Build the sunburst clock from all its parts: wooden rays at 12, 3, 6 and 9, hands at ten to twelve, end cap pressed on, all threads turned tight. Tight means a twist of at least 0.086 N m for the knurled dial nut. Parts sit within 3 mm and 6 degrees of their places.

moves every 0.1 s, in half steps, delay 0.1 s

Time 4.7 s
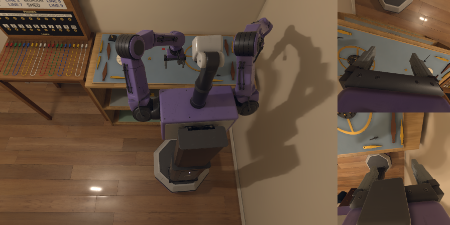C564 R625733458500600500600500506094e580644396 L514742445500600500400500494094e466644392

hold
L496500500
L487500502
L460504509
L428510516500502500460
L392522525500502500460
L365538530500502500478e422522501
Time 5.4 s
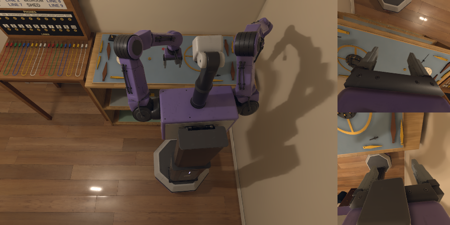C564 R625733458500600500600500506094e580644396 L507743447500600500400500494054e460645391

L349550534500502500500e415530505
L343558535e414538508
L343562535501502502500e417542508
L343564535501504502500
L343564535
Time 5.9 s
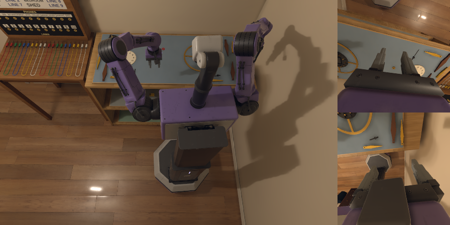C564 R625733458500600500600500506094e580644396 L477753454501600500400501495043e443653392

L341566536
L338566535499502503500e430562508
L339564536501502502500
L339564536501502502500
L339564536501502502500
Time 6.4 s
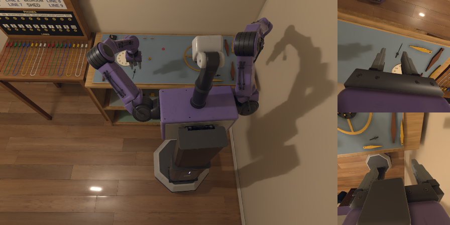C564 R625733458500600500600500506094e580644396 L445766461501600500400501498043e429665394

L339564536501502502500e449580515
L339564536501502502500e454586516
L338564535501502502500
L338564535501502502500
L346560533501502502500
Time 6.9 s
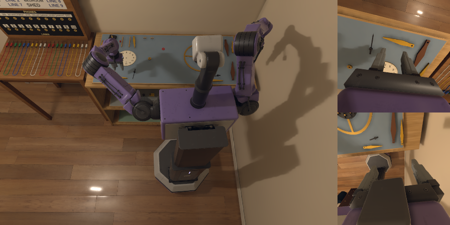C564 R625733458500600500600500506094e580644396 L413779468501600499400501499043e420682398

L357556532
L387544526504502503500
L424530518
L459516512
hold
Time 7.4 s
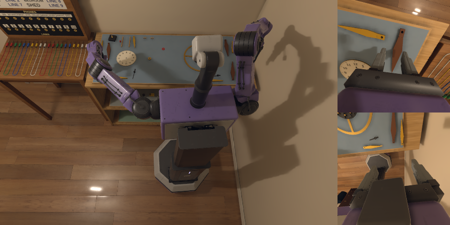C564 R625733458500600500600500506094e580644396 L389789473500600499400500501043e421698404

hold
L499500503500500500500
hold
hold
hold
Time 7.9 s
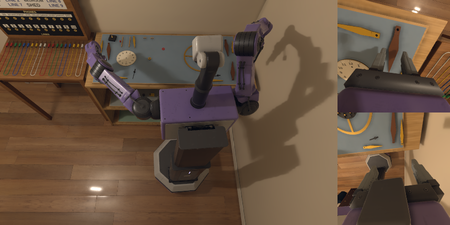C564 R625733458500600500600500506094e580644396 L388789474500600500400500501043e421700405

L500510500
L500522500
L501536502500502500500
L501544502
L501546502
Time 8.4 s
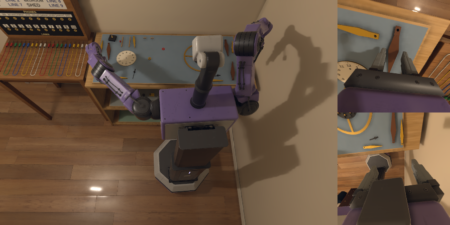C564 R625733458500600500600500506094e580644396 L388794474500600500400500501043e422703406

L501542502
L500532500
L500522500501500502500
hold
hold
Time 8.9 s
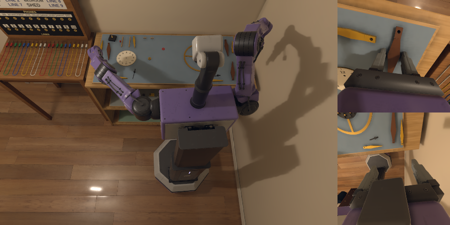C564 R625733458500600500600500506094e580644396 L388800474500600500400500502043e423707408

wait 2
R496506502 L500500500
R492514502 L500496500
R481536503 L500494500
R473560505e501510515
R462582506e507512523
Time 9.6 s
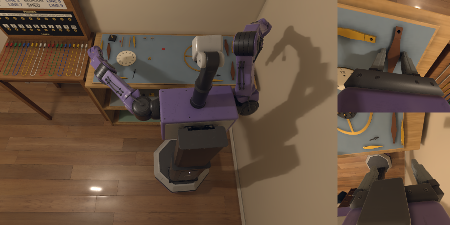C564 R623737458500600500600500506094e580645397 L388800474500600500400500502043e423707407

R455596509e509516531 L502498499500500500481
R451604509e515516535
R449608510e514524540 L500500500
R448608508e507530546
R449606510
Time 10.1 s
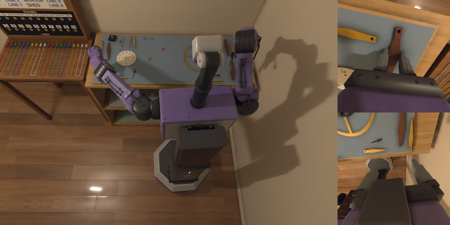C564 R614756460500600500600500506094e582649405 L388799474500600500400500502031e423707407

R453600508 L500492500500500500490
R457588508 L503480501500498500500
R469566505 L516450501500492500500
R481542503 L538420503500484500500e489426479
R491520500 L580400507500468500500e495400478
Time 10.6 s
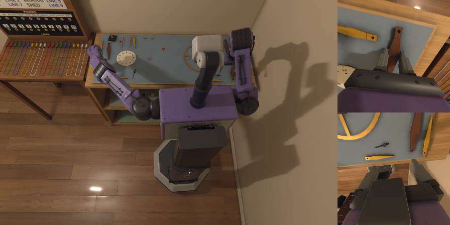C564 R606775462500600500600500506094e581656413 L389795474499600500400499499031e422700406

R497508499 L617396510499450498500
L649418512499436498500
L664446514497428499500
L671474515497426499500
L674490515497424499500e581442535
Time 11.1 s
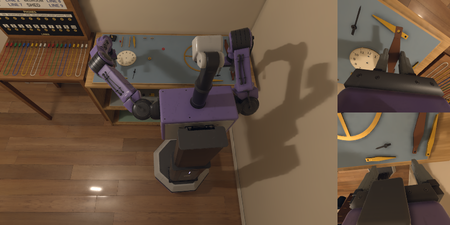C564 R605776462500600500600500506094e581657414 L414779477499600500407500463031e429680406

L674498515499424498500
L674498515502424499500
L674500515502424499500
L674498515500424500500
L674500515499424498500
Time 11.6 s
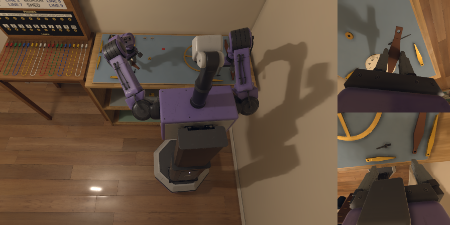C564 R605776462500600500600500506094e581657414 L449778481499600500439500421031e450672414

L674500515499424498500e619494527
L674502515502424499500e618502521
L671500515502426499500
L664500514502430499500
L649500512499436498500
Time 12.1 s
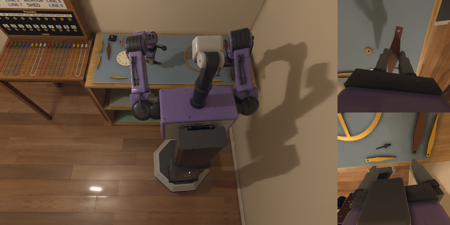C564 R605776462500600500600500506094e581657413 L484778484499600500487500401031e474672419

L613500510499452498500
L572500506500468500500
L536500504
L516500501502492499500
L504500500
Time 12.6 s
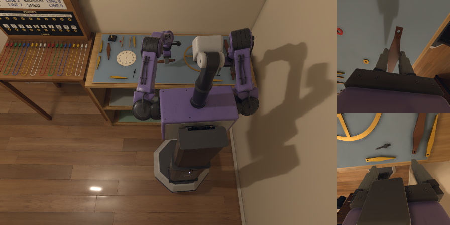C564 R605776462500600500600500506094e581657413 L503778486500600500515500401031e485675420

hold
hold
B501500499
B508500489
B520500472
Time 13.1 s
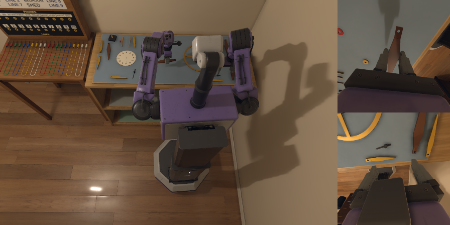C564 R606776462500600500600500505094e582657414 L504778487500600500515500401031e486675421

R502502504 L504502504 B533499454
B542498442
R505506506 B545497438
B543498442
B534498455
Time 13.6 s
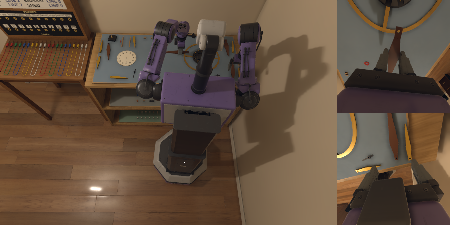C564 R629777467500600500599500486094e596657424 L535779512500600500495500400031e503675450

B521499472
hold
R494494496 L492494493
hold
hold
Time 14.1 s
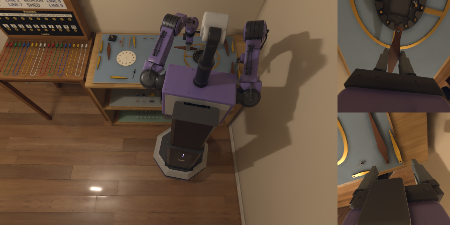C564 R634776467500600500598500481094e599657426 L542778516500600500490500400031e508675457

L502502504
hold
hold
hold
hold
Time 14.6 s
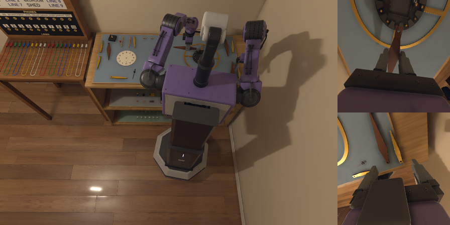C564 R635776467500600500598500481094e599657426 L542778516500600500490500400031e508675457

hold
hold
L500506500
L502512499
L502532499
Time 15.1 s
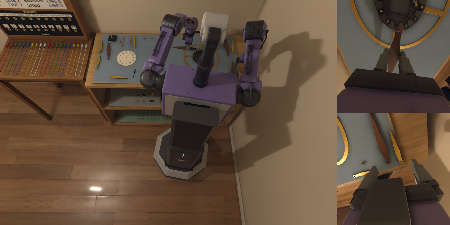C564 R635776467500600500598500481094e599657426 L542779516500600500490500400031e508675457

L504552500
L505568502
L505570502
L503556501
L500536500
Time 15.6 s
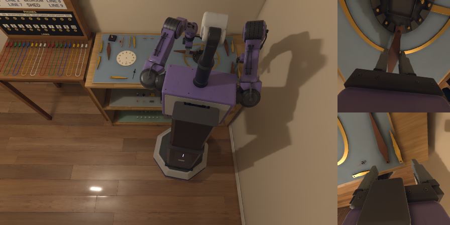C564 R635776467500600500598500481094e599657426 L543791517500600500490500400031e511683460

L500518500
hold
hold
hold
L500504500
L500508500
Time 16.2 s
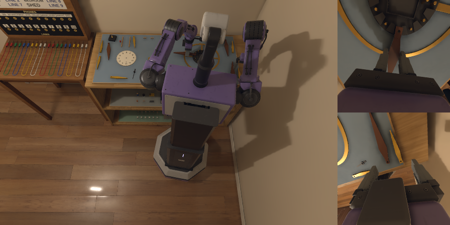C564 R635776467500600500598500481094e599657426 L543793517500600500490500400031e511685460

L500514500
L500520500
L500522500
L500522500
L498518501
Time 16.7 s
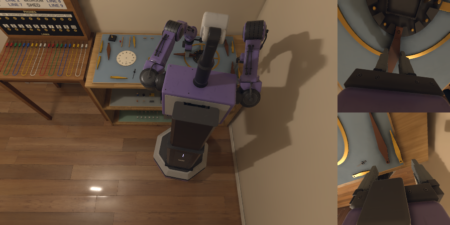C564 R635776467500600500598500481094e599657426 L543797517500600500490500400031e511688461

L498514501
hold
hold
L500502500
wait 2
L500502500500500500510
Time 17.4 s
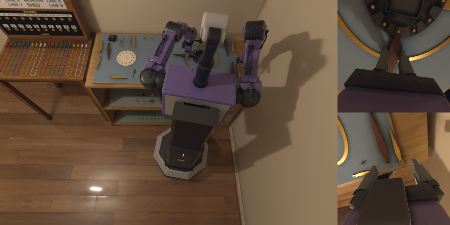C564 R635776467500600500598500481094e599657426 L543798517500600500490500400031e511689461

hold
hold
L500500500
L499494498
L497486499500498500500
L481468498500494500500
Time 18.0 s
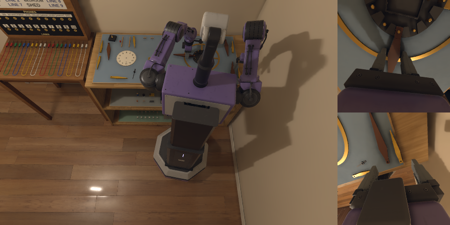C564 R635776467500600500598500481094e599657426 L543798517500600500490500400041e511689461

L455442496500488500500
L419428491500480500500
L384428487500470500500
L357446483500462500489e426418486
L343468481498458501500
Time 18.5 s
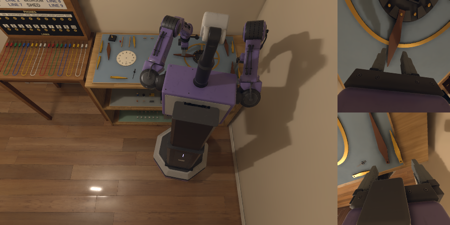C564 R635776467500600500598500481094e599657426 L530787516500600501503501400041e503674458

L335486480498456501500
L334496481498456501500
L334500481498456501500
L335500480500456500500
L335500480500456500500
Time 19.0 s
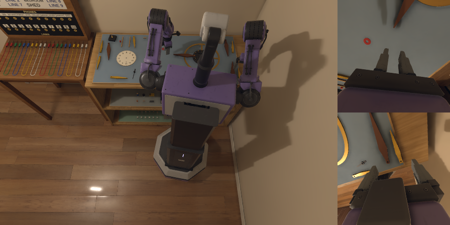C564 R635776467500600500598500481094e599657426 L497784512500600500533500405030e487666457

L334500481500456500500e414488494
L334500481498456501500e413494492
L334500481498456501500
L335502480498458501500
L335502480500458500500
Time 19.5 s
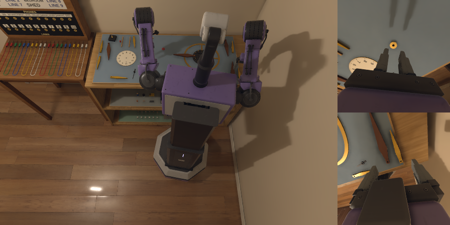C564 R634776467500600500598500481094e599657426 L463784508501600500560500420030e470664455

L336500482501458502500
L336500482501456502500
L336500482499456503500e422526488
L334500481498456501500e421532486
L334500481500456500500
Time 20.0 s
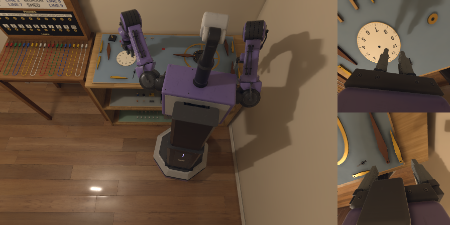C564 R635776467500600500598500481094e599657426 L430784505500600500581500442030e454669453

L334500481500456500500
L335500480501456502500
L335500480501458502500
L341500482501458502500
L351500484501462502500
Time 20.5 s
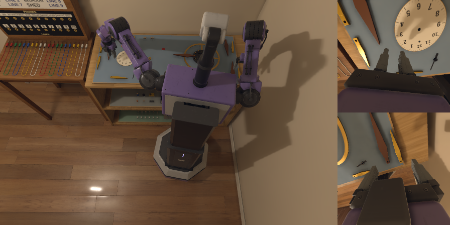C564 R635776467500600500598500481094e599657426 L397784501501600500595499469030e439680450

L378500485499468503500
L415500491501478502500
L453498495501488502500
hold
L493498499
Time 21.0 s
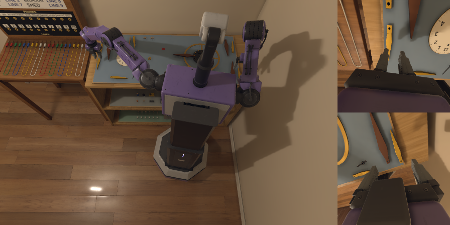C564 R634776467500600500598500481094e599657426 L376784498500600500599500486030e432691448

hold
hold
hold
L499502503500498500500
L497506508500496500500
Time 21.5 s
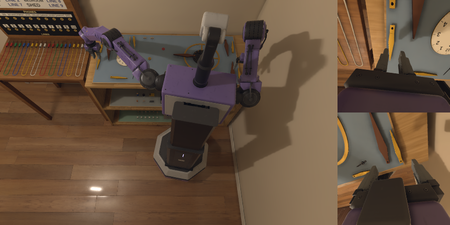C564 R634776467500600500598500481094e599657426 L376784498500600500599500487030e432691448

L495514512500492500500
L492522515500490500500
L490532516500488500500
L489540514500490500500
L492546511500492500500
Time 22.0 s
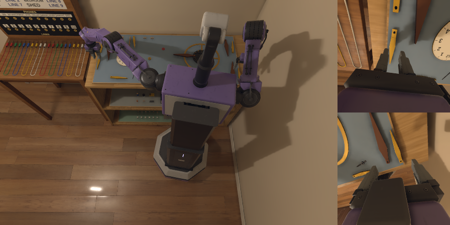C564 R634776467500600500598500481094e599657426 L374789501500600500600500493030e431699450

L495548507500494500500
L497546504
L498542501
L498532501
L500522500
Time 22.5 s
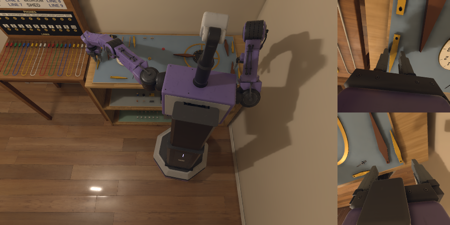C564 R634776467500600500598500481094e599657426 L374798502500600499600500496030e431711450

L500512500
L500506500500500500481
hold
hold
hold
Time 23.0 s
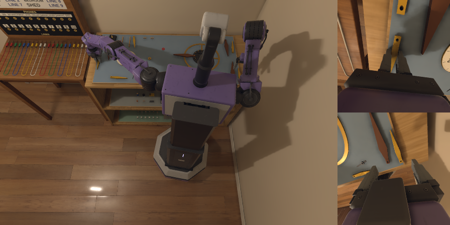C564 R634776467500600500598500481094e599657426 L374800502500600500600500496018e431713450

L500498500500500500492
L502492499
L507480501500502500500
L531456504500510500500
L561432510500520500500
L599424515500534500500
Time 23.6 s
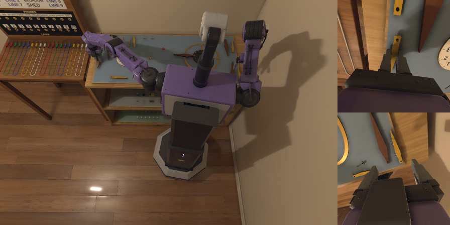C564 R634776467500600500598500481094e599657426 L377795503500600500600500492018e432702451

L629430516500544500500
L650452518500552500500
L659474518498556501500e566404507
L663490521498558501500
L664498523497558499500
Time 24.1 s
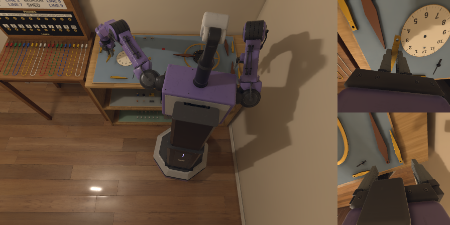C564 R635776467500600500598500481094e599657426 L406785507499600500591501459018e445679453

L666498523499558498500
L666500522499556498500
L666498522500556500500
L664500523500556500500
L664500523499556498500
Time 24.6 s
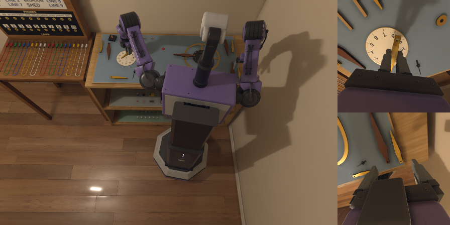C564 R634776467500600500598500481094e599657426 L439785512499600500568501426018e460671457

L664500523499556498500e564488512
L664500523499556498500
L664500523500556500500
L663500521500556500500
L664500523500556500500
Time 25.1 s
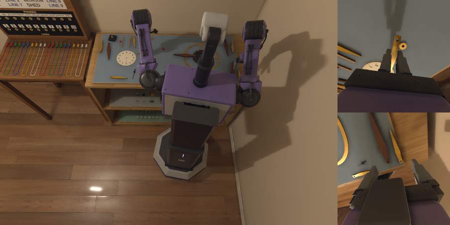C564 R634776467500600500598500481094e599657427 L472785517499600500534500406018e474669459

L664500523499558498500
L664500523501558497500
L664500523501556497500e564530510
L664500523502556499500
L664502523500556500500
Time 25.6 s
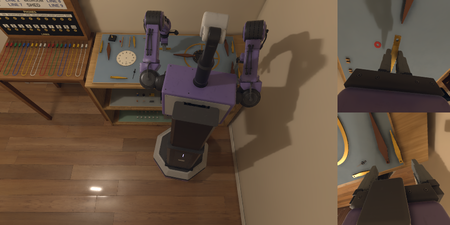C564 R634776467500600500598500481094e599657426 L505786522500600500495500400018e489674462

L664506523500556500500
L664516523499556498500
L661526522501556497500
L651534520501552497500
L637536518502546499500
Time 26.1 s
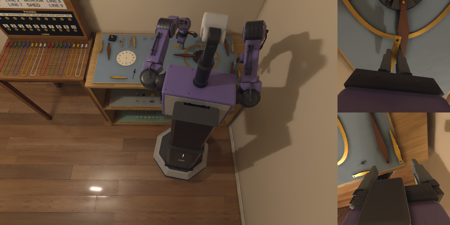C564 R635776467500600500598500481094e599657426 L538789527500600499457499410018e504690464

L601528514502534499500
L567520509502522499500
hold
L513504503
hold
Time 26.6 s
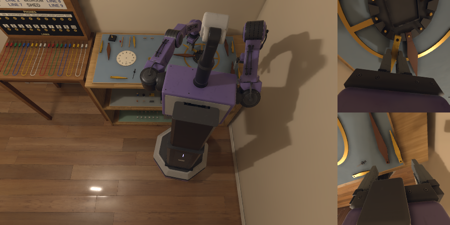C564 R635776467500600500598500481094e599657426 L552793529500600500443500418018e512703463

hold
hold
L498504501500502500500
L498510501
L498516501
L500520500
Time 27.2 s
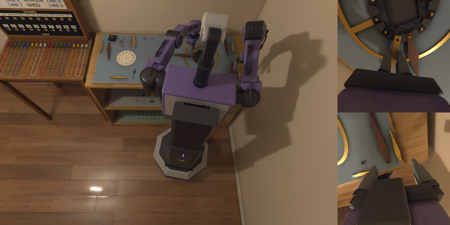C564 R635776467500600500598500481094e599657426 L552794529500600500442500419018e512705463

L500522500
L500522500
L500518500
L500514500
hold
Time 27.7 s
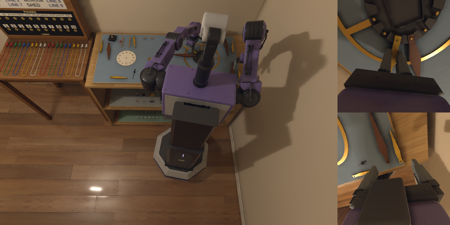C564 R635776467500600500598500481094e599657426 L552798529500600500442500419018e512709463

hold
hold
L499500498500500500510
hold
hold
hold
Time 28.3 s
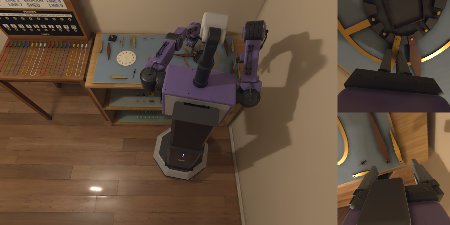C564 R635776467500600500598500481094e599657426 L552799529500600500442500419018e512709463

hold
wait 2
L500492500
L496480500500502500500
L480454492500510500500
L457436481500522500500
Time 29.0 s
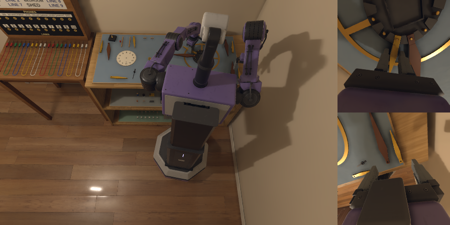C564 R635776467500600500598500481094e599657426 L551797529500600500441500419028e512705463

L420432466500542500500e437362503
L387444449500558500503e410360499
L365464436498572501500
L354482428497580499500
L350494425497582499500
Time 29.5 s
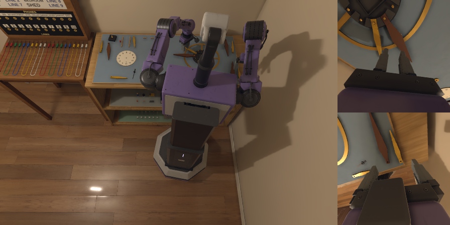C564 R635776467500600500598500481094e599657426 L532786521500600501418500443031e495679463

L349498426498584501500
L349500426498582501500
L349500426498584501500e366462469
L347502427498582501500e359474461
L345502428498582501500e358482453
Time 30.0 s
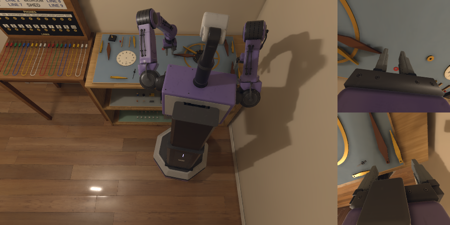C564 R635776467500600500598500481094e599657426 L502786507500600501400500497031e469668457

L345502428498582501500e358492442
L347502427499584503500e359500430
L347502427499584503500
L347502427499584503500
L347502427498582501500
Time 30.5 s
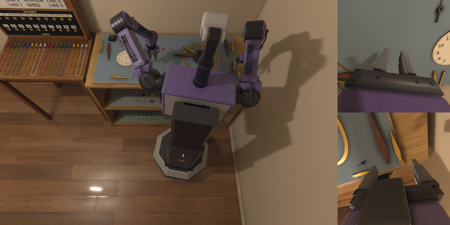C564 R635776467500600500598500481094e599657426 L471785493500600501415500552031e440667442

L347504427498582501500e396518391
L349506428498582501500e433500404
L349506428499584503500e469480421
L347504427499584503500e500464446
L345504428499582503500e517458467
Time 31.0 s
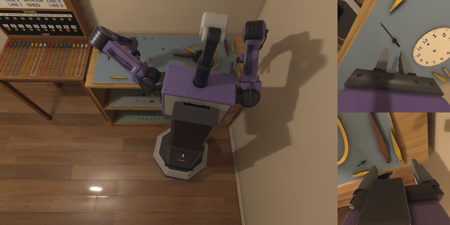C564 R634776467500600500598500481094e599657426 L441786478501600501457500590031e426667423

L351508432499576503500e517470485
L366516440500568504500e507486492
L400516457500552504500e498500496
L434514471499534503500e496504500
L466508486499518503500
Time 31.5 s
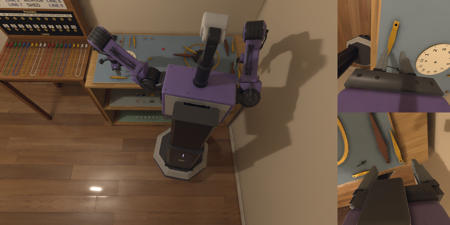C564 R634776467500600500598500481094e599657426 L415788466500600500503500600031e427664421

L486504494
L496502497
hold
hold
L502510499
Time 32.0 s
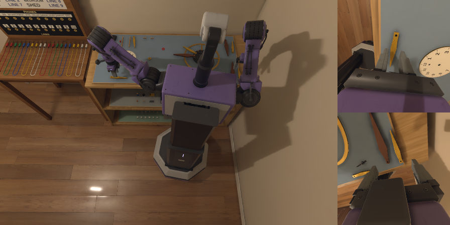C564 R634776467500600500598500481094e599657426 L412789465499600500508500600031e427664421

L502520499e499510516
L502532499e500516527
L501540497e504520534
L502542499502500499500e502522535
L502538499e502522530
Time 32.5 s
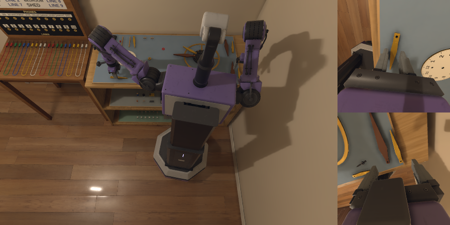C564 R634776467500600500598500481094e599657426 L412795465500600500508500600031e427667426

L500528500e500516522
L500520500
L500510500500500500500
L499504498500500500480
L500500500
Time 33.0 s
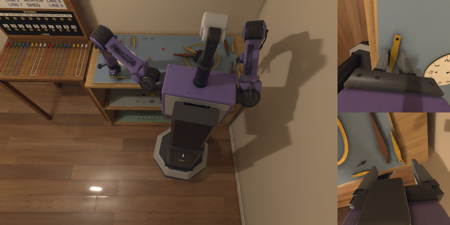C564 R634776467500600500598500481094e599657426 L412800465500600500508500600027e427670429

hold
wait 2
L500492500500500500492
L504478500500502500500
L522452504500512500500e529460495
L547430512500526500500e551440499
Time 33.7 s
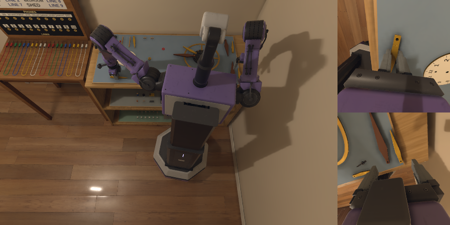C564 R634776467500600500598500481094e599657426 L413798465500600500509500600018e429667428

L587426526500548500500e567434509
L623438534500566500500
L648462540497580499500
L658482541497586499500
L661494544499590498500
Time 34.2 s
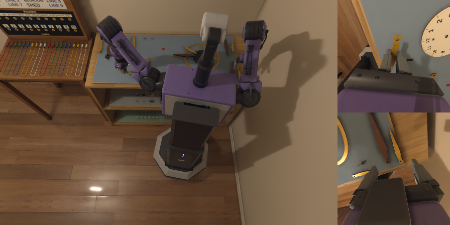C564 R635776467500600500598500481094e599657426 L433786471499600500546500589018e442657432

L664500545499590498500
L664500545501590497500
L667500546501590497500
L667500546501590497500
L667500546501590497500
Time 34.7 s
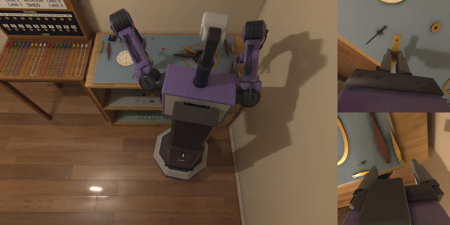C564 R635776467500600500598500481094e599657426 L466786480500600500589501545018e454657443

L665500547501590497500e561524554
L665498547501592497500e563530553
L667498546501592497500e555542555
L667500548501590497500e552552554
L666500549501590497500e555560555
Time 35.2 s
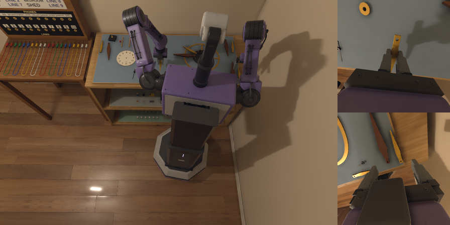C564 R635776467500600500598500481094e599657426 L499786489499600499598500482018e466664454

L666504549501590497500e566566554
L666514549501590497500
L665524547501588497500
L657532544501584497500
L641536541501576497500
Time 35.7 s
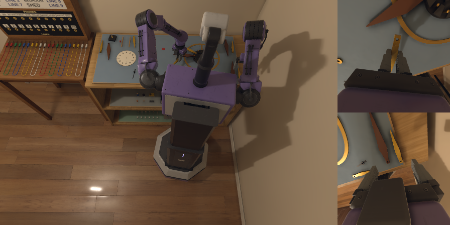C564 R635776467500600500598500481094e599657426 L532788499499600499569500428018e482679465

L606530532503558496500
L567520522504538498500
L533510512
L513504507502508499500
hold
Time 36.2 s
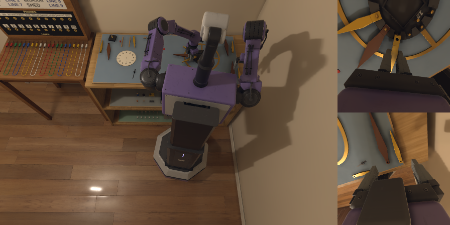C564 R635776467500600500598500481094e599657426 L549793503500600500542500409018e491689467

hold
hold
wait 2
L498502501
L498508501
L498514501
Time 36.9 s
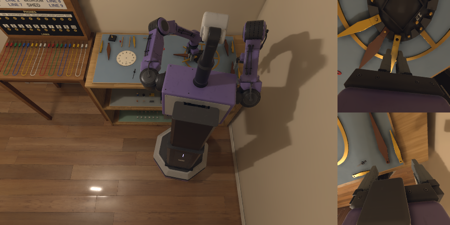C564 R635776467500600500598500481094e599657426 L549793504500600500541500409018e491690467

L500520500
L500522500
L502522499
L500518500
L500512500
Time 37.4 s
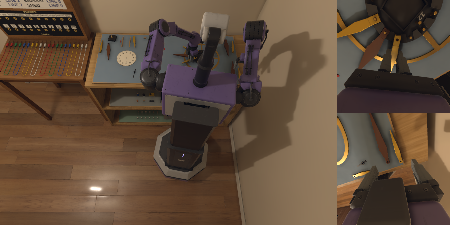C564 R635776467500600500598500481094e599657426 L549797504500600500541500409018e493692468

L500506500
hold
hold
L500500500500500500510
hold
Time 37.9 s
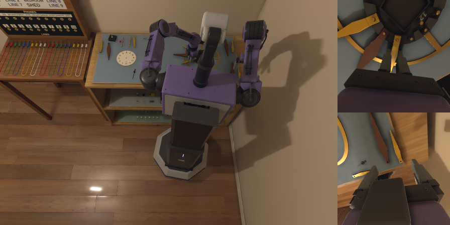C564 R635776467500600500598500481094e599657426 L549798504500600500541500409022e493693468

hold
R497504504 L500494500
R493512508500498500500 L499482498
R484530522500496500500 L500456500
R474546533500492500500 L500430500
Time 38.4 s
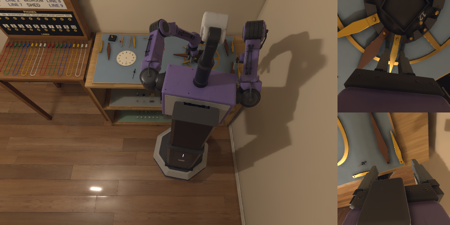C564 R634778469500600500598500482094e599658428 L549796504500600500541500409028e492691468

R468558543500490500500 L500410500
R466562544500490500460 L500406500
R473550536500492500460 L499424498
R480534523502494499460 L499450498
R490516512502496499487 L499474498
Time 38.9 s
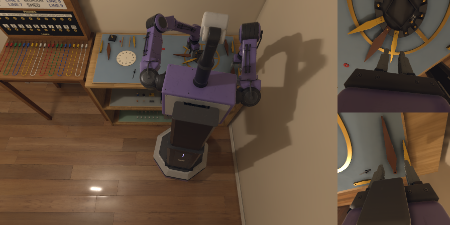C564 R628789476500600499599500488046e599667435 L549780504500600500541500409028e489681465

hold
hold
hold
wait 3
R500510500 L496496497500494500500
R499520498500502500500 L491492496500484500500
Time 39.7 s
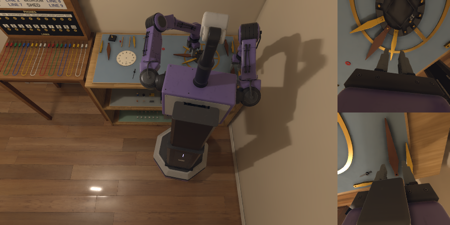C564 R627789477500600500599500489043e599667435 L549779504500600500541500409028e488681465

R499532498 L478486491500462500500
R499538498 L463484485500438500500
R499540498 L448488477500414500500
R499538498 L437492473500398500500
R499528498 L432498472500388500500
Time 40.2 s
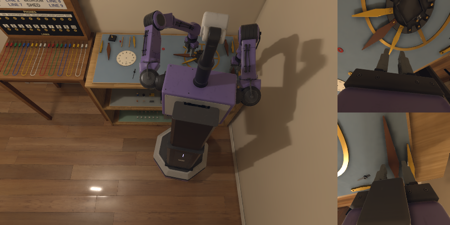C564 R627796477500600500599500488043e601672438 L543776501500600500571500430028e485672461

R500520500 L431498470500386500500
L431500470498384501500
R500504500500500500481 L431498470498384501500
L431500470498384501500
R500500500 L431500470499386503500
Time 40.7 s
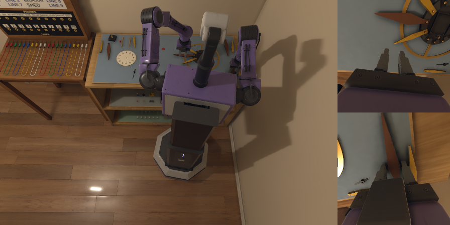C564 R627799476500600500599500488032e601674439 L529776495501600500600499503028e484661454

L435500473499394503500
R500498500 L443500475500406500500
R500492500 L457498481500430500500
R499480503500502500490 L471500488500454500500
R495458507500508500500
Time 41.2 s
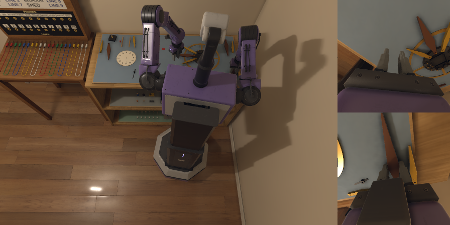C564 R627799477500600500599500488031e601673438 L518776490501600500577499564028e486655448

R488436515500520500500e484462477
R474430533500544500500e479464477
R459436552500568500500e478478484
R447456572498590501500e481500498
R438476585501604502500e488518511
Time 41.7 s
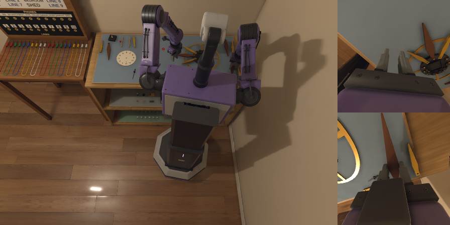C564 R623787482500600500593500462031e597668435 L516776490500600500573500569028e486655448

R433492590501612502500e494532519
R432498591500616500500e498540523
R431502589500616500500e502548526
R432508588502614499500e505556529
R441524579502604499500e506566530
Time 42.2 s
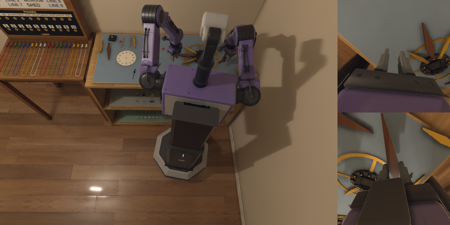C564 R609786500500600499540499408031e596676440 L516776490500600500573500569028e486655448

R449538568503588501500e505572529
R465540547503562501500e505562524
R480534528503536501500e507542514
R492520511e506522508
Re504510504
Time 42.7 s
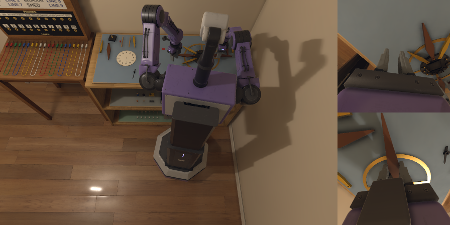C564 R601792511500600500492500400031e597687444 L516776490500600500573500569028e486655448

hold
hold
hold
R498506501500502500500
R498510501
R496516502
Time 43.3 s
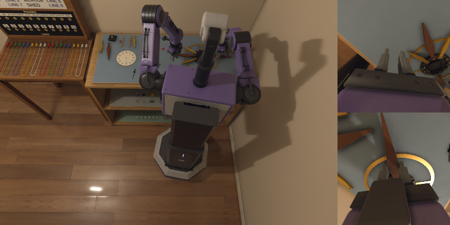C564 R601793512500600500490500400031e598688444 L516776490500600500573500569028e486655448

R498520501
R498524501
R500522500
R500520500
R500514500
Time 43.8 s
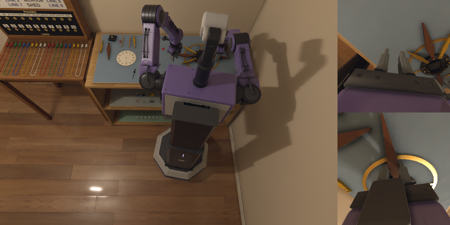C564 R600797512500600500490500401031e598692445 L516776490500600500573500569028e486655448

hold
hold
hold
hold
R500502500500500500510
hold
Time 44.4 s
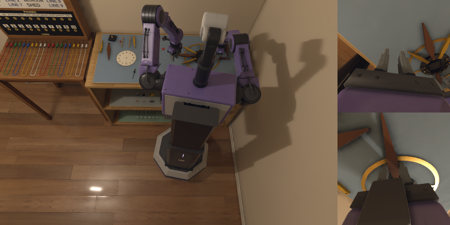C564 R600799512500600500490500401035e598692445 L516776490500600500573500569028e486655448

hold
hold
R500498500
R500492500
R501480497500498500500
R510462488500488500500
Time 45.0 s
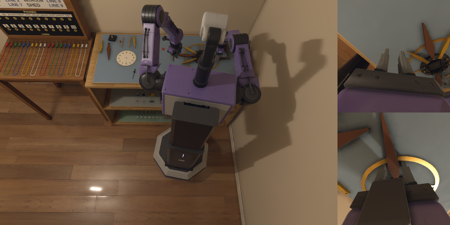C564 R600798512500600500490500401041e597692445 L516776490500600500573500569028e486655448

R522446473500472500500
R545448451500446500500
R564460427500422500489
R580478410500402500500
R586490400498392501500
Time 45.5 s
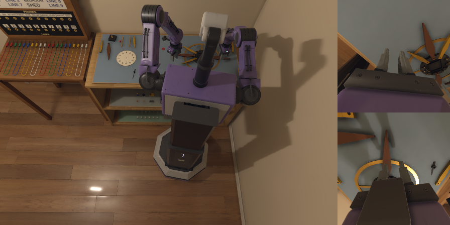C564 R610789502500600501528501404030e604677440 L516776490500600500573500569028e486655448

R589496397498388501500
R590500394497386499500
R590500394499384498500e608460443
R588500395500386500500e610468438
R583500402498394501500e604476436
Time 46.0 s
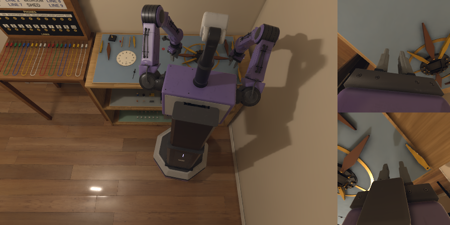C564 R628789481500600501588500453030e625667430 L516776490500600500573500569028e486655448

R575502413498406501500e588484440
R555504436497430499500e564494454
R534504461499454498500
R517502480
hold
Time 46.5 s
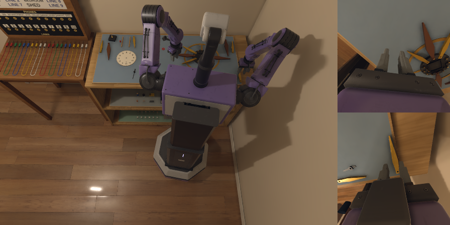C564 R639789469500600500600500498030e638665421 L516776490500600500573500569028e486655448

hold
hold
R500510500
R500520500
R500532500
R500540500
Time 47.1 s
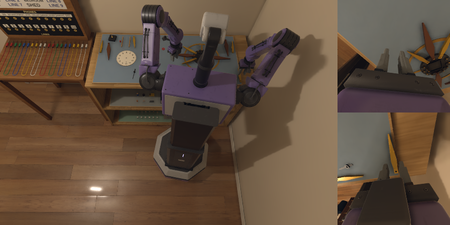C564 R639791468500600500600500499030e638666422 L516776490500600500573500569028e486655448

R501542497
R499538498
R500528500500500500500
R500518500
R500510500
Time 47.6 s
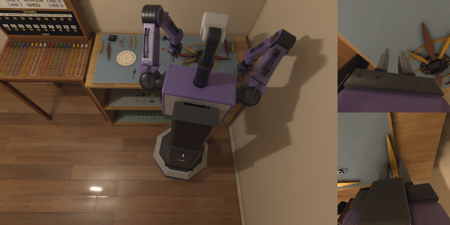C564 R639799468500600500600500499030e638671426 L516776490500600500573500569028e486655448

R499504498500500500481
hold
R500500500
hold
R500498500500500500492
R500492500
R498478501500496500500
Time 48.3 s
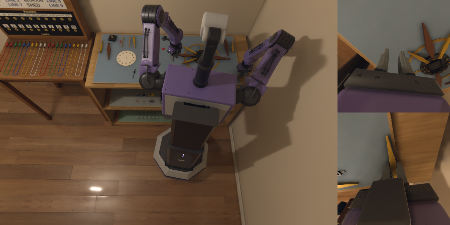C564 R639799468500600500600500499018e638671426 L516776490500600500573500569028e486655448

R490454503500482500500
R481430507500464500500
R464426514500436500500
R450438521498410501500
R438462524498392501500
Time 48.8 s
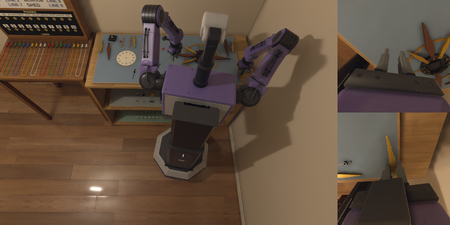C564 R636789470500600500598500522018e638665421 L516776490500600500573500569028e486655448

R436482528500382500500
R434494529500380500500e517524507
R434498529500378500500e517530512
R432498530500378500500e514534515
R433498527502378499500e512536519
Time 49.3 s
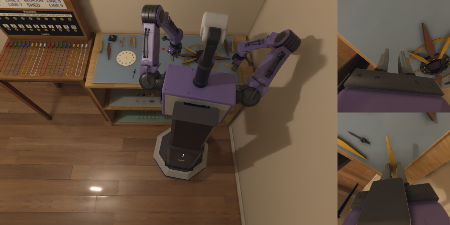C564 R622785475500600499550501587018e641669422 L516776490500600500573500569028e486655448

R431500528503378501500
R432500530501378502500
R432500530501378502500
R431500528500378500500
R431500528500378500500
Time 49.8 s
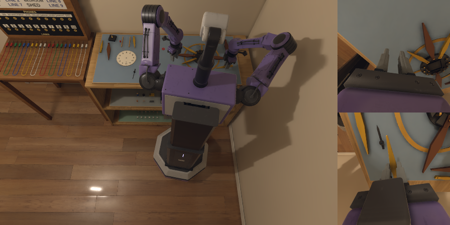C564 R609785481500600500467500594018e642677427 L516776490500600500573500569028e486655448

R431500528500378500500
R433502527501378502500e491544527
R433504527501378502500e489548528
R433514527501378502500e484554530
R433524527501380502500e477558534
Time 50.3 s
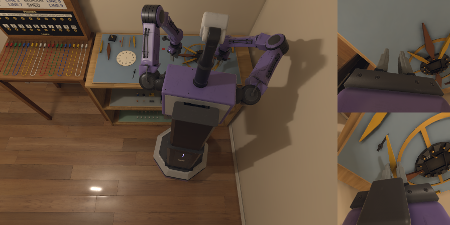C564 R595786486500600500407500536018e639686433 L516776490500600500573500569028e486655448

R436534528501386502500e472560534
R441536525501396502500e471556531
R455530518503422501500e478546522
R471520510503448501500e485530514
R487510505
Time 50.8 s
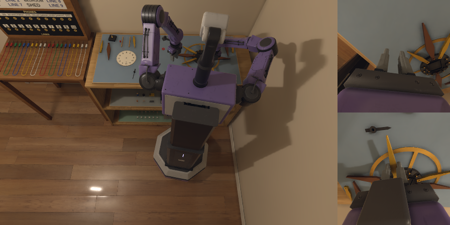C564 R583792491500600500406500466018e634696439 L516776490500600500573500569028e486655448

R494504501500488500500
hold
R500500500
hold
hold
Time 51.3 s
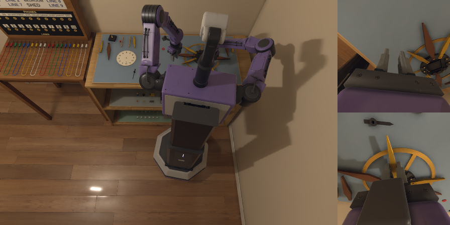C564 R582793492500600500409500458018e633697439 L516776490500600500573500569028e486655448

R503504501
R501510502
R501516502
R501520502
R500522500
R500522500
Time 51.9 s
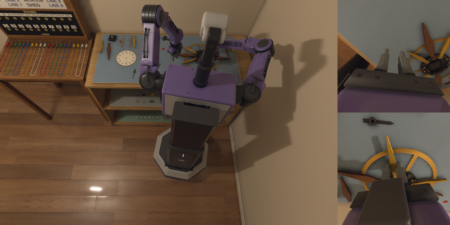C564 R582795492500600500409500458018e632698440 L516776490500600500573500569028e486655448

R500520500
R500514500
hold
hold
hold
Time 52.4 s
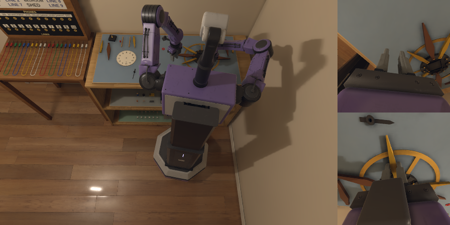C564 R582798492500600500409500458018e632700440 L516776490500600500573500569028e486655448

R500502500500500500510
hold
hold
R500492500
R499480498
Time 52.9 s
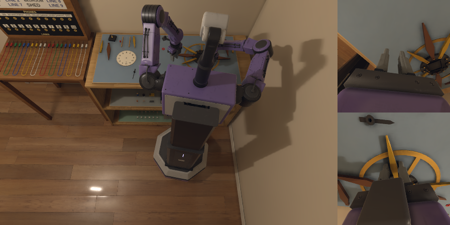C564 R583799492500600500409500458028e632700440 L516776490500600500573500569028e486655448

R500454500
R500430500
R500410500
R500406500e515452481
R499424498500500500500e512464485
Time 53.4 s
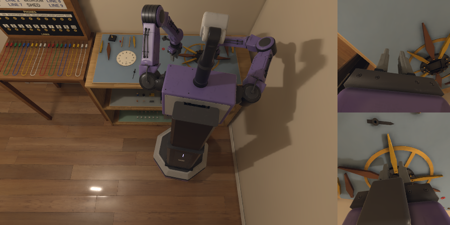C564 R582785492500600500409500458028e634692438 L516776490500600500573500569028e486655448

R500450500
R500474500
hold
hold
hold
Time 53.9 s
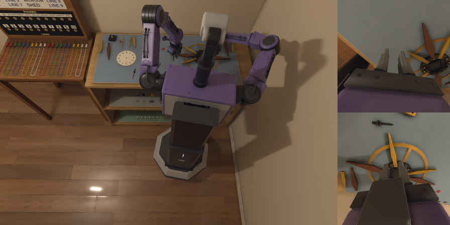C564 R582779492500600500409500458028e635689436 L516776490500600500573500569028e486655448

B500500501
B500500508
B500500521
B500500536
R496500500 L496500500 B500500550
L495500498500498500500 B500500561
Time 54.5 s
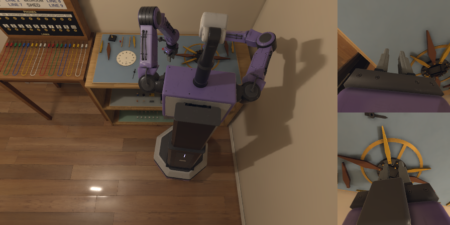C564 R571779496500600500413500450028e628689445 L505776487500600500566500575028e479655442

R496498500 B500500569
L497498499 B501500574
B501500575
B501500574
B500500569
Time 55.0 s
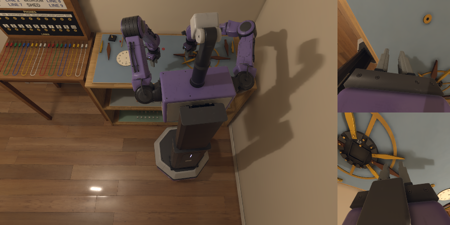C564 R536779500500600500429500429028e605689466 L475776474500600500543500590028e461655424

B501500561
B501500549
B501500536
B500500521
R504500500 L503500501
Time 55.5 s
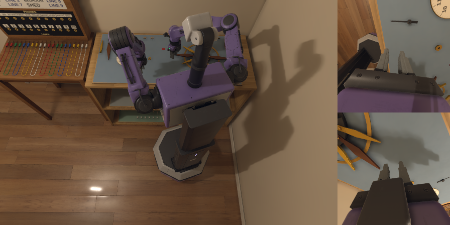C564 R514779497500600500442500419028e588689475 L458776462500600500528500596028e453655411

R504500500 L505500502
hold
hold
hold
hold
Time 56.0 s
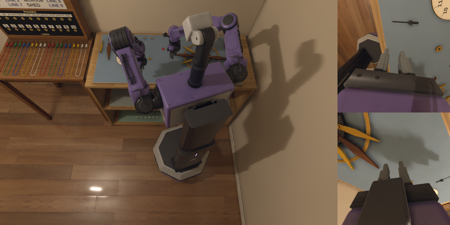C564 R515779497500600500442500419028e588689475 L459776463500600500528500596028e454655411

hold
hold
R508500503500502500500
R522500509500506500500
R554500522500512500500
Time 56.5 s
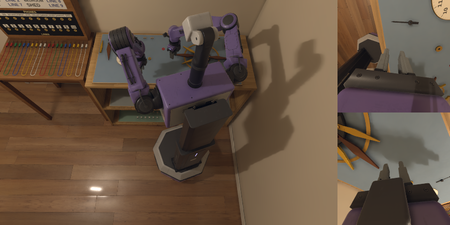C564 R516779498500600500441500419028e589689475 L459776463500600500528500596028e454655411

R585500535500520500515
R618498548500528500500
R638500556500534500500e605500485
R650500561500538500500
R652500562500538500500
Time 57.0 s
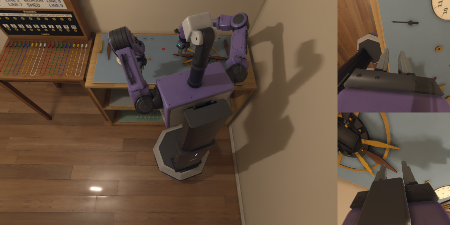C564 R538779507500600501427500432043e606688473 L459776463500600500528500596028e454655411

R652500562499538498500
R652500562499538498500e591514467
R653500564499538498500
R655500563500538500500
R655502563500538500500
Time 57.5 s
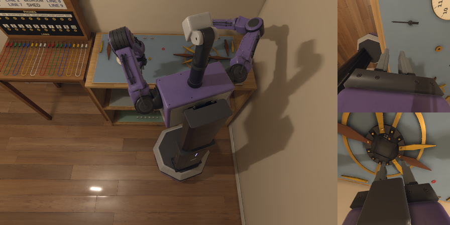C564 R569778520499600500412500453043e625690467 L459776463500600500528500596028e454655411

R654504561500538500500
R652510562499538498500
R652520562499536498500e530530485
R652532562499536498500
R652542562501536497500
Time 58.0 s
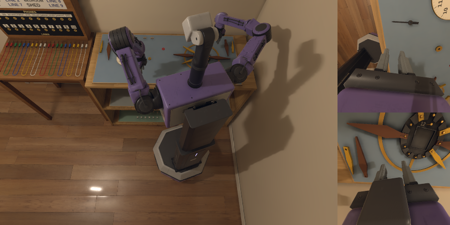C564 R600781533499600499402499478043e633695463 L459776462500600500528500596028e454655411

R644544559502536499500
R630540553502532499500
R596530539502524499500
R560518526502514499500
R528510515502508499500
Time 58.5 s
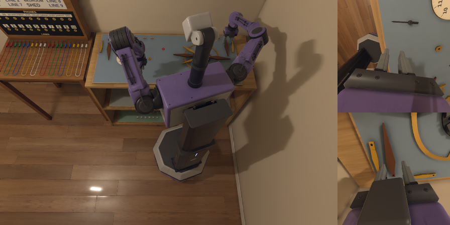C564 R624789543499600499400499498043e631702465 L459776463500600500528500596028e454655411

hold
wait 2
R500500500
hold
R499504498
R497514499
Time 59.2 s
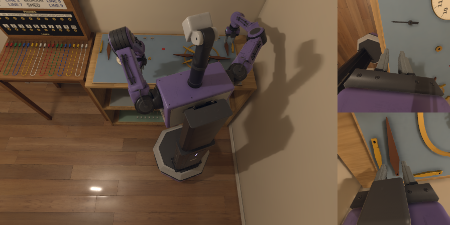C564 R625789544500600500400500500043e630703466 L459776463500600500528500596028e454655411

R496526497499500498500
R495536498
R496540500
R497540499
R500532500
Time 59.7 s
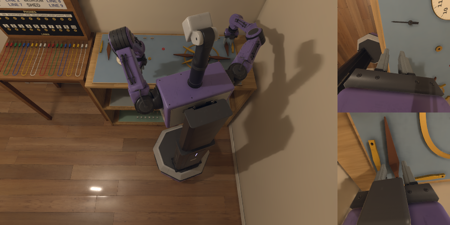C564 R625795543500600500400500500043e628706468 L459776463500600500528500596028e454655411

R500524500
R498514501
hold
R500502500502500499481
hold
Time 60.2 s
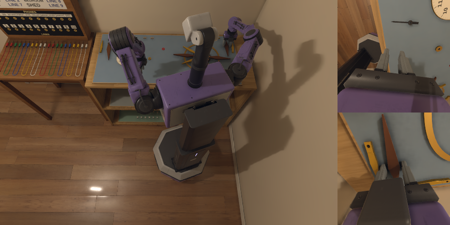C564 R624799544500600500400500500043e627708468 L459776463500600500528500596028e454655411

hold
hold
R500496500
R500488500500500500490
R497470499500506500500
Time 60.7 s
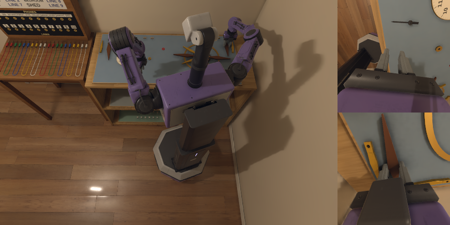C564 R625799544501600500400501500031e627707468 L459776463500600500528500596028e454655411

R493444499500514500500
R481430498500534500500e515464490
R468428498498558501500e509464491
R454446498498584501500
R445466501500600500500
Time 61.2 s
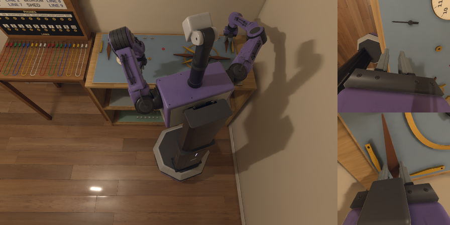C564 R620787543500600500404500527031e630700466 L459776462500600500528500596028e454655411

R440486501500610500500
R437494500500616500500
R437498500498618501500
R436498498498616501500
R436500498500616500500
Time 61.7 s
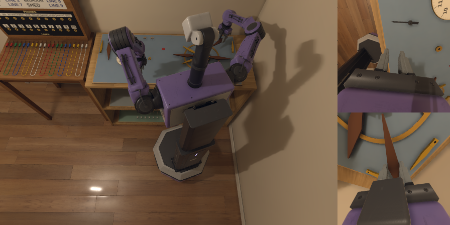C564 R608785544500600499452501588031e623695469 L459776463500600500528500596028e454655411

R437500500500616500500e458478514
R437500500500618500500e458482514
R437498500500618500500
R437498500500618500500
R437498500500616500500
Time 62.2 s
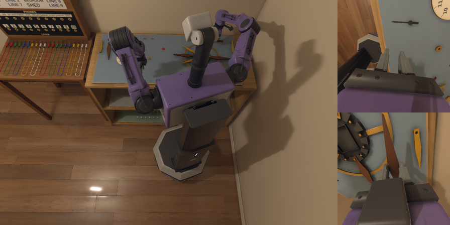C564 R595785544500600500532500595031e614691472 L459776463500600500528500596028e454655411

R436500498500616500500
R436500498500616500500
R437500500500618500500
R437502500500618500500
R443514502500610500500e445502507
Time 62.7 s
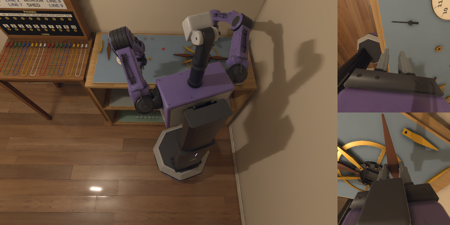C564 R582785544500600500591500542031e601687474 L459776463500600500528500596028e454655411

R448532499501598502500
R460542500501574502500
R473540500501548502500
R487528500500526500500
hold
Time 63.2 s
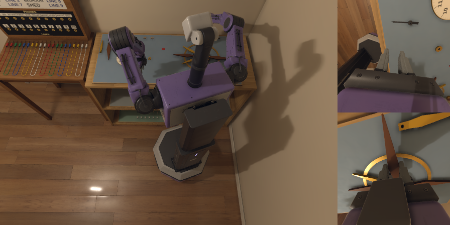C564 R575792544499600500600501493031e594691476 L459776463500600500528500596028e454655411

hold
hold
hold
R501504497
R501510497500502500500
R503516496
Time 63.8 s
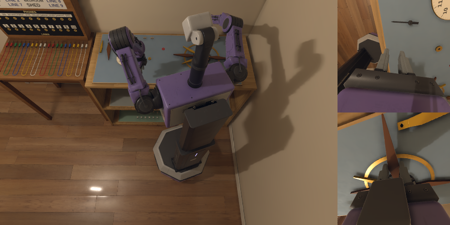C564 R575793543500600500600500491031e593691476 L459776463500600500528500596028e454655411

R501520497
R500522500
R500522500
R500518500
R500514500
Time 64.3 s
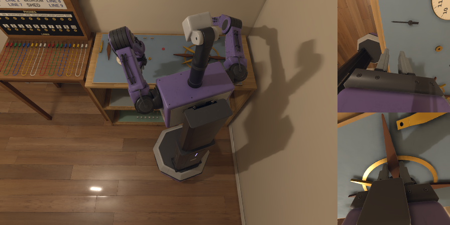C564 R575798543500600500600500490031e593694477 L459776463500600500528500596028e454655411

hold
hold
hold
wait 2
R500502500499500498510
hold
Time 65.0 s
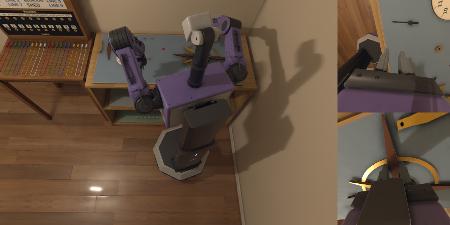C564 R575798543499600500600501490035e592695477 L459776463500600500528500596028e454655411

R500500500
hold
R502492499
R502484499
R514468497
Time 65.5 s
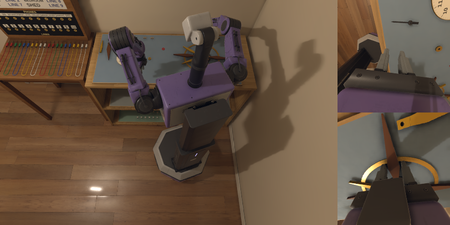C564 R575798543500600500600500490041e592695477 L459776463500600500528500596028e454655411

R536450495
R571446493500502500500
R611458489
R644478483500504500489
R663492481
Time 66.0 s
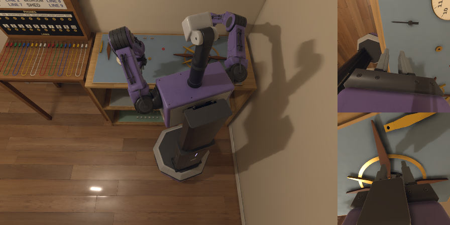C564 R587790542500600500599500490039e602686474 L459776462500600500528500596028e454655411

R669498480
R671500479500502500500e597508471
R664500480500504500500
R656500481
R631500483
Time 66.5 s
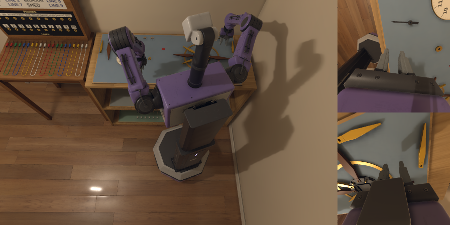C564 R621789538500600500599501488030e621687468 L459776463500600500528500596028e454655411

R593500489499502498500
R553500494
hold
hold
hold
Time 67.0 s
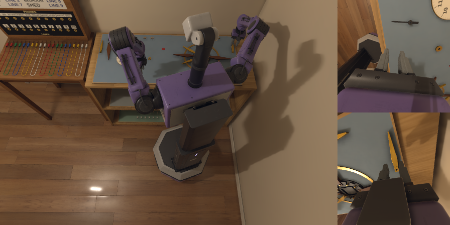C564 R636789537500600500599500486030e626690466 L459776463500600500528500596028e454655411

hold
R501510502500498500500
R502520504
R501532506500496500500
R501540506
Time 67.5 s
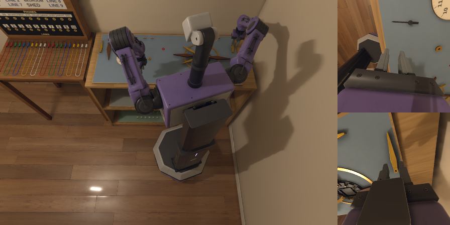C564 R636792537500600500599500487030e625692467 L459776463500600500528500596028e454655411

R500542504
R501538502
R501528502
R501518502
hold
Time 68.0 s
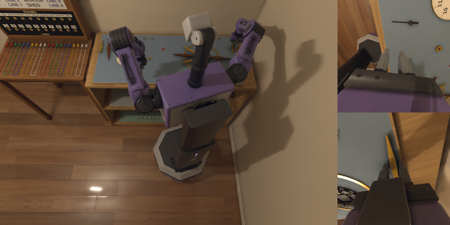C564 R637799538500600500599500488030e624697469 L459776463500600500528500596028e454655411

R500504500500498500481
hold
R500500500
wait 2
R500492500500500500492
R499482498500502500500
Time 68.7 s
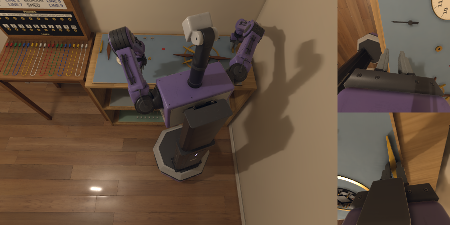C564 R637799538500600500599500489018e624698469 L459776463500600500528500596028e454655411

R494456496500506500500
R481436494500512500500
R453430486500532500500
R419440476500554500500
R388460465498580501500e450416494
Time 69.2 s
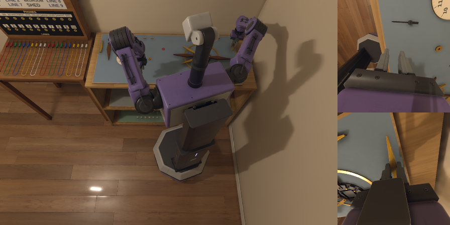C564 R632790537500600500598500479018e623686467 L459776463500600500528500596028e454655411

R366478456498596501500e428422500
R355494452498604501500
R355504452500604500500
R375520458500590500500
R401532467500572500500
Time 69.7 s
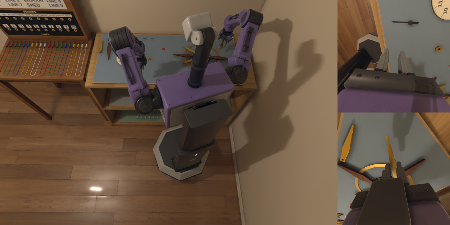C564 R605787528500600500564500423018e605673468 L459776463500600500528500596028e454655411

R437538478499546503500
R467532488499526503500
R487520496
R495510498
hold
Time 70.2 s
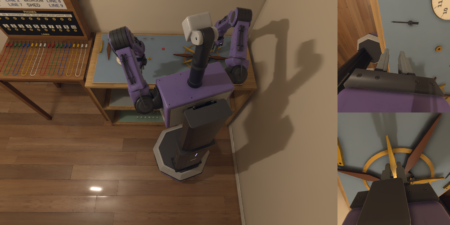C564 R595793525499600500541500409018e598674470 L459776463500600500528500596028e454655411

hold
hold
hold
R503504501
R501508502501498497500
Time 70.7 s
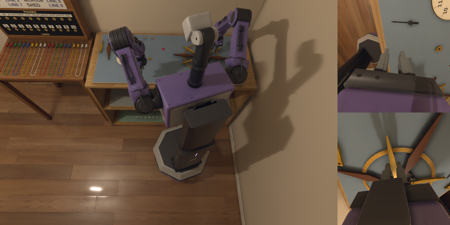C564 R595793525499600500541500409018e598675470 L459776463500600500528500596028e454655411

R501516502
R500520500
R500522500
R500522500
R500518500
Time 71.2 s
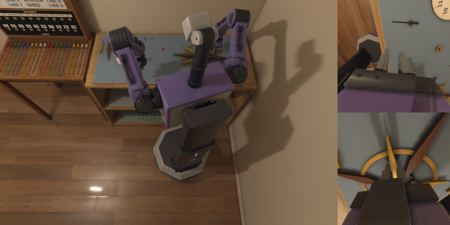C564 R595797525500600500542500409018e597677471 L459776463500600500528500596028e454655411

R500514500
hold
hold
hold
R500502500500500500510
hold
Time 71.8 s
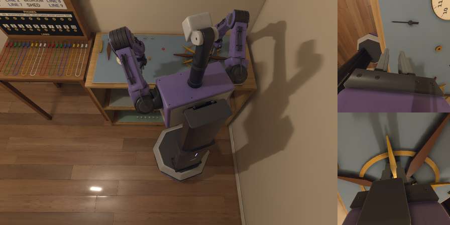C564 R595798525500600500542500409018e597678472 L459776462500600500528500596028e454655411

hold
hold
R500496500
R500490500
R506472499500504500500
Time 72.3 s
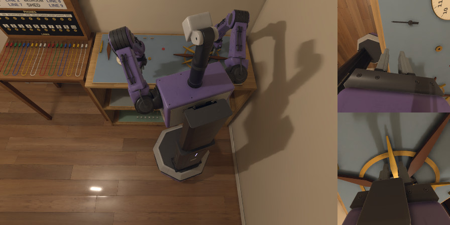C564 R595798525500600500542500409028e597678472 L459776463500600500528500596028e454655411

R513448500500508500500
R538424499500518500500
R570408496500532500500
R604414497500548500503e550450461
R630432495500560500500
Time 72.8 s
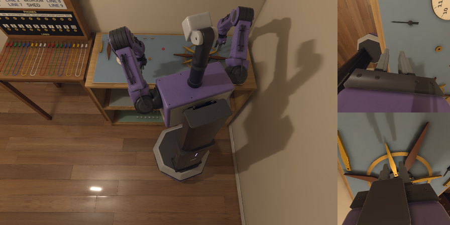C564 R604784525500600501528500404031e601669466 L459776463500600500528500596028e454655411

R646458496500568500500
R652478495498572501500
R646492496498570501500
R634498495499564498500
R607500495499550498500
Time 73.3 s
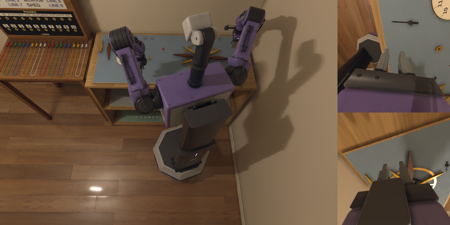C564 R633779524500600500480500402031e612670463 L459776463500600500528500596028e454655411

R572500497501534497500
R540498500500518500500
R518498500
hold
R502500499
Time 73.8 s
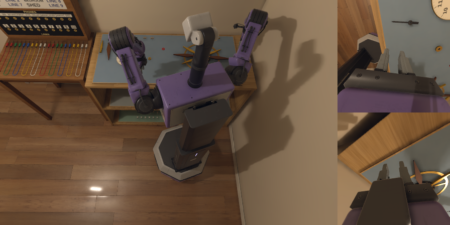C564 R643779524500600500465500406031e616672463 L459776463500600500528500596028e454655411

hold
hold
B500500504
B500500516
B500500534
R494498501 B500500550
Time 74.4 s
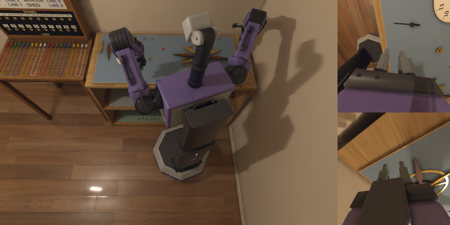C564 R636779528500600500470500405031e611672467 L455776459500600500524500597028e452655407

R492498502 L495502498 B500500562
B500500568
L496500497 B500500568
B500500562
B500500552
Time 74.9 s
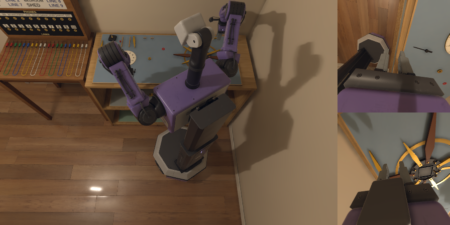C564 R595779547500600500493500400031e586672481 L436776437500600500500500600028e445655386

B500500538
L503498501 B500500520
R504500500
R506500499 L504498504
L504500503
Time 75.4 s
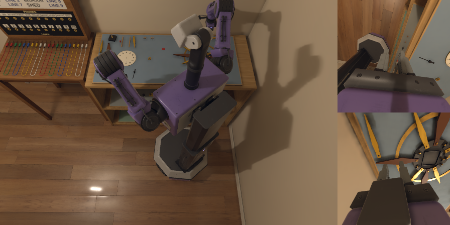C564 R582779550500600500500500400031e578672484 L431776429500600500493500600028e444655379

R502500499
hold
hold
hold
hold
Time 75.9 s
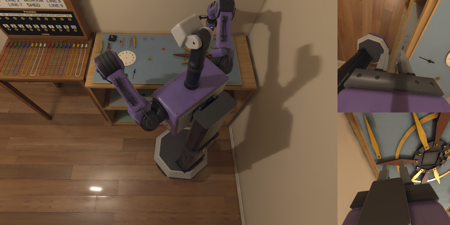C564 R583779550500600500500500400031e578672484 L431776430500600500493500600028e444655379

R504504504
R511510512
R527522531
R543536550
R558548565
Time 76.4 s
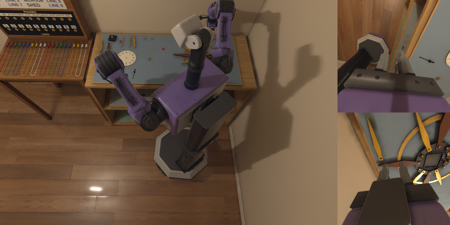C564 R586781554500600499500499400031e580677487 L431776429500600500493500600028e444655379

R561552568
R552540554503502501500
R536526536
hold
R508504507
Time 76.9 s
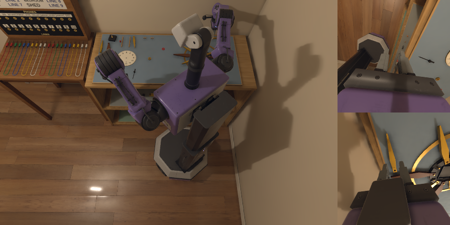C564 R595789564500600500499500400031e584693492 L431776430500600500493500600028e444655379

hold
hold
hold
hold
R497508499
R496518500
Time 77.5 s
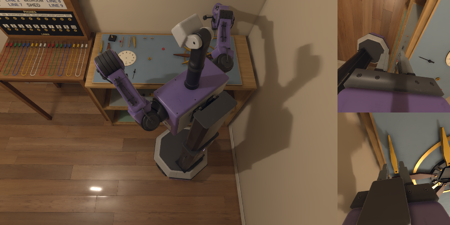C564 R596789564500600500499500400031e584694492 L431776430500600500493500600028e444655379

R496532500
R496540500
R498542501
R500538500
R500528500
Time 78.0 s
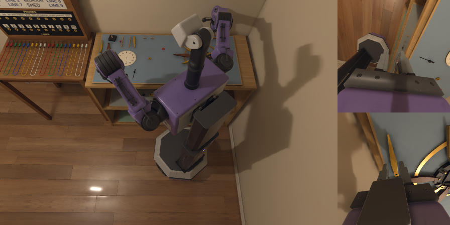C564 R595796565500600500499500400031e584699493 L431776430500600500493500600028e444655379

R500520500
hold
R500504500500500500480
hold
hold
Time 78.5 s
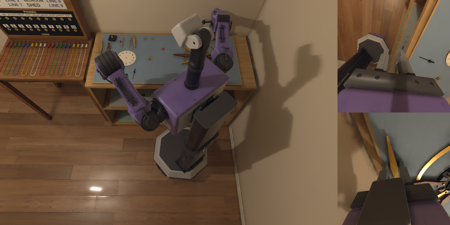C564 R595799565500600500499500400018e584702493 L431776430500600500493500600028e444655379

hold
hold
R499490498500500500492
R499480498500498500500
R495456489500490500500
R492436475499478498500
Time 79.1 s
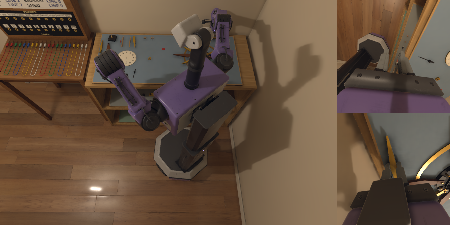C564 R595797564500600500500500400018e584699493 L431776430500600500493500600028e444655379

R485434447499452498500
R476446418499426498500
R468466393500402500500
R466486380500392500500
R466508385497396499500e531430460
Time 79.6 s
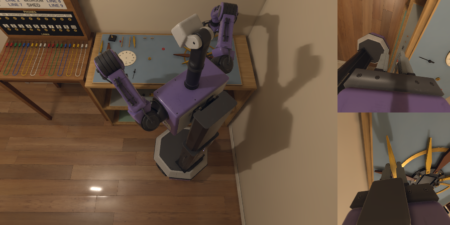C564 R590787549500600501548501412018e586676486 L431776430500600500493500600028e444655379

R472524400497408499500
R478532430497436499500
R486530458498460501500
R493520481
hold
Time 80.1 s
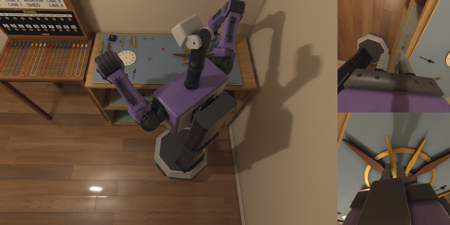C564 R586792535500600500581500441018e590672482 L431776430500600500493500600028e444655379

hold
hold
hold
R501504497
R501510497
R501516497
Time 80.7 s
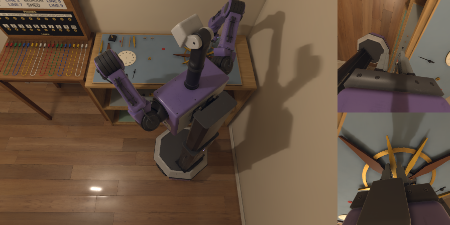C564 R586793535500600500581500442018e590672483 L431776430500600500493500600028e444655379

R501520497
R500522500
R500524500
R500520500
R499516498
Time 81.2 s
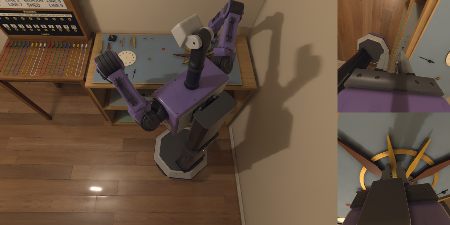C564 R586798535500600500581500442018e590675484 L431776430500600500493500600028e444655379

hold
hold
hold
hold
R500502500500500500510 L494500492500494500500
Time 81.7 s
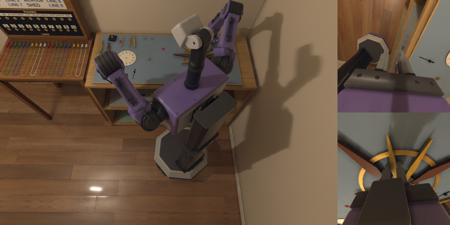C564 R586798534500600500582500442018e590676485 L431776430500600500493500600028e444655379

R500500500 L484500481500486500500
R500492500 L461500455500466500500
R497478499 L438500426500446500503
R489448496 L414500400500426500500
R473418496 L400500382500414500500
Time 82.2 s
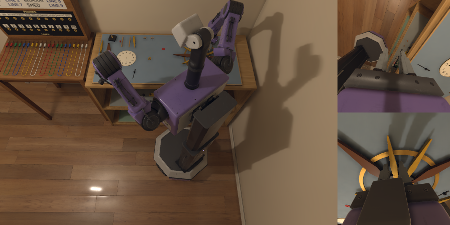C564 R586796534500600500582500442028e590674484 L423776420500600500468500595031e442653374

R436396490 L394500374500406500500
R399394482 L391500369500404500500
R365416476 L391500369500402500500
R345444473e416460475 L389500370498404501500
R341472473 L389500370498404501500
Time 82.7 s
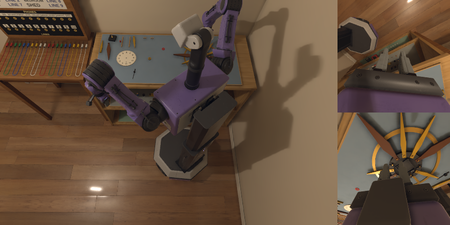C564 R566778531500600501582500442028e578660476 L401776394500600501416500555031e436652362

R352490474 L389500370498404501500
R388498478 L389500370498402501500
R427500485 L391500369498402501500e464524469
R462500492 L391500369498404501500e461530472
L392498371498404501500
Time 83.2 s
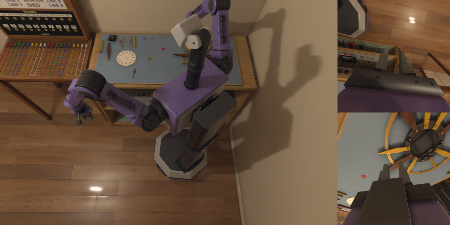C564 R545776527501600501581500442028e566659474 L379776368500600500401500489031e429656354

L392498371498404501500
L389500370498404501500
L389500370498404501500
L390502372501404502500
L396506378501410502500
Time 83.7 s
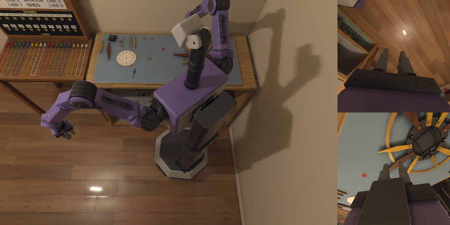C564 R544776527500600500582500442028e565659475 L357776342501600500429501429031e420666347

L408510389499418503500
L431512416498440501500
L455512447498460501500
L478508473
L490504489
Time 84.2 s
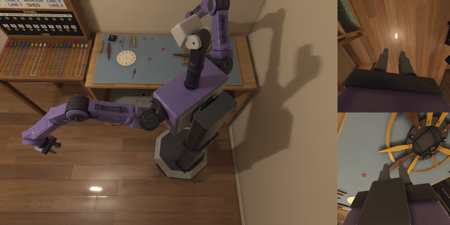C564 R544776527500600501582500442028e565659475 L344779325501600500464500407031e413678341

hold
hold
hold
B499500501
B494500509
B484500525
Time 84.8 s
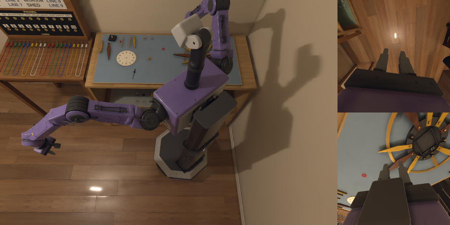C564 R544776527500600500582500442028e565659474 L343779324500600500465500406031e413679339

R500498496 B472499543
L505500488 B463498557
R500492491 L504500487503498501500 B458497565
B456497567
B457497564
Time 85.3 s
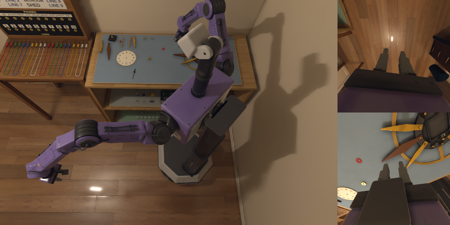C564 R526776512500600501591500458028e556659464 L367779276500600500483500401031e435679300

R500504504 B462498555
B471499543
L500498504 B482499526
R498504505 L496500506
R499506507 L494500510
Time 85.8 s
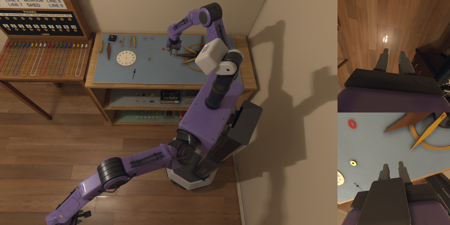C564 R514776497500600501596500473028e552659456 L395779239500600501499501400031e454679278

hold
hold
hold
hold
hold
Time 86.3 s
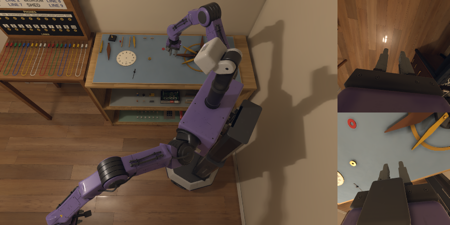C564 R515776498500600501596500473028e552659456 L394778240500600500499500400031e454679278

hold
hold
L500500500
hold
hold
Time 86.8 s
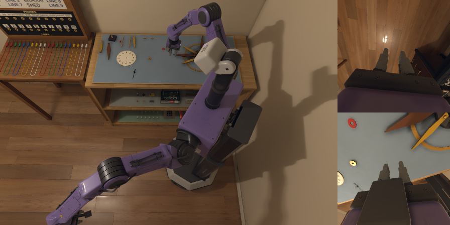C564 R515776499500600500596500473028e552659456 L394779240500600500499500400031e454679278

hold
B501500501
B507500507
B518500517
B530501530
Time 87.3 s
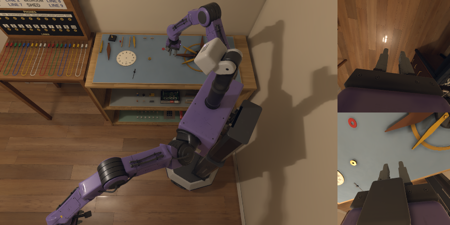C564 R512776499500600501597501474028e548659458 L394778240500600500500500400031e452679278

R490504503 L494504501 B540502543
L495506498 B549503551
L498504496 B557503556
B563504561
R497500499 B567504565
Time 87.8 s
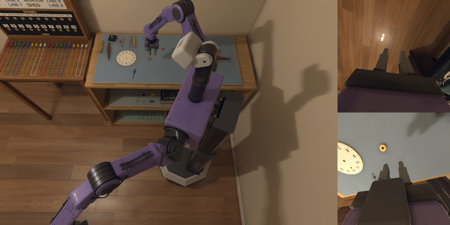C564 R466776500500600500599500490028e504659465 L392779225500600500516500401031e443679271

L499502498 B568505566
L499502498 B568505565
B566505563
B562504557
B556503551
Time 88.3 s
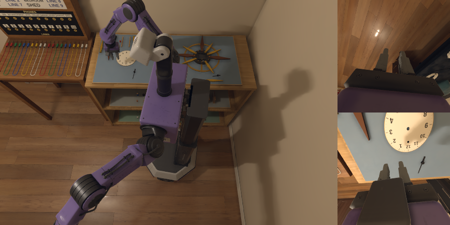C564 R400777487500600500599500514028e446659463 L394779202500600500539500408031e432679260

B548503544
L501498502 B538502536
B527502525
R507496501 B516501512
R509496504 L502496504
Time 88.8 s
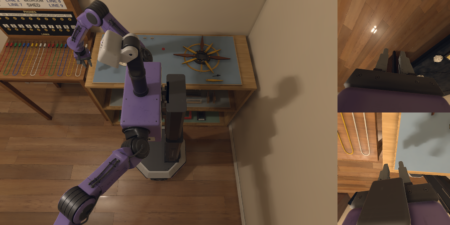C564 R363777472500600501596500527028e417659456 L396779189500600500551500414031e427679253

hold
hold
hold
hold
hold
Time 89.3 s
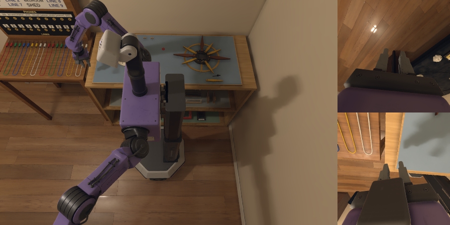C564 R364776473500600500596500527028e418659457 L395779190500600500551500414031e427679254

hold
hold
hold
hold
hold
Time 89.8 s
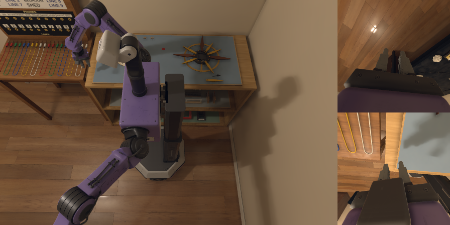C564 R364776473500600500596500527028e418659457 L396779190500600500551500414031e427679253

B500500499
B500500496
B500500491
B500500485
B500500479
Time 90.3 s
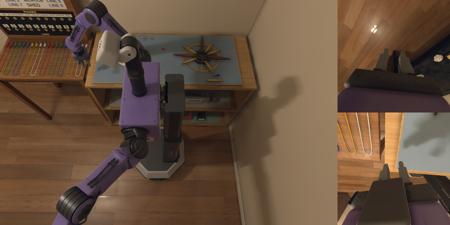C564 R365776475500600500597500526028e420659458 L393779191500600500550500413031e424679255

R501500502 B500500474
L498498501 B500500469
B500500464
R501500502 L499500503 B500500459
L499500503 B500500455
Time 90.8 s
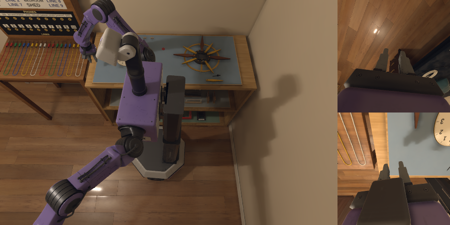C564 R378776487500600501599500515028e431659465 L374779202500600500540500408031e411679263

L499500503 B500500450
R501500502 B501500445
R503500501 B501500441
B500500437
B500500433
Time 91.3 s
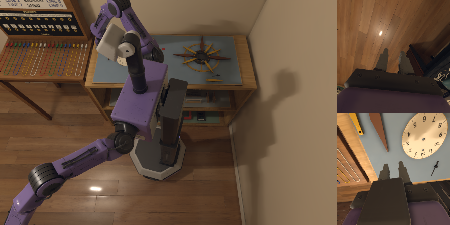C564 R403776506500600500600500496028e452659474 L343779227500600500522500402031e391679280

R503500501 L501498502 B500500430
B500500427
B500500424
B501500421
B501500418
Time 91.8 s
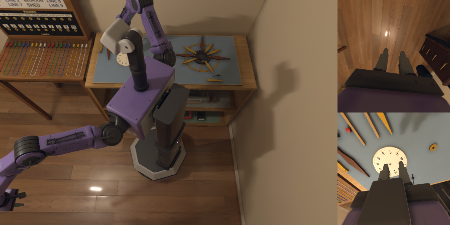C564 R442776522500600500595500469028e481659479 L311779270500600500495500400031e370679308

L498500501 B500500416
B500500414
B501500413
B501500412
B500500411
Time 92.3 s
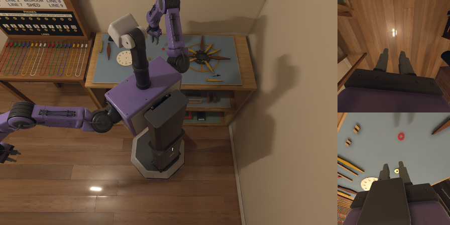C564 R491776528500600500581500442028e515659474 L288779328500600500464500407031e357679346

R502500499 B500500410
L502498499 B500500411
B501500411
B501500411
B500500412
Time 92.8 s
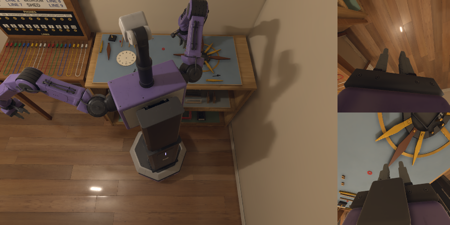C564 R542776517500600500558500419028e548659458 L286779393500600500436500423031e356679389

B500500414
B500500415
B500500417
B500501419
B501501422
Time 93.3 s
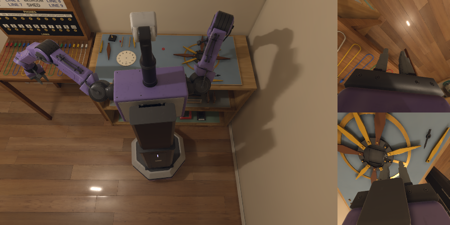C564 R585776491500600500530500405028e572659434 L303779453500600500416500446031e368679426

B501501425
B500501428
B500501432
R500498500 B500501435
L498500496 B501501439
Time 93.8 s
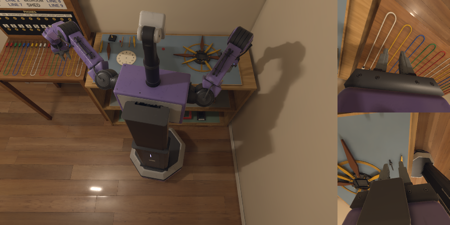C564 R613776460500600500504500400028e586659409 L331779498500600500404500470031e387679454

L499500498 B501501443
B500501448
R498500501 B500501452
B500501457
B501501462
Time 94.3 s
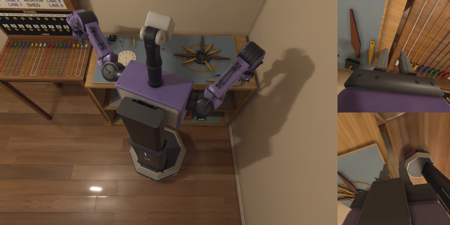C564 R629776433500600500484500401028e591659390 L359779525500600500401500490031e405679470

L497500499 B501501467
R499500503 B501501473
B500501477
B500501483
L496500497 B500501488
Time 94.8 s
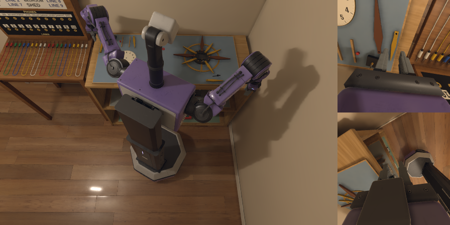C564 R635776418500600500474500404028e593659379 L376779537500600500400500501031e415679478

B500501494
R499500503
hold
hold
hold
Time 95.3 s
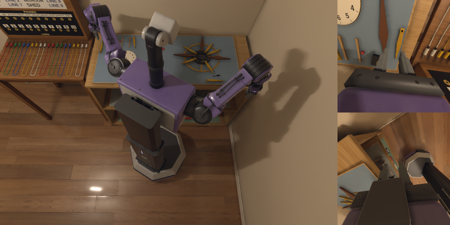C564 R635776415501600500472500404028e593659378 L379779539500600500400500502031e416679478

hold
L496504497 B500500500
L491510496
L486520494500498500500
L480530492
L479542490
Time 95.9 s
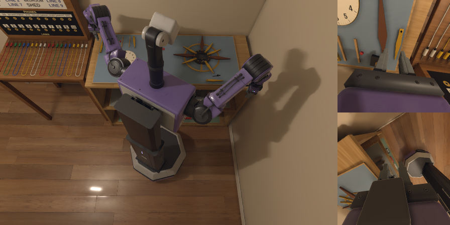C564 R635776416500600500472500404028e593659378 L377781538500600500400500502031e415681478

L480552492500498500500
L483560493
L488564495
L492562497
L497556499
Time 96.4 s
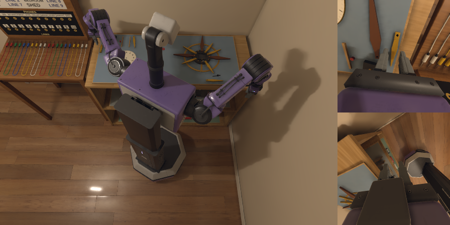C564 R635776416501600500472500404028e593659378 L374792536500600499400500501031e411689480

L500544500
L500530500
L500516500
L500508500500500500480
L500502500
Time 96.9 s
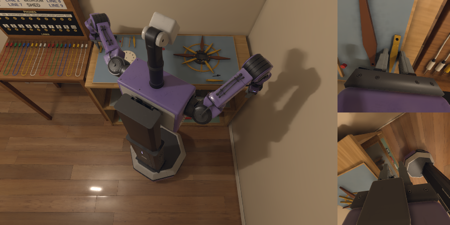C564 R635776416500600500472500404028e593659378 L374799536500600500400500501031e411694481

hold
hold
L500498500
L500490500500500500492
L502478499
L510452497500506500500
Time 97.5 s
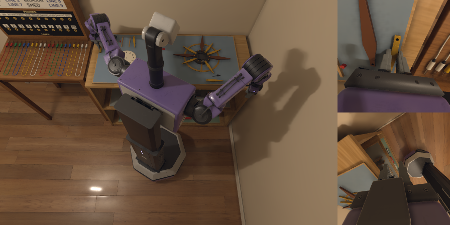C564 R635776416501600500472500404028e593659378 L374798536500600500400500501018e411693481

L526430494500514500500
L560426485500534500500
L596436476500556500500
L630460468500576500500
L649480463500588500500
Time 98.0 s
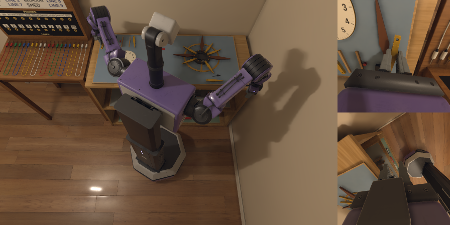C564 R635776415501600500472500404028e593659378 L386786534500600500404500526018e417676478

L661492459498596501500
L667498458498598501500
L669498457498600501500
L670500459499598498500e563462486
L668498460499598498500
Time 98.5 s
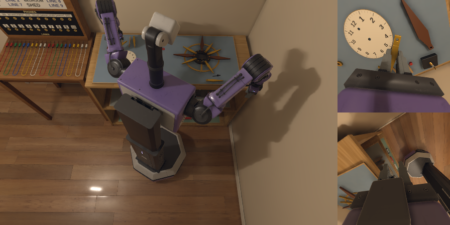C564 R635776416501600500472500404028e593659378 L420785526499600500442500581018e429665474

L667500458499598498500
L667500458499598498500
L667500458499598498500
L665500459500598500500
L666500461500598500500
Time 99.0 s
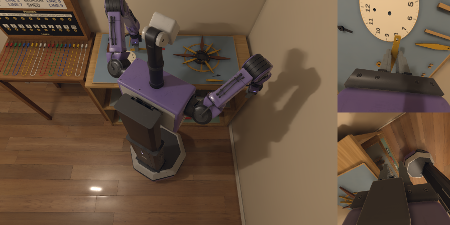C564 R635776416501600500472500404028e593659378 L453785518500600500507500600018e442661472

L668500460500598500500
L668500460499598498500
L668498460499598498500
L665500459499598498500
L666498461499598498500
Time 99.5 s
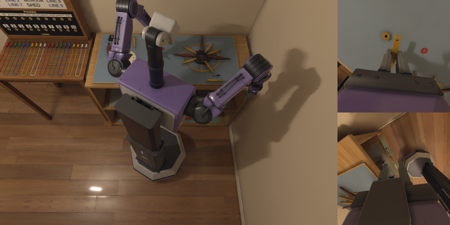C564 R635776416501600500472500404028e593659378 L487785510499600500569501572018e456663471

L665500459499596498500
L667500458499596498500e572540500
L667500458499596498500
L667500458501598497500
L668500460501598497500
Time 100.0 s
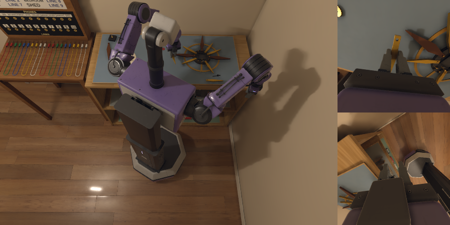C564 R635776416501600500472500404028e593659378 L521785502499600500599501512018e470671472

L666502461501598497500
L662506461499594498500
L642522466499582498500
L616536473501568497500
L576542482501544497500
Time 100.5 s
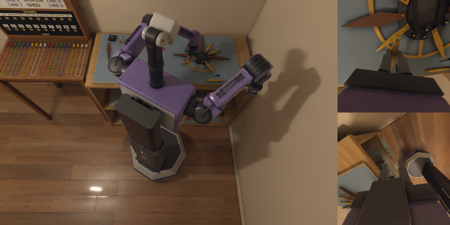C564 R636776416501600500472500404028e593659378 L552788495499600499587501451018e486689470

L540536491501524497500
L515524499502510499500
hold
hold
hold
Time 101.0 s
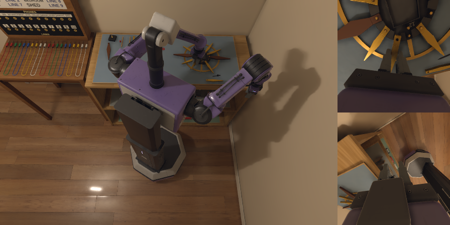C564 R635776416500600500472500404028e593659378 L557793494500600500581500442018e489695468

hold
L500504500
L500508500499498498500
L500516500
L500520500
L500522500
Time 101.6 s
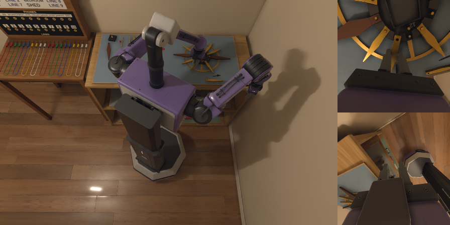C564 R635776416500600500472500404028e593659378 L557795494500600500582500443018e490697469

L500522500
L500520500
L500516500
hold
hold
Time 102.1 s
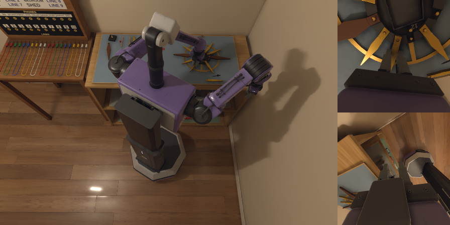C564 R635776416500600500472500404028e593659378 L557798494501600500582500443018e490699468

hold
L499502498
hold
hold
L499502498500500500510
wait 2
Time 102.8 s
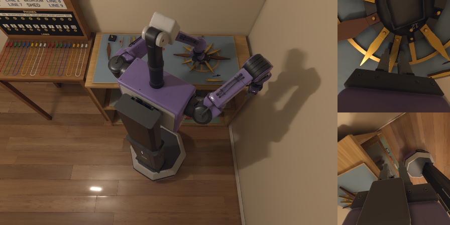C564 R635776416500600500472500404028e593659378 L557799494500600500582500443028e490699468

hold
L498494501
L496486502
L480466505500498500500
L454438510500494500500
L417422517500490500500
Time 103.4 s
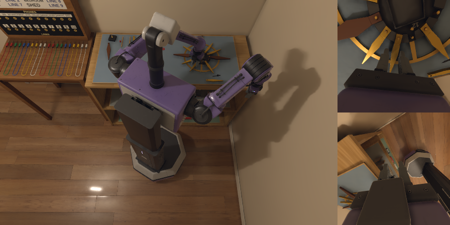C564 R636776416500600500472500404028e593659378 L555794494501600500583500444028e488694470

L379422523500486500500
L353440527498482501515
L338464530498480501500
L332484531498480501500
L329494530498480501500
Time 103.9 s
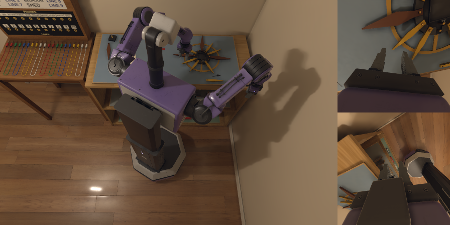C564 R635776416500600500472500404028e593659378 L527783500501600501589499454043e468674475

L329498530499478503500
L329500530499478503500
L329500530499478503500
L330502532498480501500
L330502532498480501500
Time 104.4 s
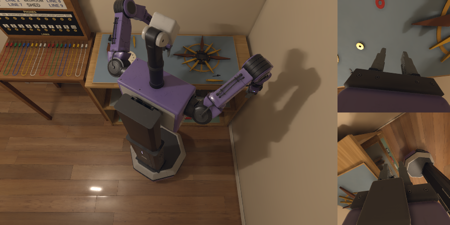C564 R635776416500600500472500404028e593659378 L493783506501600501594499467043e445666476

L330502532498480501500
L329502530499478503500
L329502530499478503500
L329502530499478503500
L330500532501480502500
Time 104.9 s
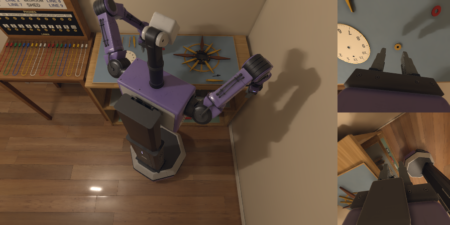C564 R635776416500600500472500404028e593659378 L460783513501600500598499481043e421665472

L330502532501480502500
L330502532499480503500
L328502531499480503500
L329502530498480501500
L329502530498478501500e438524471
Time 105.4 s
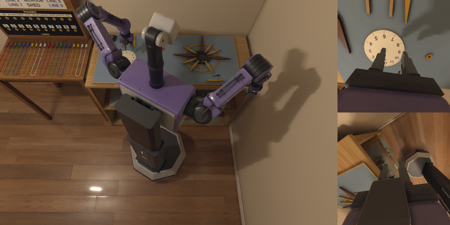C564 R635776416500600500472500404028e593659378 L426783519501600500600499495043e403668464

L329502530499478503500e456520480
L334502530501480502500e469520487
L344500529501482502500e480520497
L371500525501484502500
L408498517
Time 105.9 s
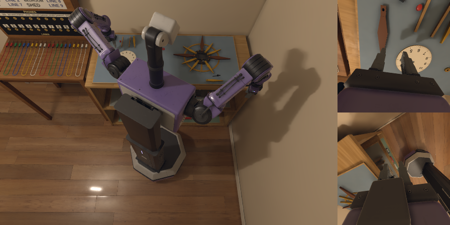C564 R635776416500600500472500404028e593659378 L394783525501600500600499509043e395673462

L446500509
L475498504
L489498501501498502500
L498498501
hold
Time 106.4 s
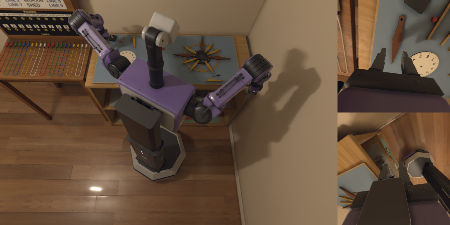C564 R635776416500600500472500404028e593659378 L387783526500600500599500512043e394675461

hold
L500504504
L503508510
L505516518
L505524522
L505534524
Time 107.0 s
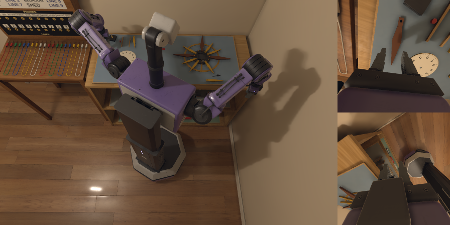C564 R635776415501600500472500404028e593659378 L388785528500600500599500512043e394677463

L505542522
L505548518500502500500
L502552513
L501550506
L499544503500500500500
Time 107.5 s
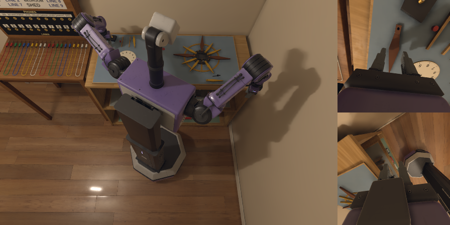C564 R635776416501600500472500404028e593659378 L389794532500600500599500511043e394686467

L500534500
L501524502
hold
L501506502500500500481
hold
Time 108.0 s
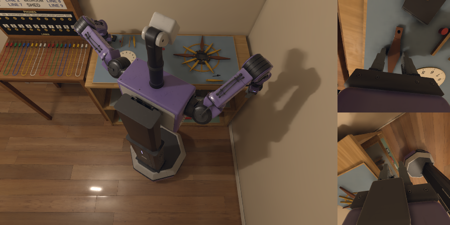C564 R635776416501600500472500404028e593659378 L389799532500600500599500511042e393690469

L499500498
hold
L500498500
L502490499500500500490
L510478497
L534454492
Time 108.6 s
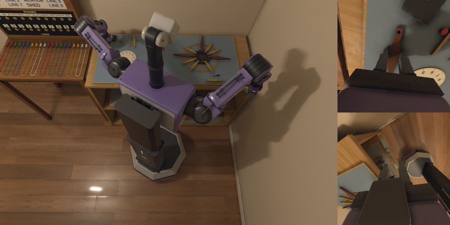C564 R635776416501600500472500404028e593659378 L389798532500600499599500511031e393689468

L563432484500502500500
L601426474500504500500
L631436463500504500500
L653458456500506500500
L661480455
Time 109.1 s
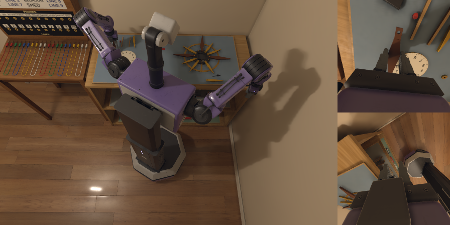C564 R635776415501600500472500404028e593659378 L409786527500600501600500509031e402673467

L665494455497506499500
L665500455497506499500
L667500454499506498500
L666500452499506498500
L666500452499506498500
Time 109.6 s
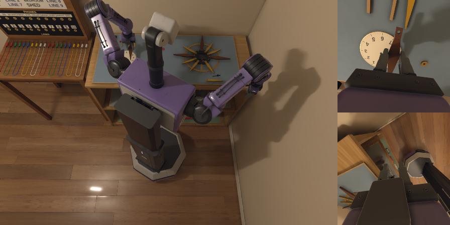C564 R635776416501600500472500404028e593659378 L442785519499600500600501505031e420665471

L666500452499506498500
L667502454499506498500
L667502454499506498500
L667502454499506498500
L667500454
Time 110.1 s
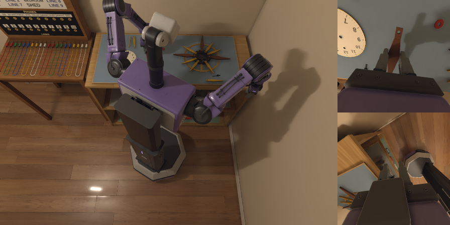C564 R635776416501600500472500404028e593659378 L475785510500600500600500501031e442663473

L667500454499506498500
L667500454
L665500455499506498500e611520480
L665500455499506498500e609526476
L665500455e605534474
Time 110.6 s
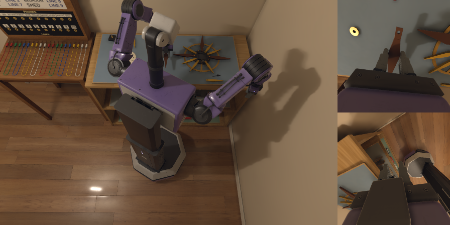C564 R635776416501600500472500404028e593659378 L508785501499600500600501498031e465666471

L667500454500506500500e599542475
L665502455502506499500e596550472
L666504456501506497500e595560470
L666514456501506497500
L663524456
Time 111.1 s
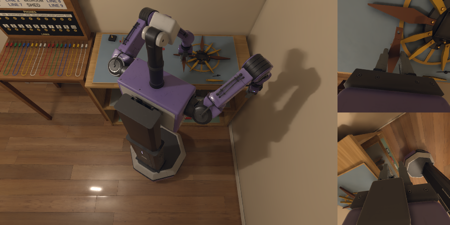C564 R635776416501600500472500404028e593659378 L542786493499600500600501494031e485677465

L655534457499506498500e580616473
L641536460e564632481
L605530474e540614486
L566520485e524576486
L531510495e512540492
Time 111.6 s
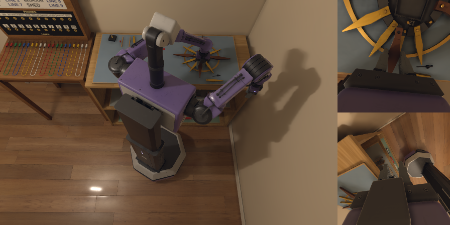C564 R636776416500600500472500404028e593659378 L568792485499600499600500491031e497699461

L512504501502500499500
hold
hold
hold
hold
L498504501502500499500
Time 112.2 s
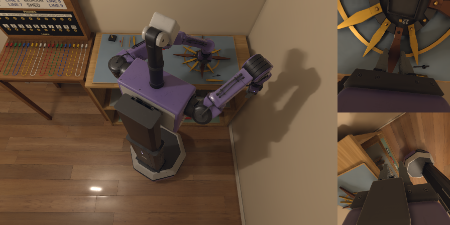C564 R636776416500600500472500404028e593659378 L569793485500600500600500491031e498702460

L499508503
L499514503e498514505
L501518502e497524508
L500522500
L500522500
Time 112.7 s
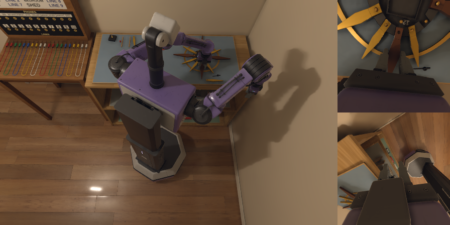C564 R636776416500600500472500404028e593659378 L569796486500600500600500491031e498704461

L500518500
L500514500
hold
hold
hold
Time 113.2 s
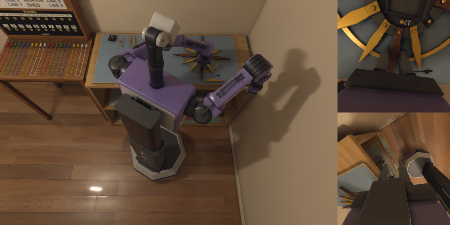C564 R635776416500600500472500404028e593659378 L569799486500600500600500491031e498707461

hold
L500500500500500500510
hold
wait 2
L500496500
L498488501
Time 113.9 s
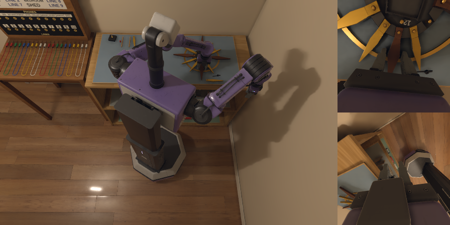C564 R635776416500600500472500404028e593659378 L569799486500600500600500491041e498707461

L492466502500498500500
L479438508500490500500
L453414522500476500500
L415402536500460500500
L382414551500444500526
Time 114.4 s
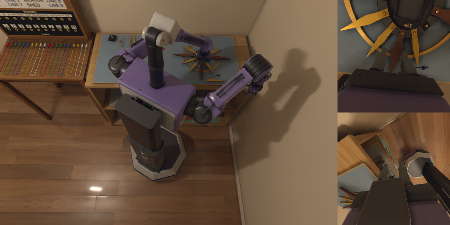C564 R636776415500600500472500404028e593659378 L563787488501600501600499501041e493692465

L359438558498432501500
L346464562498426501500
L342484564498422501500
L340494565498422501500
L341498567499422503500
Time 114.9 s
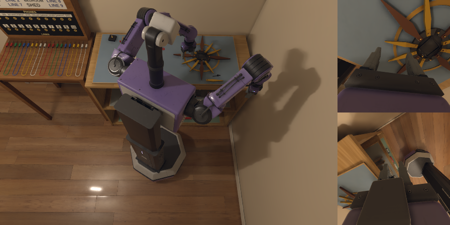C564 R635776416500600500472500404028e593659378 L534779501501600501587499549067e474672470

L341500567499422503500
L341500567499422503500
L340500565498422501500
L343500566498424501500
L343500566498424501500
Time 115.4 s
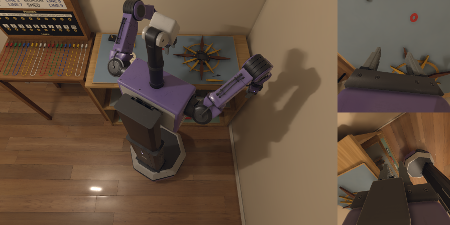C564 R635776416500600500472500404028e593659378 L502778514500600500549499587067e458665472

L343502566499424503500
L343500566501422502500
L344500563501424502500
L345500565500424500500
L345500565500424500500
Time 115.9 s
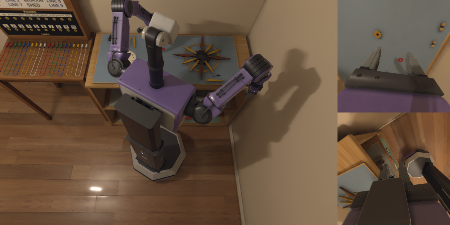C564 R635776416500600500472500404028e593659378 L471779527500600500498500600067e444664474

L343500566500424500500
L343500566501424502500
L343500566499424503500
L345500565499424503500
L345500565500424500500
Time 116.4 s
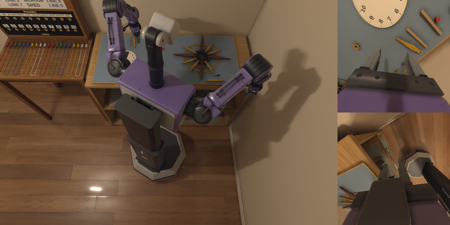C564 R635776416500600500472500404028e593659378 L439778541500600499447500585067e433669477

L345502565500424500500
L345500565501424502500
L345500565501424502500
L351500564501426502500
L358500561501432502500
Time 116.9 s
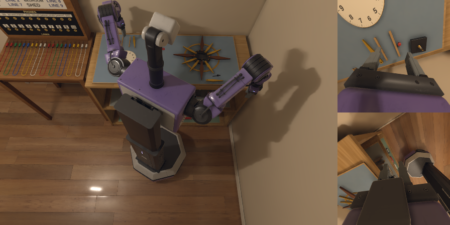C564 R635776416500600500472500404028e593659378 L408779554500600499411501546067e423683482

L384500550501444502500
L419500534503460501500
L454500519503476501500
hold
L492498502
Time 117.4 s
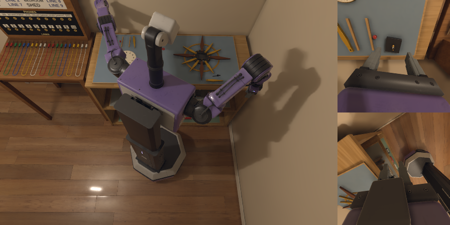C564 R635776416501600500472500404028e593659378 L392779561500600499402500519067e417699485

hold
hold
hold
L504520503
L506538504
L509564504
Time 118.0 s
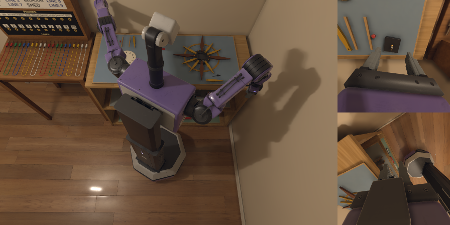C564 R635776415501600500472500404028e593659378 L392781561500600500402500519067e418702485

L507576505
L506580504
L503572501e503606492
L501556497e498588487
L500538496e496562488
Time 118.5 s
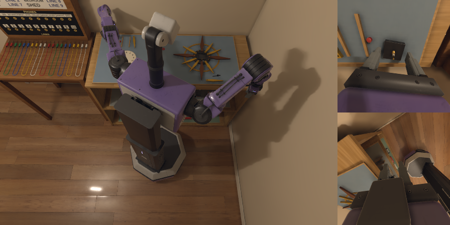C564 R635776416501600500472500404028e593659378 L393795561500600499402500519067e419720484

hold
L499508498500500500481
hold
L500502500500500500500
hold
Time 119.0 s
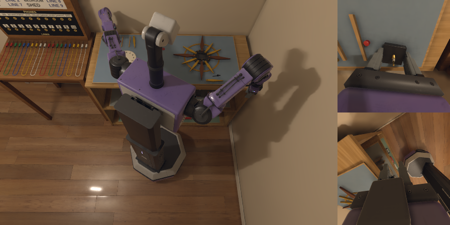C564 R635776415500600500472500404028e593659378 L393798561500600500402500519055e418723483

L500500500
L501494502
L502484504500500500490e501482506
L509468504500498500500e506430512
L515452499
L521442494
L542430486500496500500
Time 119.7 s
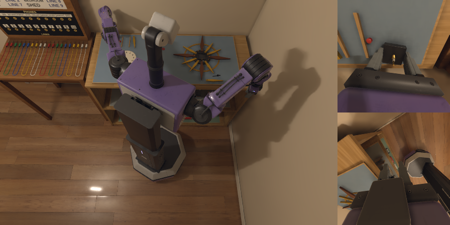C564 R635776416501600500472500404028e593659378 L395793562500600500402500518055e419710486

L577418479500492500500
L613416470500488500500
L638430464498486501500e555368481
L654452458498484501500
L660476457498484501500
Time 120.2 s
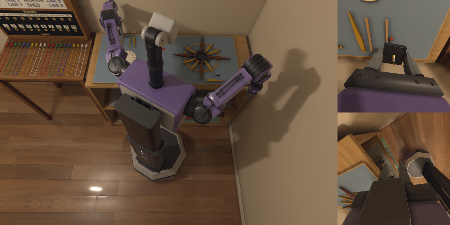C564 R635776416501600500472500404028e593659378 L413779557500600500401500512055e428683483

L663492458497484499500
L663498458499484498500
L665500459499484498500
L665500459500484500500
L664500457500484500500
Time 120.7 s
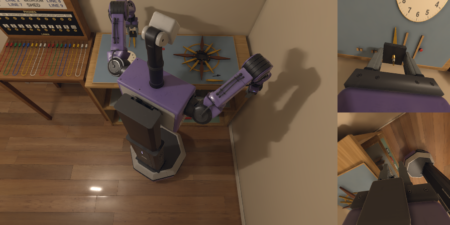C564 R635776416501600500472500404028e593659378 L446777549500600500400500500055e446673480

L664500457499484498500
L663500458499484498500
L664500460499484498500
L663500458500482500500
L664500460500484500500
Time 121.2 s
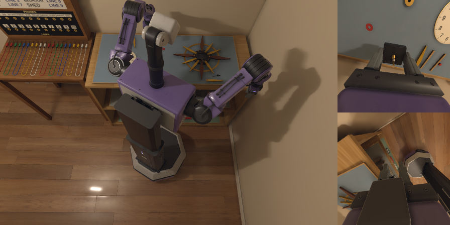C564 R635776416501600500472500404028e593659378 L479777541500600500401500489055e465672475

L659500460500484500500
L649500463499486498500
L624500466499488498500
L588500475499492498500
L551500485
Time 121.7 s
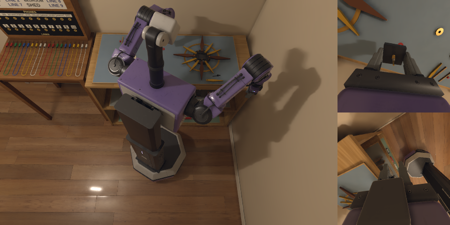C564 R636776416500600500472500404028e593659378 L509777534500600500402499478055e479677470

L524500495
L508498498500498500500
hold
hold
hold
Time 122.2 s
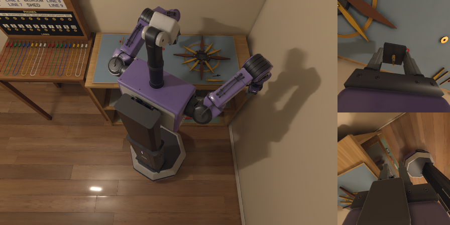C564 R635776416500600500472500404028e593659378 L513777533500600499403500476055e480678469

B500500499
B500500492
B500500477
R501500497 L502500499 B500500458
L505498497 B500500444
R504502494 L507498496 B500500435
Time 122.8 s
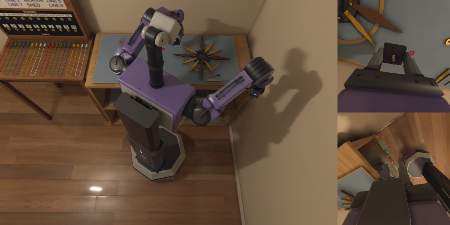C564 R638776403501600500464500407028e593659367 L527777530500600499401500485055e491678469

R502500495 B500500432
B500500435
B500500444
B500500457
B500500474
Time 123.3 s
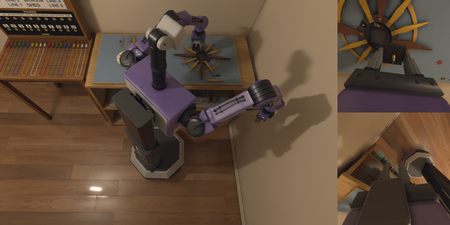C564 R643776366500600500444500417028e590659343 L563777515499600500400499507055e513678465

R500500504 L496500502
R499500507 L496500504499500498500
hold
hold
hold
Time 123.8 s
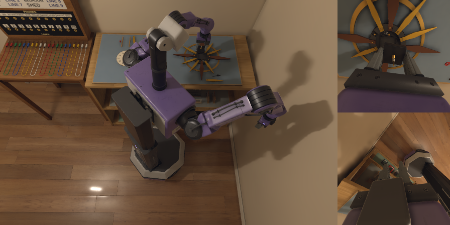C564 R642776363500600500442500419028e590659341 L566777514500600499401500510055e514678465

R501500497
hold
hold
hold
L502504499
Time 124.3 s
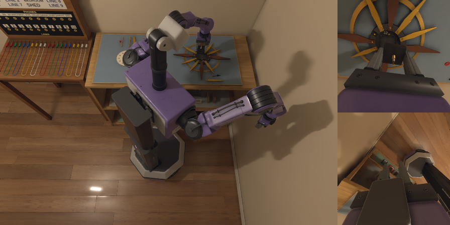C564 R642776363500600500442500419028e590659341 L566777514500600499401500510055e514678465

L504510500
L512528501
L520546503
L524558503
L527562504502498499500
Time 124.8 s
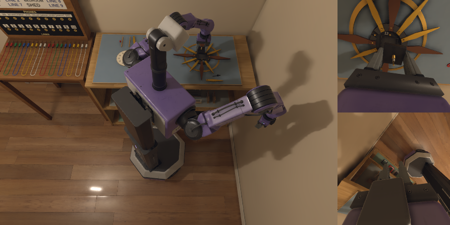C564 R642776362501600500442500419028e590659341 L568782514500600499401500510055e516684466

L521548503
L514532502
hold
hold
hold
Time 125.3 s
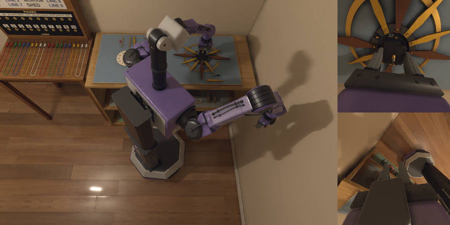C564 R642776362500600500442500419028e590659341 L572790514500600500400500509055e518691467

L500500500
hold
L500500500
L500502500
L500508500498500501500
L500516500
L500524500
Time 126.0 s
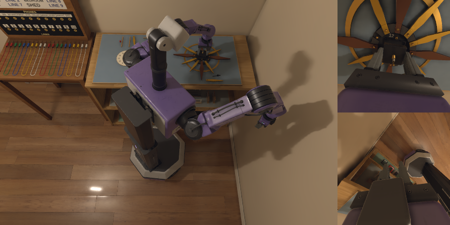C564 R642776362500600500442500419028e590659341 L572791514500600499400500509055e518692468

L500528500
L500528500
L500526500
L500520500
L500514500
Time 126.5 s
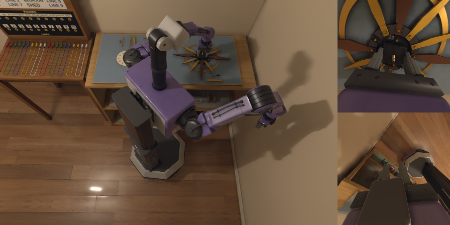C564 R642776362501600500442500419028e590659341 L572795514500600499400500509055e518696468

hold
L499512503
hold
hold
L500500500
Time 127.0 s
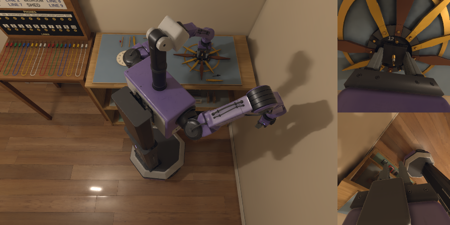C564 R642776362500600500442500419028e590659341 L572797514500600499400500509055e518697468

hold
hold
hold
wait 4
L500500500500500500510
L500500500500500500508
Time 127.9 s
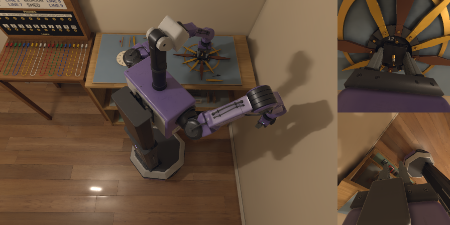C564 R642776362500600500442500419028e590659341 L572797514500600499400500509057e518697468

hold
L500496500
L498488501
L486466507500508500500
L466438513500522500500
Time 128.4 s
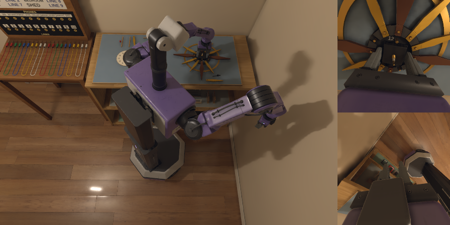C564 R642776362500600500442500419028e590659341 L572796514500600499400500509063e518695468

L431416524500542500500
L395408531500564500467
L363424540500584500500
L347450544498594501500
L339476545498600501500
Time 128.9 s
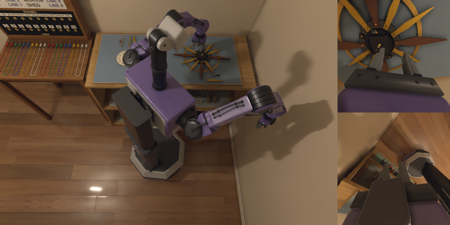C564 R642776362500600500442500419028e590659341 L555781520500600500411500545030e506674472

L337492546499602503500
L337498546499602503500
L336500547499602503500
L336500547498602501500
L337502549500602500500
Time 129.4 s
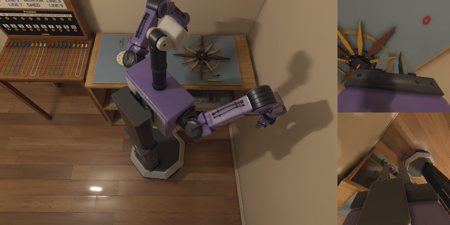C564 R642776362500600500442500419028e590659341 L522778530500600500461500592030e481665483

L338502548500602500500
L338502548501602502500
L338502548501602502500
L338504548501600502500
L337510549501600502500
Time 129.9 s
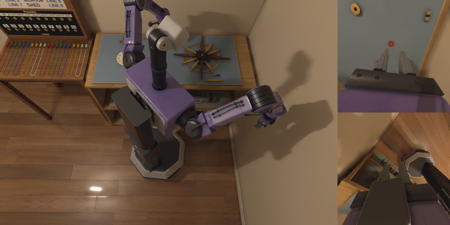C564 R642776362500600500442500419028e590659341 L490778540500600500531500595030e452667488

L337520549501600502500e377548500
L337532546499602503500e407546498
L337542546499602503500e436544501
L342546546501598502500e458542506
L352544544501590502500e469544509
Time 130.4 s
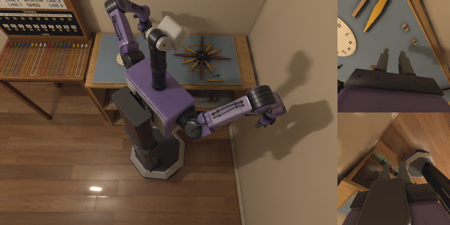C564 R642776362500600500442500419028e590659341 L457783549500600500586500552030e432676488

L379536536501572502500e477538507
L416524524501550502500e486530507
L452512515501530502500e493516504
L479504506e498506501
hold
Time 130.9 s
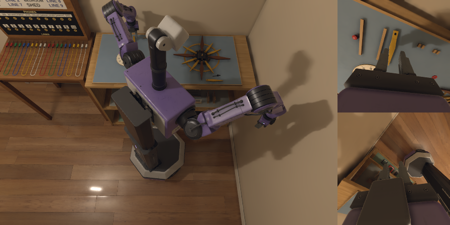C564 R642776363501600500442500419028e590659341 L438789555500600500599500513030e429682489

hold
hold
hold
L500510500500498500500
L500520500
L501534502
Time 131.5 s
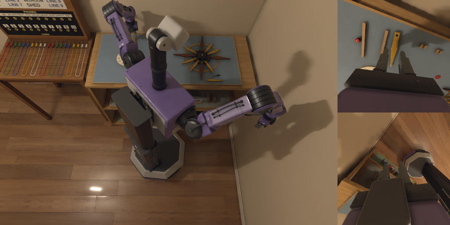C564 R642776362500600500442500419028e590659341 L437790555500600500599500512030e429683490

L503540501502498499500
L502542499
L501538502
L500528500
L500520500
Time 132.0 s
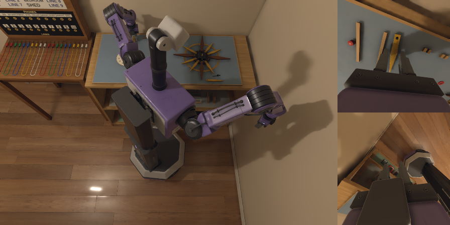C564 R642776363500600500442500419028e590659341 L437798555500600501599500513030e429689491

hold
L500504500500500500481
hold
L500500500
hold
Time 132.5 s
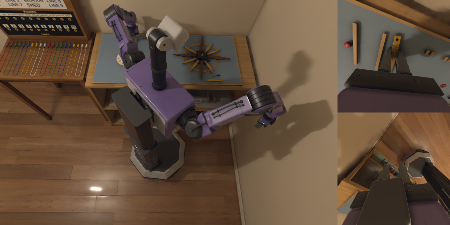C564 R642776362500600500442500419028e590659341 L437800555500600501599500513018e429690492

L500498500
L500492500500500500492
L504480498
L521454492500496500500
L546426484499494498500
L581402470500488500500
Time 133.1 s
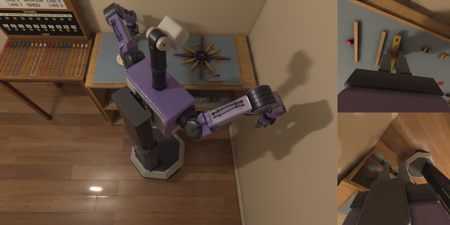C564 R642776363501600500442500419028e590659341 L440794554500600501599500514018e430684491

L615396457498482501500
L639416448498478501500
L652444441497476499500
L658472440497476499500
L659490442497476499500
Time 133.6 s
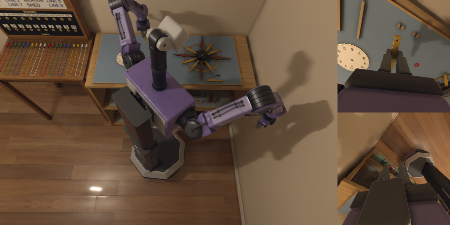C564 R642776362501600500442500419028e590659342 L466778545500600501596500528018e445667487

L661498441499476498500
L660500439499476498500
L660500439499476498500
L660500439500476500500
L658502440500476500500
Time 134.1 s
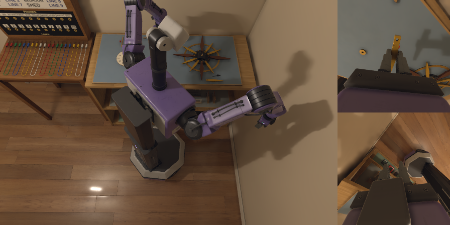C564 R642776362501600500442500419028e590659342 L498778534500600501590500544018e466663485

L658502440499476498500
L658500440499476498500
L659500442499476498500
L659500442499476498500
L659500442499476498500
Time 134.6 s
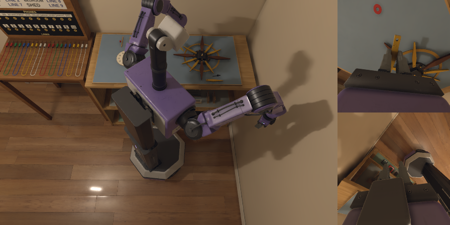C564 R642776362501600500442500419028e590659342 L530778523499600501581500559018e488665479

L661500441499476498500e602536453
L659500442500476500500
L658502440500476500500
L658508440502476499500
L658526440501476497500
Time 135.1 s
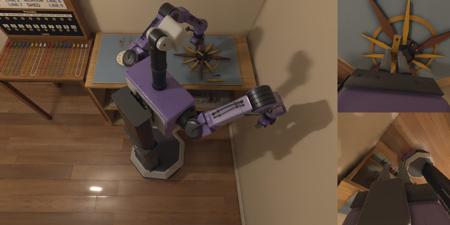C564 R642776362501600500442500419028e590659342 L562778511499600501570501572018e508675470

L655546444501476497500
L640564449499480498500
L621574457501482497500
L585564468501488497500
L551546481501492497500
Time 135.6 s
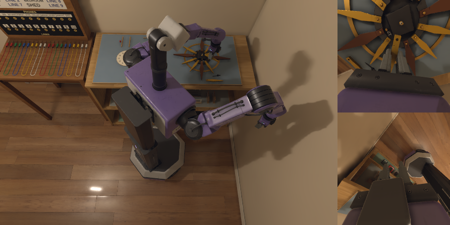C564 R643777362501600500442500419028e590659341 L590790501499600500559501581018e522703464

hold
L507510501
hold
hold
hold
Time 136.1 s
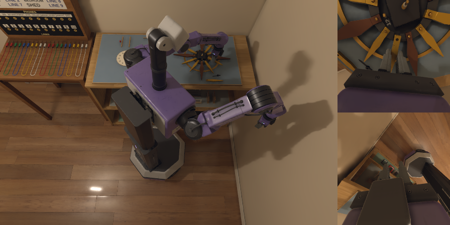C564 R642776362500600500442500419028e590659341 L592793500500600500558500582018e522711463

hold
L500504500
L499508498
L499516498
L499520498
L500522500
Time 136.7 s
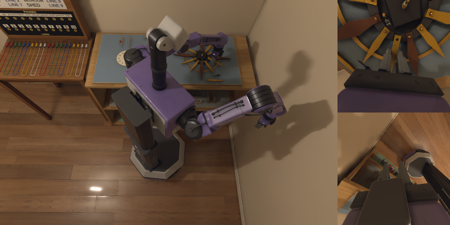C564 R642776362500600500442500419028e590659341 L592795500500600500558500582018e522713463

L501520502
L500518500
L500514500
hold
hold
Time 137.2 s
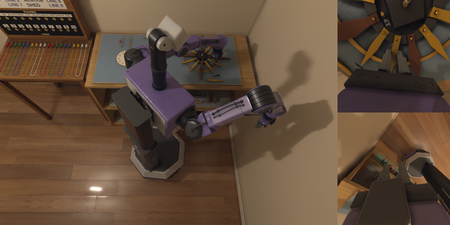C564 R642776362500600500442500419028e590659341 L592798500500600501558500582018e522719462

hold
hold
L500500500500500500510
hold
hold
hold
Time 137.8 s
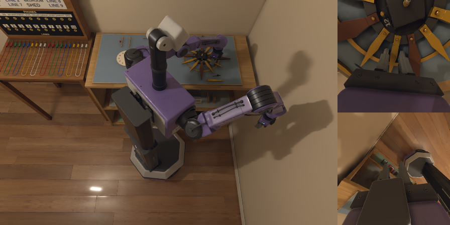C564 R642776362500600500442500419028e590659341 L592799500500600501558500582028e522720462

L500498500
L500490500
L501480497
L498462483500494500500
L495448460500484500500
L490450422500468500500
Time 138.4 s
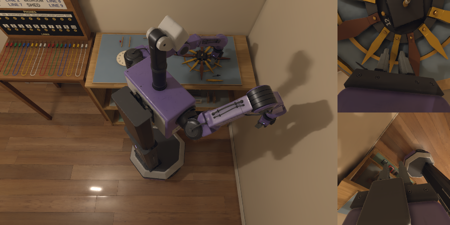C564 R642776363500600500442500419028e590659341 L593795499500600500556500583028e523709462

L484462389500454500503e508366453
L479480365500444500500e502386452
L479492352498440501500e496410457
L480498353498442501500e494432465
L482500368498448501500e495452471
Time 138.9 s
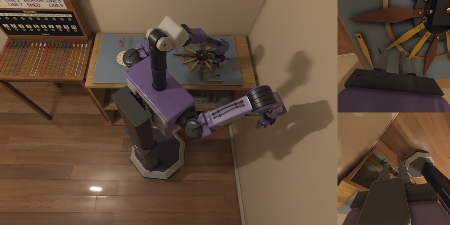C564 R642776362500600500442500419028e590659342 L590789476500600501526499597031e523686453

L488500401498462501500e496470479
L492500435498474501500e498484487
L496500466e498492496
hold
hold
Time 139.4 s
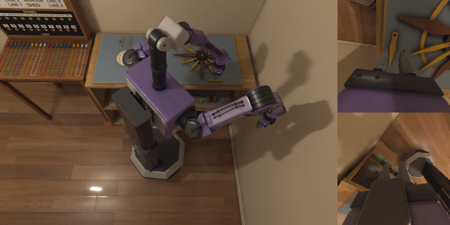C564 R642776362500600500442500419028e590659342 L588789459500600501503499600031e523682450

hold
hold
L500508500
L500520500e502516508
L501532502e504528516
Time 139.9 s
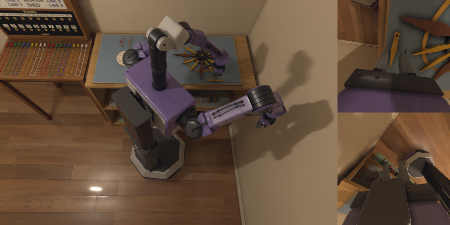C564 R642776362500600500442500419028e590659342 L588790459500600500503500600031e523683451

L503540501e502534521
L503542501e503538523
L502538499
L500528500
L500520500
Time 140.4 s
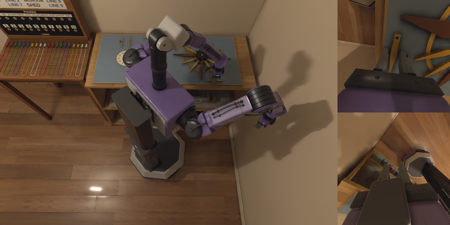C564 R642776362500600500442500419028e590659341 L588798459499600500503500600031e524689454

hold
L500506500500502500480
hold
hold
hold
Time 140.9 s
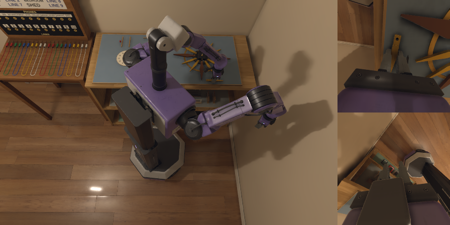C564 R642776362500600500442500419028e590659341 L588799459500600500504500600018e524691454

L498498501
L498492501499500498492
L498482501499498498500
L498456505500494500500
L494432514500488500500
L485408546500466500500
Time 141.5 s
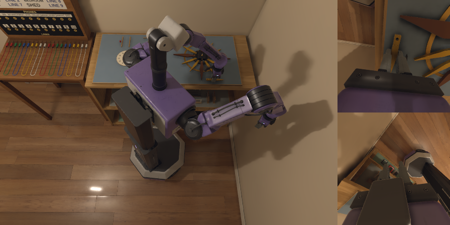C564 R642776362500600500442500419028e590659341 L588794460500600500501500600018e523686455

L473402576500444500500
L462414611500418500500
L453438633498400501500
L449466647498390501500
L449484651498388501500
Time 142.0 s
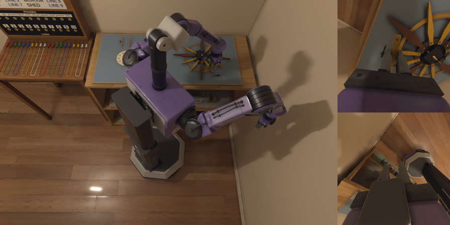C564 R642776362500600500442500419028e590659341 L581779481500600500449500586018e515675460

L450494653501386502500
L448498654501386502500
L448504654501386502500
L449510651502386499500
L449530651502388499500
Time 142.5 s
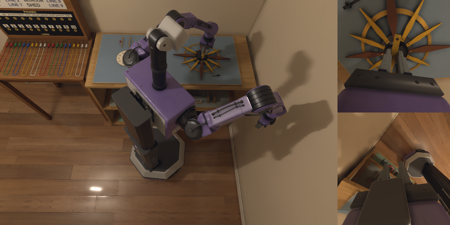C564 R642776362500600500442500419028e590659341 L570778512500600499403500523018e512681470

L451548646502392499500
L456566625502408499500
L466572600502426499500
L478562563502452499500
L488542533
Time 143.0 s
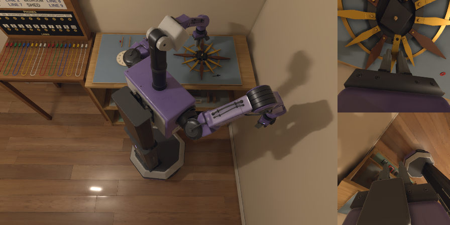C564 R642776363501600500442500419028e590659341 L562790536500600499407500462018e510701479

L496522511502490499500
hold
hold
hold
hold
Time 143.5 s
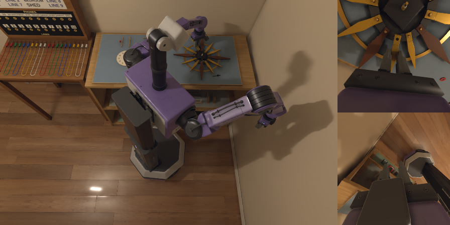C564 R642776362500600500442500419028e590659341 L562793537500600500409500458018e509705480

L500504500
L499510503
L499516503
L497522504
L498524501
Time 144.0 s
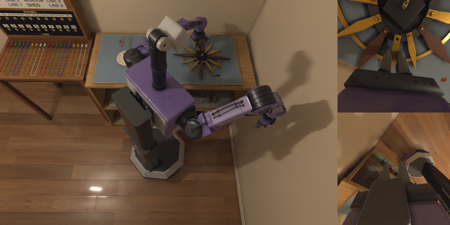C564 R642776362500600500442500419028e590659341 L561795537500600500409500458018e509708480

L498524501
L500518500
L500514500
hold
hold
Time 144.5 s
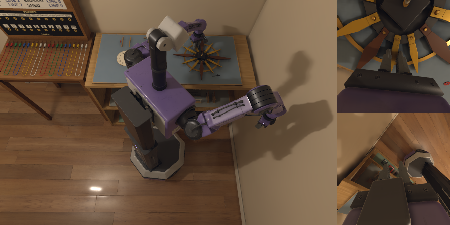C564 R642776362500600500442500419028e590659341 L561798537500600500409500458018e509711480

hold
R497500508500494500500 L500502500499500503510
R492500520500484500500 L500500500
R479500551500462500500 L500494500
R464500583500438500540 L502480499500504500500
R450500615500416500540 L505450493502516499500
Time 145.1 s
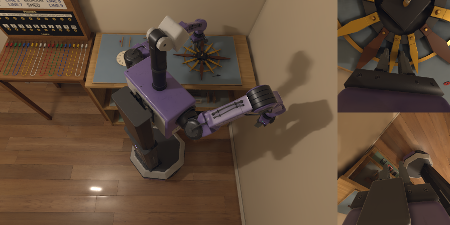C564 R641776367501600500452500412028e589659343 L561798537499600500409499458028e509712480

R442500633500400500540 L510424484500536500500
R438500643500390500517 L518404473500564500500
R438500648500388500500 L525404461500590500540
R436500649501386502500e506526548 L531426451500610500540
R437498651501388502500e507534550 L534454447498618501540
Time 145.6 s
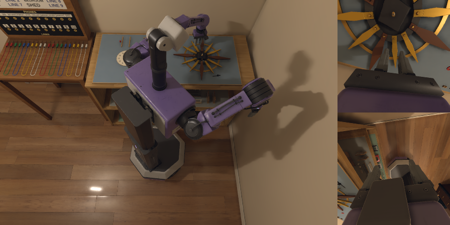C564 R629777394501600500521499402080e589662353 L565783533500600500400500494048e510694478

R436500649501386502500e508540552 L536480446498622501517
R437500651500388500500e505546558 L536492446498622501500
R435500651500388500500 L536498446500624500500
R434500650500388500500 L536498446500624500500
R434500650503388501500 L536498446500624500500
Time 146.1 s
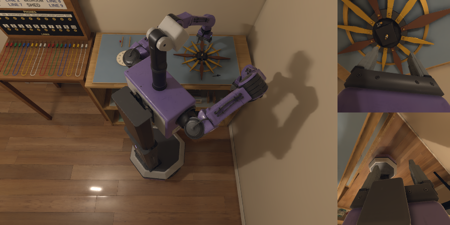C564 R616776424500600499585499447080e589671366 L572779522500600500430500572080e511690475

R437500646503388501500 L536500446500622500500
R442504639503394501500 L536500446500622500500
R448510623501406502500 L536500446500622500500
R459512592500430500500 L536500446500624500500
R473512558502456499500 L536500446500624500500
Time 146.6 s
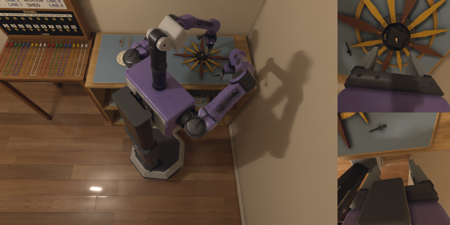C564 R604777452500600499598501519080e585686381 L579779512500600500509500600080e512690473

R488508529502478499500 L536500446500624500500e505512497
L536498446500622500500e505512497
R499502503 L535498449500614500500e507514496
L530500453500604500500
L523500466500578500500
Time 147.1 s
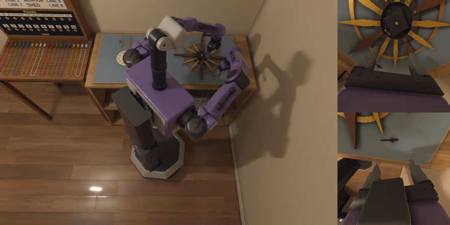C564 R602779458500600500595500532080e584689384 L586779501500600500581500559080e514692472

L513500478500552500500
L507500487500526500500
hold
hold
hold
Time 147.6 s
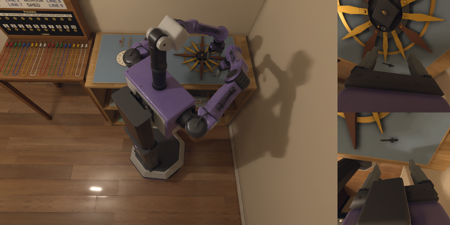C564 R602779458500600500595500532080e584689384 L589779497500600500595500532080e515693472

hold
B500500502
B500500507
B500500516
B500500525
R497500504 L497500504 B500500534
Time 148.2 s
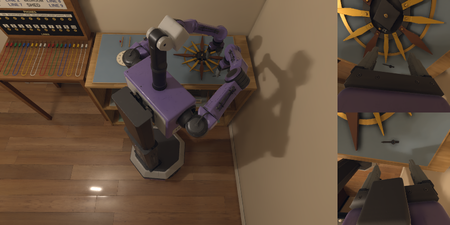C564 R599779461500600500594500535080e583689388 L585779500500600500594500535080e511693473

B500500542
L496500502 B500500549
L496500502 B500500555
B500500562
R498500501 B500500568
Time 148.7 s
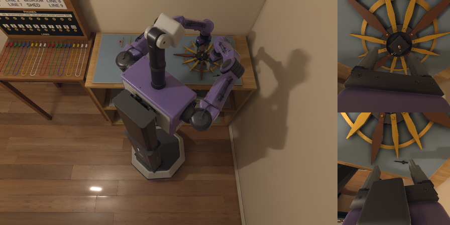C564 R582779480500600500586500550080e578689406 L561779516500600500586500551080e491693476

B500500573
B500500577
R497498499 B500500580
L497498499 B500500583
B500500585
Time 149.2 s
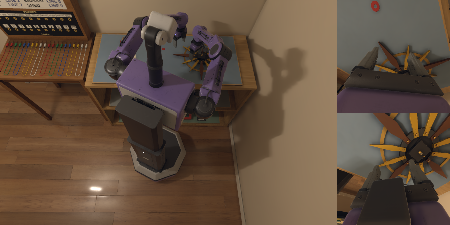C564 R547779502500600500569500572080e564689431 L517779531500600500569500572080e460693474

B500500586
B500500585
B500500584
B500500582
B500500580
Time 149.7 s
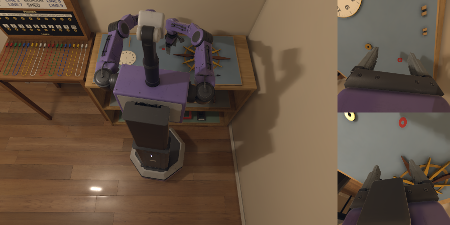C564 R503779515500600500544500590080e541689452 L465779534500600500544500590080e429693462

B500500576
L502500499 B500500572
B500500566
B500500561
R503500501 B500500554
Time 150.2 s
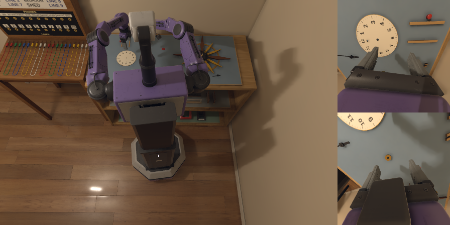C564 R464779515500600500518500598080e518689464 L423779523500600500518500598080e407693445

B500500547
L503500501 B500500539
B500500531
R503500501 B500500523
B500500514
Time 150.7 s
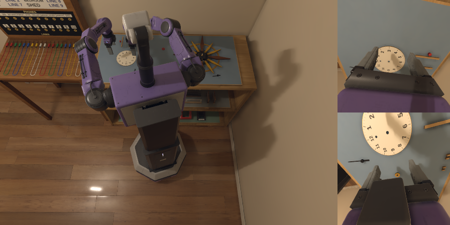C564 R442779511500600500503500600080e505689468 L400779512500600500503500600080e398693434

R504500500 L504498503 B500500506
hold
hold
hold
hold
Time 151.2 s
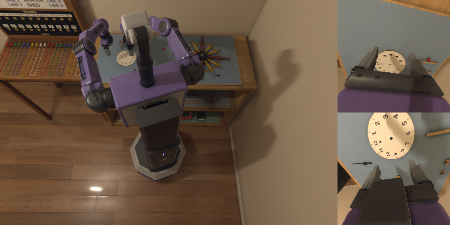C564 R440779510500600500502500600080e504689468 L398779511500600500502500600080e397693433

L499500498
hold
hold
hold
R502504499 L502504499
R504512500 L506510499
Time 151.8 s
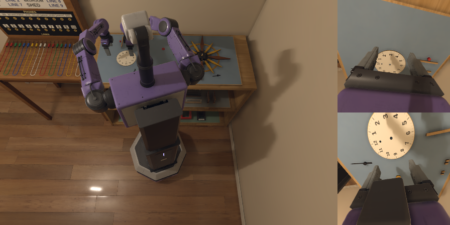C564 R440779510500600500502500600080e504689468 L398779511500600500502500600080e397693433

R514528502 L513528500
R521544503 L521544501
R529556503 L528556502
R529558503 L530558501
R523546502 L523546502
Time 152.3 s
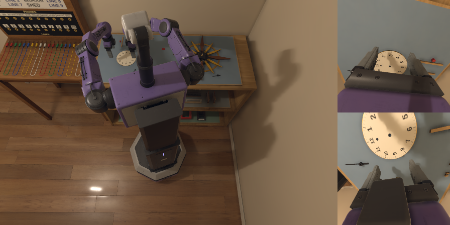C564 R444787511500600500502500600080e505692470 L402787511500600500502500600080e400698435

R516532501 L515530499
L507516501
hold
hold
hold
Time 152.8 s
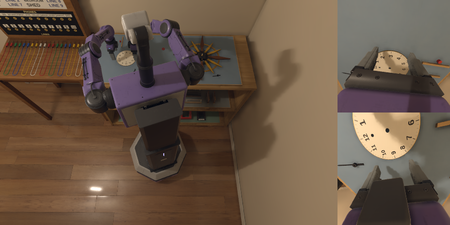C564 R446791511500600500502500600080e506693470 L404791511500600500502500600080e401701435

hold
R500500500 L499498498
hold
L496498497
R499500498 L497500499
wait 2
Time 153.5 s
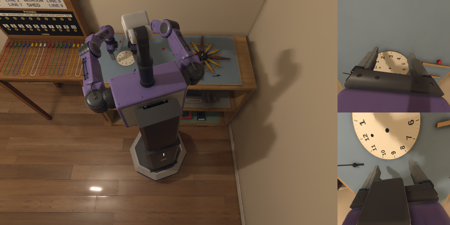C564 R446791511500600500502500600080e506693470 L404791511500600500502500600080e401700435

hold
R500508500 L502508499
R497518499 L504518498
R497530499 L505528497
R497536499 L505536497
R497536499 L504536498
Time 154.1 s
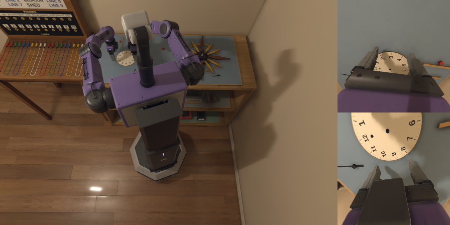C564 R446794510500600500502500600080e505696470 L405794511500600500502500600080e402703435

R497532499 L502532499
R499524498 L500526500
R500516500 L500516500
R497510499 L504510500
R493504499 L509504500
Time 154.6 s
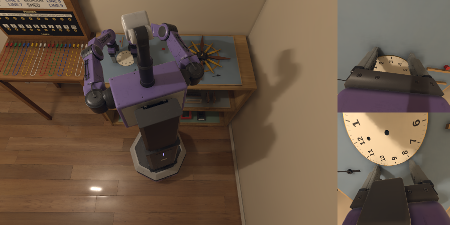C564 R445800510500600500502500600080e503700470 L405800511500600500502500600080e403707436

R488502499 L512500501
R485502501 L513500500
R485502501 L513500500
R484502499 L516500501499500498500
hold
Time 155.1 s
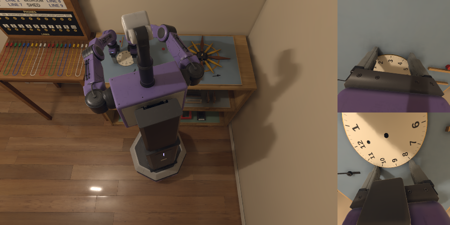C564 R444800511501600500502500600081e502701470 L406800511499600500501500600081e404707436

R485500496
R485496496 L516496501
R486490498 L516490501
R488470499500498504500 L518470500500498496500
R492448502500494504500 L521450498500494496500
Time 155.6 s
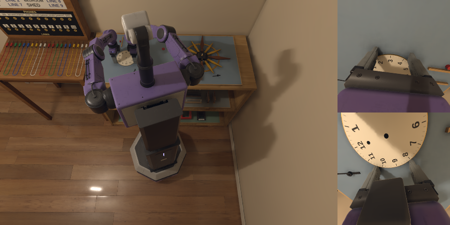C564 R444800511502600500502500600081e501701469 L406799511498600500501500600081e404706436

R500426513500484504500 L532430497500486496500
R509414527500474504500 L541418497500474496500
R518414540500462504500e540468513 L551416499499464494500
R523420546498456505500 L561424501499458494500
R525440550498452505500 L565442501501454493500
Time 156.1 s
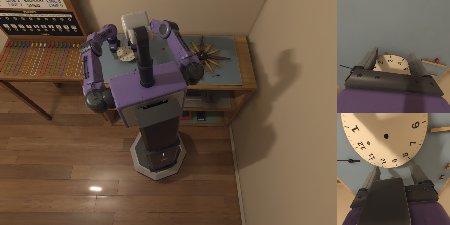C564 R447785516503600501487499599082e507693471 L410785510498600499487500599082e405693435

R523458551498452505500 L566460502502452495500
R519478546497454504500 L564478503502454495500
R514490540497458504500 L560490503502458495500
R507498528497468504500 L547496505502470495500
R500500513497478504500 L537496506504480496500
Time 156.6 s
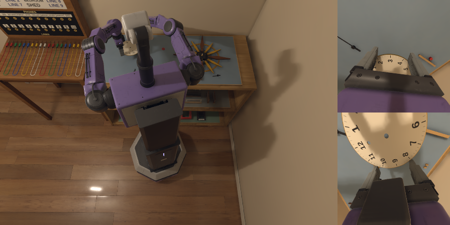C564 R454779527502600502457500590082e511696473 L420779510498600498457501590082e411690435

R495500503
hold
L513496504503498496500
R488498490
hold
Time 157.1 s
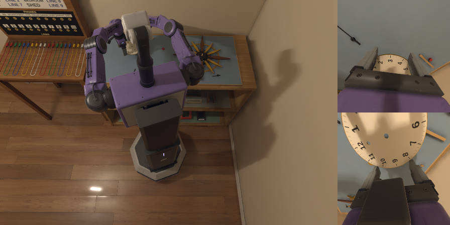C564 R455779529502600502451499587082e511697473 L422779510498600498451501587082e412689435

hold
B497500498
B489500493
B477500485
L514494502504500496500 B465501477
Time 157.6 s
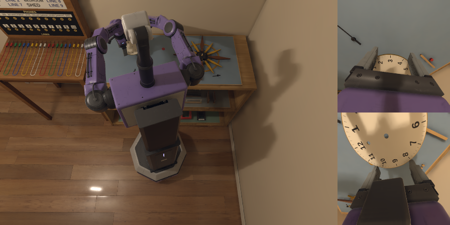C564 R458780528502600501453500588082e515697468 L424780509498600498452501588082e415690432

R494492483 L517492498 B455501470
R495494485 L518492500 B446502465
B439502461
B435503458
B433503457
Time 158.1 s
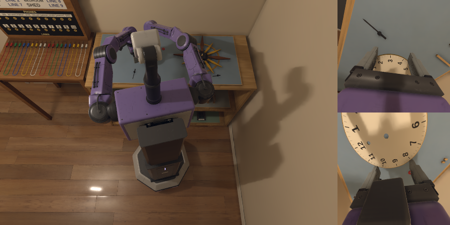C564 R485779503502600501464500593082e536697436 L450779489498600498463501593082e432690413

B434503457
R487498491 B437502460
B442502463
B449502468
B458501473
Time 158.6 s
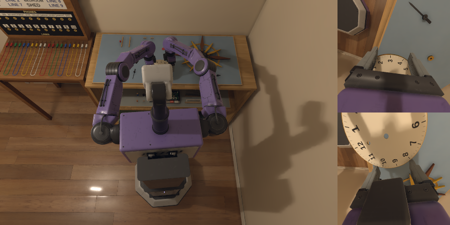C564 R514779469502600501478499598082e553697397 L477779460498600499478500598082e447690390

B469501482
B482500489
R482504500 L508500507
R480504501 L508502507
hold
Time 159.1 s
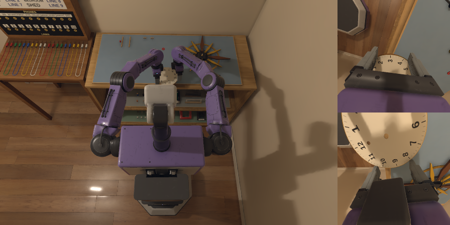C564 R522778457502600501483499599082e556697386 L485779450498600499482500598082e450689383

hold
R487496491498498505500
hold
hold
hold
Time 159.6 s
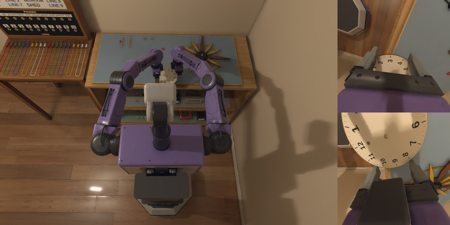C564 R522779457502600501483499599082e556697386 L484779450498600499482501598082e450689383

hold
hold
hold
hold
B504500497
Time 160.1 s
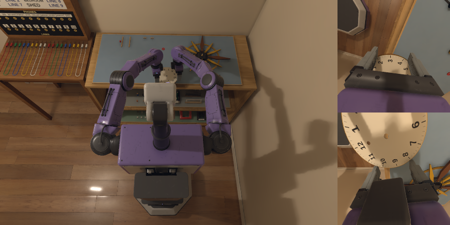C564 R522779457502600501483499599082e556697386 L484779450498600499482501598082e450689383

B513500491
B524500483
B535499476
R489504501 B545499469
L517502507 B553498464
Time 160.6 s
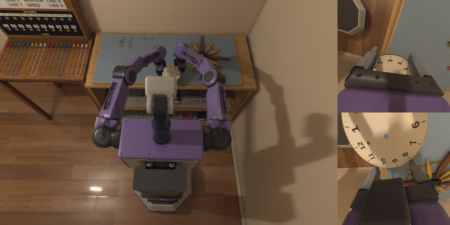C564 R531778467502600501488499599082e563697396 L493779461498600499488500599082e456689400

B559498459
L516498501 B563497457
R487500497 B564497456
B564497456
B562498458
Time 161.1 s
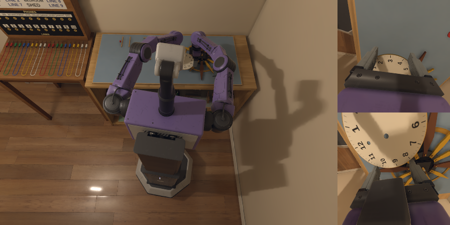C564 R560779491502600500504500600082e580697416 L522779492498600499504501600082e476690437

B558498461
B552498464
B544499470
B534499477
L508494494 B523499484
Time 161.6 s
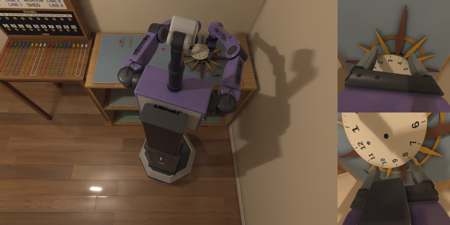C564 R586779510502600500517500599082e596697431 L549779515498600499516501599082e495690464

R478494496 B512500491
hold
hold
hold
R485500501
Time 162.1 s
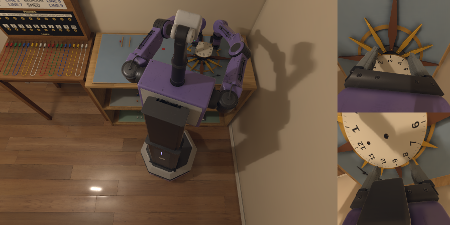C564 R590779511503600500519499598082e598697432 L553779518498600500518501598082e497689467

hold
hold
hold
hold
R486504498 L513502495
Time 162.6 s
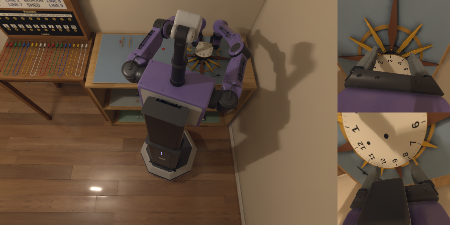C564 R591779511502600500519499598082e598697432 L553779518498600500519501598082e497689467

R488510499 L516508496
R489522496 L517520494
R491530496 L519528493
R490528494 L518528491
R490522494 L519520493
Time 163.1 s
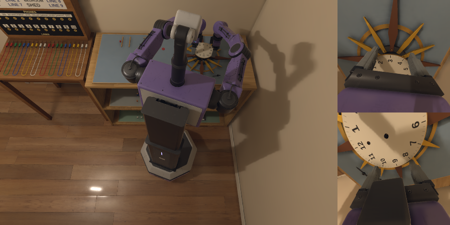C564 R591782511502600500519500598082e598699432 L554782517498600500519501598082e498692467

R489514496 L517510494
hold
hold
hold
hold
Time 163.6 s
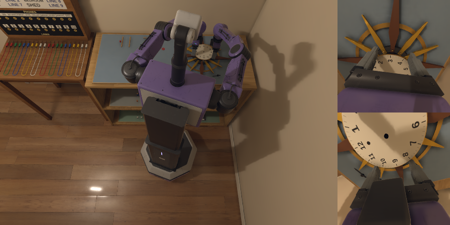C564 R592785510502600500519499598082e598699432 L555785517498600500519501598082e499693467

R480500501500502504500 L510500502500502496500
R478502500500504504500 L506502504500504496500
R476506501500504504500 L505506506500506496500
R477512503500504504500 L506510504
R480518501 L508516503
R483522502 L511520499
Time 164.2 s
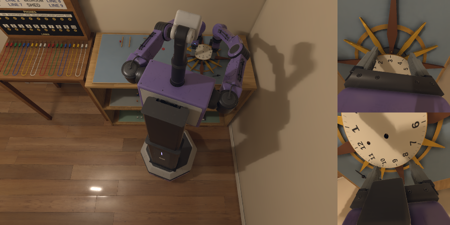C564 R591786510503600500522500598082e597700433 L554786518498600500522501598082e499695468

R484526499 L512524496
R484528499 L512526496
R484526499 L512526496
R485524501 L512524496
R485522501 L512520496
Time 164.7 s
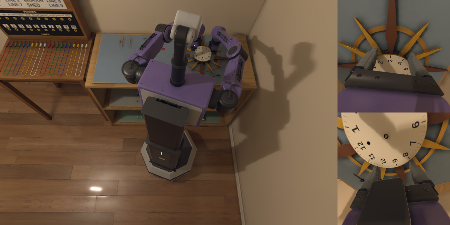C564 R591791510503600500523500597082e596704434 L553791518498600500522501598082e499699468

R485520501 L512518496
R485516501 L513514495
R485512501 L513512495
R485508501
hold
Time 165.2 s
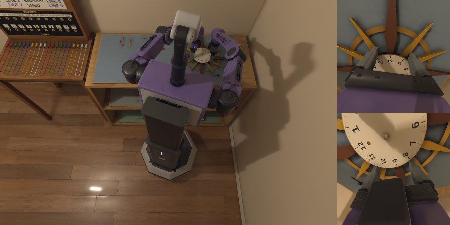C564 R591795511503600500522500597082e595706434 L553795518498600500522501598082e500702468

hold
hold
R493500499501498506506
R500500496 L512500496499500494506
R509498495500498504500 L505500497
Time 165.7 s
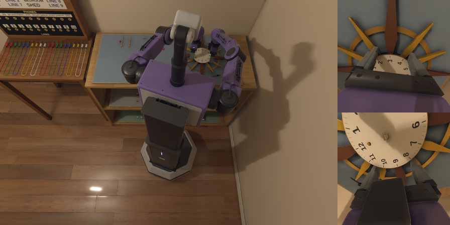C564 R590795510501600500522499597088e596706434 L554795518498600500522501598088e500702468

R517496494 L494500501
R518492495 L484498504
R510484497 L477496507
R504464498 L472492507
R500444500 L466488508500498500500
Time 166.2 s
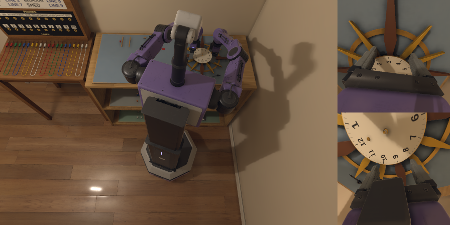C564 R593793510500600500522500598088e598704433 L551795519500600500522500598088e497699469

R500426500 L437478518500494500500
R499424498 L406470527500490500460
R499438498 L371470538500486500460
R499460498 L351478542500484500467
R500480500 L339488545498482501500
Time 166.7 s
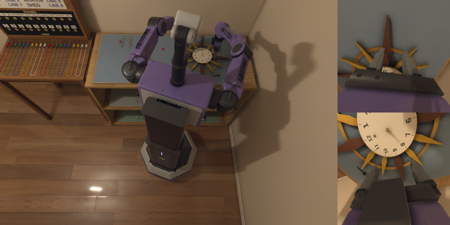C564 R593780510500600500522500598088e600695431 L532790524500600500515500599041e486688473

L338494544498482501500
L345498543498482501500
R500498500 L358500538500484500500
L394500529
L430500517501494502500
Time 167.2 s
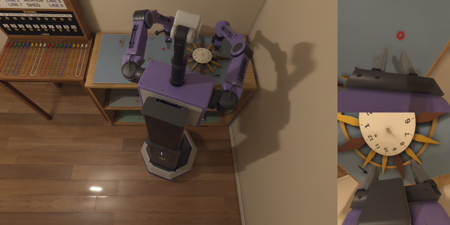C564 R593779510500600500522500598088e600695431 L502789533501600500504500600035e468682476

L466500508
L486500503499498503500
hold
hold
hold
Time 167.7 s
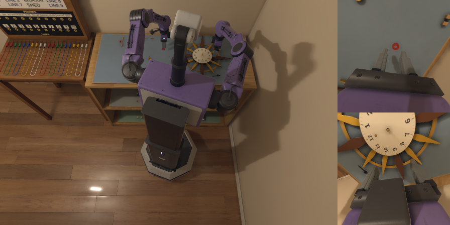C564 R593779510500600500522500598088e600695431 L498789534500600499502501600035e466682476

L497510504
L496522504502500499500
L495536507
L495544507502498499500
L495544507
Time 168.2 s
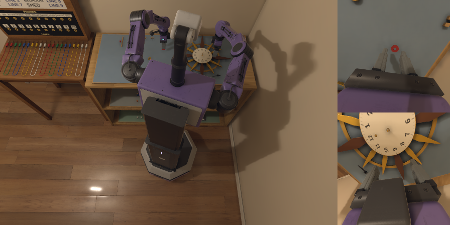C564 R593779510500600500522500598088e600695431 L497794535500600500502500600035e466686477

L496542502
L498530501
L500522500
hold
L500506500500500500481
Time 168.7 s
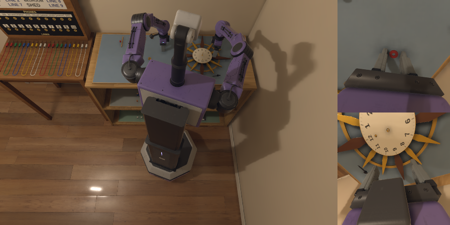C564 R593779510500600500522500598088e600695431 L497800535500600500501500600035e467690479

hold
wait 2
L501502502500500500492
L501496502
L503486501
L506460499500498500500
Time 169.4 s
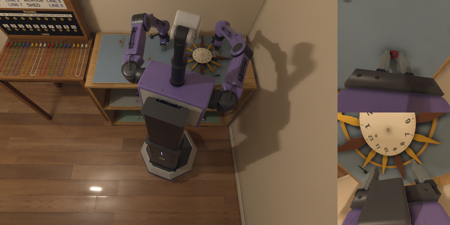C564 R593779510500600500522500598088e600695431 L497800535500600500501500600023e467690478

L517432494500494500500
L543408483500484500500
L571400473500474500500
L594412464500464500500
L600434463498462501500
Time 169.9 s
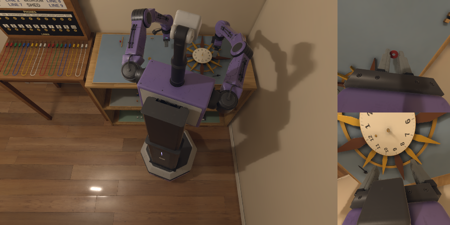C564 R593779510500600500522500598088e600695431 L506783532500600501489499599023e471678474

L581462470498468501500
L554482479499480498500
L529494490499490498500
hold
L504500498
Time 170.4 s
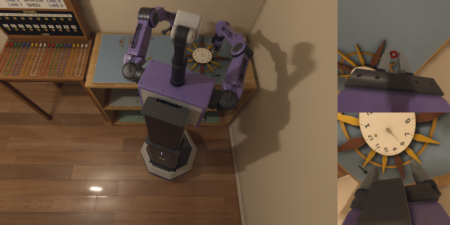C564 R593779510500600500522500598088e600695431 L517778528500600500475500597023e478676471

hold
hold
hold
B500500499
B500500491
B500500476
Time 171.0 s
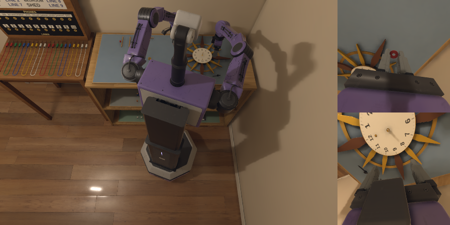C564 R593779510500600500522500598088e600695431 L518779528500600500475500597023e479676471

R504500498 L504500500 B500500458
B500500444
L508498498 B500500434
R503500496 B500500431
B500500433
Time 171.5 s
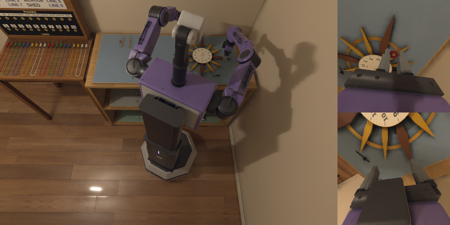C564 R617779492500600500539500592088e611695411 L547779524500600500493500600023e500676475

B500500441
L497500499 B500500452
B500500468
R497500504 L496500502 B500500485
R496500504 L495500503
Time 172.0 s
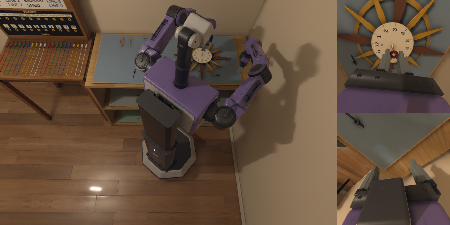C564 R637779471500600500555500584088e616695395 L573779514500600500510500599023e516676475

hold
hold
hold
hold
hold
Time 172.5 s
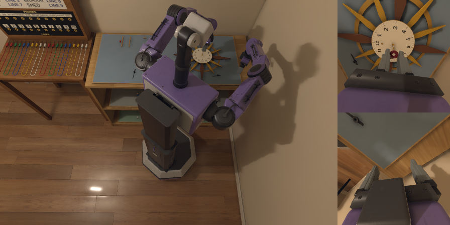C564 R636779471500600500555500584088e616695395 L573779515500600500510500599023e516676475

hold
L498504501
L497510499
L497522499500498500500
L497532499
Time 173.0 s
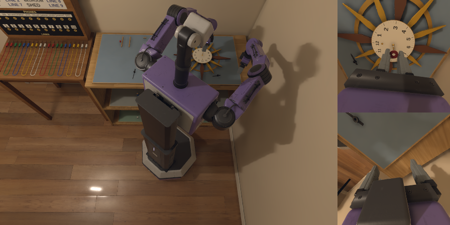C564 R636779471500600500555500584088e616695395 L572779515500600500510500599023e516676475

L497532499
L497524499
hold
hold
hold
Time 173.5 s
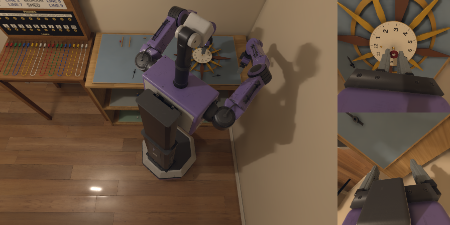C564 R636779471500600500555500584088e616695395 L572784514500600500509500600023e517679476

L500500500
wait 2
L502502499
L502504499501498502500
L502508499
L502514499
L500520500500500500500
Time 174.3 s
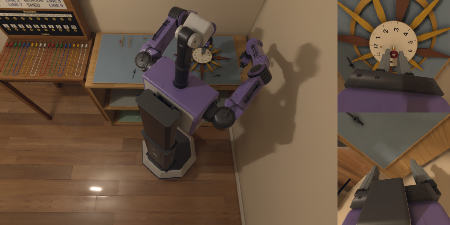C564 R636779471500600500555500584088e616695395 L572785514500600500509500600023e518680476

L500524500
L500528500
L500528500
L499528498
L499526498
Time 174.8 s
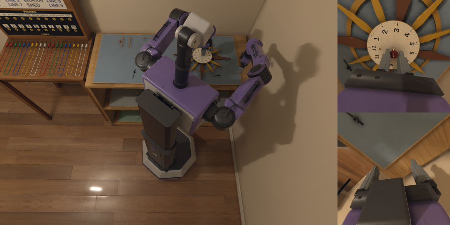C564 R636779471500600500555500584088e616695395 L572791514500600500509500600023e519683477

L500520500
L500514500
hold
hold
hold
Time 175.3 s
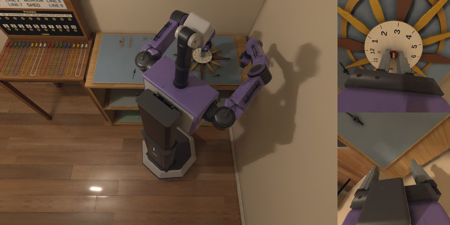C564 R636779471500600500555500584088e616695395 L572794514500600500509500600023e520685477

L500500500500500500510
L500500500500500500508
L500498500
L497490499
L491478500
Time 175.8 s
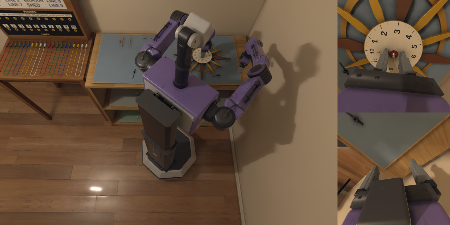C564 R636779471500600500555500584088e616695395 L572794514500600500509500600031e520685477

L468462498500498500500
L436452498500494500500
L397458496500490500500
L365474494500486500506
L344488493500486500500
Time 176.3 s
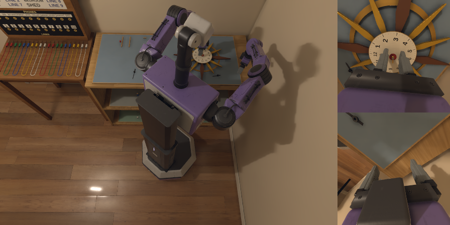C564 R637779471500600500555500584088e616695395 L562787514500600501506499600031e511673477

L334496492498484501500
L332500491498484501500
L332500491498484501500
L332500491498484501500
L332500491499484503500
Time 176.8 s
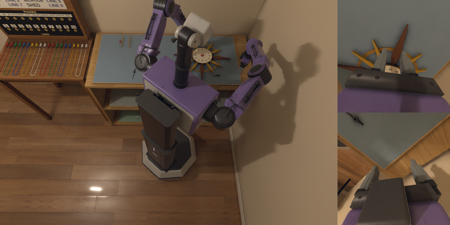C564 R636779471500600500555500584088e616695395 L529786513500600500495500600037e493661478

L330502492499484503500
L330502492501484502500
L330502492500484500500
L332504491500484500500
L341512491498484501500
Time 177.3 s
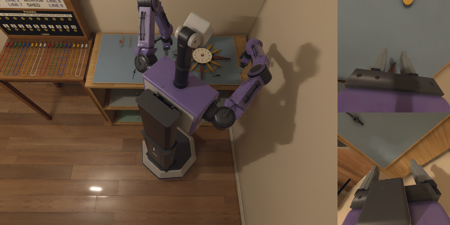C564 R636779471500600500555500584088e616695395 L495786511500600501484500599037e472657476

L357518492499486503500
L392520494499490503500
L429516498
L463510498
L484504499501498502500
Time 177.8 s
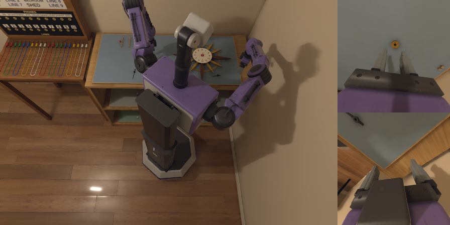C564 R636779471500600500555500584088e616695395 L471789510500600500476500597037e460658476

hold
hold
hold
L500510500
L500522500
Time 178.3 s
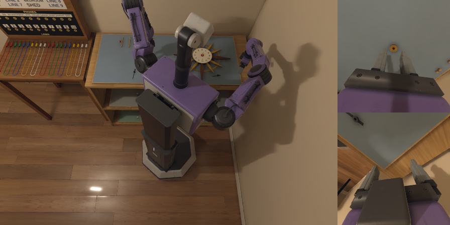C564 R636779471500600500555500584088e616695395 L470789510500600500475500597037e461658476

L500534500
L500542500
L501542502
L500538500
L500530500
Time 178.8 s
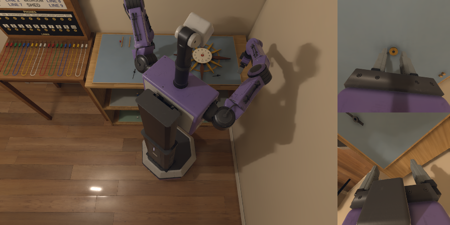C564 R636779471500600500555500584088e616695395 L470796510500600500475500597037e462664481

L500520500
L500510500500500500500
L500504500500500500481
hold
hold
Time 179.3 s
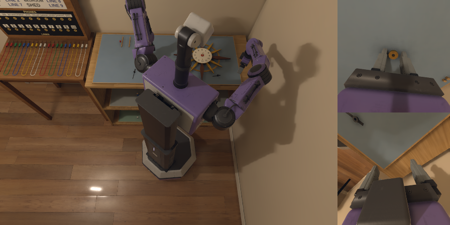C564 R636779471500600500555500584088e616695395 L470800510500600500475500597022e463666483

hold
hold
L501492497500500500493
L502480499500498500504
L511450499500490500500
L525422501500476500500
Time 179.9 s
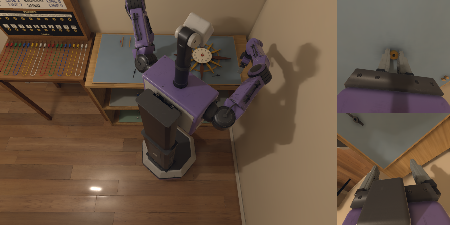C564 R636779471500600500555500584088e616695395 L471797510500600500474500597023e463664481

L555402502500448500500
L581398501500420500500
L605420503497398499500
L618446503497384499500
L625474504497380499500
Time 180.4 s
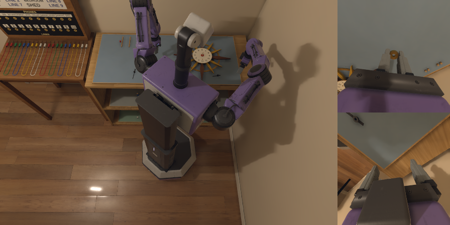C564 R636779471500600500555500584088e616695395 L486780511499600500428500570023e476651471

L625490504499376498500
L627500503499376498500
L627502503501376497500
L627502503501376497500
L627502503502378499500
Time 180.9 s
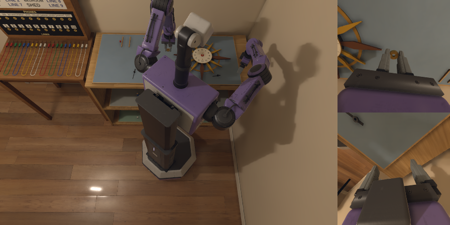C564 R636779471500600500555500584088e616695395 L511778512500600500400500491023e501654466

L627502503499378498500
L627500503499378498500
L627500503499376498500e585544459
L627500503501376497500e564542472
L627502503502376499500e544538489
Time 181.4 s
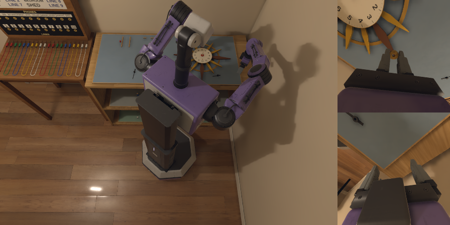C564 R636779471500600500555500584088e616695395 L536778513500600500442500418023e521662458

L625502504502378499500e530536503
L624508502500378500500e525540514
L621516504502378499500e531552513
L615526505502382499500
L606530505502394499500
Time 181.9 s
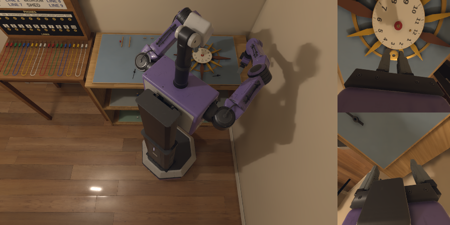C564 R636779471500600500555500584088e616695395 L561781514499600500523500403023e528672459

L580526502501420497500
L554520500501448497500
L525510501501472497500
hold
hold
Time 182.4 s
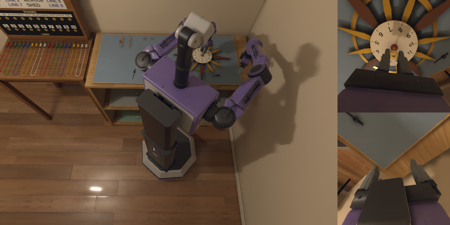C564 R636779471500600500555500584088e616695395 L572784514500600500558500418023e533680458

L500500500500498500500
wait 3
L500500500
L500504500
L500508500
L500512500
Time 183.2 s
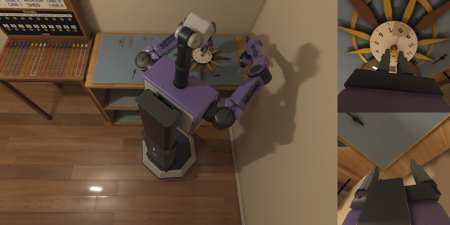C564 R636779471500600500555500584088e616695395 L572785514500600500558500419023e533681458

L500518500
L500522500
L500524500
L500524500
L500522500
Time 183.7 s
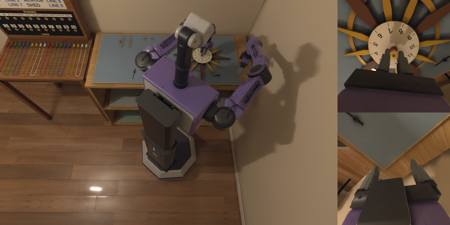C564 R636779471500600500555500584088e616695395 L572789514500600500558500419023e534683459

L500520500
L500516500
L500510500
hold
hold
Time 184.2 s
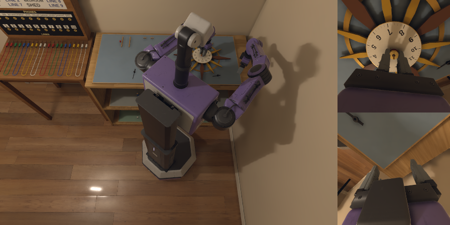C564 R636779471500600500555500584088e616695395 L572792514500600500558500419023e534685460

hold
hold
L499500498500530500507
L499502498500560500500
L499502498500600500500
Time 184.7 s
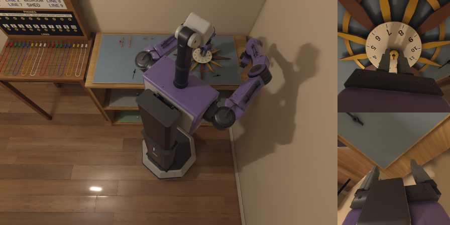C564 R636779471500600500555500584088e616695395 L572792514500600500548500412023e534685461

L499502498500624500500
L499502498500642500500
L499502498500648500500
L499502498500652500500
L497502499500652500500
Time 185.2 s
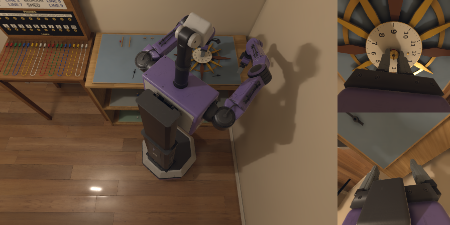C564 R636779471500600500555500584088e616695395 L572793514500600501456501410023e530684465

L497502499498652501500
L497502499498652501500
L497502499498652501500
L497502499500652500500
L497502499500652500500
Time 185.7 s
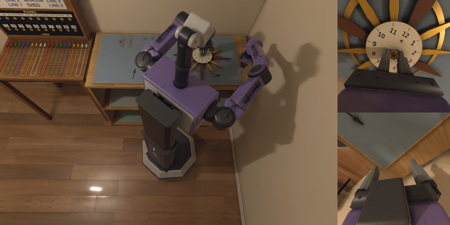C564 R636779471500600500555500584088e616695395 L572793514500600500400500495023e524683472

L497502499500652500500
L497502499499652503500
L497502499499652503500
L497502499500652500500
L497502499500652500500
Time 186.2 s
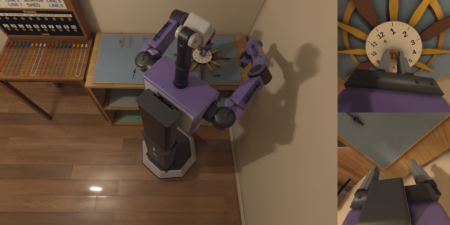C564 R636779471500600500555500584088e616695395 L572793514500600500447500585023e518685478

L497502499500650500500
L497502499500652500500
L498502501500652500500
L498502501500652500500
L498502501501652502500
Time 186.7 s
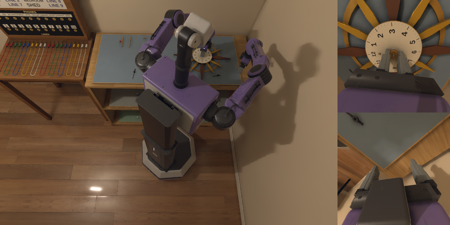C564 R636779471500600500555500584088e616695395 L572793514500600500548500587023e511688484

L498500501501652502500
L498500501500652500500e469532527
L498500501500652500500
L498502501500650500500
L498502501500650500500
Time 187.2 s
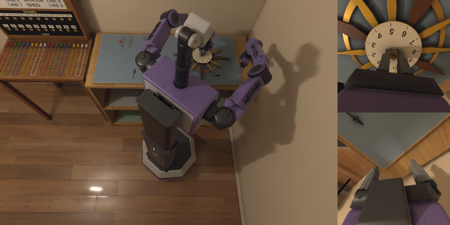C564 R636779471500600500555500584088e616695395 L572793514500600500600500500023e505693488

L500502500500652500500
L499502498500652500500e477534516
L499502498500652500500
L499502498500648500500
L499500498500634500500
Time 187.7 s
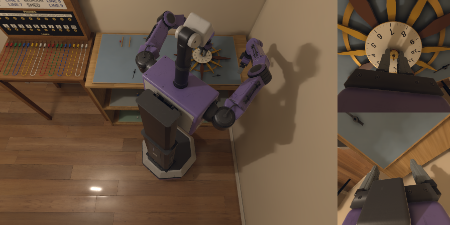C564 R636779471500600500555500584088e616695395 L572793514500600500549500413023e501699491

L499500498500610500500
L499500498500572500500
L497500499500538500511
hold
L500500500
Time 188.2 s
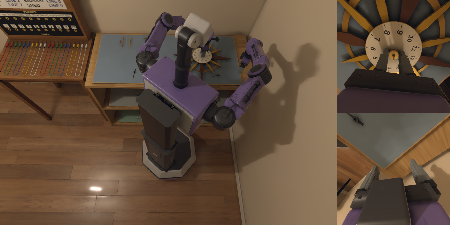C564 R636779471500600500555500584088e616695395 L572793514500600500500500400034e499701492

hold
L502500499500494500500
L500500500500472500500
L500500500500442500500e502498499
L500500500500406500500
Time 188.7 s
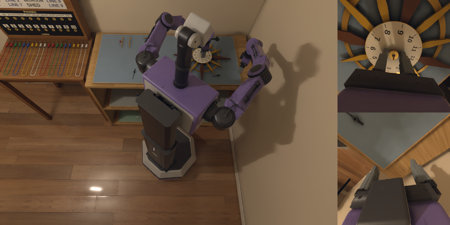C564 R636779471500600500555500584088e616695395 L572793514500600500513500401034e500701492

L500500500500380500500
L500500500500364500500
L500500500500356500500
L498498501500354500500
L498498501500352500500
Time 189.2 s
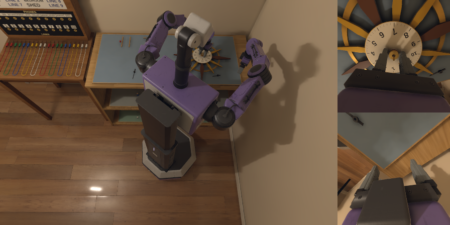C564 R636779471500600500555500584088e616695395 L572793514500600500586500449034e503696490

L498498501500352500500e522476486
L500498500500352500500
L500500500500352500500
L498500501500352500500
L498500501500352500500
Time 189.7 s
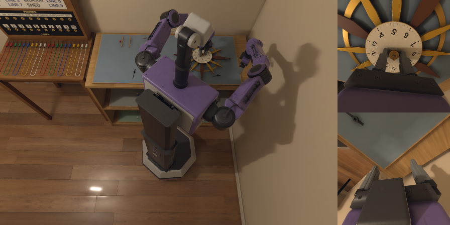C564 R636779471500600500555500584088e616695395 L572793514500600500587500548034e508691487

L500498500500354500500
L499498498500354500500
L499498498500354500500e527482478
L499500498500352500500
L500500500500352500500
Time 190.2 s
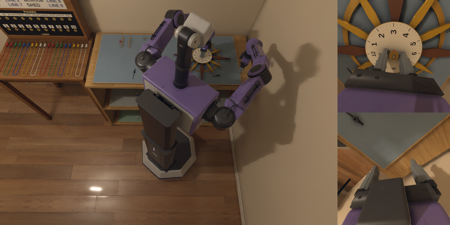C564 R636779471500600500555500584088e616695395 L572793514500600500503500600034e514686482

L500500500500352500500
L500498500500354500500
L500498500500354500500
L500500500500354500500
L500500500500352500500
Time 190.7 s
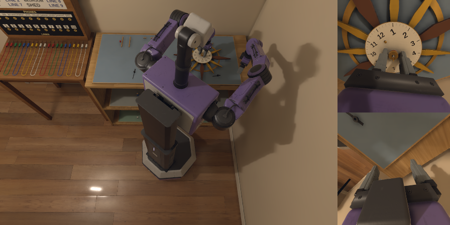C564 R636779471500600500555500584088e616695395 L572793514500600500416500554034e521684475

L500500500500352500500
L502498499500352500500
L502498499500354500500
L502498499500354500500
L501500502502354499500
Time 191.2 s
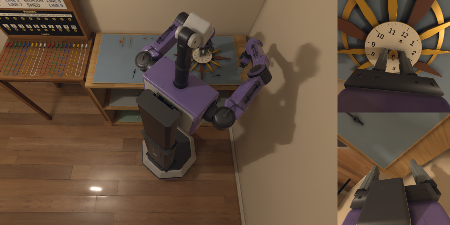C564 R636779471500600500555500584088e616695395 L572793514500600499410500455034e527684469

L501500502502352499500
L500500500502356499500
L500500500500370500500
L500500500500394500486
L500500500500430500500
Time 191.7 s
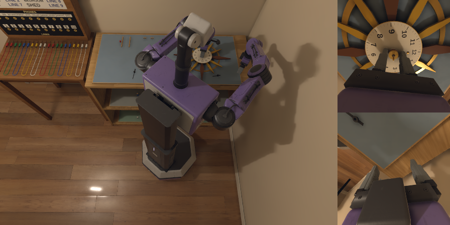C564 R636779471500600500555500584088e616695395 L572793514500600500484500401033e532685463

hold
hold
hold
L500500500500500500496
hold
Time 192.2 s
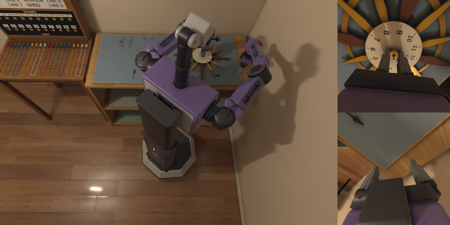C564 R636779471500600500555500584088e616695395 L572793514500600500500500400023e533685462

hold
L500498500500528500500
L499498498500558500500
L499496498500596500500
L499496498500622500500
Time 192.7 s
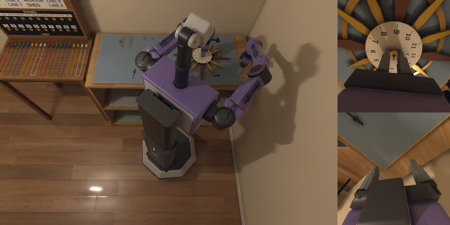C564 R636779471500600500555500584088e616695395 L572793514500600500475500403023e531684463

L499498498500638500500
L497498499498644501500
L497498499498646501500
L497498499498648501500
L497498499500648500500e465498538
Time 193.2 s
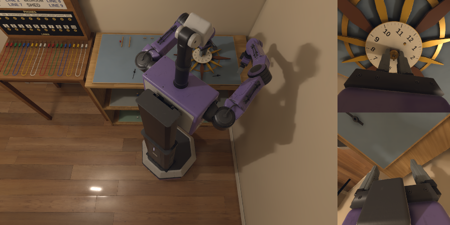C564 R637779471500600500555500584088e616695395 L572793514500600500405500468023e526683469

L497498499500648500500
L497498499500648500500
L497498499498648501500
L497498499498648501500
L497498499498648501500
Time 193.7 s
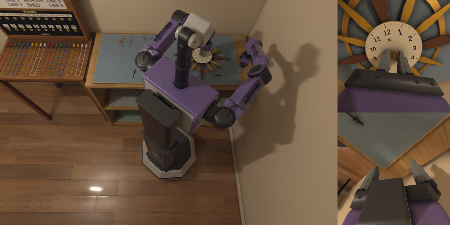C564 R637779471500600500555500584088e616695395 L572793514500600500424500566023e520684476

L497500499500648500500
L498500501500646500500
L498500501500646500500
L498500501500648500500
L498500501500648500500
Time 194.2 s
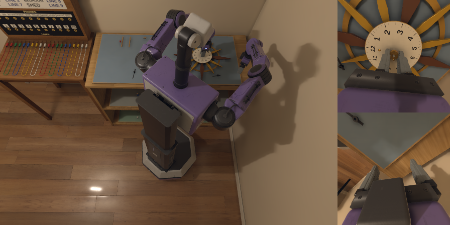C564 R637779471500600500555500584088e616695395 L572793514500600500518500598023e513687482

L500500500500648500500e465524529
L500500500500648500500
L500500500500648500500
L500500500500648500500
L500500500500646500500
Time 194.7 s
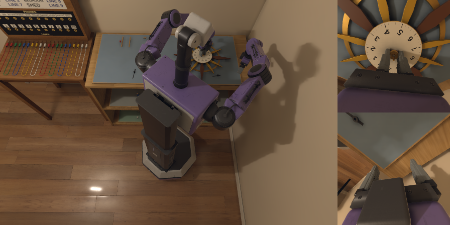C564 R636779471500600500555500584088e616695395 L572793514500600500594500535023e507692487

L500500500500646500500
L499498498500648500500e471530519
L499498498500648500500
L499498498500648500500
L499500498500648500500
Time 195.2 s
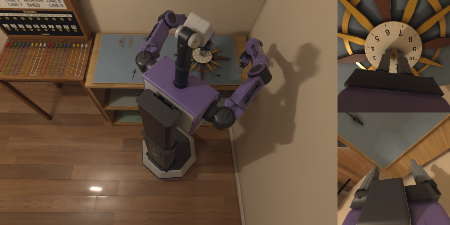C564 R636779471500600500555500584088e616695395 L572793514500600501578500437023e502697490

L499500498500644500500
L499500498500630500500
L499498498498608501500e486524507
L499498498498570501500
L499498498500536500511
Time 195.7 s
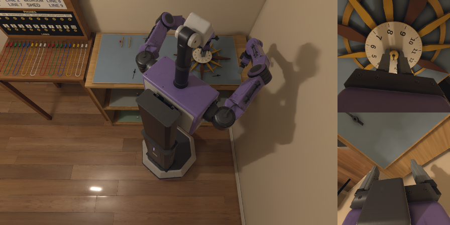C564 R636779471500600500555500584088e616695395 L572793514500600500504500400023e499702492

hold
L499498498500504500500
L500500500
L500500500500496500500
L500502500500472500500
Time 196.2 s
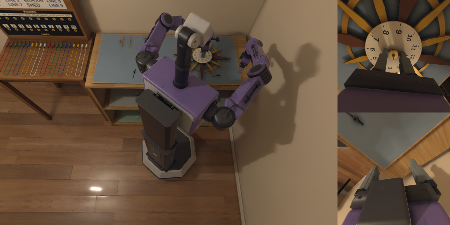C564 R636779471500600500555500584088e616695395 L572793514500600500499500400034e499702492

L500500500500442500500
L500500500500406500500
L500498500500380500500
L499498503500362500500e516478492
L498498501500356500500
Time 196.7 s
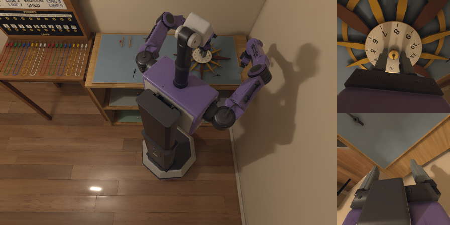C564 R636779471500600500555500584088e616695395 L572793514500600500557500418034e501699491

L498500501500352500500
L500500500500352500500
L500500500500352500500
L500498500500354500500e523474484
L498498501500354500500
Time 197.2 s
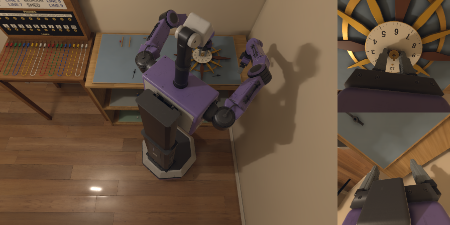C564 R636779471500600500555500584088e616695395 L572793514500600500600500507034e506693488

L498498501500354500500
L497500499500352500500
L499498498500352500500
L499500498500352500500e529478477
L500498500500352500500
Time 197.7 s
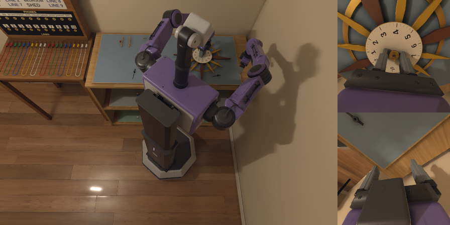C564 R636779471500600500555500584088e616695395 L572793514500600500545500589034e511688484

L500500500498352501500
L500498500498354501500
L500500500500354500500
L500500500500354500500
L500498500500352500500
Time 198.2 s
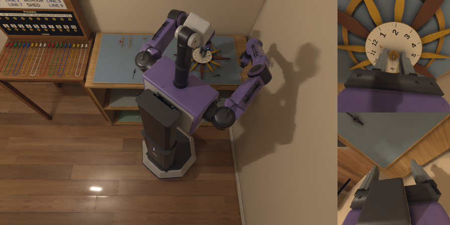C564 R636779471500600500555500584088e616695395 L572793514500600500446500584034e518685478

L502498499500352500500
L500498500500352500500
L502500499500354500500e527496473
L502500499500354500500
L502500499500354500500
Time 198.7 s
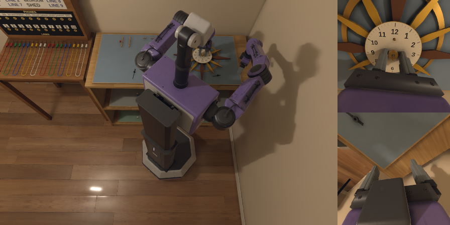C564 R636779471500600500555500584088e616695395 L572793514500600500400500497034e524683472

L500500500500352500500
L500498500500352500500
L500498500500352500500
L500498500500356500500
L500500500500372500500
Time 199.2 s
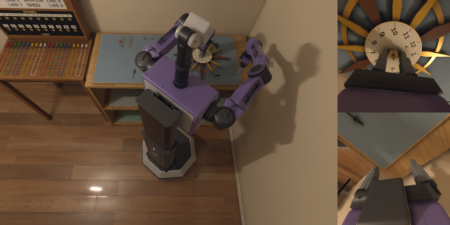C564 R636779471500600500555500584088e616695395 L572793514500600500451500413034e530684466

L501500502500394500486
L500500500500430500500
hold
L500500500
L500500500500498500496
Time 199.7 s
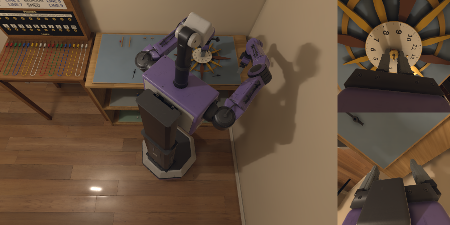C564 R636779471500600500555500584088e616695395 L572793514500600500498500400024e532685463

hold
hold
L500500500500528500500
L500500500500558500500
L499500498500594500500
L499500498500620500500
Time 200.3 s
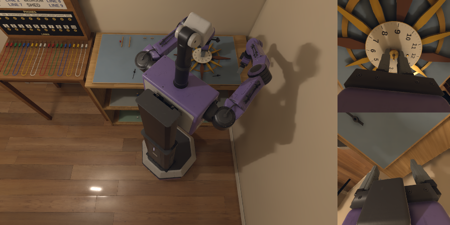C564 R636779471500600500555500584088e616695395 L572793514500600500480500402023e531684464

L499500498500636500500
L499500498500642500500
L499500498500644500500
L499500498500646500500
L499500498498646501500
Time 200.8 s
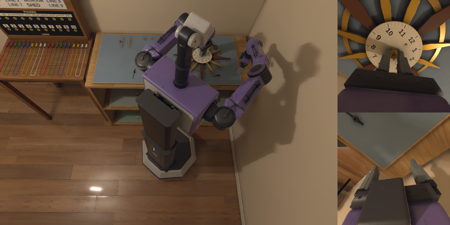C564 R636779471500600500555500584088e616695395 L572793514500600500409500459023e526683470

L497500499498646501500
L497500499498646501500
L497500499498646501500
L497500499498646501500
L497500499500646500500e463512537
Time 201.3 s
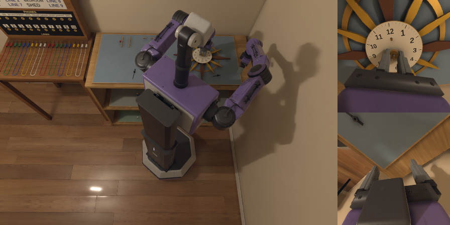C564 R637779471500600500555500584088e616695395 L572793514500600500417500556023e520684476

L497500499500646500500
L496500500500646500500
L496500500498646501500
L496500500498646501500
L498502501498646501500
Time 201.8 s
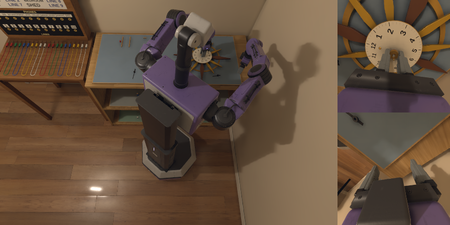C564 R637779471500600500555500584088e616695395 L572793514500600500505500600023e513687482

L498502501500646500500
L498502501500646500500
L498500501500646500500
L498500501500646500500e467528523
L498500501500644500500
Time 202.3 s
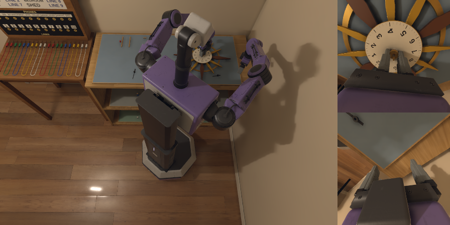C564 R636779471500600500555500584088e616695395 L572793514500600500588500547023e508692487

L498500501500632500500
L498500501500620500500
L498500501500602500500
L498500501500586500500
L500500500500570500500
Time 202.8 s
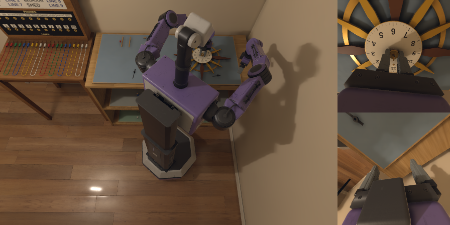C564 R636779471500600500555500584088e616695395 L572793514500600500593500463023e504696490

L500500500500560500500
L500500500500552500500
L500500500500546500500
L500500500500542500500
L500500500500540500500e488516506
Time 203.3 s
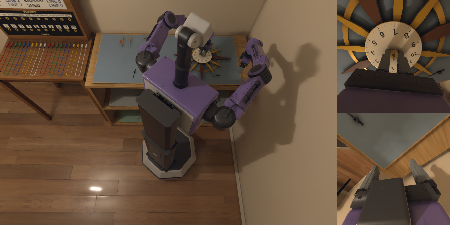C564 R636779471500600500555500584088e616695395 L572793514500600500571501430023e502698491

L500500500500538500500
L500500500499538498500
L499500498499538498500
L498500501500538500500
L498500501500532500500
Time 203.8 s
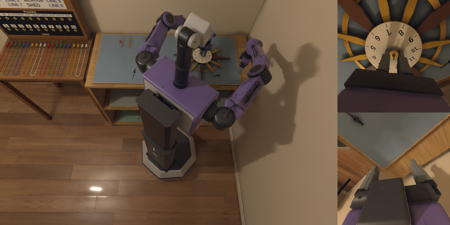C564 R636779471500600500555500584088e616695395 L572793514501600500550500413023e500700492

L500500500500500500500
hold
hold
hold
hold
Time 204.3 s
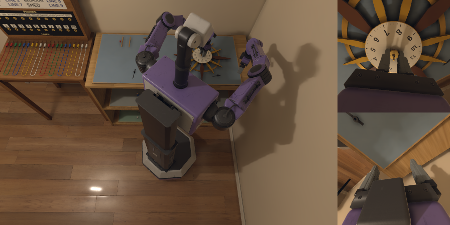C564 R636779471500600500555500584088e616695395 L572793514501600500547500412023e501700492

L500500500500500500500
L500500500500508500500
L500500500500516500500
L500500500500516500500
hold
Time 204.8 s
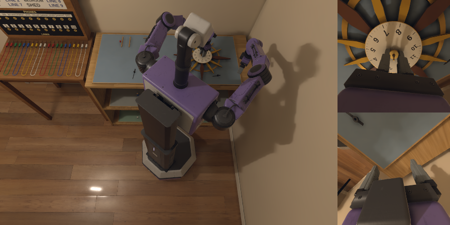C564 R636779471500600500555500584088e616695395 L572793514501600500543500410023e500700492

hold
hold
hold
L500500500500506500504
L500500500500512500500
hold
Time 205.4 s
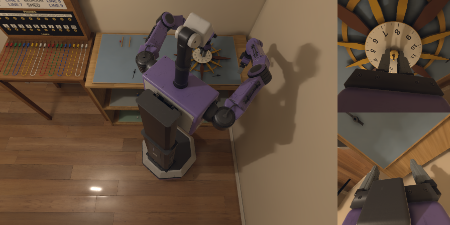C564 R636779471500600500555500584088e616695395 L572793514501600500539500408023e500701492

hold
hold
hold
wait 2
R496496493 L500500500500502500510
R493492481 L500498500
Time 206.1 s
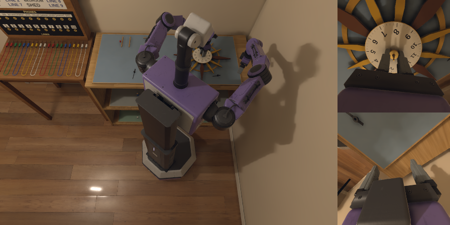C564 R636779471500600500555500584088e616695395 L572793514501600500537500407024e500701492

R484486454 L499490498
R473484424 L499478498
R461486392 L502454495
R450490371 L506434486
R446496357e527416399 L521432462500504500500
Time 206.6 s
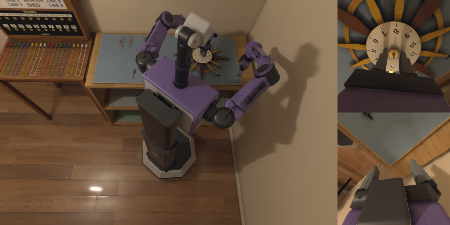C564 R632777459501600500555499584088e621680383 L573789514501600500536500407033e499697492

R445498355e521428400 L538446434500508500500
R448500365 L560468400500514500500
R453500380 L574486375501518502492e557488471
R465500412 L583500362501518502500e571498464
R478500444 L583510357500518500500
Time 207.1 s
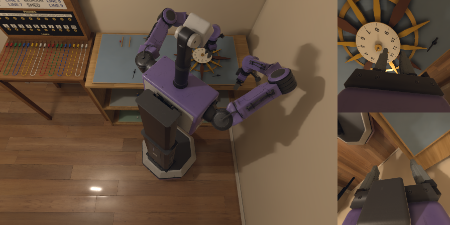C564 R622776432501600501555499584088e624668366 L582780497500600500529500404025e507693487

R490500471 L580530366500518500500
L573546378498516501500
L554548408498512501500
L536538439499508498500
L518522469
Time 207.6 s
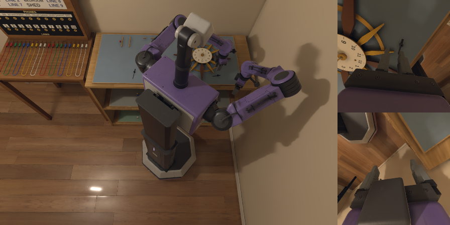C564 R620776427500600500555500584088e624666364 L597787473499600500518500402025e522697478

hold
hold
hold
R500500500
hold
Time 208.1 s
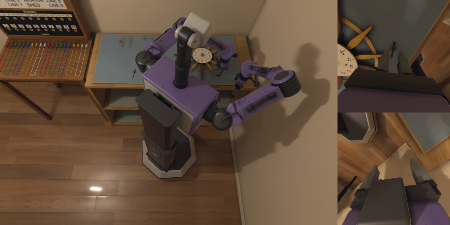C564 R620776427500600500555500584088e624666364 L598789470500600500517500401025e523698478

L498506501
L498516501
L499528503
L501538502
L501542502
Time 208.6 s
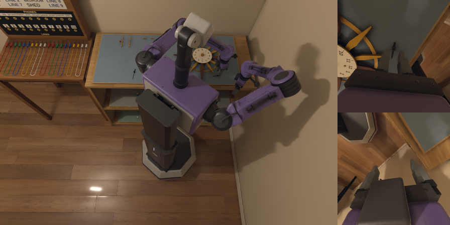C564 R620776427500600500555500584088e624666364 L598792471500600500517500401025e524700477

L500542500
L500534500
L500526500500500500500
L500516500
L500508500
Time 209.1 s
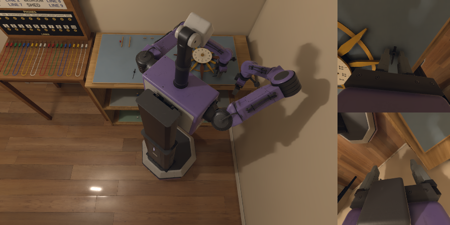C564 R620776427500600500555500584088e624666364 L599799471500600500517500401025e525704476

L500502500500500500483
L500500500
hold
hold
L500496500
L500488500
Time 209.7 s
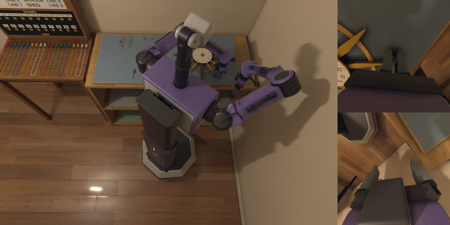C564 R620776427500600500555500584088e624666364 L599800471500600500517500401013e525704476

L497464504500496500500e491484509
L492434511500490500500
L479408533500470500500
L461396565500442500500
L442408594498414501500
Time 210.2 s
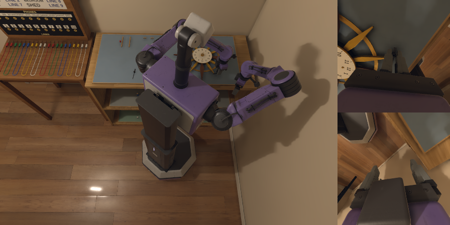C564 R620776427500600500555500584088e624666364 L597789474501600500526500403013e520695480

L429434617498392501500
L421462627498382501500e433458532
L419484633499376503500e438476529
L420500630499378503500
L424512624501384502500
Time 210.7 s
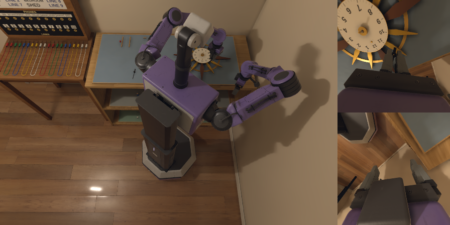C564 R620776427500600500555500584088e624666364 L583778497500600500585499447013e507687486

L438520603500404500500
L456524572500432500500
L474524542500460500500
L487522518
L495516507
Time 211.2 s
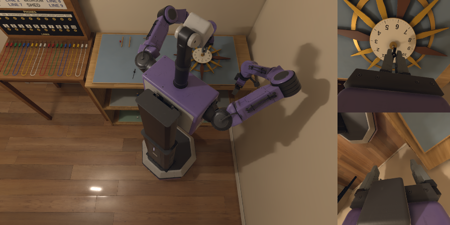C564 R620776427500600500555500584088e624666364 L572783514500600499600500500013e503688488

L498510501
hold
L500502500
hold
hold
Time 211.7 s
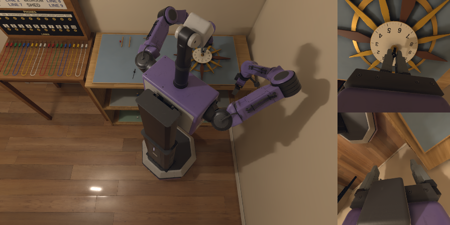C564 R620776427500600500555500584088e624666364 L572784514500600500600500501013e503688488

L502500499
L503502501503502501500
L503506501
L502510499
L500514500
L500518500
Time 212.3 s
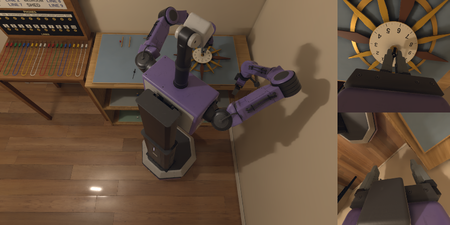C564 R620776427500600500555500584088e624666364 L572786514500600501600500500013e504689488

L500520500
L500520500
L500516500
L500514500
hold
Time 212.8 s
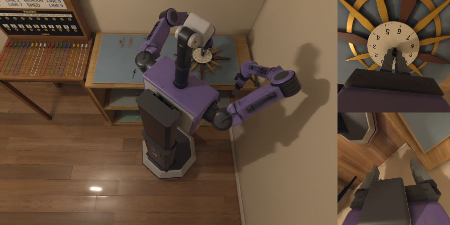C564 R620776427500600500555500584088e624666364 L572789514500600501600500500013e505691488

hold
hold
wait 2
L498502501
L498506501
L498508501
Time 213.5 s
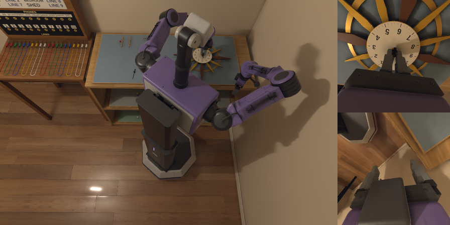C564 R620776427500600500555500584088e624666364 L572790514500600501600500500013e506692488

L500508500
hold
hold
hold
hold
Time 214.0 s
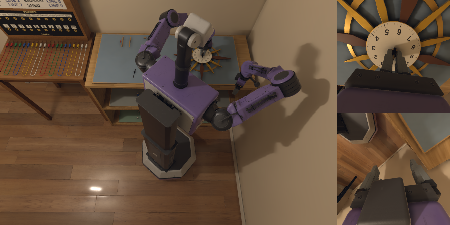C564 R620776427500600500555500584088e624666364 L572791514500600501600500500013e506692488

L500500500500500500510
L500500500500500500509
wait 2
L500496500
L500488500
L496470500
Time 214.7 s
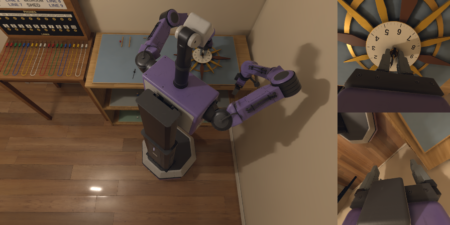C564 R620776427500600500555500584088e624666364 L572791514500600501600500500022e506692488

L489446496
L469434491500504500500
L437436482498506501500
L402454475498510501500e401442512
L374474467498512501500e378448512
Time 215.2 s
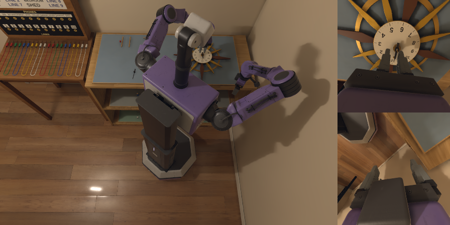C564 R620776427500600500555500584088e624666364 L567781513500600501600500498022e496682489

L355490461498514501503e365456508
L347496459498516501500e360466501
L343500456498516501500e353476493
L343500456498516501500e347490485
L343502456498516501500e342504475
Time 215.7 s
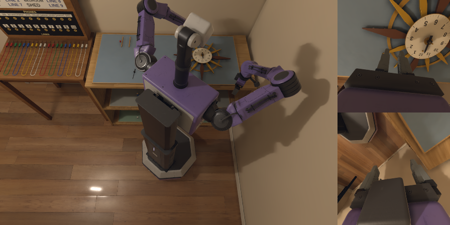C564 R620776427500600500555500584088e624666364 L537778506500600501599500488025e467675489

L343502456499516503500e335518462
L356502459499514503500e344528453
L379502460499514503500e380514449
L400504466498512501500e421484446
L410504469499512503500e491416442
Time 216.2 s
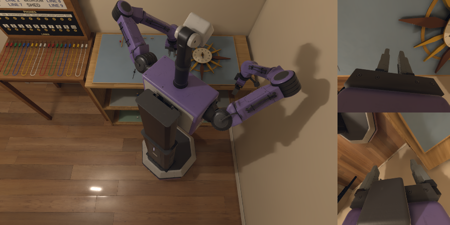C564 R620776427500600500555500584088e624666364 L509778498501600501598499479025e438677479

L401502469499510503500e560356427
L389500471499510503500e606334417
L378496472501510502500e614356415
L377494475503510501500e599398425
L389496480503510501500e570436444
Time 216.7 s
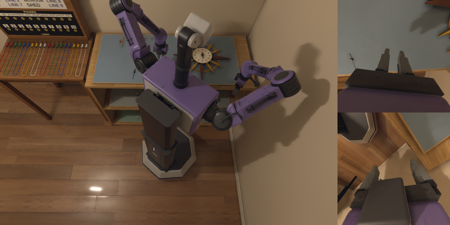C564 R620776427500600500555500584088e624666364 L488779491500600499596500471025e454651465

L419498487e544464467
L452500493e523484484
L478500496e511492495
Le506498499
hold
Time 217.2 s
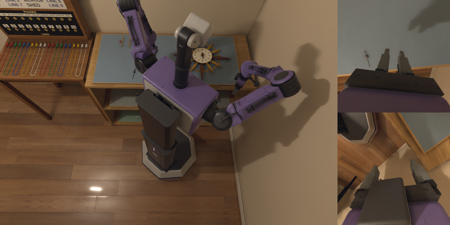C564 R620776427500600500555500584088e624666364 L475779488500600501595500467025e459646460

hold
hold
B500500501
B500500510
B500500526
R498500501 B500500544
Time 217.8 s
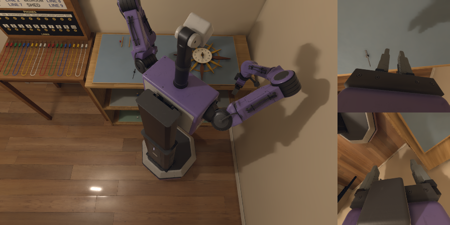C564 R619776429500600500553500585088e624666367 L473779488500600500595501469025e457646459

L496500500 B500500553
R496498504 B500500551
L497500499 B500500539
R502500499 B500500520
L504498500
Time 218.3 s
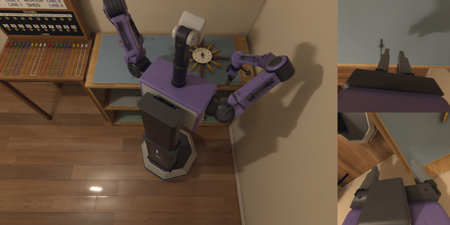C564 R607776447501600500539500592088e623666385 L453779480500600500599500485025e443646449

R504502496
hold
hold
hold
L500500500
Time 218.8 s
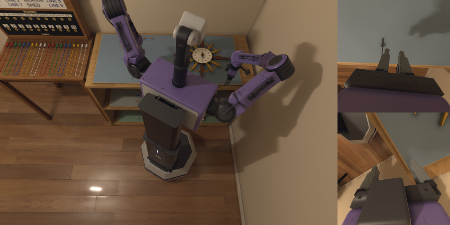C564 R608776446500600500539500592088e623666384 L454779480500600500599500485025e444646450

L502500499
hold
hold
hold
L490508498
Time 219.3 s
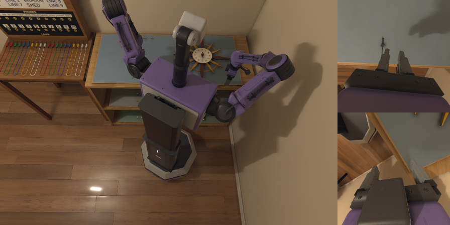C564 R608776446500600500539500592088e623666384 L454779480500600500599500485025e444646450

L480518497
L459540494
L444556490
L441554490
L453542492
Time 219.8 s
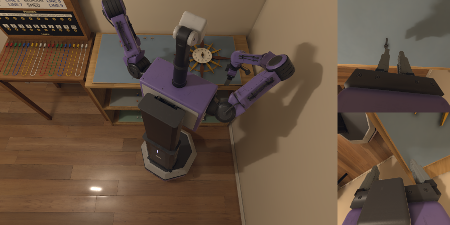C564 R608776446500600500539500592088e623666384 L447785479500600500599500485025e441651456

L475524495500500500500
L489510496
hold
hold
hold
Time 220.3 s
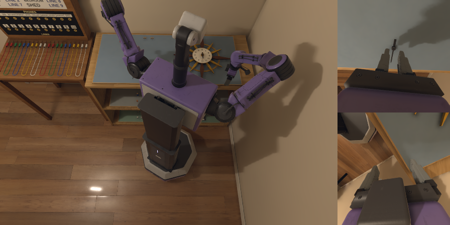C564 R608776446500600500539500592088e623666384 L443789478500600500599500485025e440653458

L500510500
L500520500500498500500
L500534500
L500540500e506532539
L500542500e507534541
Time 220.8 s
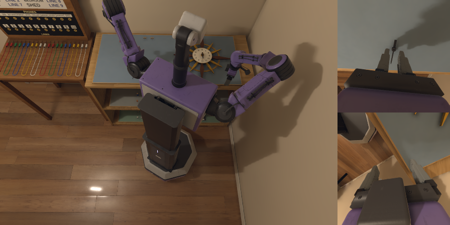C564 R608776446500600500539500592088e623666384 L443793478500600500599500486025e441656463

L500538500e510532538
L500528500e515524530
L502518499e513516521
L502510499e508508512
L502504499500500500483e504504504
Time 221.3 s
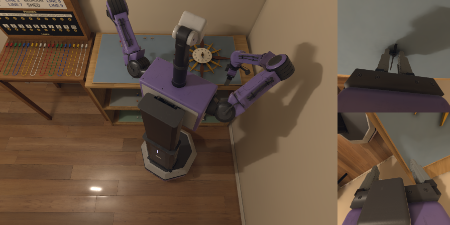C564 R608776446500600500539500592088e623666384 L443799478500600500599500486025e443661468

Le501502502
hold
hold
hold
L500494500e496494493
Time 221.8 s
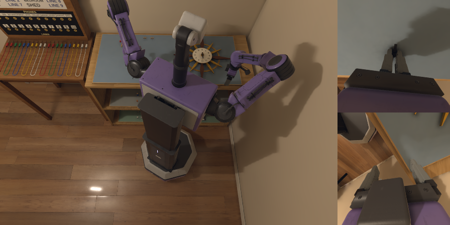C564 R608776446500600500539500592088e623666384 L443800478500600500599500486013e443661468

L502482499e490484480
L511454504500498500500e479464454
L529428508500492500500e477444429
L564406517500484500500e495434420
L600400526500476500500e522436428
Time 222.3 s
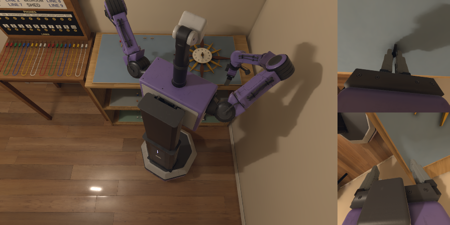C564 R608776446500600500539500592088e623666384 L445792479500600500599500488013e441654459

L632416534499468498500e552452460
L648442540499464498500e575470493
L656470542499462498500
L660488542499462498500
L663496543499460498500
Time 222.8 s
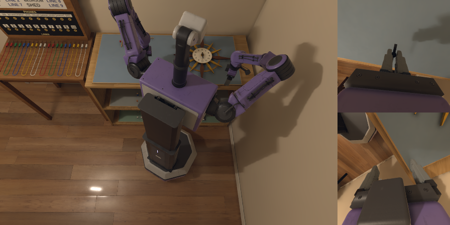C564 R608776446500600500539500592088e623666384 L471778487499600500599501510013e456647457

L665500542499460498500
L667500541501460497500
L666500540501460497500
L666502540501462497500
L664502540499460498500
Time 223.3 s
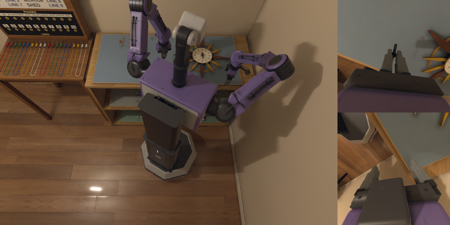C564 R608776446500600500539500592088e623666384 L503778496499600500593501537013e478652462

L665502542499460498500
L665502542499460498500
L665502542501460497500
L664502540501462497500
L664504540501462497500e597580498
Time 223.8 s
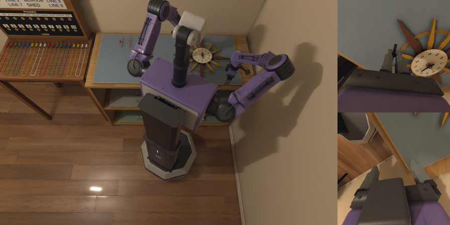C564 R608776446500600500539500592088e623666384 L536778505499600500579501561013e498663465

L662510541501462497500
L654518539501464497500
L638526533501466497500
L604524524501474497500
L567520513501484497500
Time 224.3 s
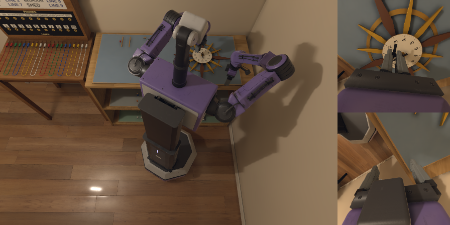C564 R608776446500600500539500592088e623666384 L566781513499600500562501579013e514683465

L535518507
L514516502
L505512502
L501508502500498500500
hold
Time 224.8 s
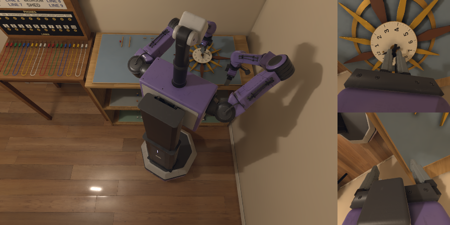C564 R608776446500600500539500592088e623666384 L572784514500600500558500582013e517689466

hold
hold
L499500498500498500500
L499502498500496500500
L499504498
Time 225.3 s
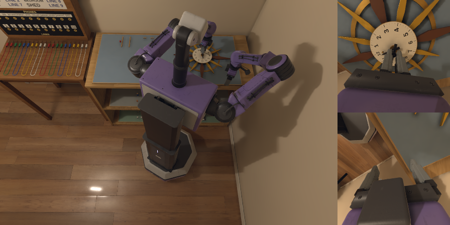C564 R608776446500600500539500592088e623666384 L572784514500600500556500583013e517689466

L500508500
L500510500
L500512500
hold
hold
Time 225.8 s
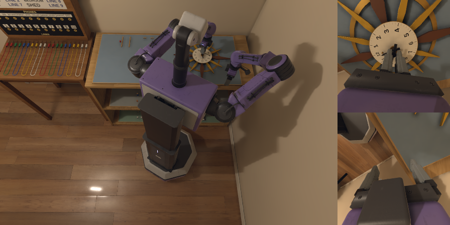C564 R608776446500600500539500592088e623666384 L572785515500600500556500583013e517690466

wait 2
L501506497
hold
L502506499
L501506502
L499506503
L496506502
L496506500
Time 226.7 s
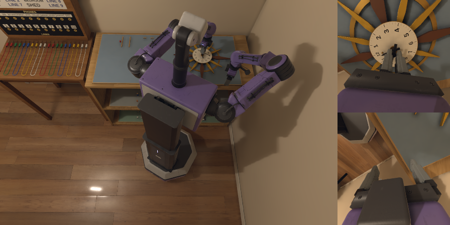C564 R608776446500600500539500592088e623666384 L572785515500600500556500583013e517691466

L495506498
L496506497
L497506495
L502506495
L503506496
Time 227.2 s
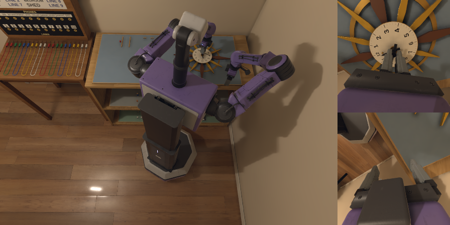C564 R608776446500600500539500592088e623666384 L572785514500600500555500583013e517690466

L502506499
L500506500
hold
hold
L503506501
L505506502
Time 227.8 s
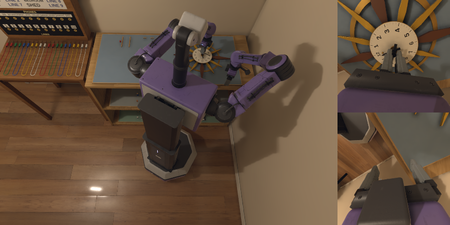C564 R608776446500600500539500592088e623666384 L572785514500600500556500583013e517690466

L504506504
L498506505
L494500505
L492498502
L492498497
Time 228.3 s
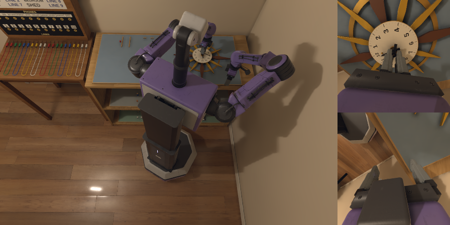C564 R608776446500600500539500592088e623666384 L572786515500600500556500583013e517691466

L495498494
L499500494
L504500494
L506500499
L505500502
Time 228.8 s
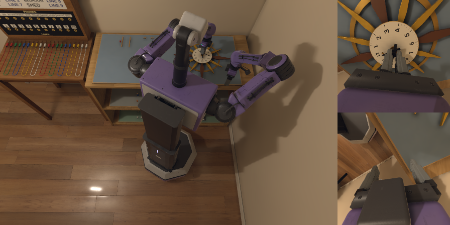C564 R608776446500600500539500592088e623666384 L572786514500600500556500583013e517690466

L502500504
L497500504
L496500502
hold
hold
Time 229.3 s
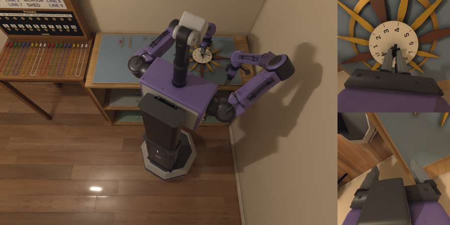C564 R608776446500600500539500592088e623666384 L572786514500600500556500583013e517691466

hold
L498504501
L498510501
L498514501
L498516501
L500512500
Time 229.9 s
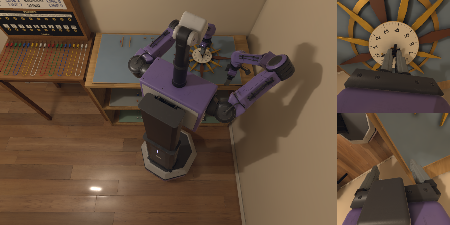C564 R608776446500600500539500592088e623666384 L572788514500600500556500583013e517692466

L500510500
hold
hold
hold
L498502501500500500510
L498502501500500500509
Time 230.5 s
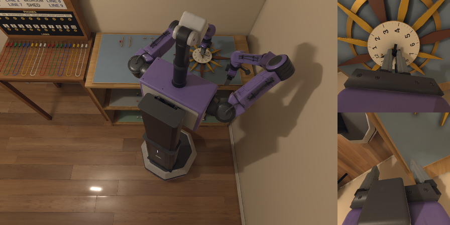C564 R608776446500600500539500592088e623666384 L572789514500600500556500583013e517693466

hold
hold
L499494498
L497484499
L484468504
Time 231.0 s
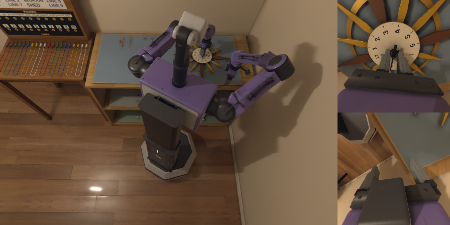C564 R608776446500600500539500592088e623666384 L572789514500600500556500583022e517692466

L458448510500498500500
L422442519500496500500
L386450526500494500500
L360468533500492500503
L345484536498492501500
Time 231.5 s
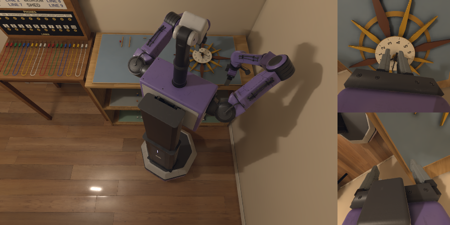C564 R608776446500600500539500592088e623666384 L556779518500600501553499585025e508677467

L340494538498490501500e423444521
L338498539498490501500
L338500539500490500500
L337500537501492502500
L339500536499492503500
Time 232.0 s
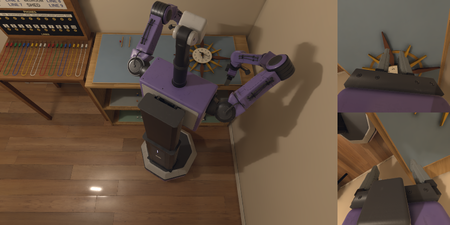C564 R608776446500600500539500592088e623666384 L524779526501600501548499588025e492668472

L339500536499492503500
L340500538498490501500
L340500538500490500500
L337500537500492500500
L339500536500492500500e416506511
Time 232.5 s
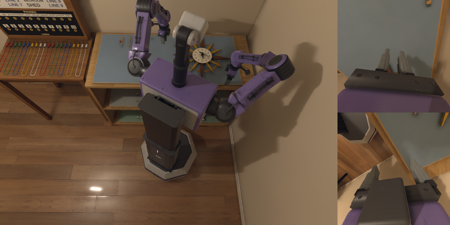C564 R608776446500600500539500592088e623666384 L491778534501600500542500591025e473665476

L339500536501492502500
L340500538501490502500
L340500538501490502500
L338502539498490501500
L338506539500492500500
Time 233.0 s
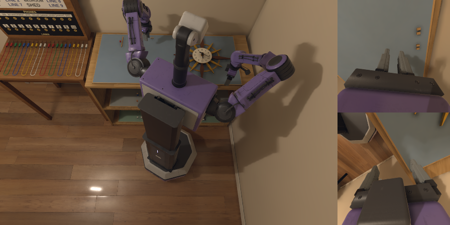C564 R608776446500600500539500592088e623666384 L459778542500600500536500593025e455669478

L338514539500492500500
L339524536501492502500
L339534536501490502500
L346540537501490502500
L354542535501492502500
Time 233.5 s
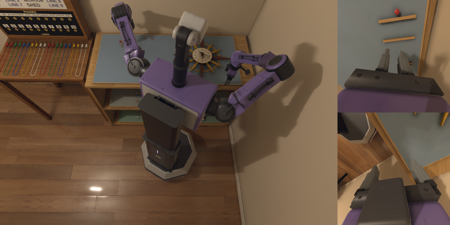C564 R608776446500600500539500592088e623666384 L427783549501600500531500595025e440683480

L380536529501494502500
L416524520
L452512511
L480504505503498501500
hold
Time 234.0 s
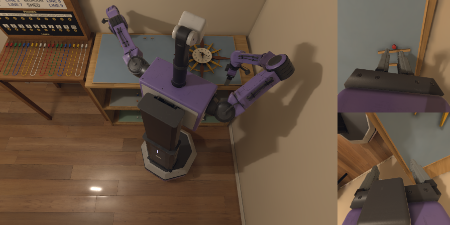C564 R608776446500600500539500592088e623666384 L410788553500600500528500596025e434697482

hold
hold
L498506501500492500500
L496512502500482500500
L494522501500470500500
L494528501500464500500
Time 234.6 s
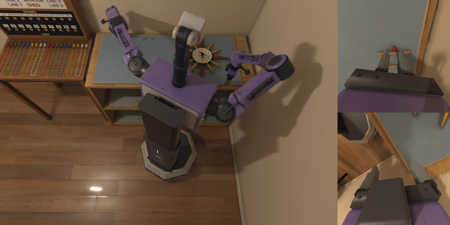C564 R608776446500600500539500592088e623666384 L409789553500600500522500598025e435699482

L494534501500466500500
L494536501500472500500
L496536502500482500500
L497532499
L500526500
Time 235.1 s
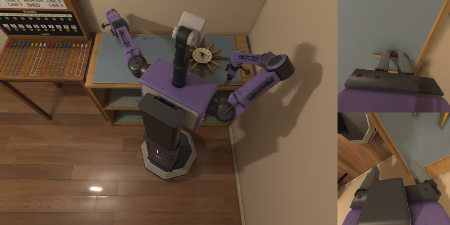C564 R608776446500600500539500592088e623666384 L408796554500600500502500600025e436706483

L500518500
hold
L500504500500500500475
hold
hold
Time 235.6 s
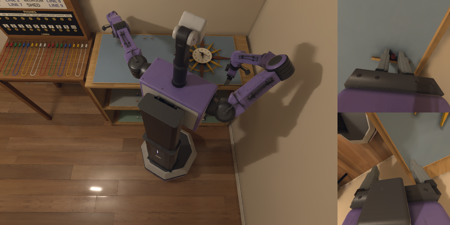C564 R608776446500600500539500592088e623666384 L408799554500600500502500600013e436708483

hold
L500498500
L500492500
L504480500
L522454495
L546426488
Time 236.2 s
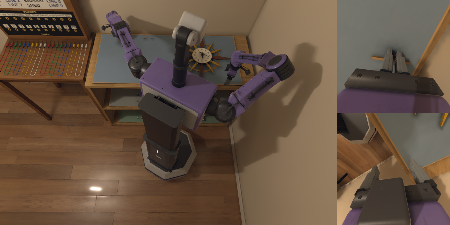C564 R608776446500600500539500592088e623667384 L409797554500600500502500600012e436705483

L586404479e522360486
L619396469e541350479
L641414460498502501500e561362478
L653440456
L659468456
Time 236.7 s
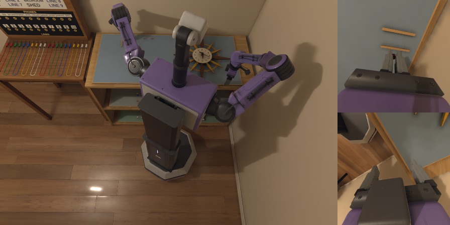C564 R608776446500600500539500592088e623666384 L431780548500600501502499600012e444678480

L663486458
L664496457
L664498457499502498500
L664498457
L664500457
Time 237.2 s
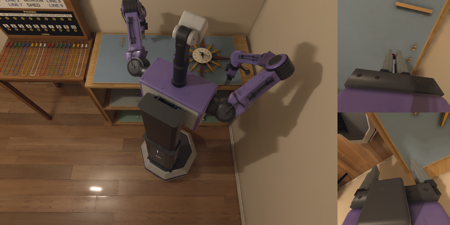C564 R608776446500600500539500592088e623666385 L464778540500600500503500600012e461667477

L664500457
L663502458
L663500458499502498500
L663500458e597502478
L663500458
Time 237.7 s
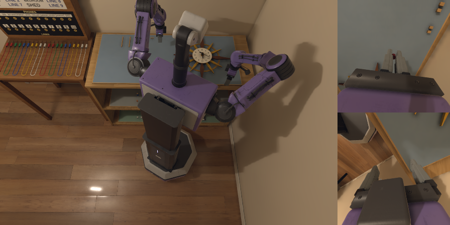C564 R608776446500600500539500592088e623666384 L497778532500600500504500600012e480665474

L663500458500502500500
L664500457
L663500458500502500500
L664500460
L664502460499502498500
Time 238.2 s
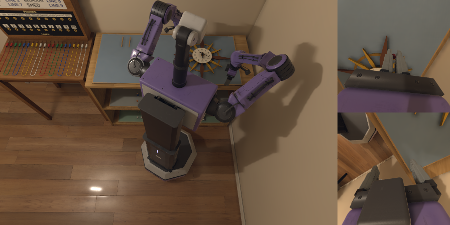C564 R608776446500600500539500592088e623666384 L530778524499600500505500600012e499668469

L664504460
L661508459
L653516461499502498500
L638524464
L603524473e540566495
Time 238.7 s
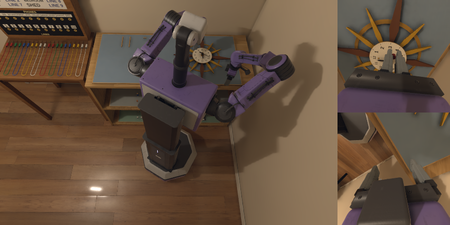C564 R608776446500600500539500592088e623666384 L562780517499600499506501600012e514681465

L565520483e525546496
L532516493e507528505
L513514498e500516504
L503510501e497508504
L500506500e497504504
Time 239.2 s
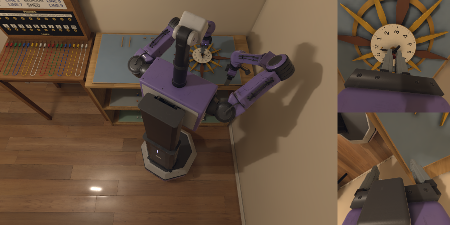C564 R608776446500600500539500592088e623666384 L570783515500600499506501600012e516688465

Le498500501
hold
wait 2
L502502499
L503502501503502501500
L503506501
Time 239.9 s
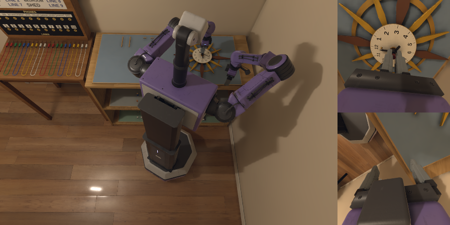C564 R608776446500600500539500592088e623666384 L570784514500600499506501600012e516688465

L502510499
L502512499
L500514500
L500512500
L500512500
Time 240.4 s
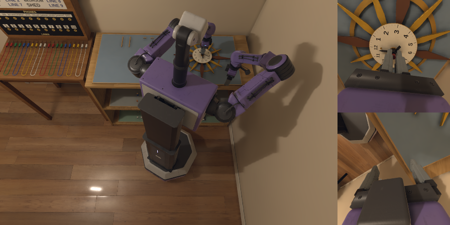C564 R608776446500600500539500592088e623666384 L571786514500600501507500600012e517690465

L500510500
L500510500
L500512500
L500514500
hold
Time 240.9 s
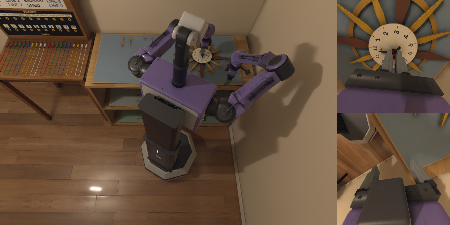C564 R608776446500600500539500592088e623666384 L571787515500600501507499600012e517690465

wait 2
L500506500
L500500500500500500510
R496500506500494500500 L500498500500500500509
R490500512500486500500 L498496501
R473500527500462500500 L497488499
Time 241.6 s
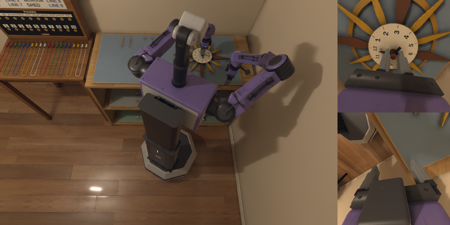C564 R608776446500600500537500593088e623667385 L571787515500600501507499600021e517690465

R457500544500438500460 L491478496
R439500562500414500460 L472458485
R429500576500400500461 L448442472
R422502580500392500500e485554564 L414444454
R418506582500388500500 L385456437
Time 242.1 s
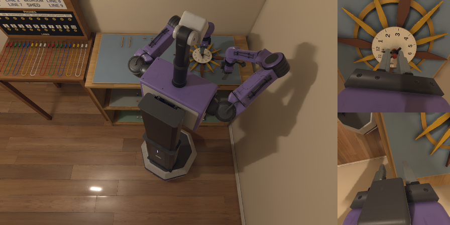C564 R598776457500600500489501599041e621673395 L566781512500600501507499600021e514677462

R418516582501386502500 L366476425
R419528584501386502500 L359488421
R420538585501386502500 L366496425
R419544584503386501500 L378500432
R425544578503394501500e449584564 L409500448
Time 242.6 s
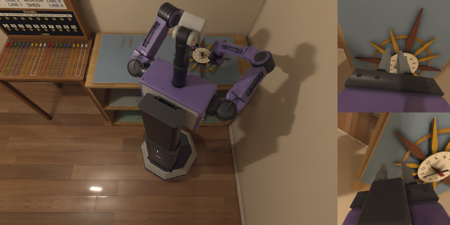C564 R582781474500600499421501561041e613688409 L540776498501600502507498600021e501657456

R433540567503406501500e450576552 L440500465
R451530549503430501500e461560538 L469500482
R470520533503456501500
R487510518503478501500
R495504507 L499500498498500501500
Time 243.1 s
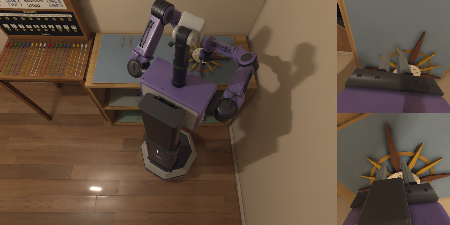C564 R570787485500600500401500512041e606699417 L530776492500600501507499600021e497654454

hold
hold
hold
hold
R496500502500504500500 L491500505
R490500507500514500500 L476500514
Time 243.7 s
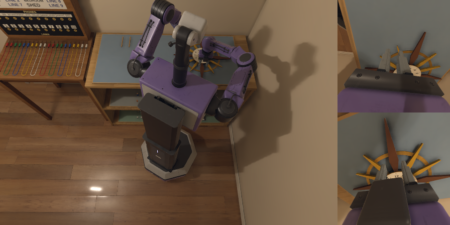C564 R570788485500600500400500510041e606699417 L530776492500600500507500600021e497654455

R474500520500534500500 L441500534
R455500531499554498500 L409500555
R444500540499568498500 L383500570
R440500541500572500487 L379500575
R452500533500558500500 L402500559
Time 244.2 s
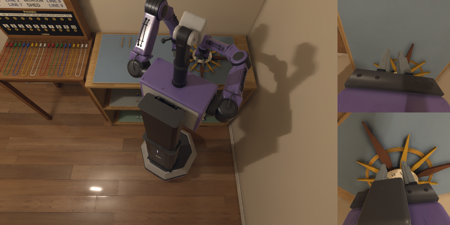C564 R562788491500600500410500543029e595700422 L513776503500600500507500600021e486653461

R469500522502540499500 L434500538
L467500519
hold
hold
hold
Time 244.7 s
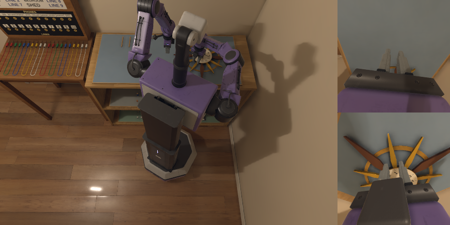C564 R558788494501600500419500559028e590701423 L505776508500600500507500600021e481654464

R500500500500500500500
R500498500
R504496498 L500500500500500500519
R506492495
R521476483e534480487
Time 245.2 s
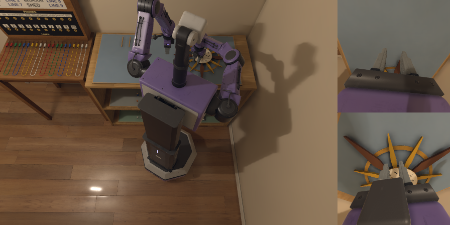C564 R558787494501600500419500559028e590700423 L505776508500600500507500600040e481654464

R541454466
R564428445
R583406429499500503500
R591398423499500503522 L501498497
R587400425
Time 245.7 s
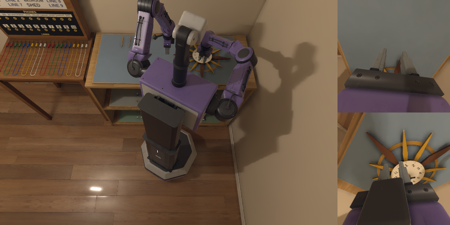C564 R571774484500600501419499559036e606687414 L505776508500600500507500600040e481654464

R570420438
R545446457
R526470476
hold
hold
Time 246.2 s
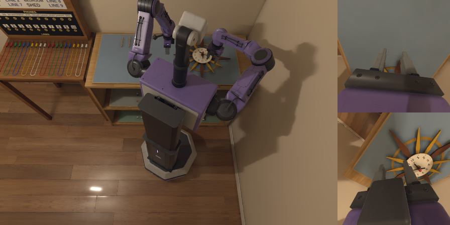C564 R580763475499600501419499559050e614678404 L504776508500600500507500600040e481654464

hold
hold
hold
hold
hold
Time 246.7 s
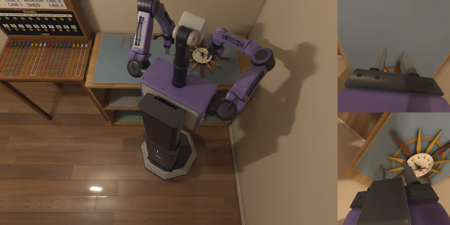C564 R581762475500600500419500559050e614678404 L504776508500600500507500600040e481654464

hold
hold
hold
hold
hold
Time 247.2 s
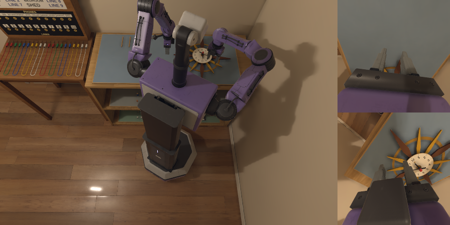C564 R581762475500600500419500559050e614678404 L504776508500600500507500600040e481654464

done
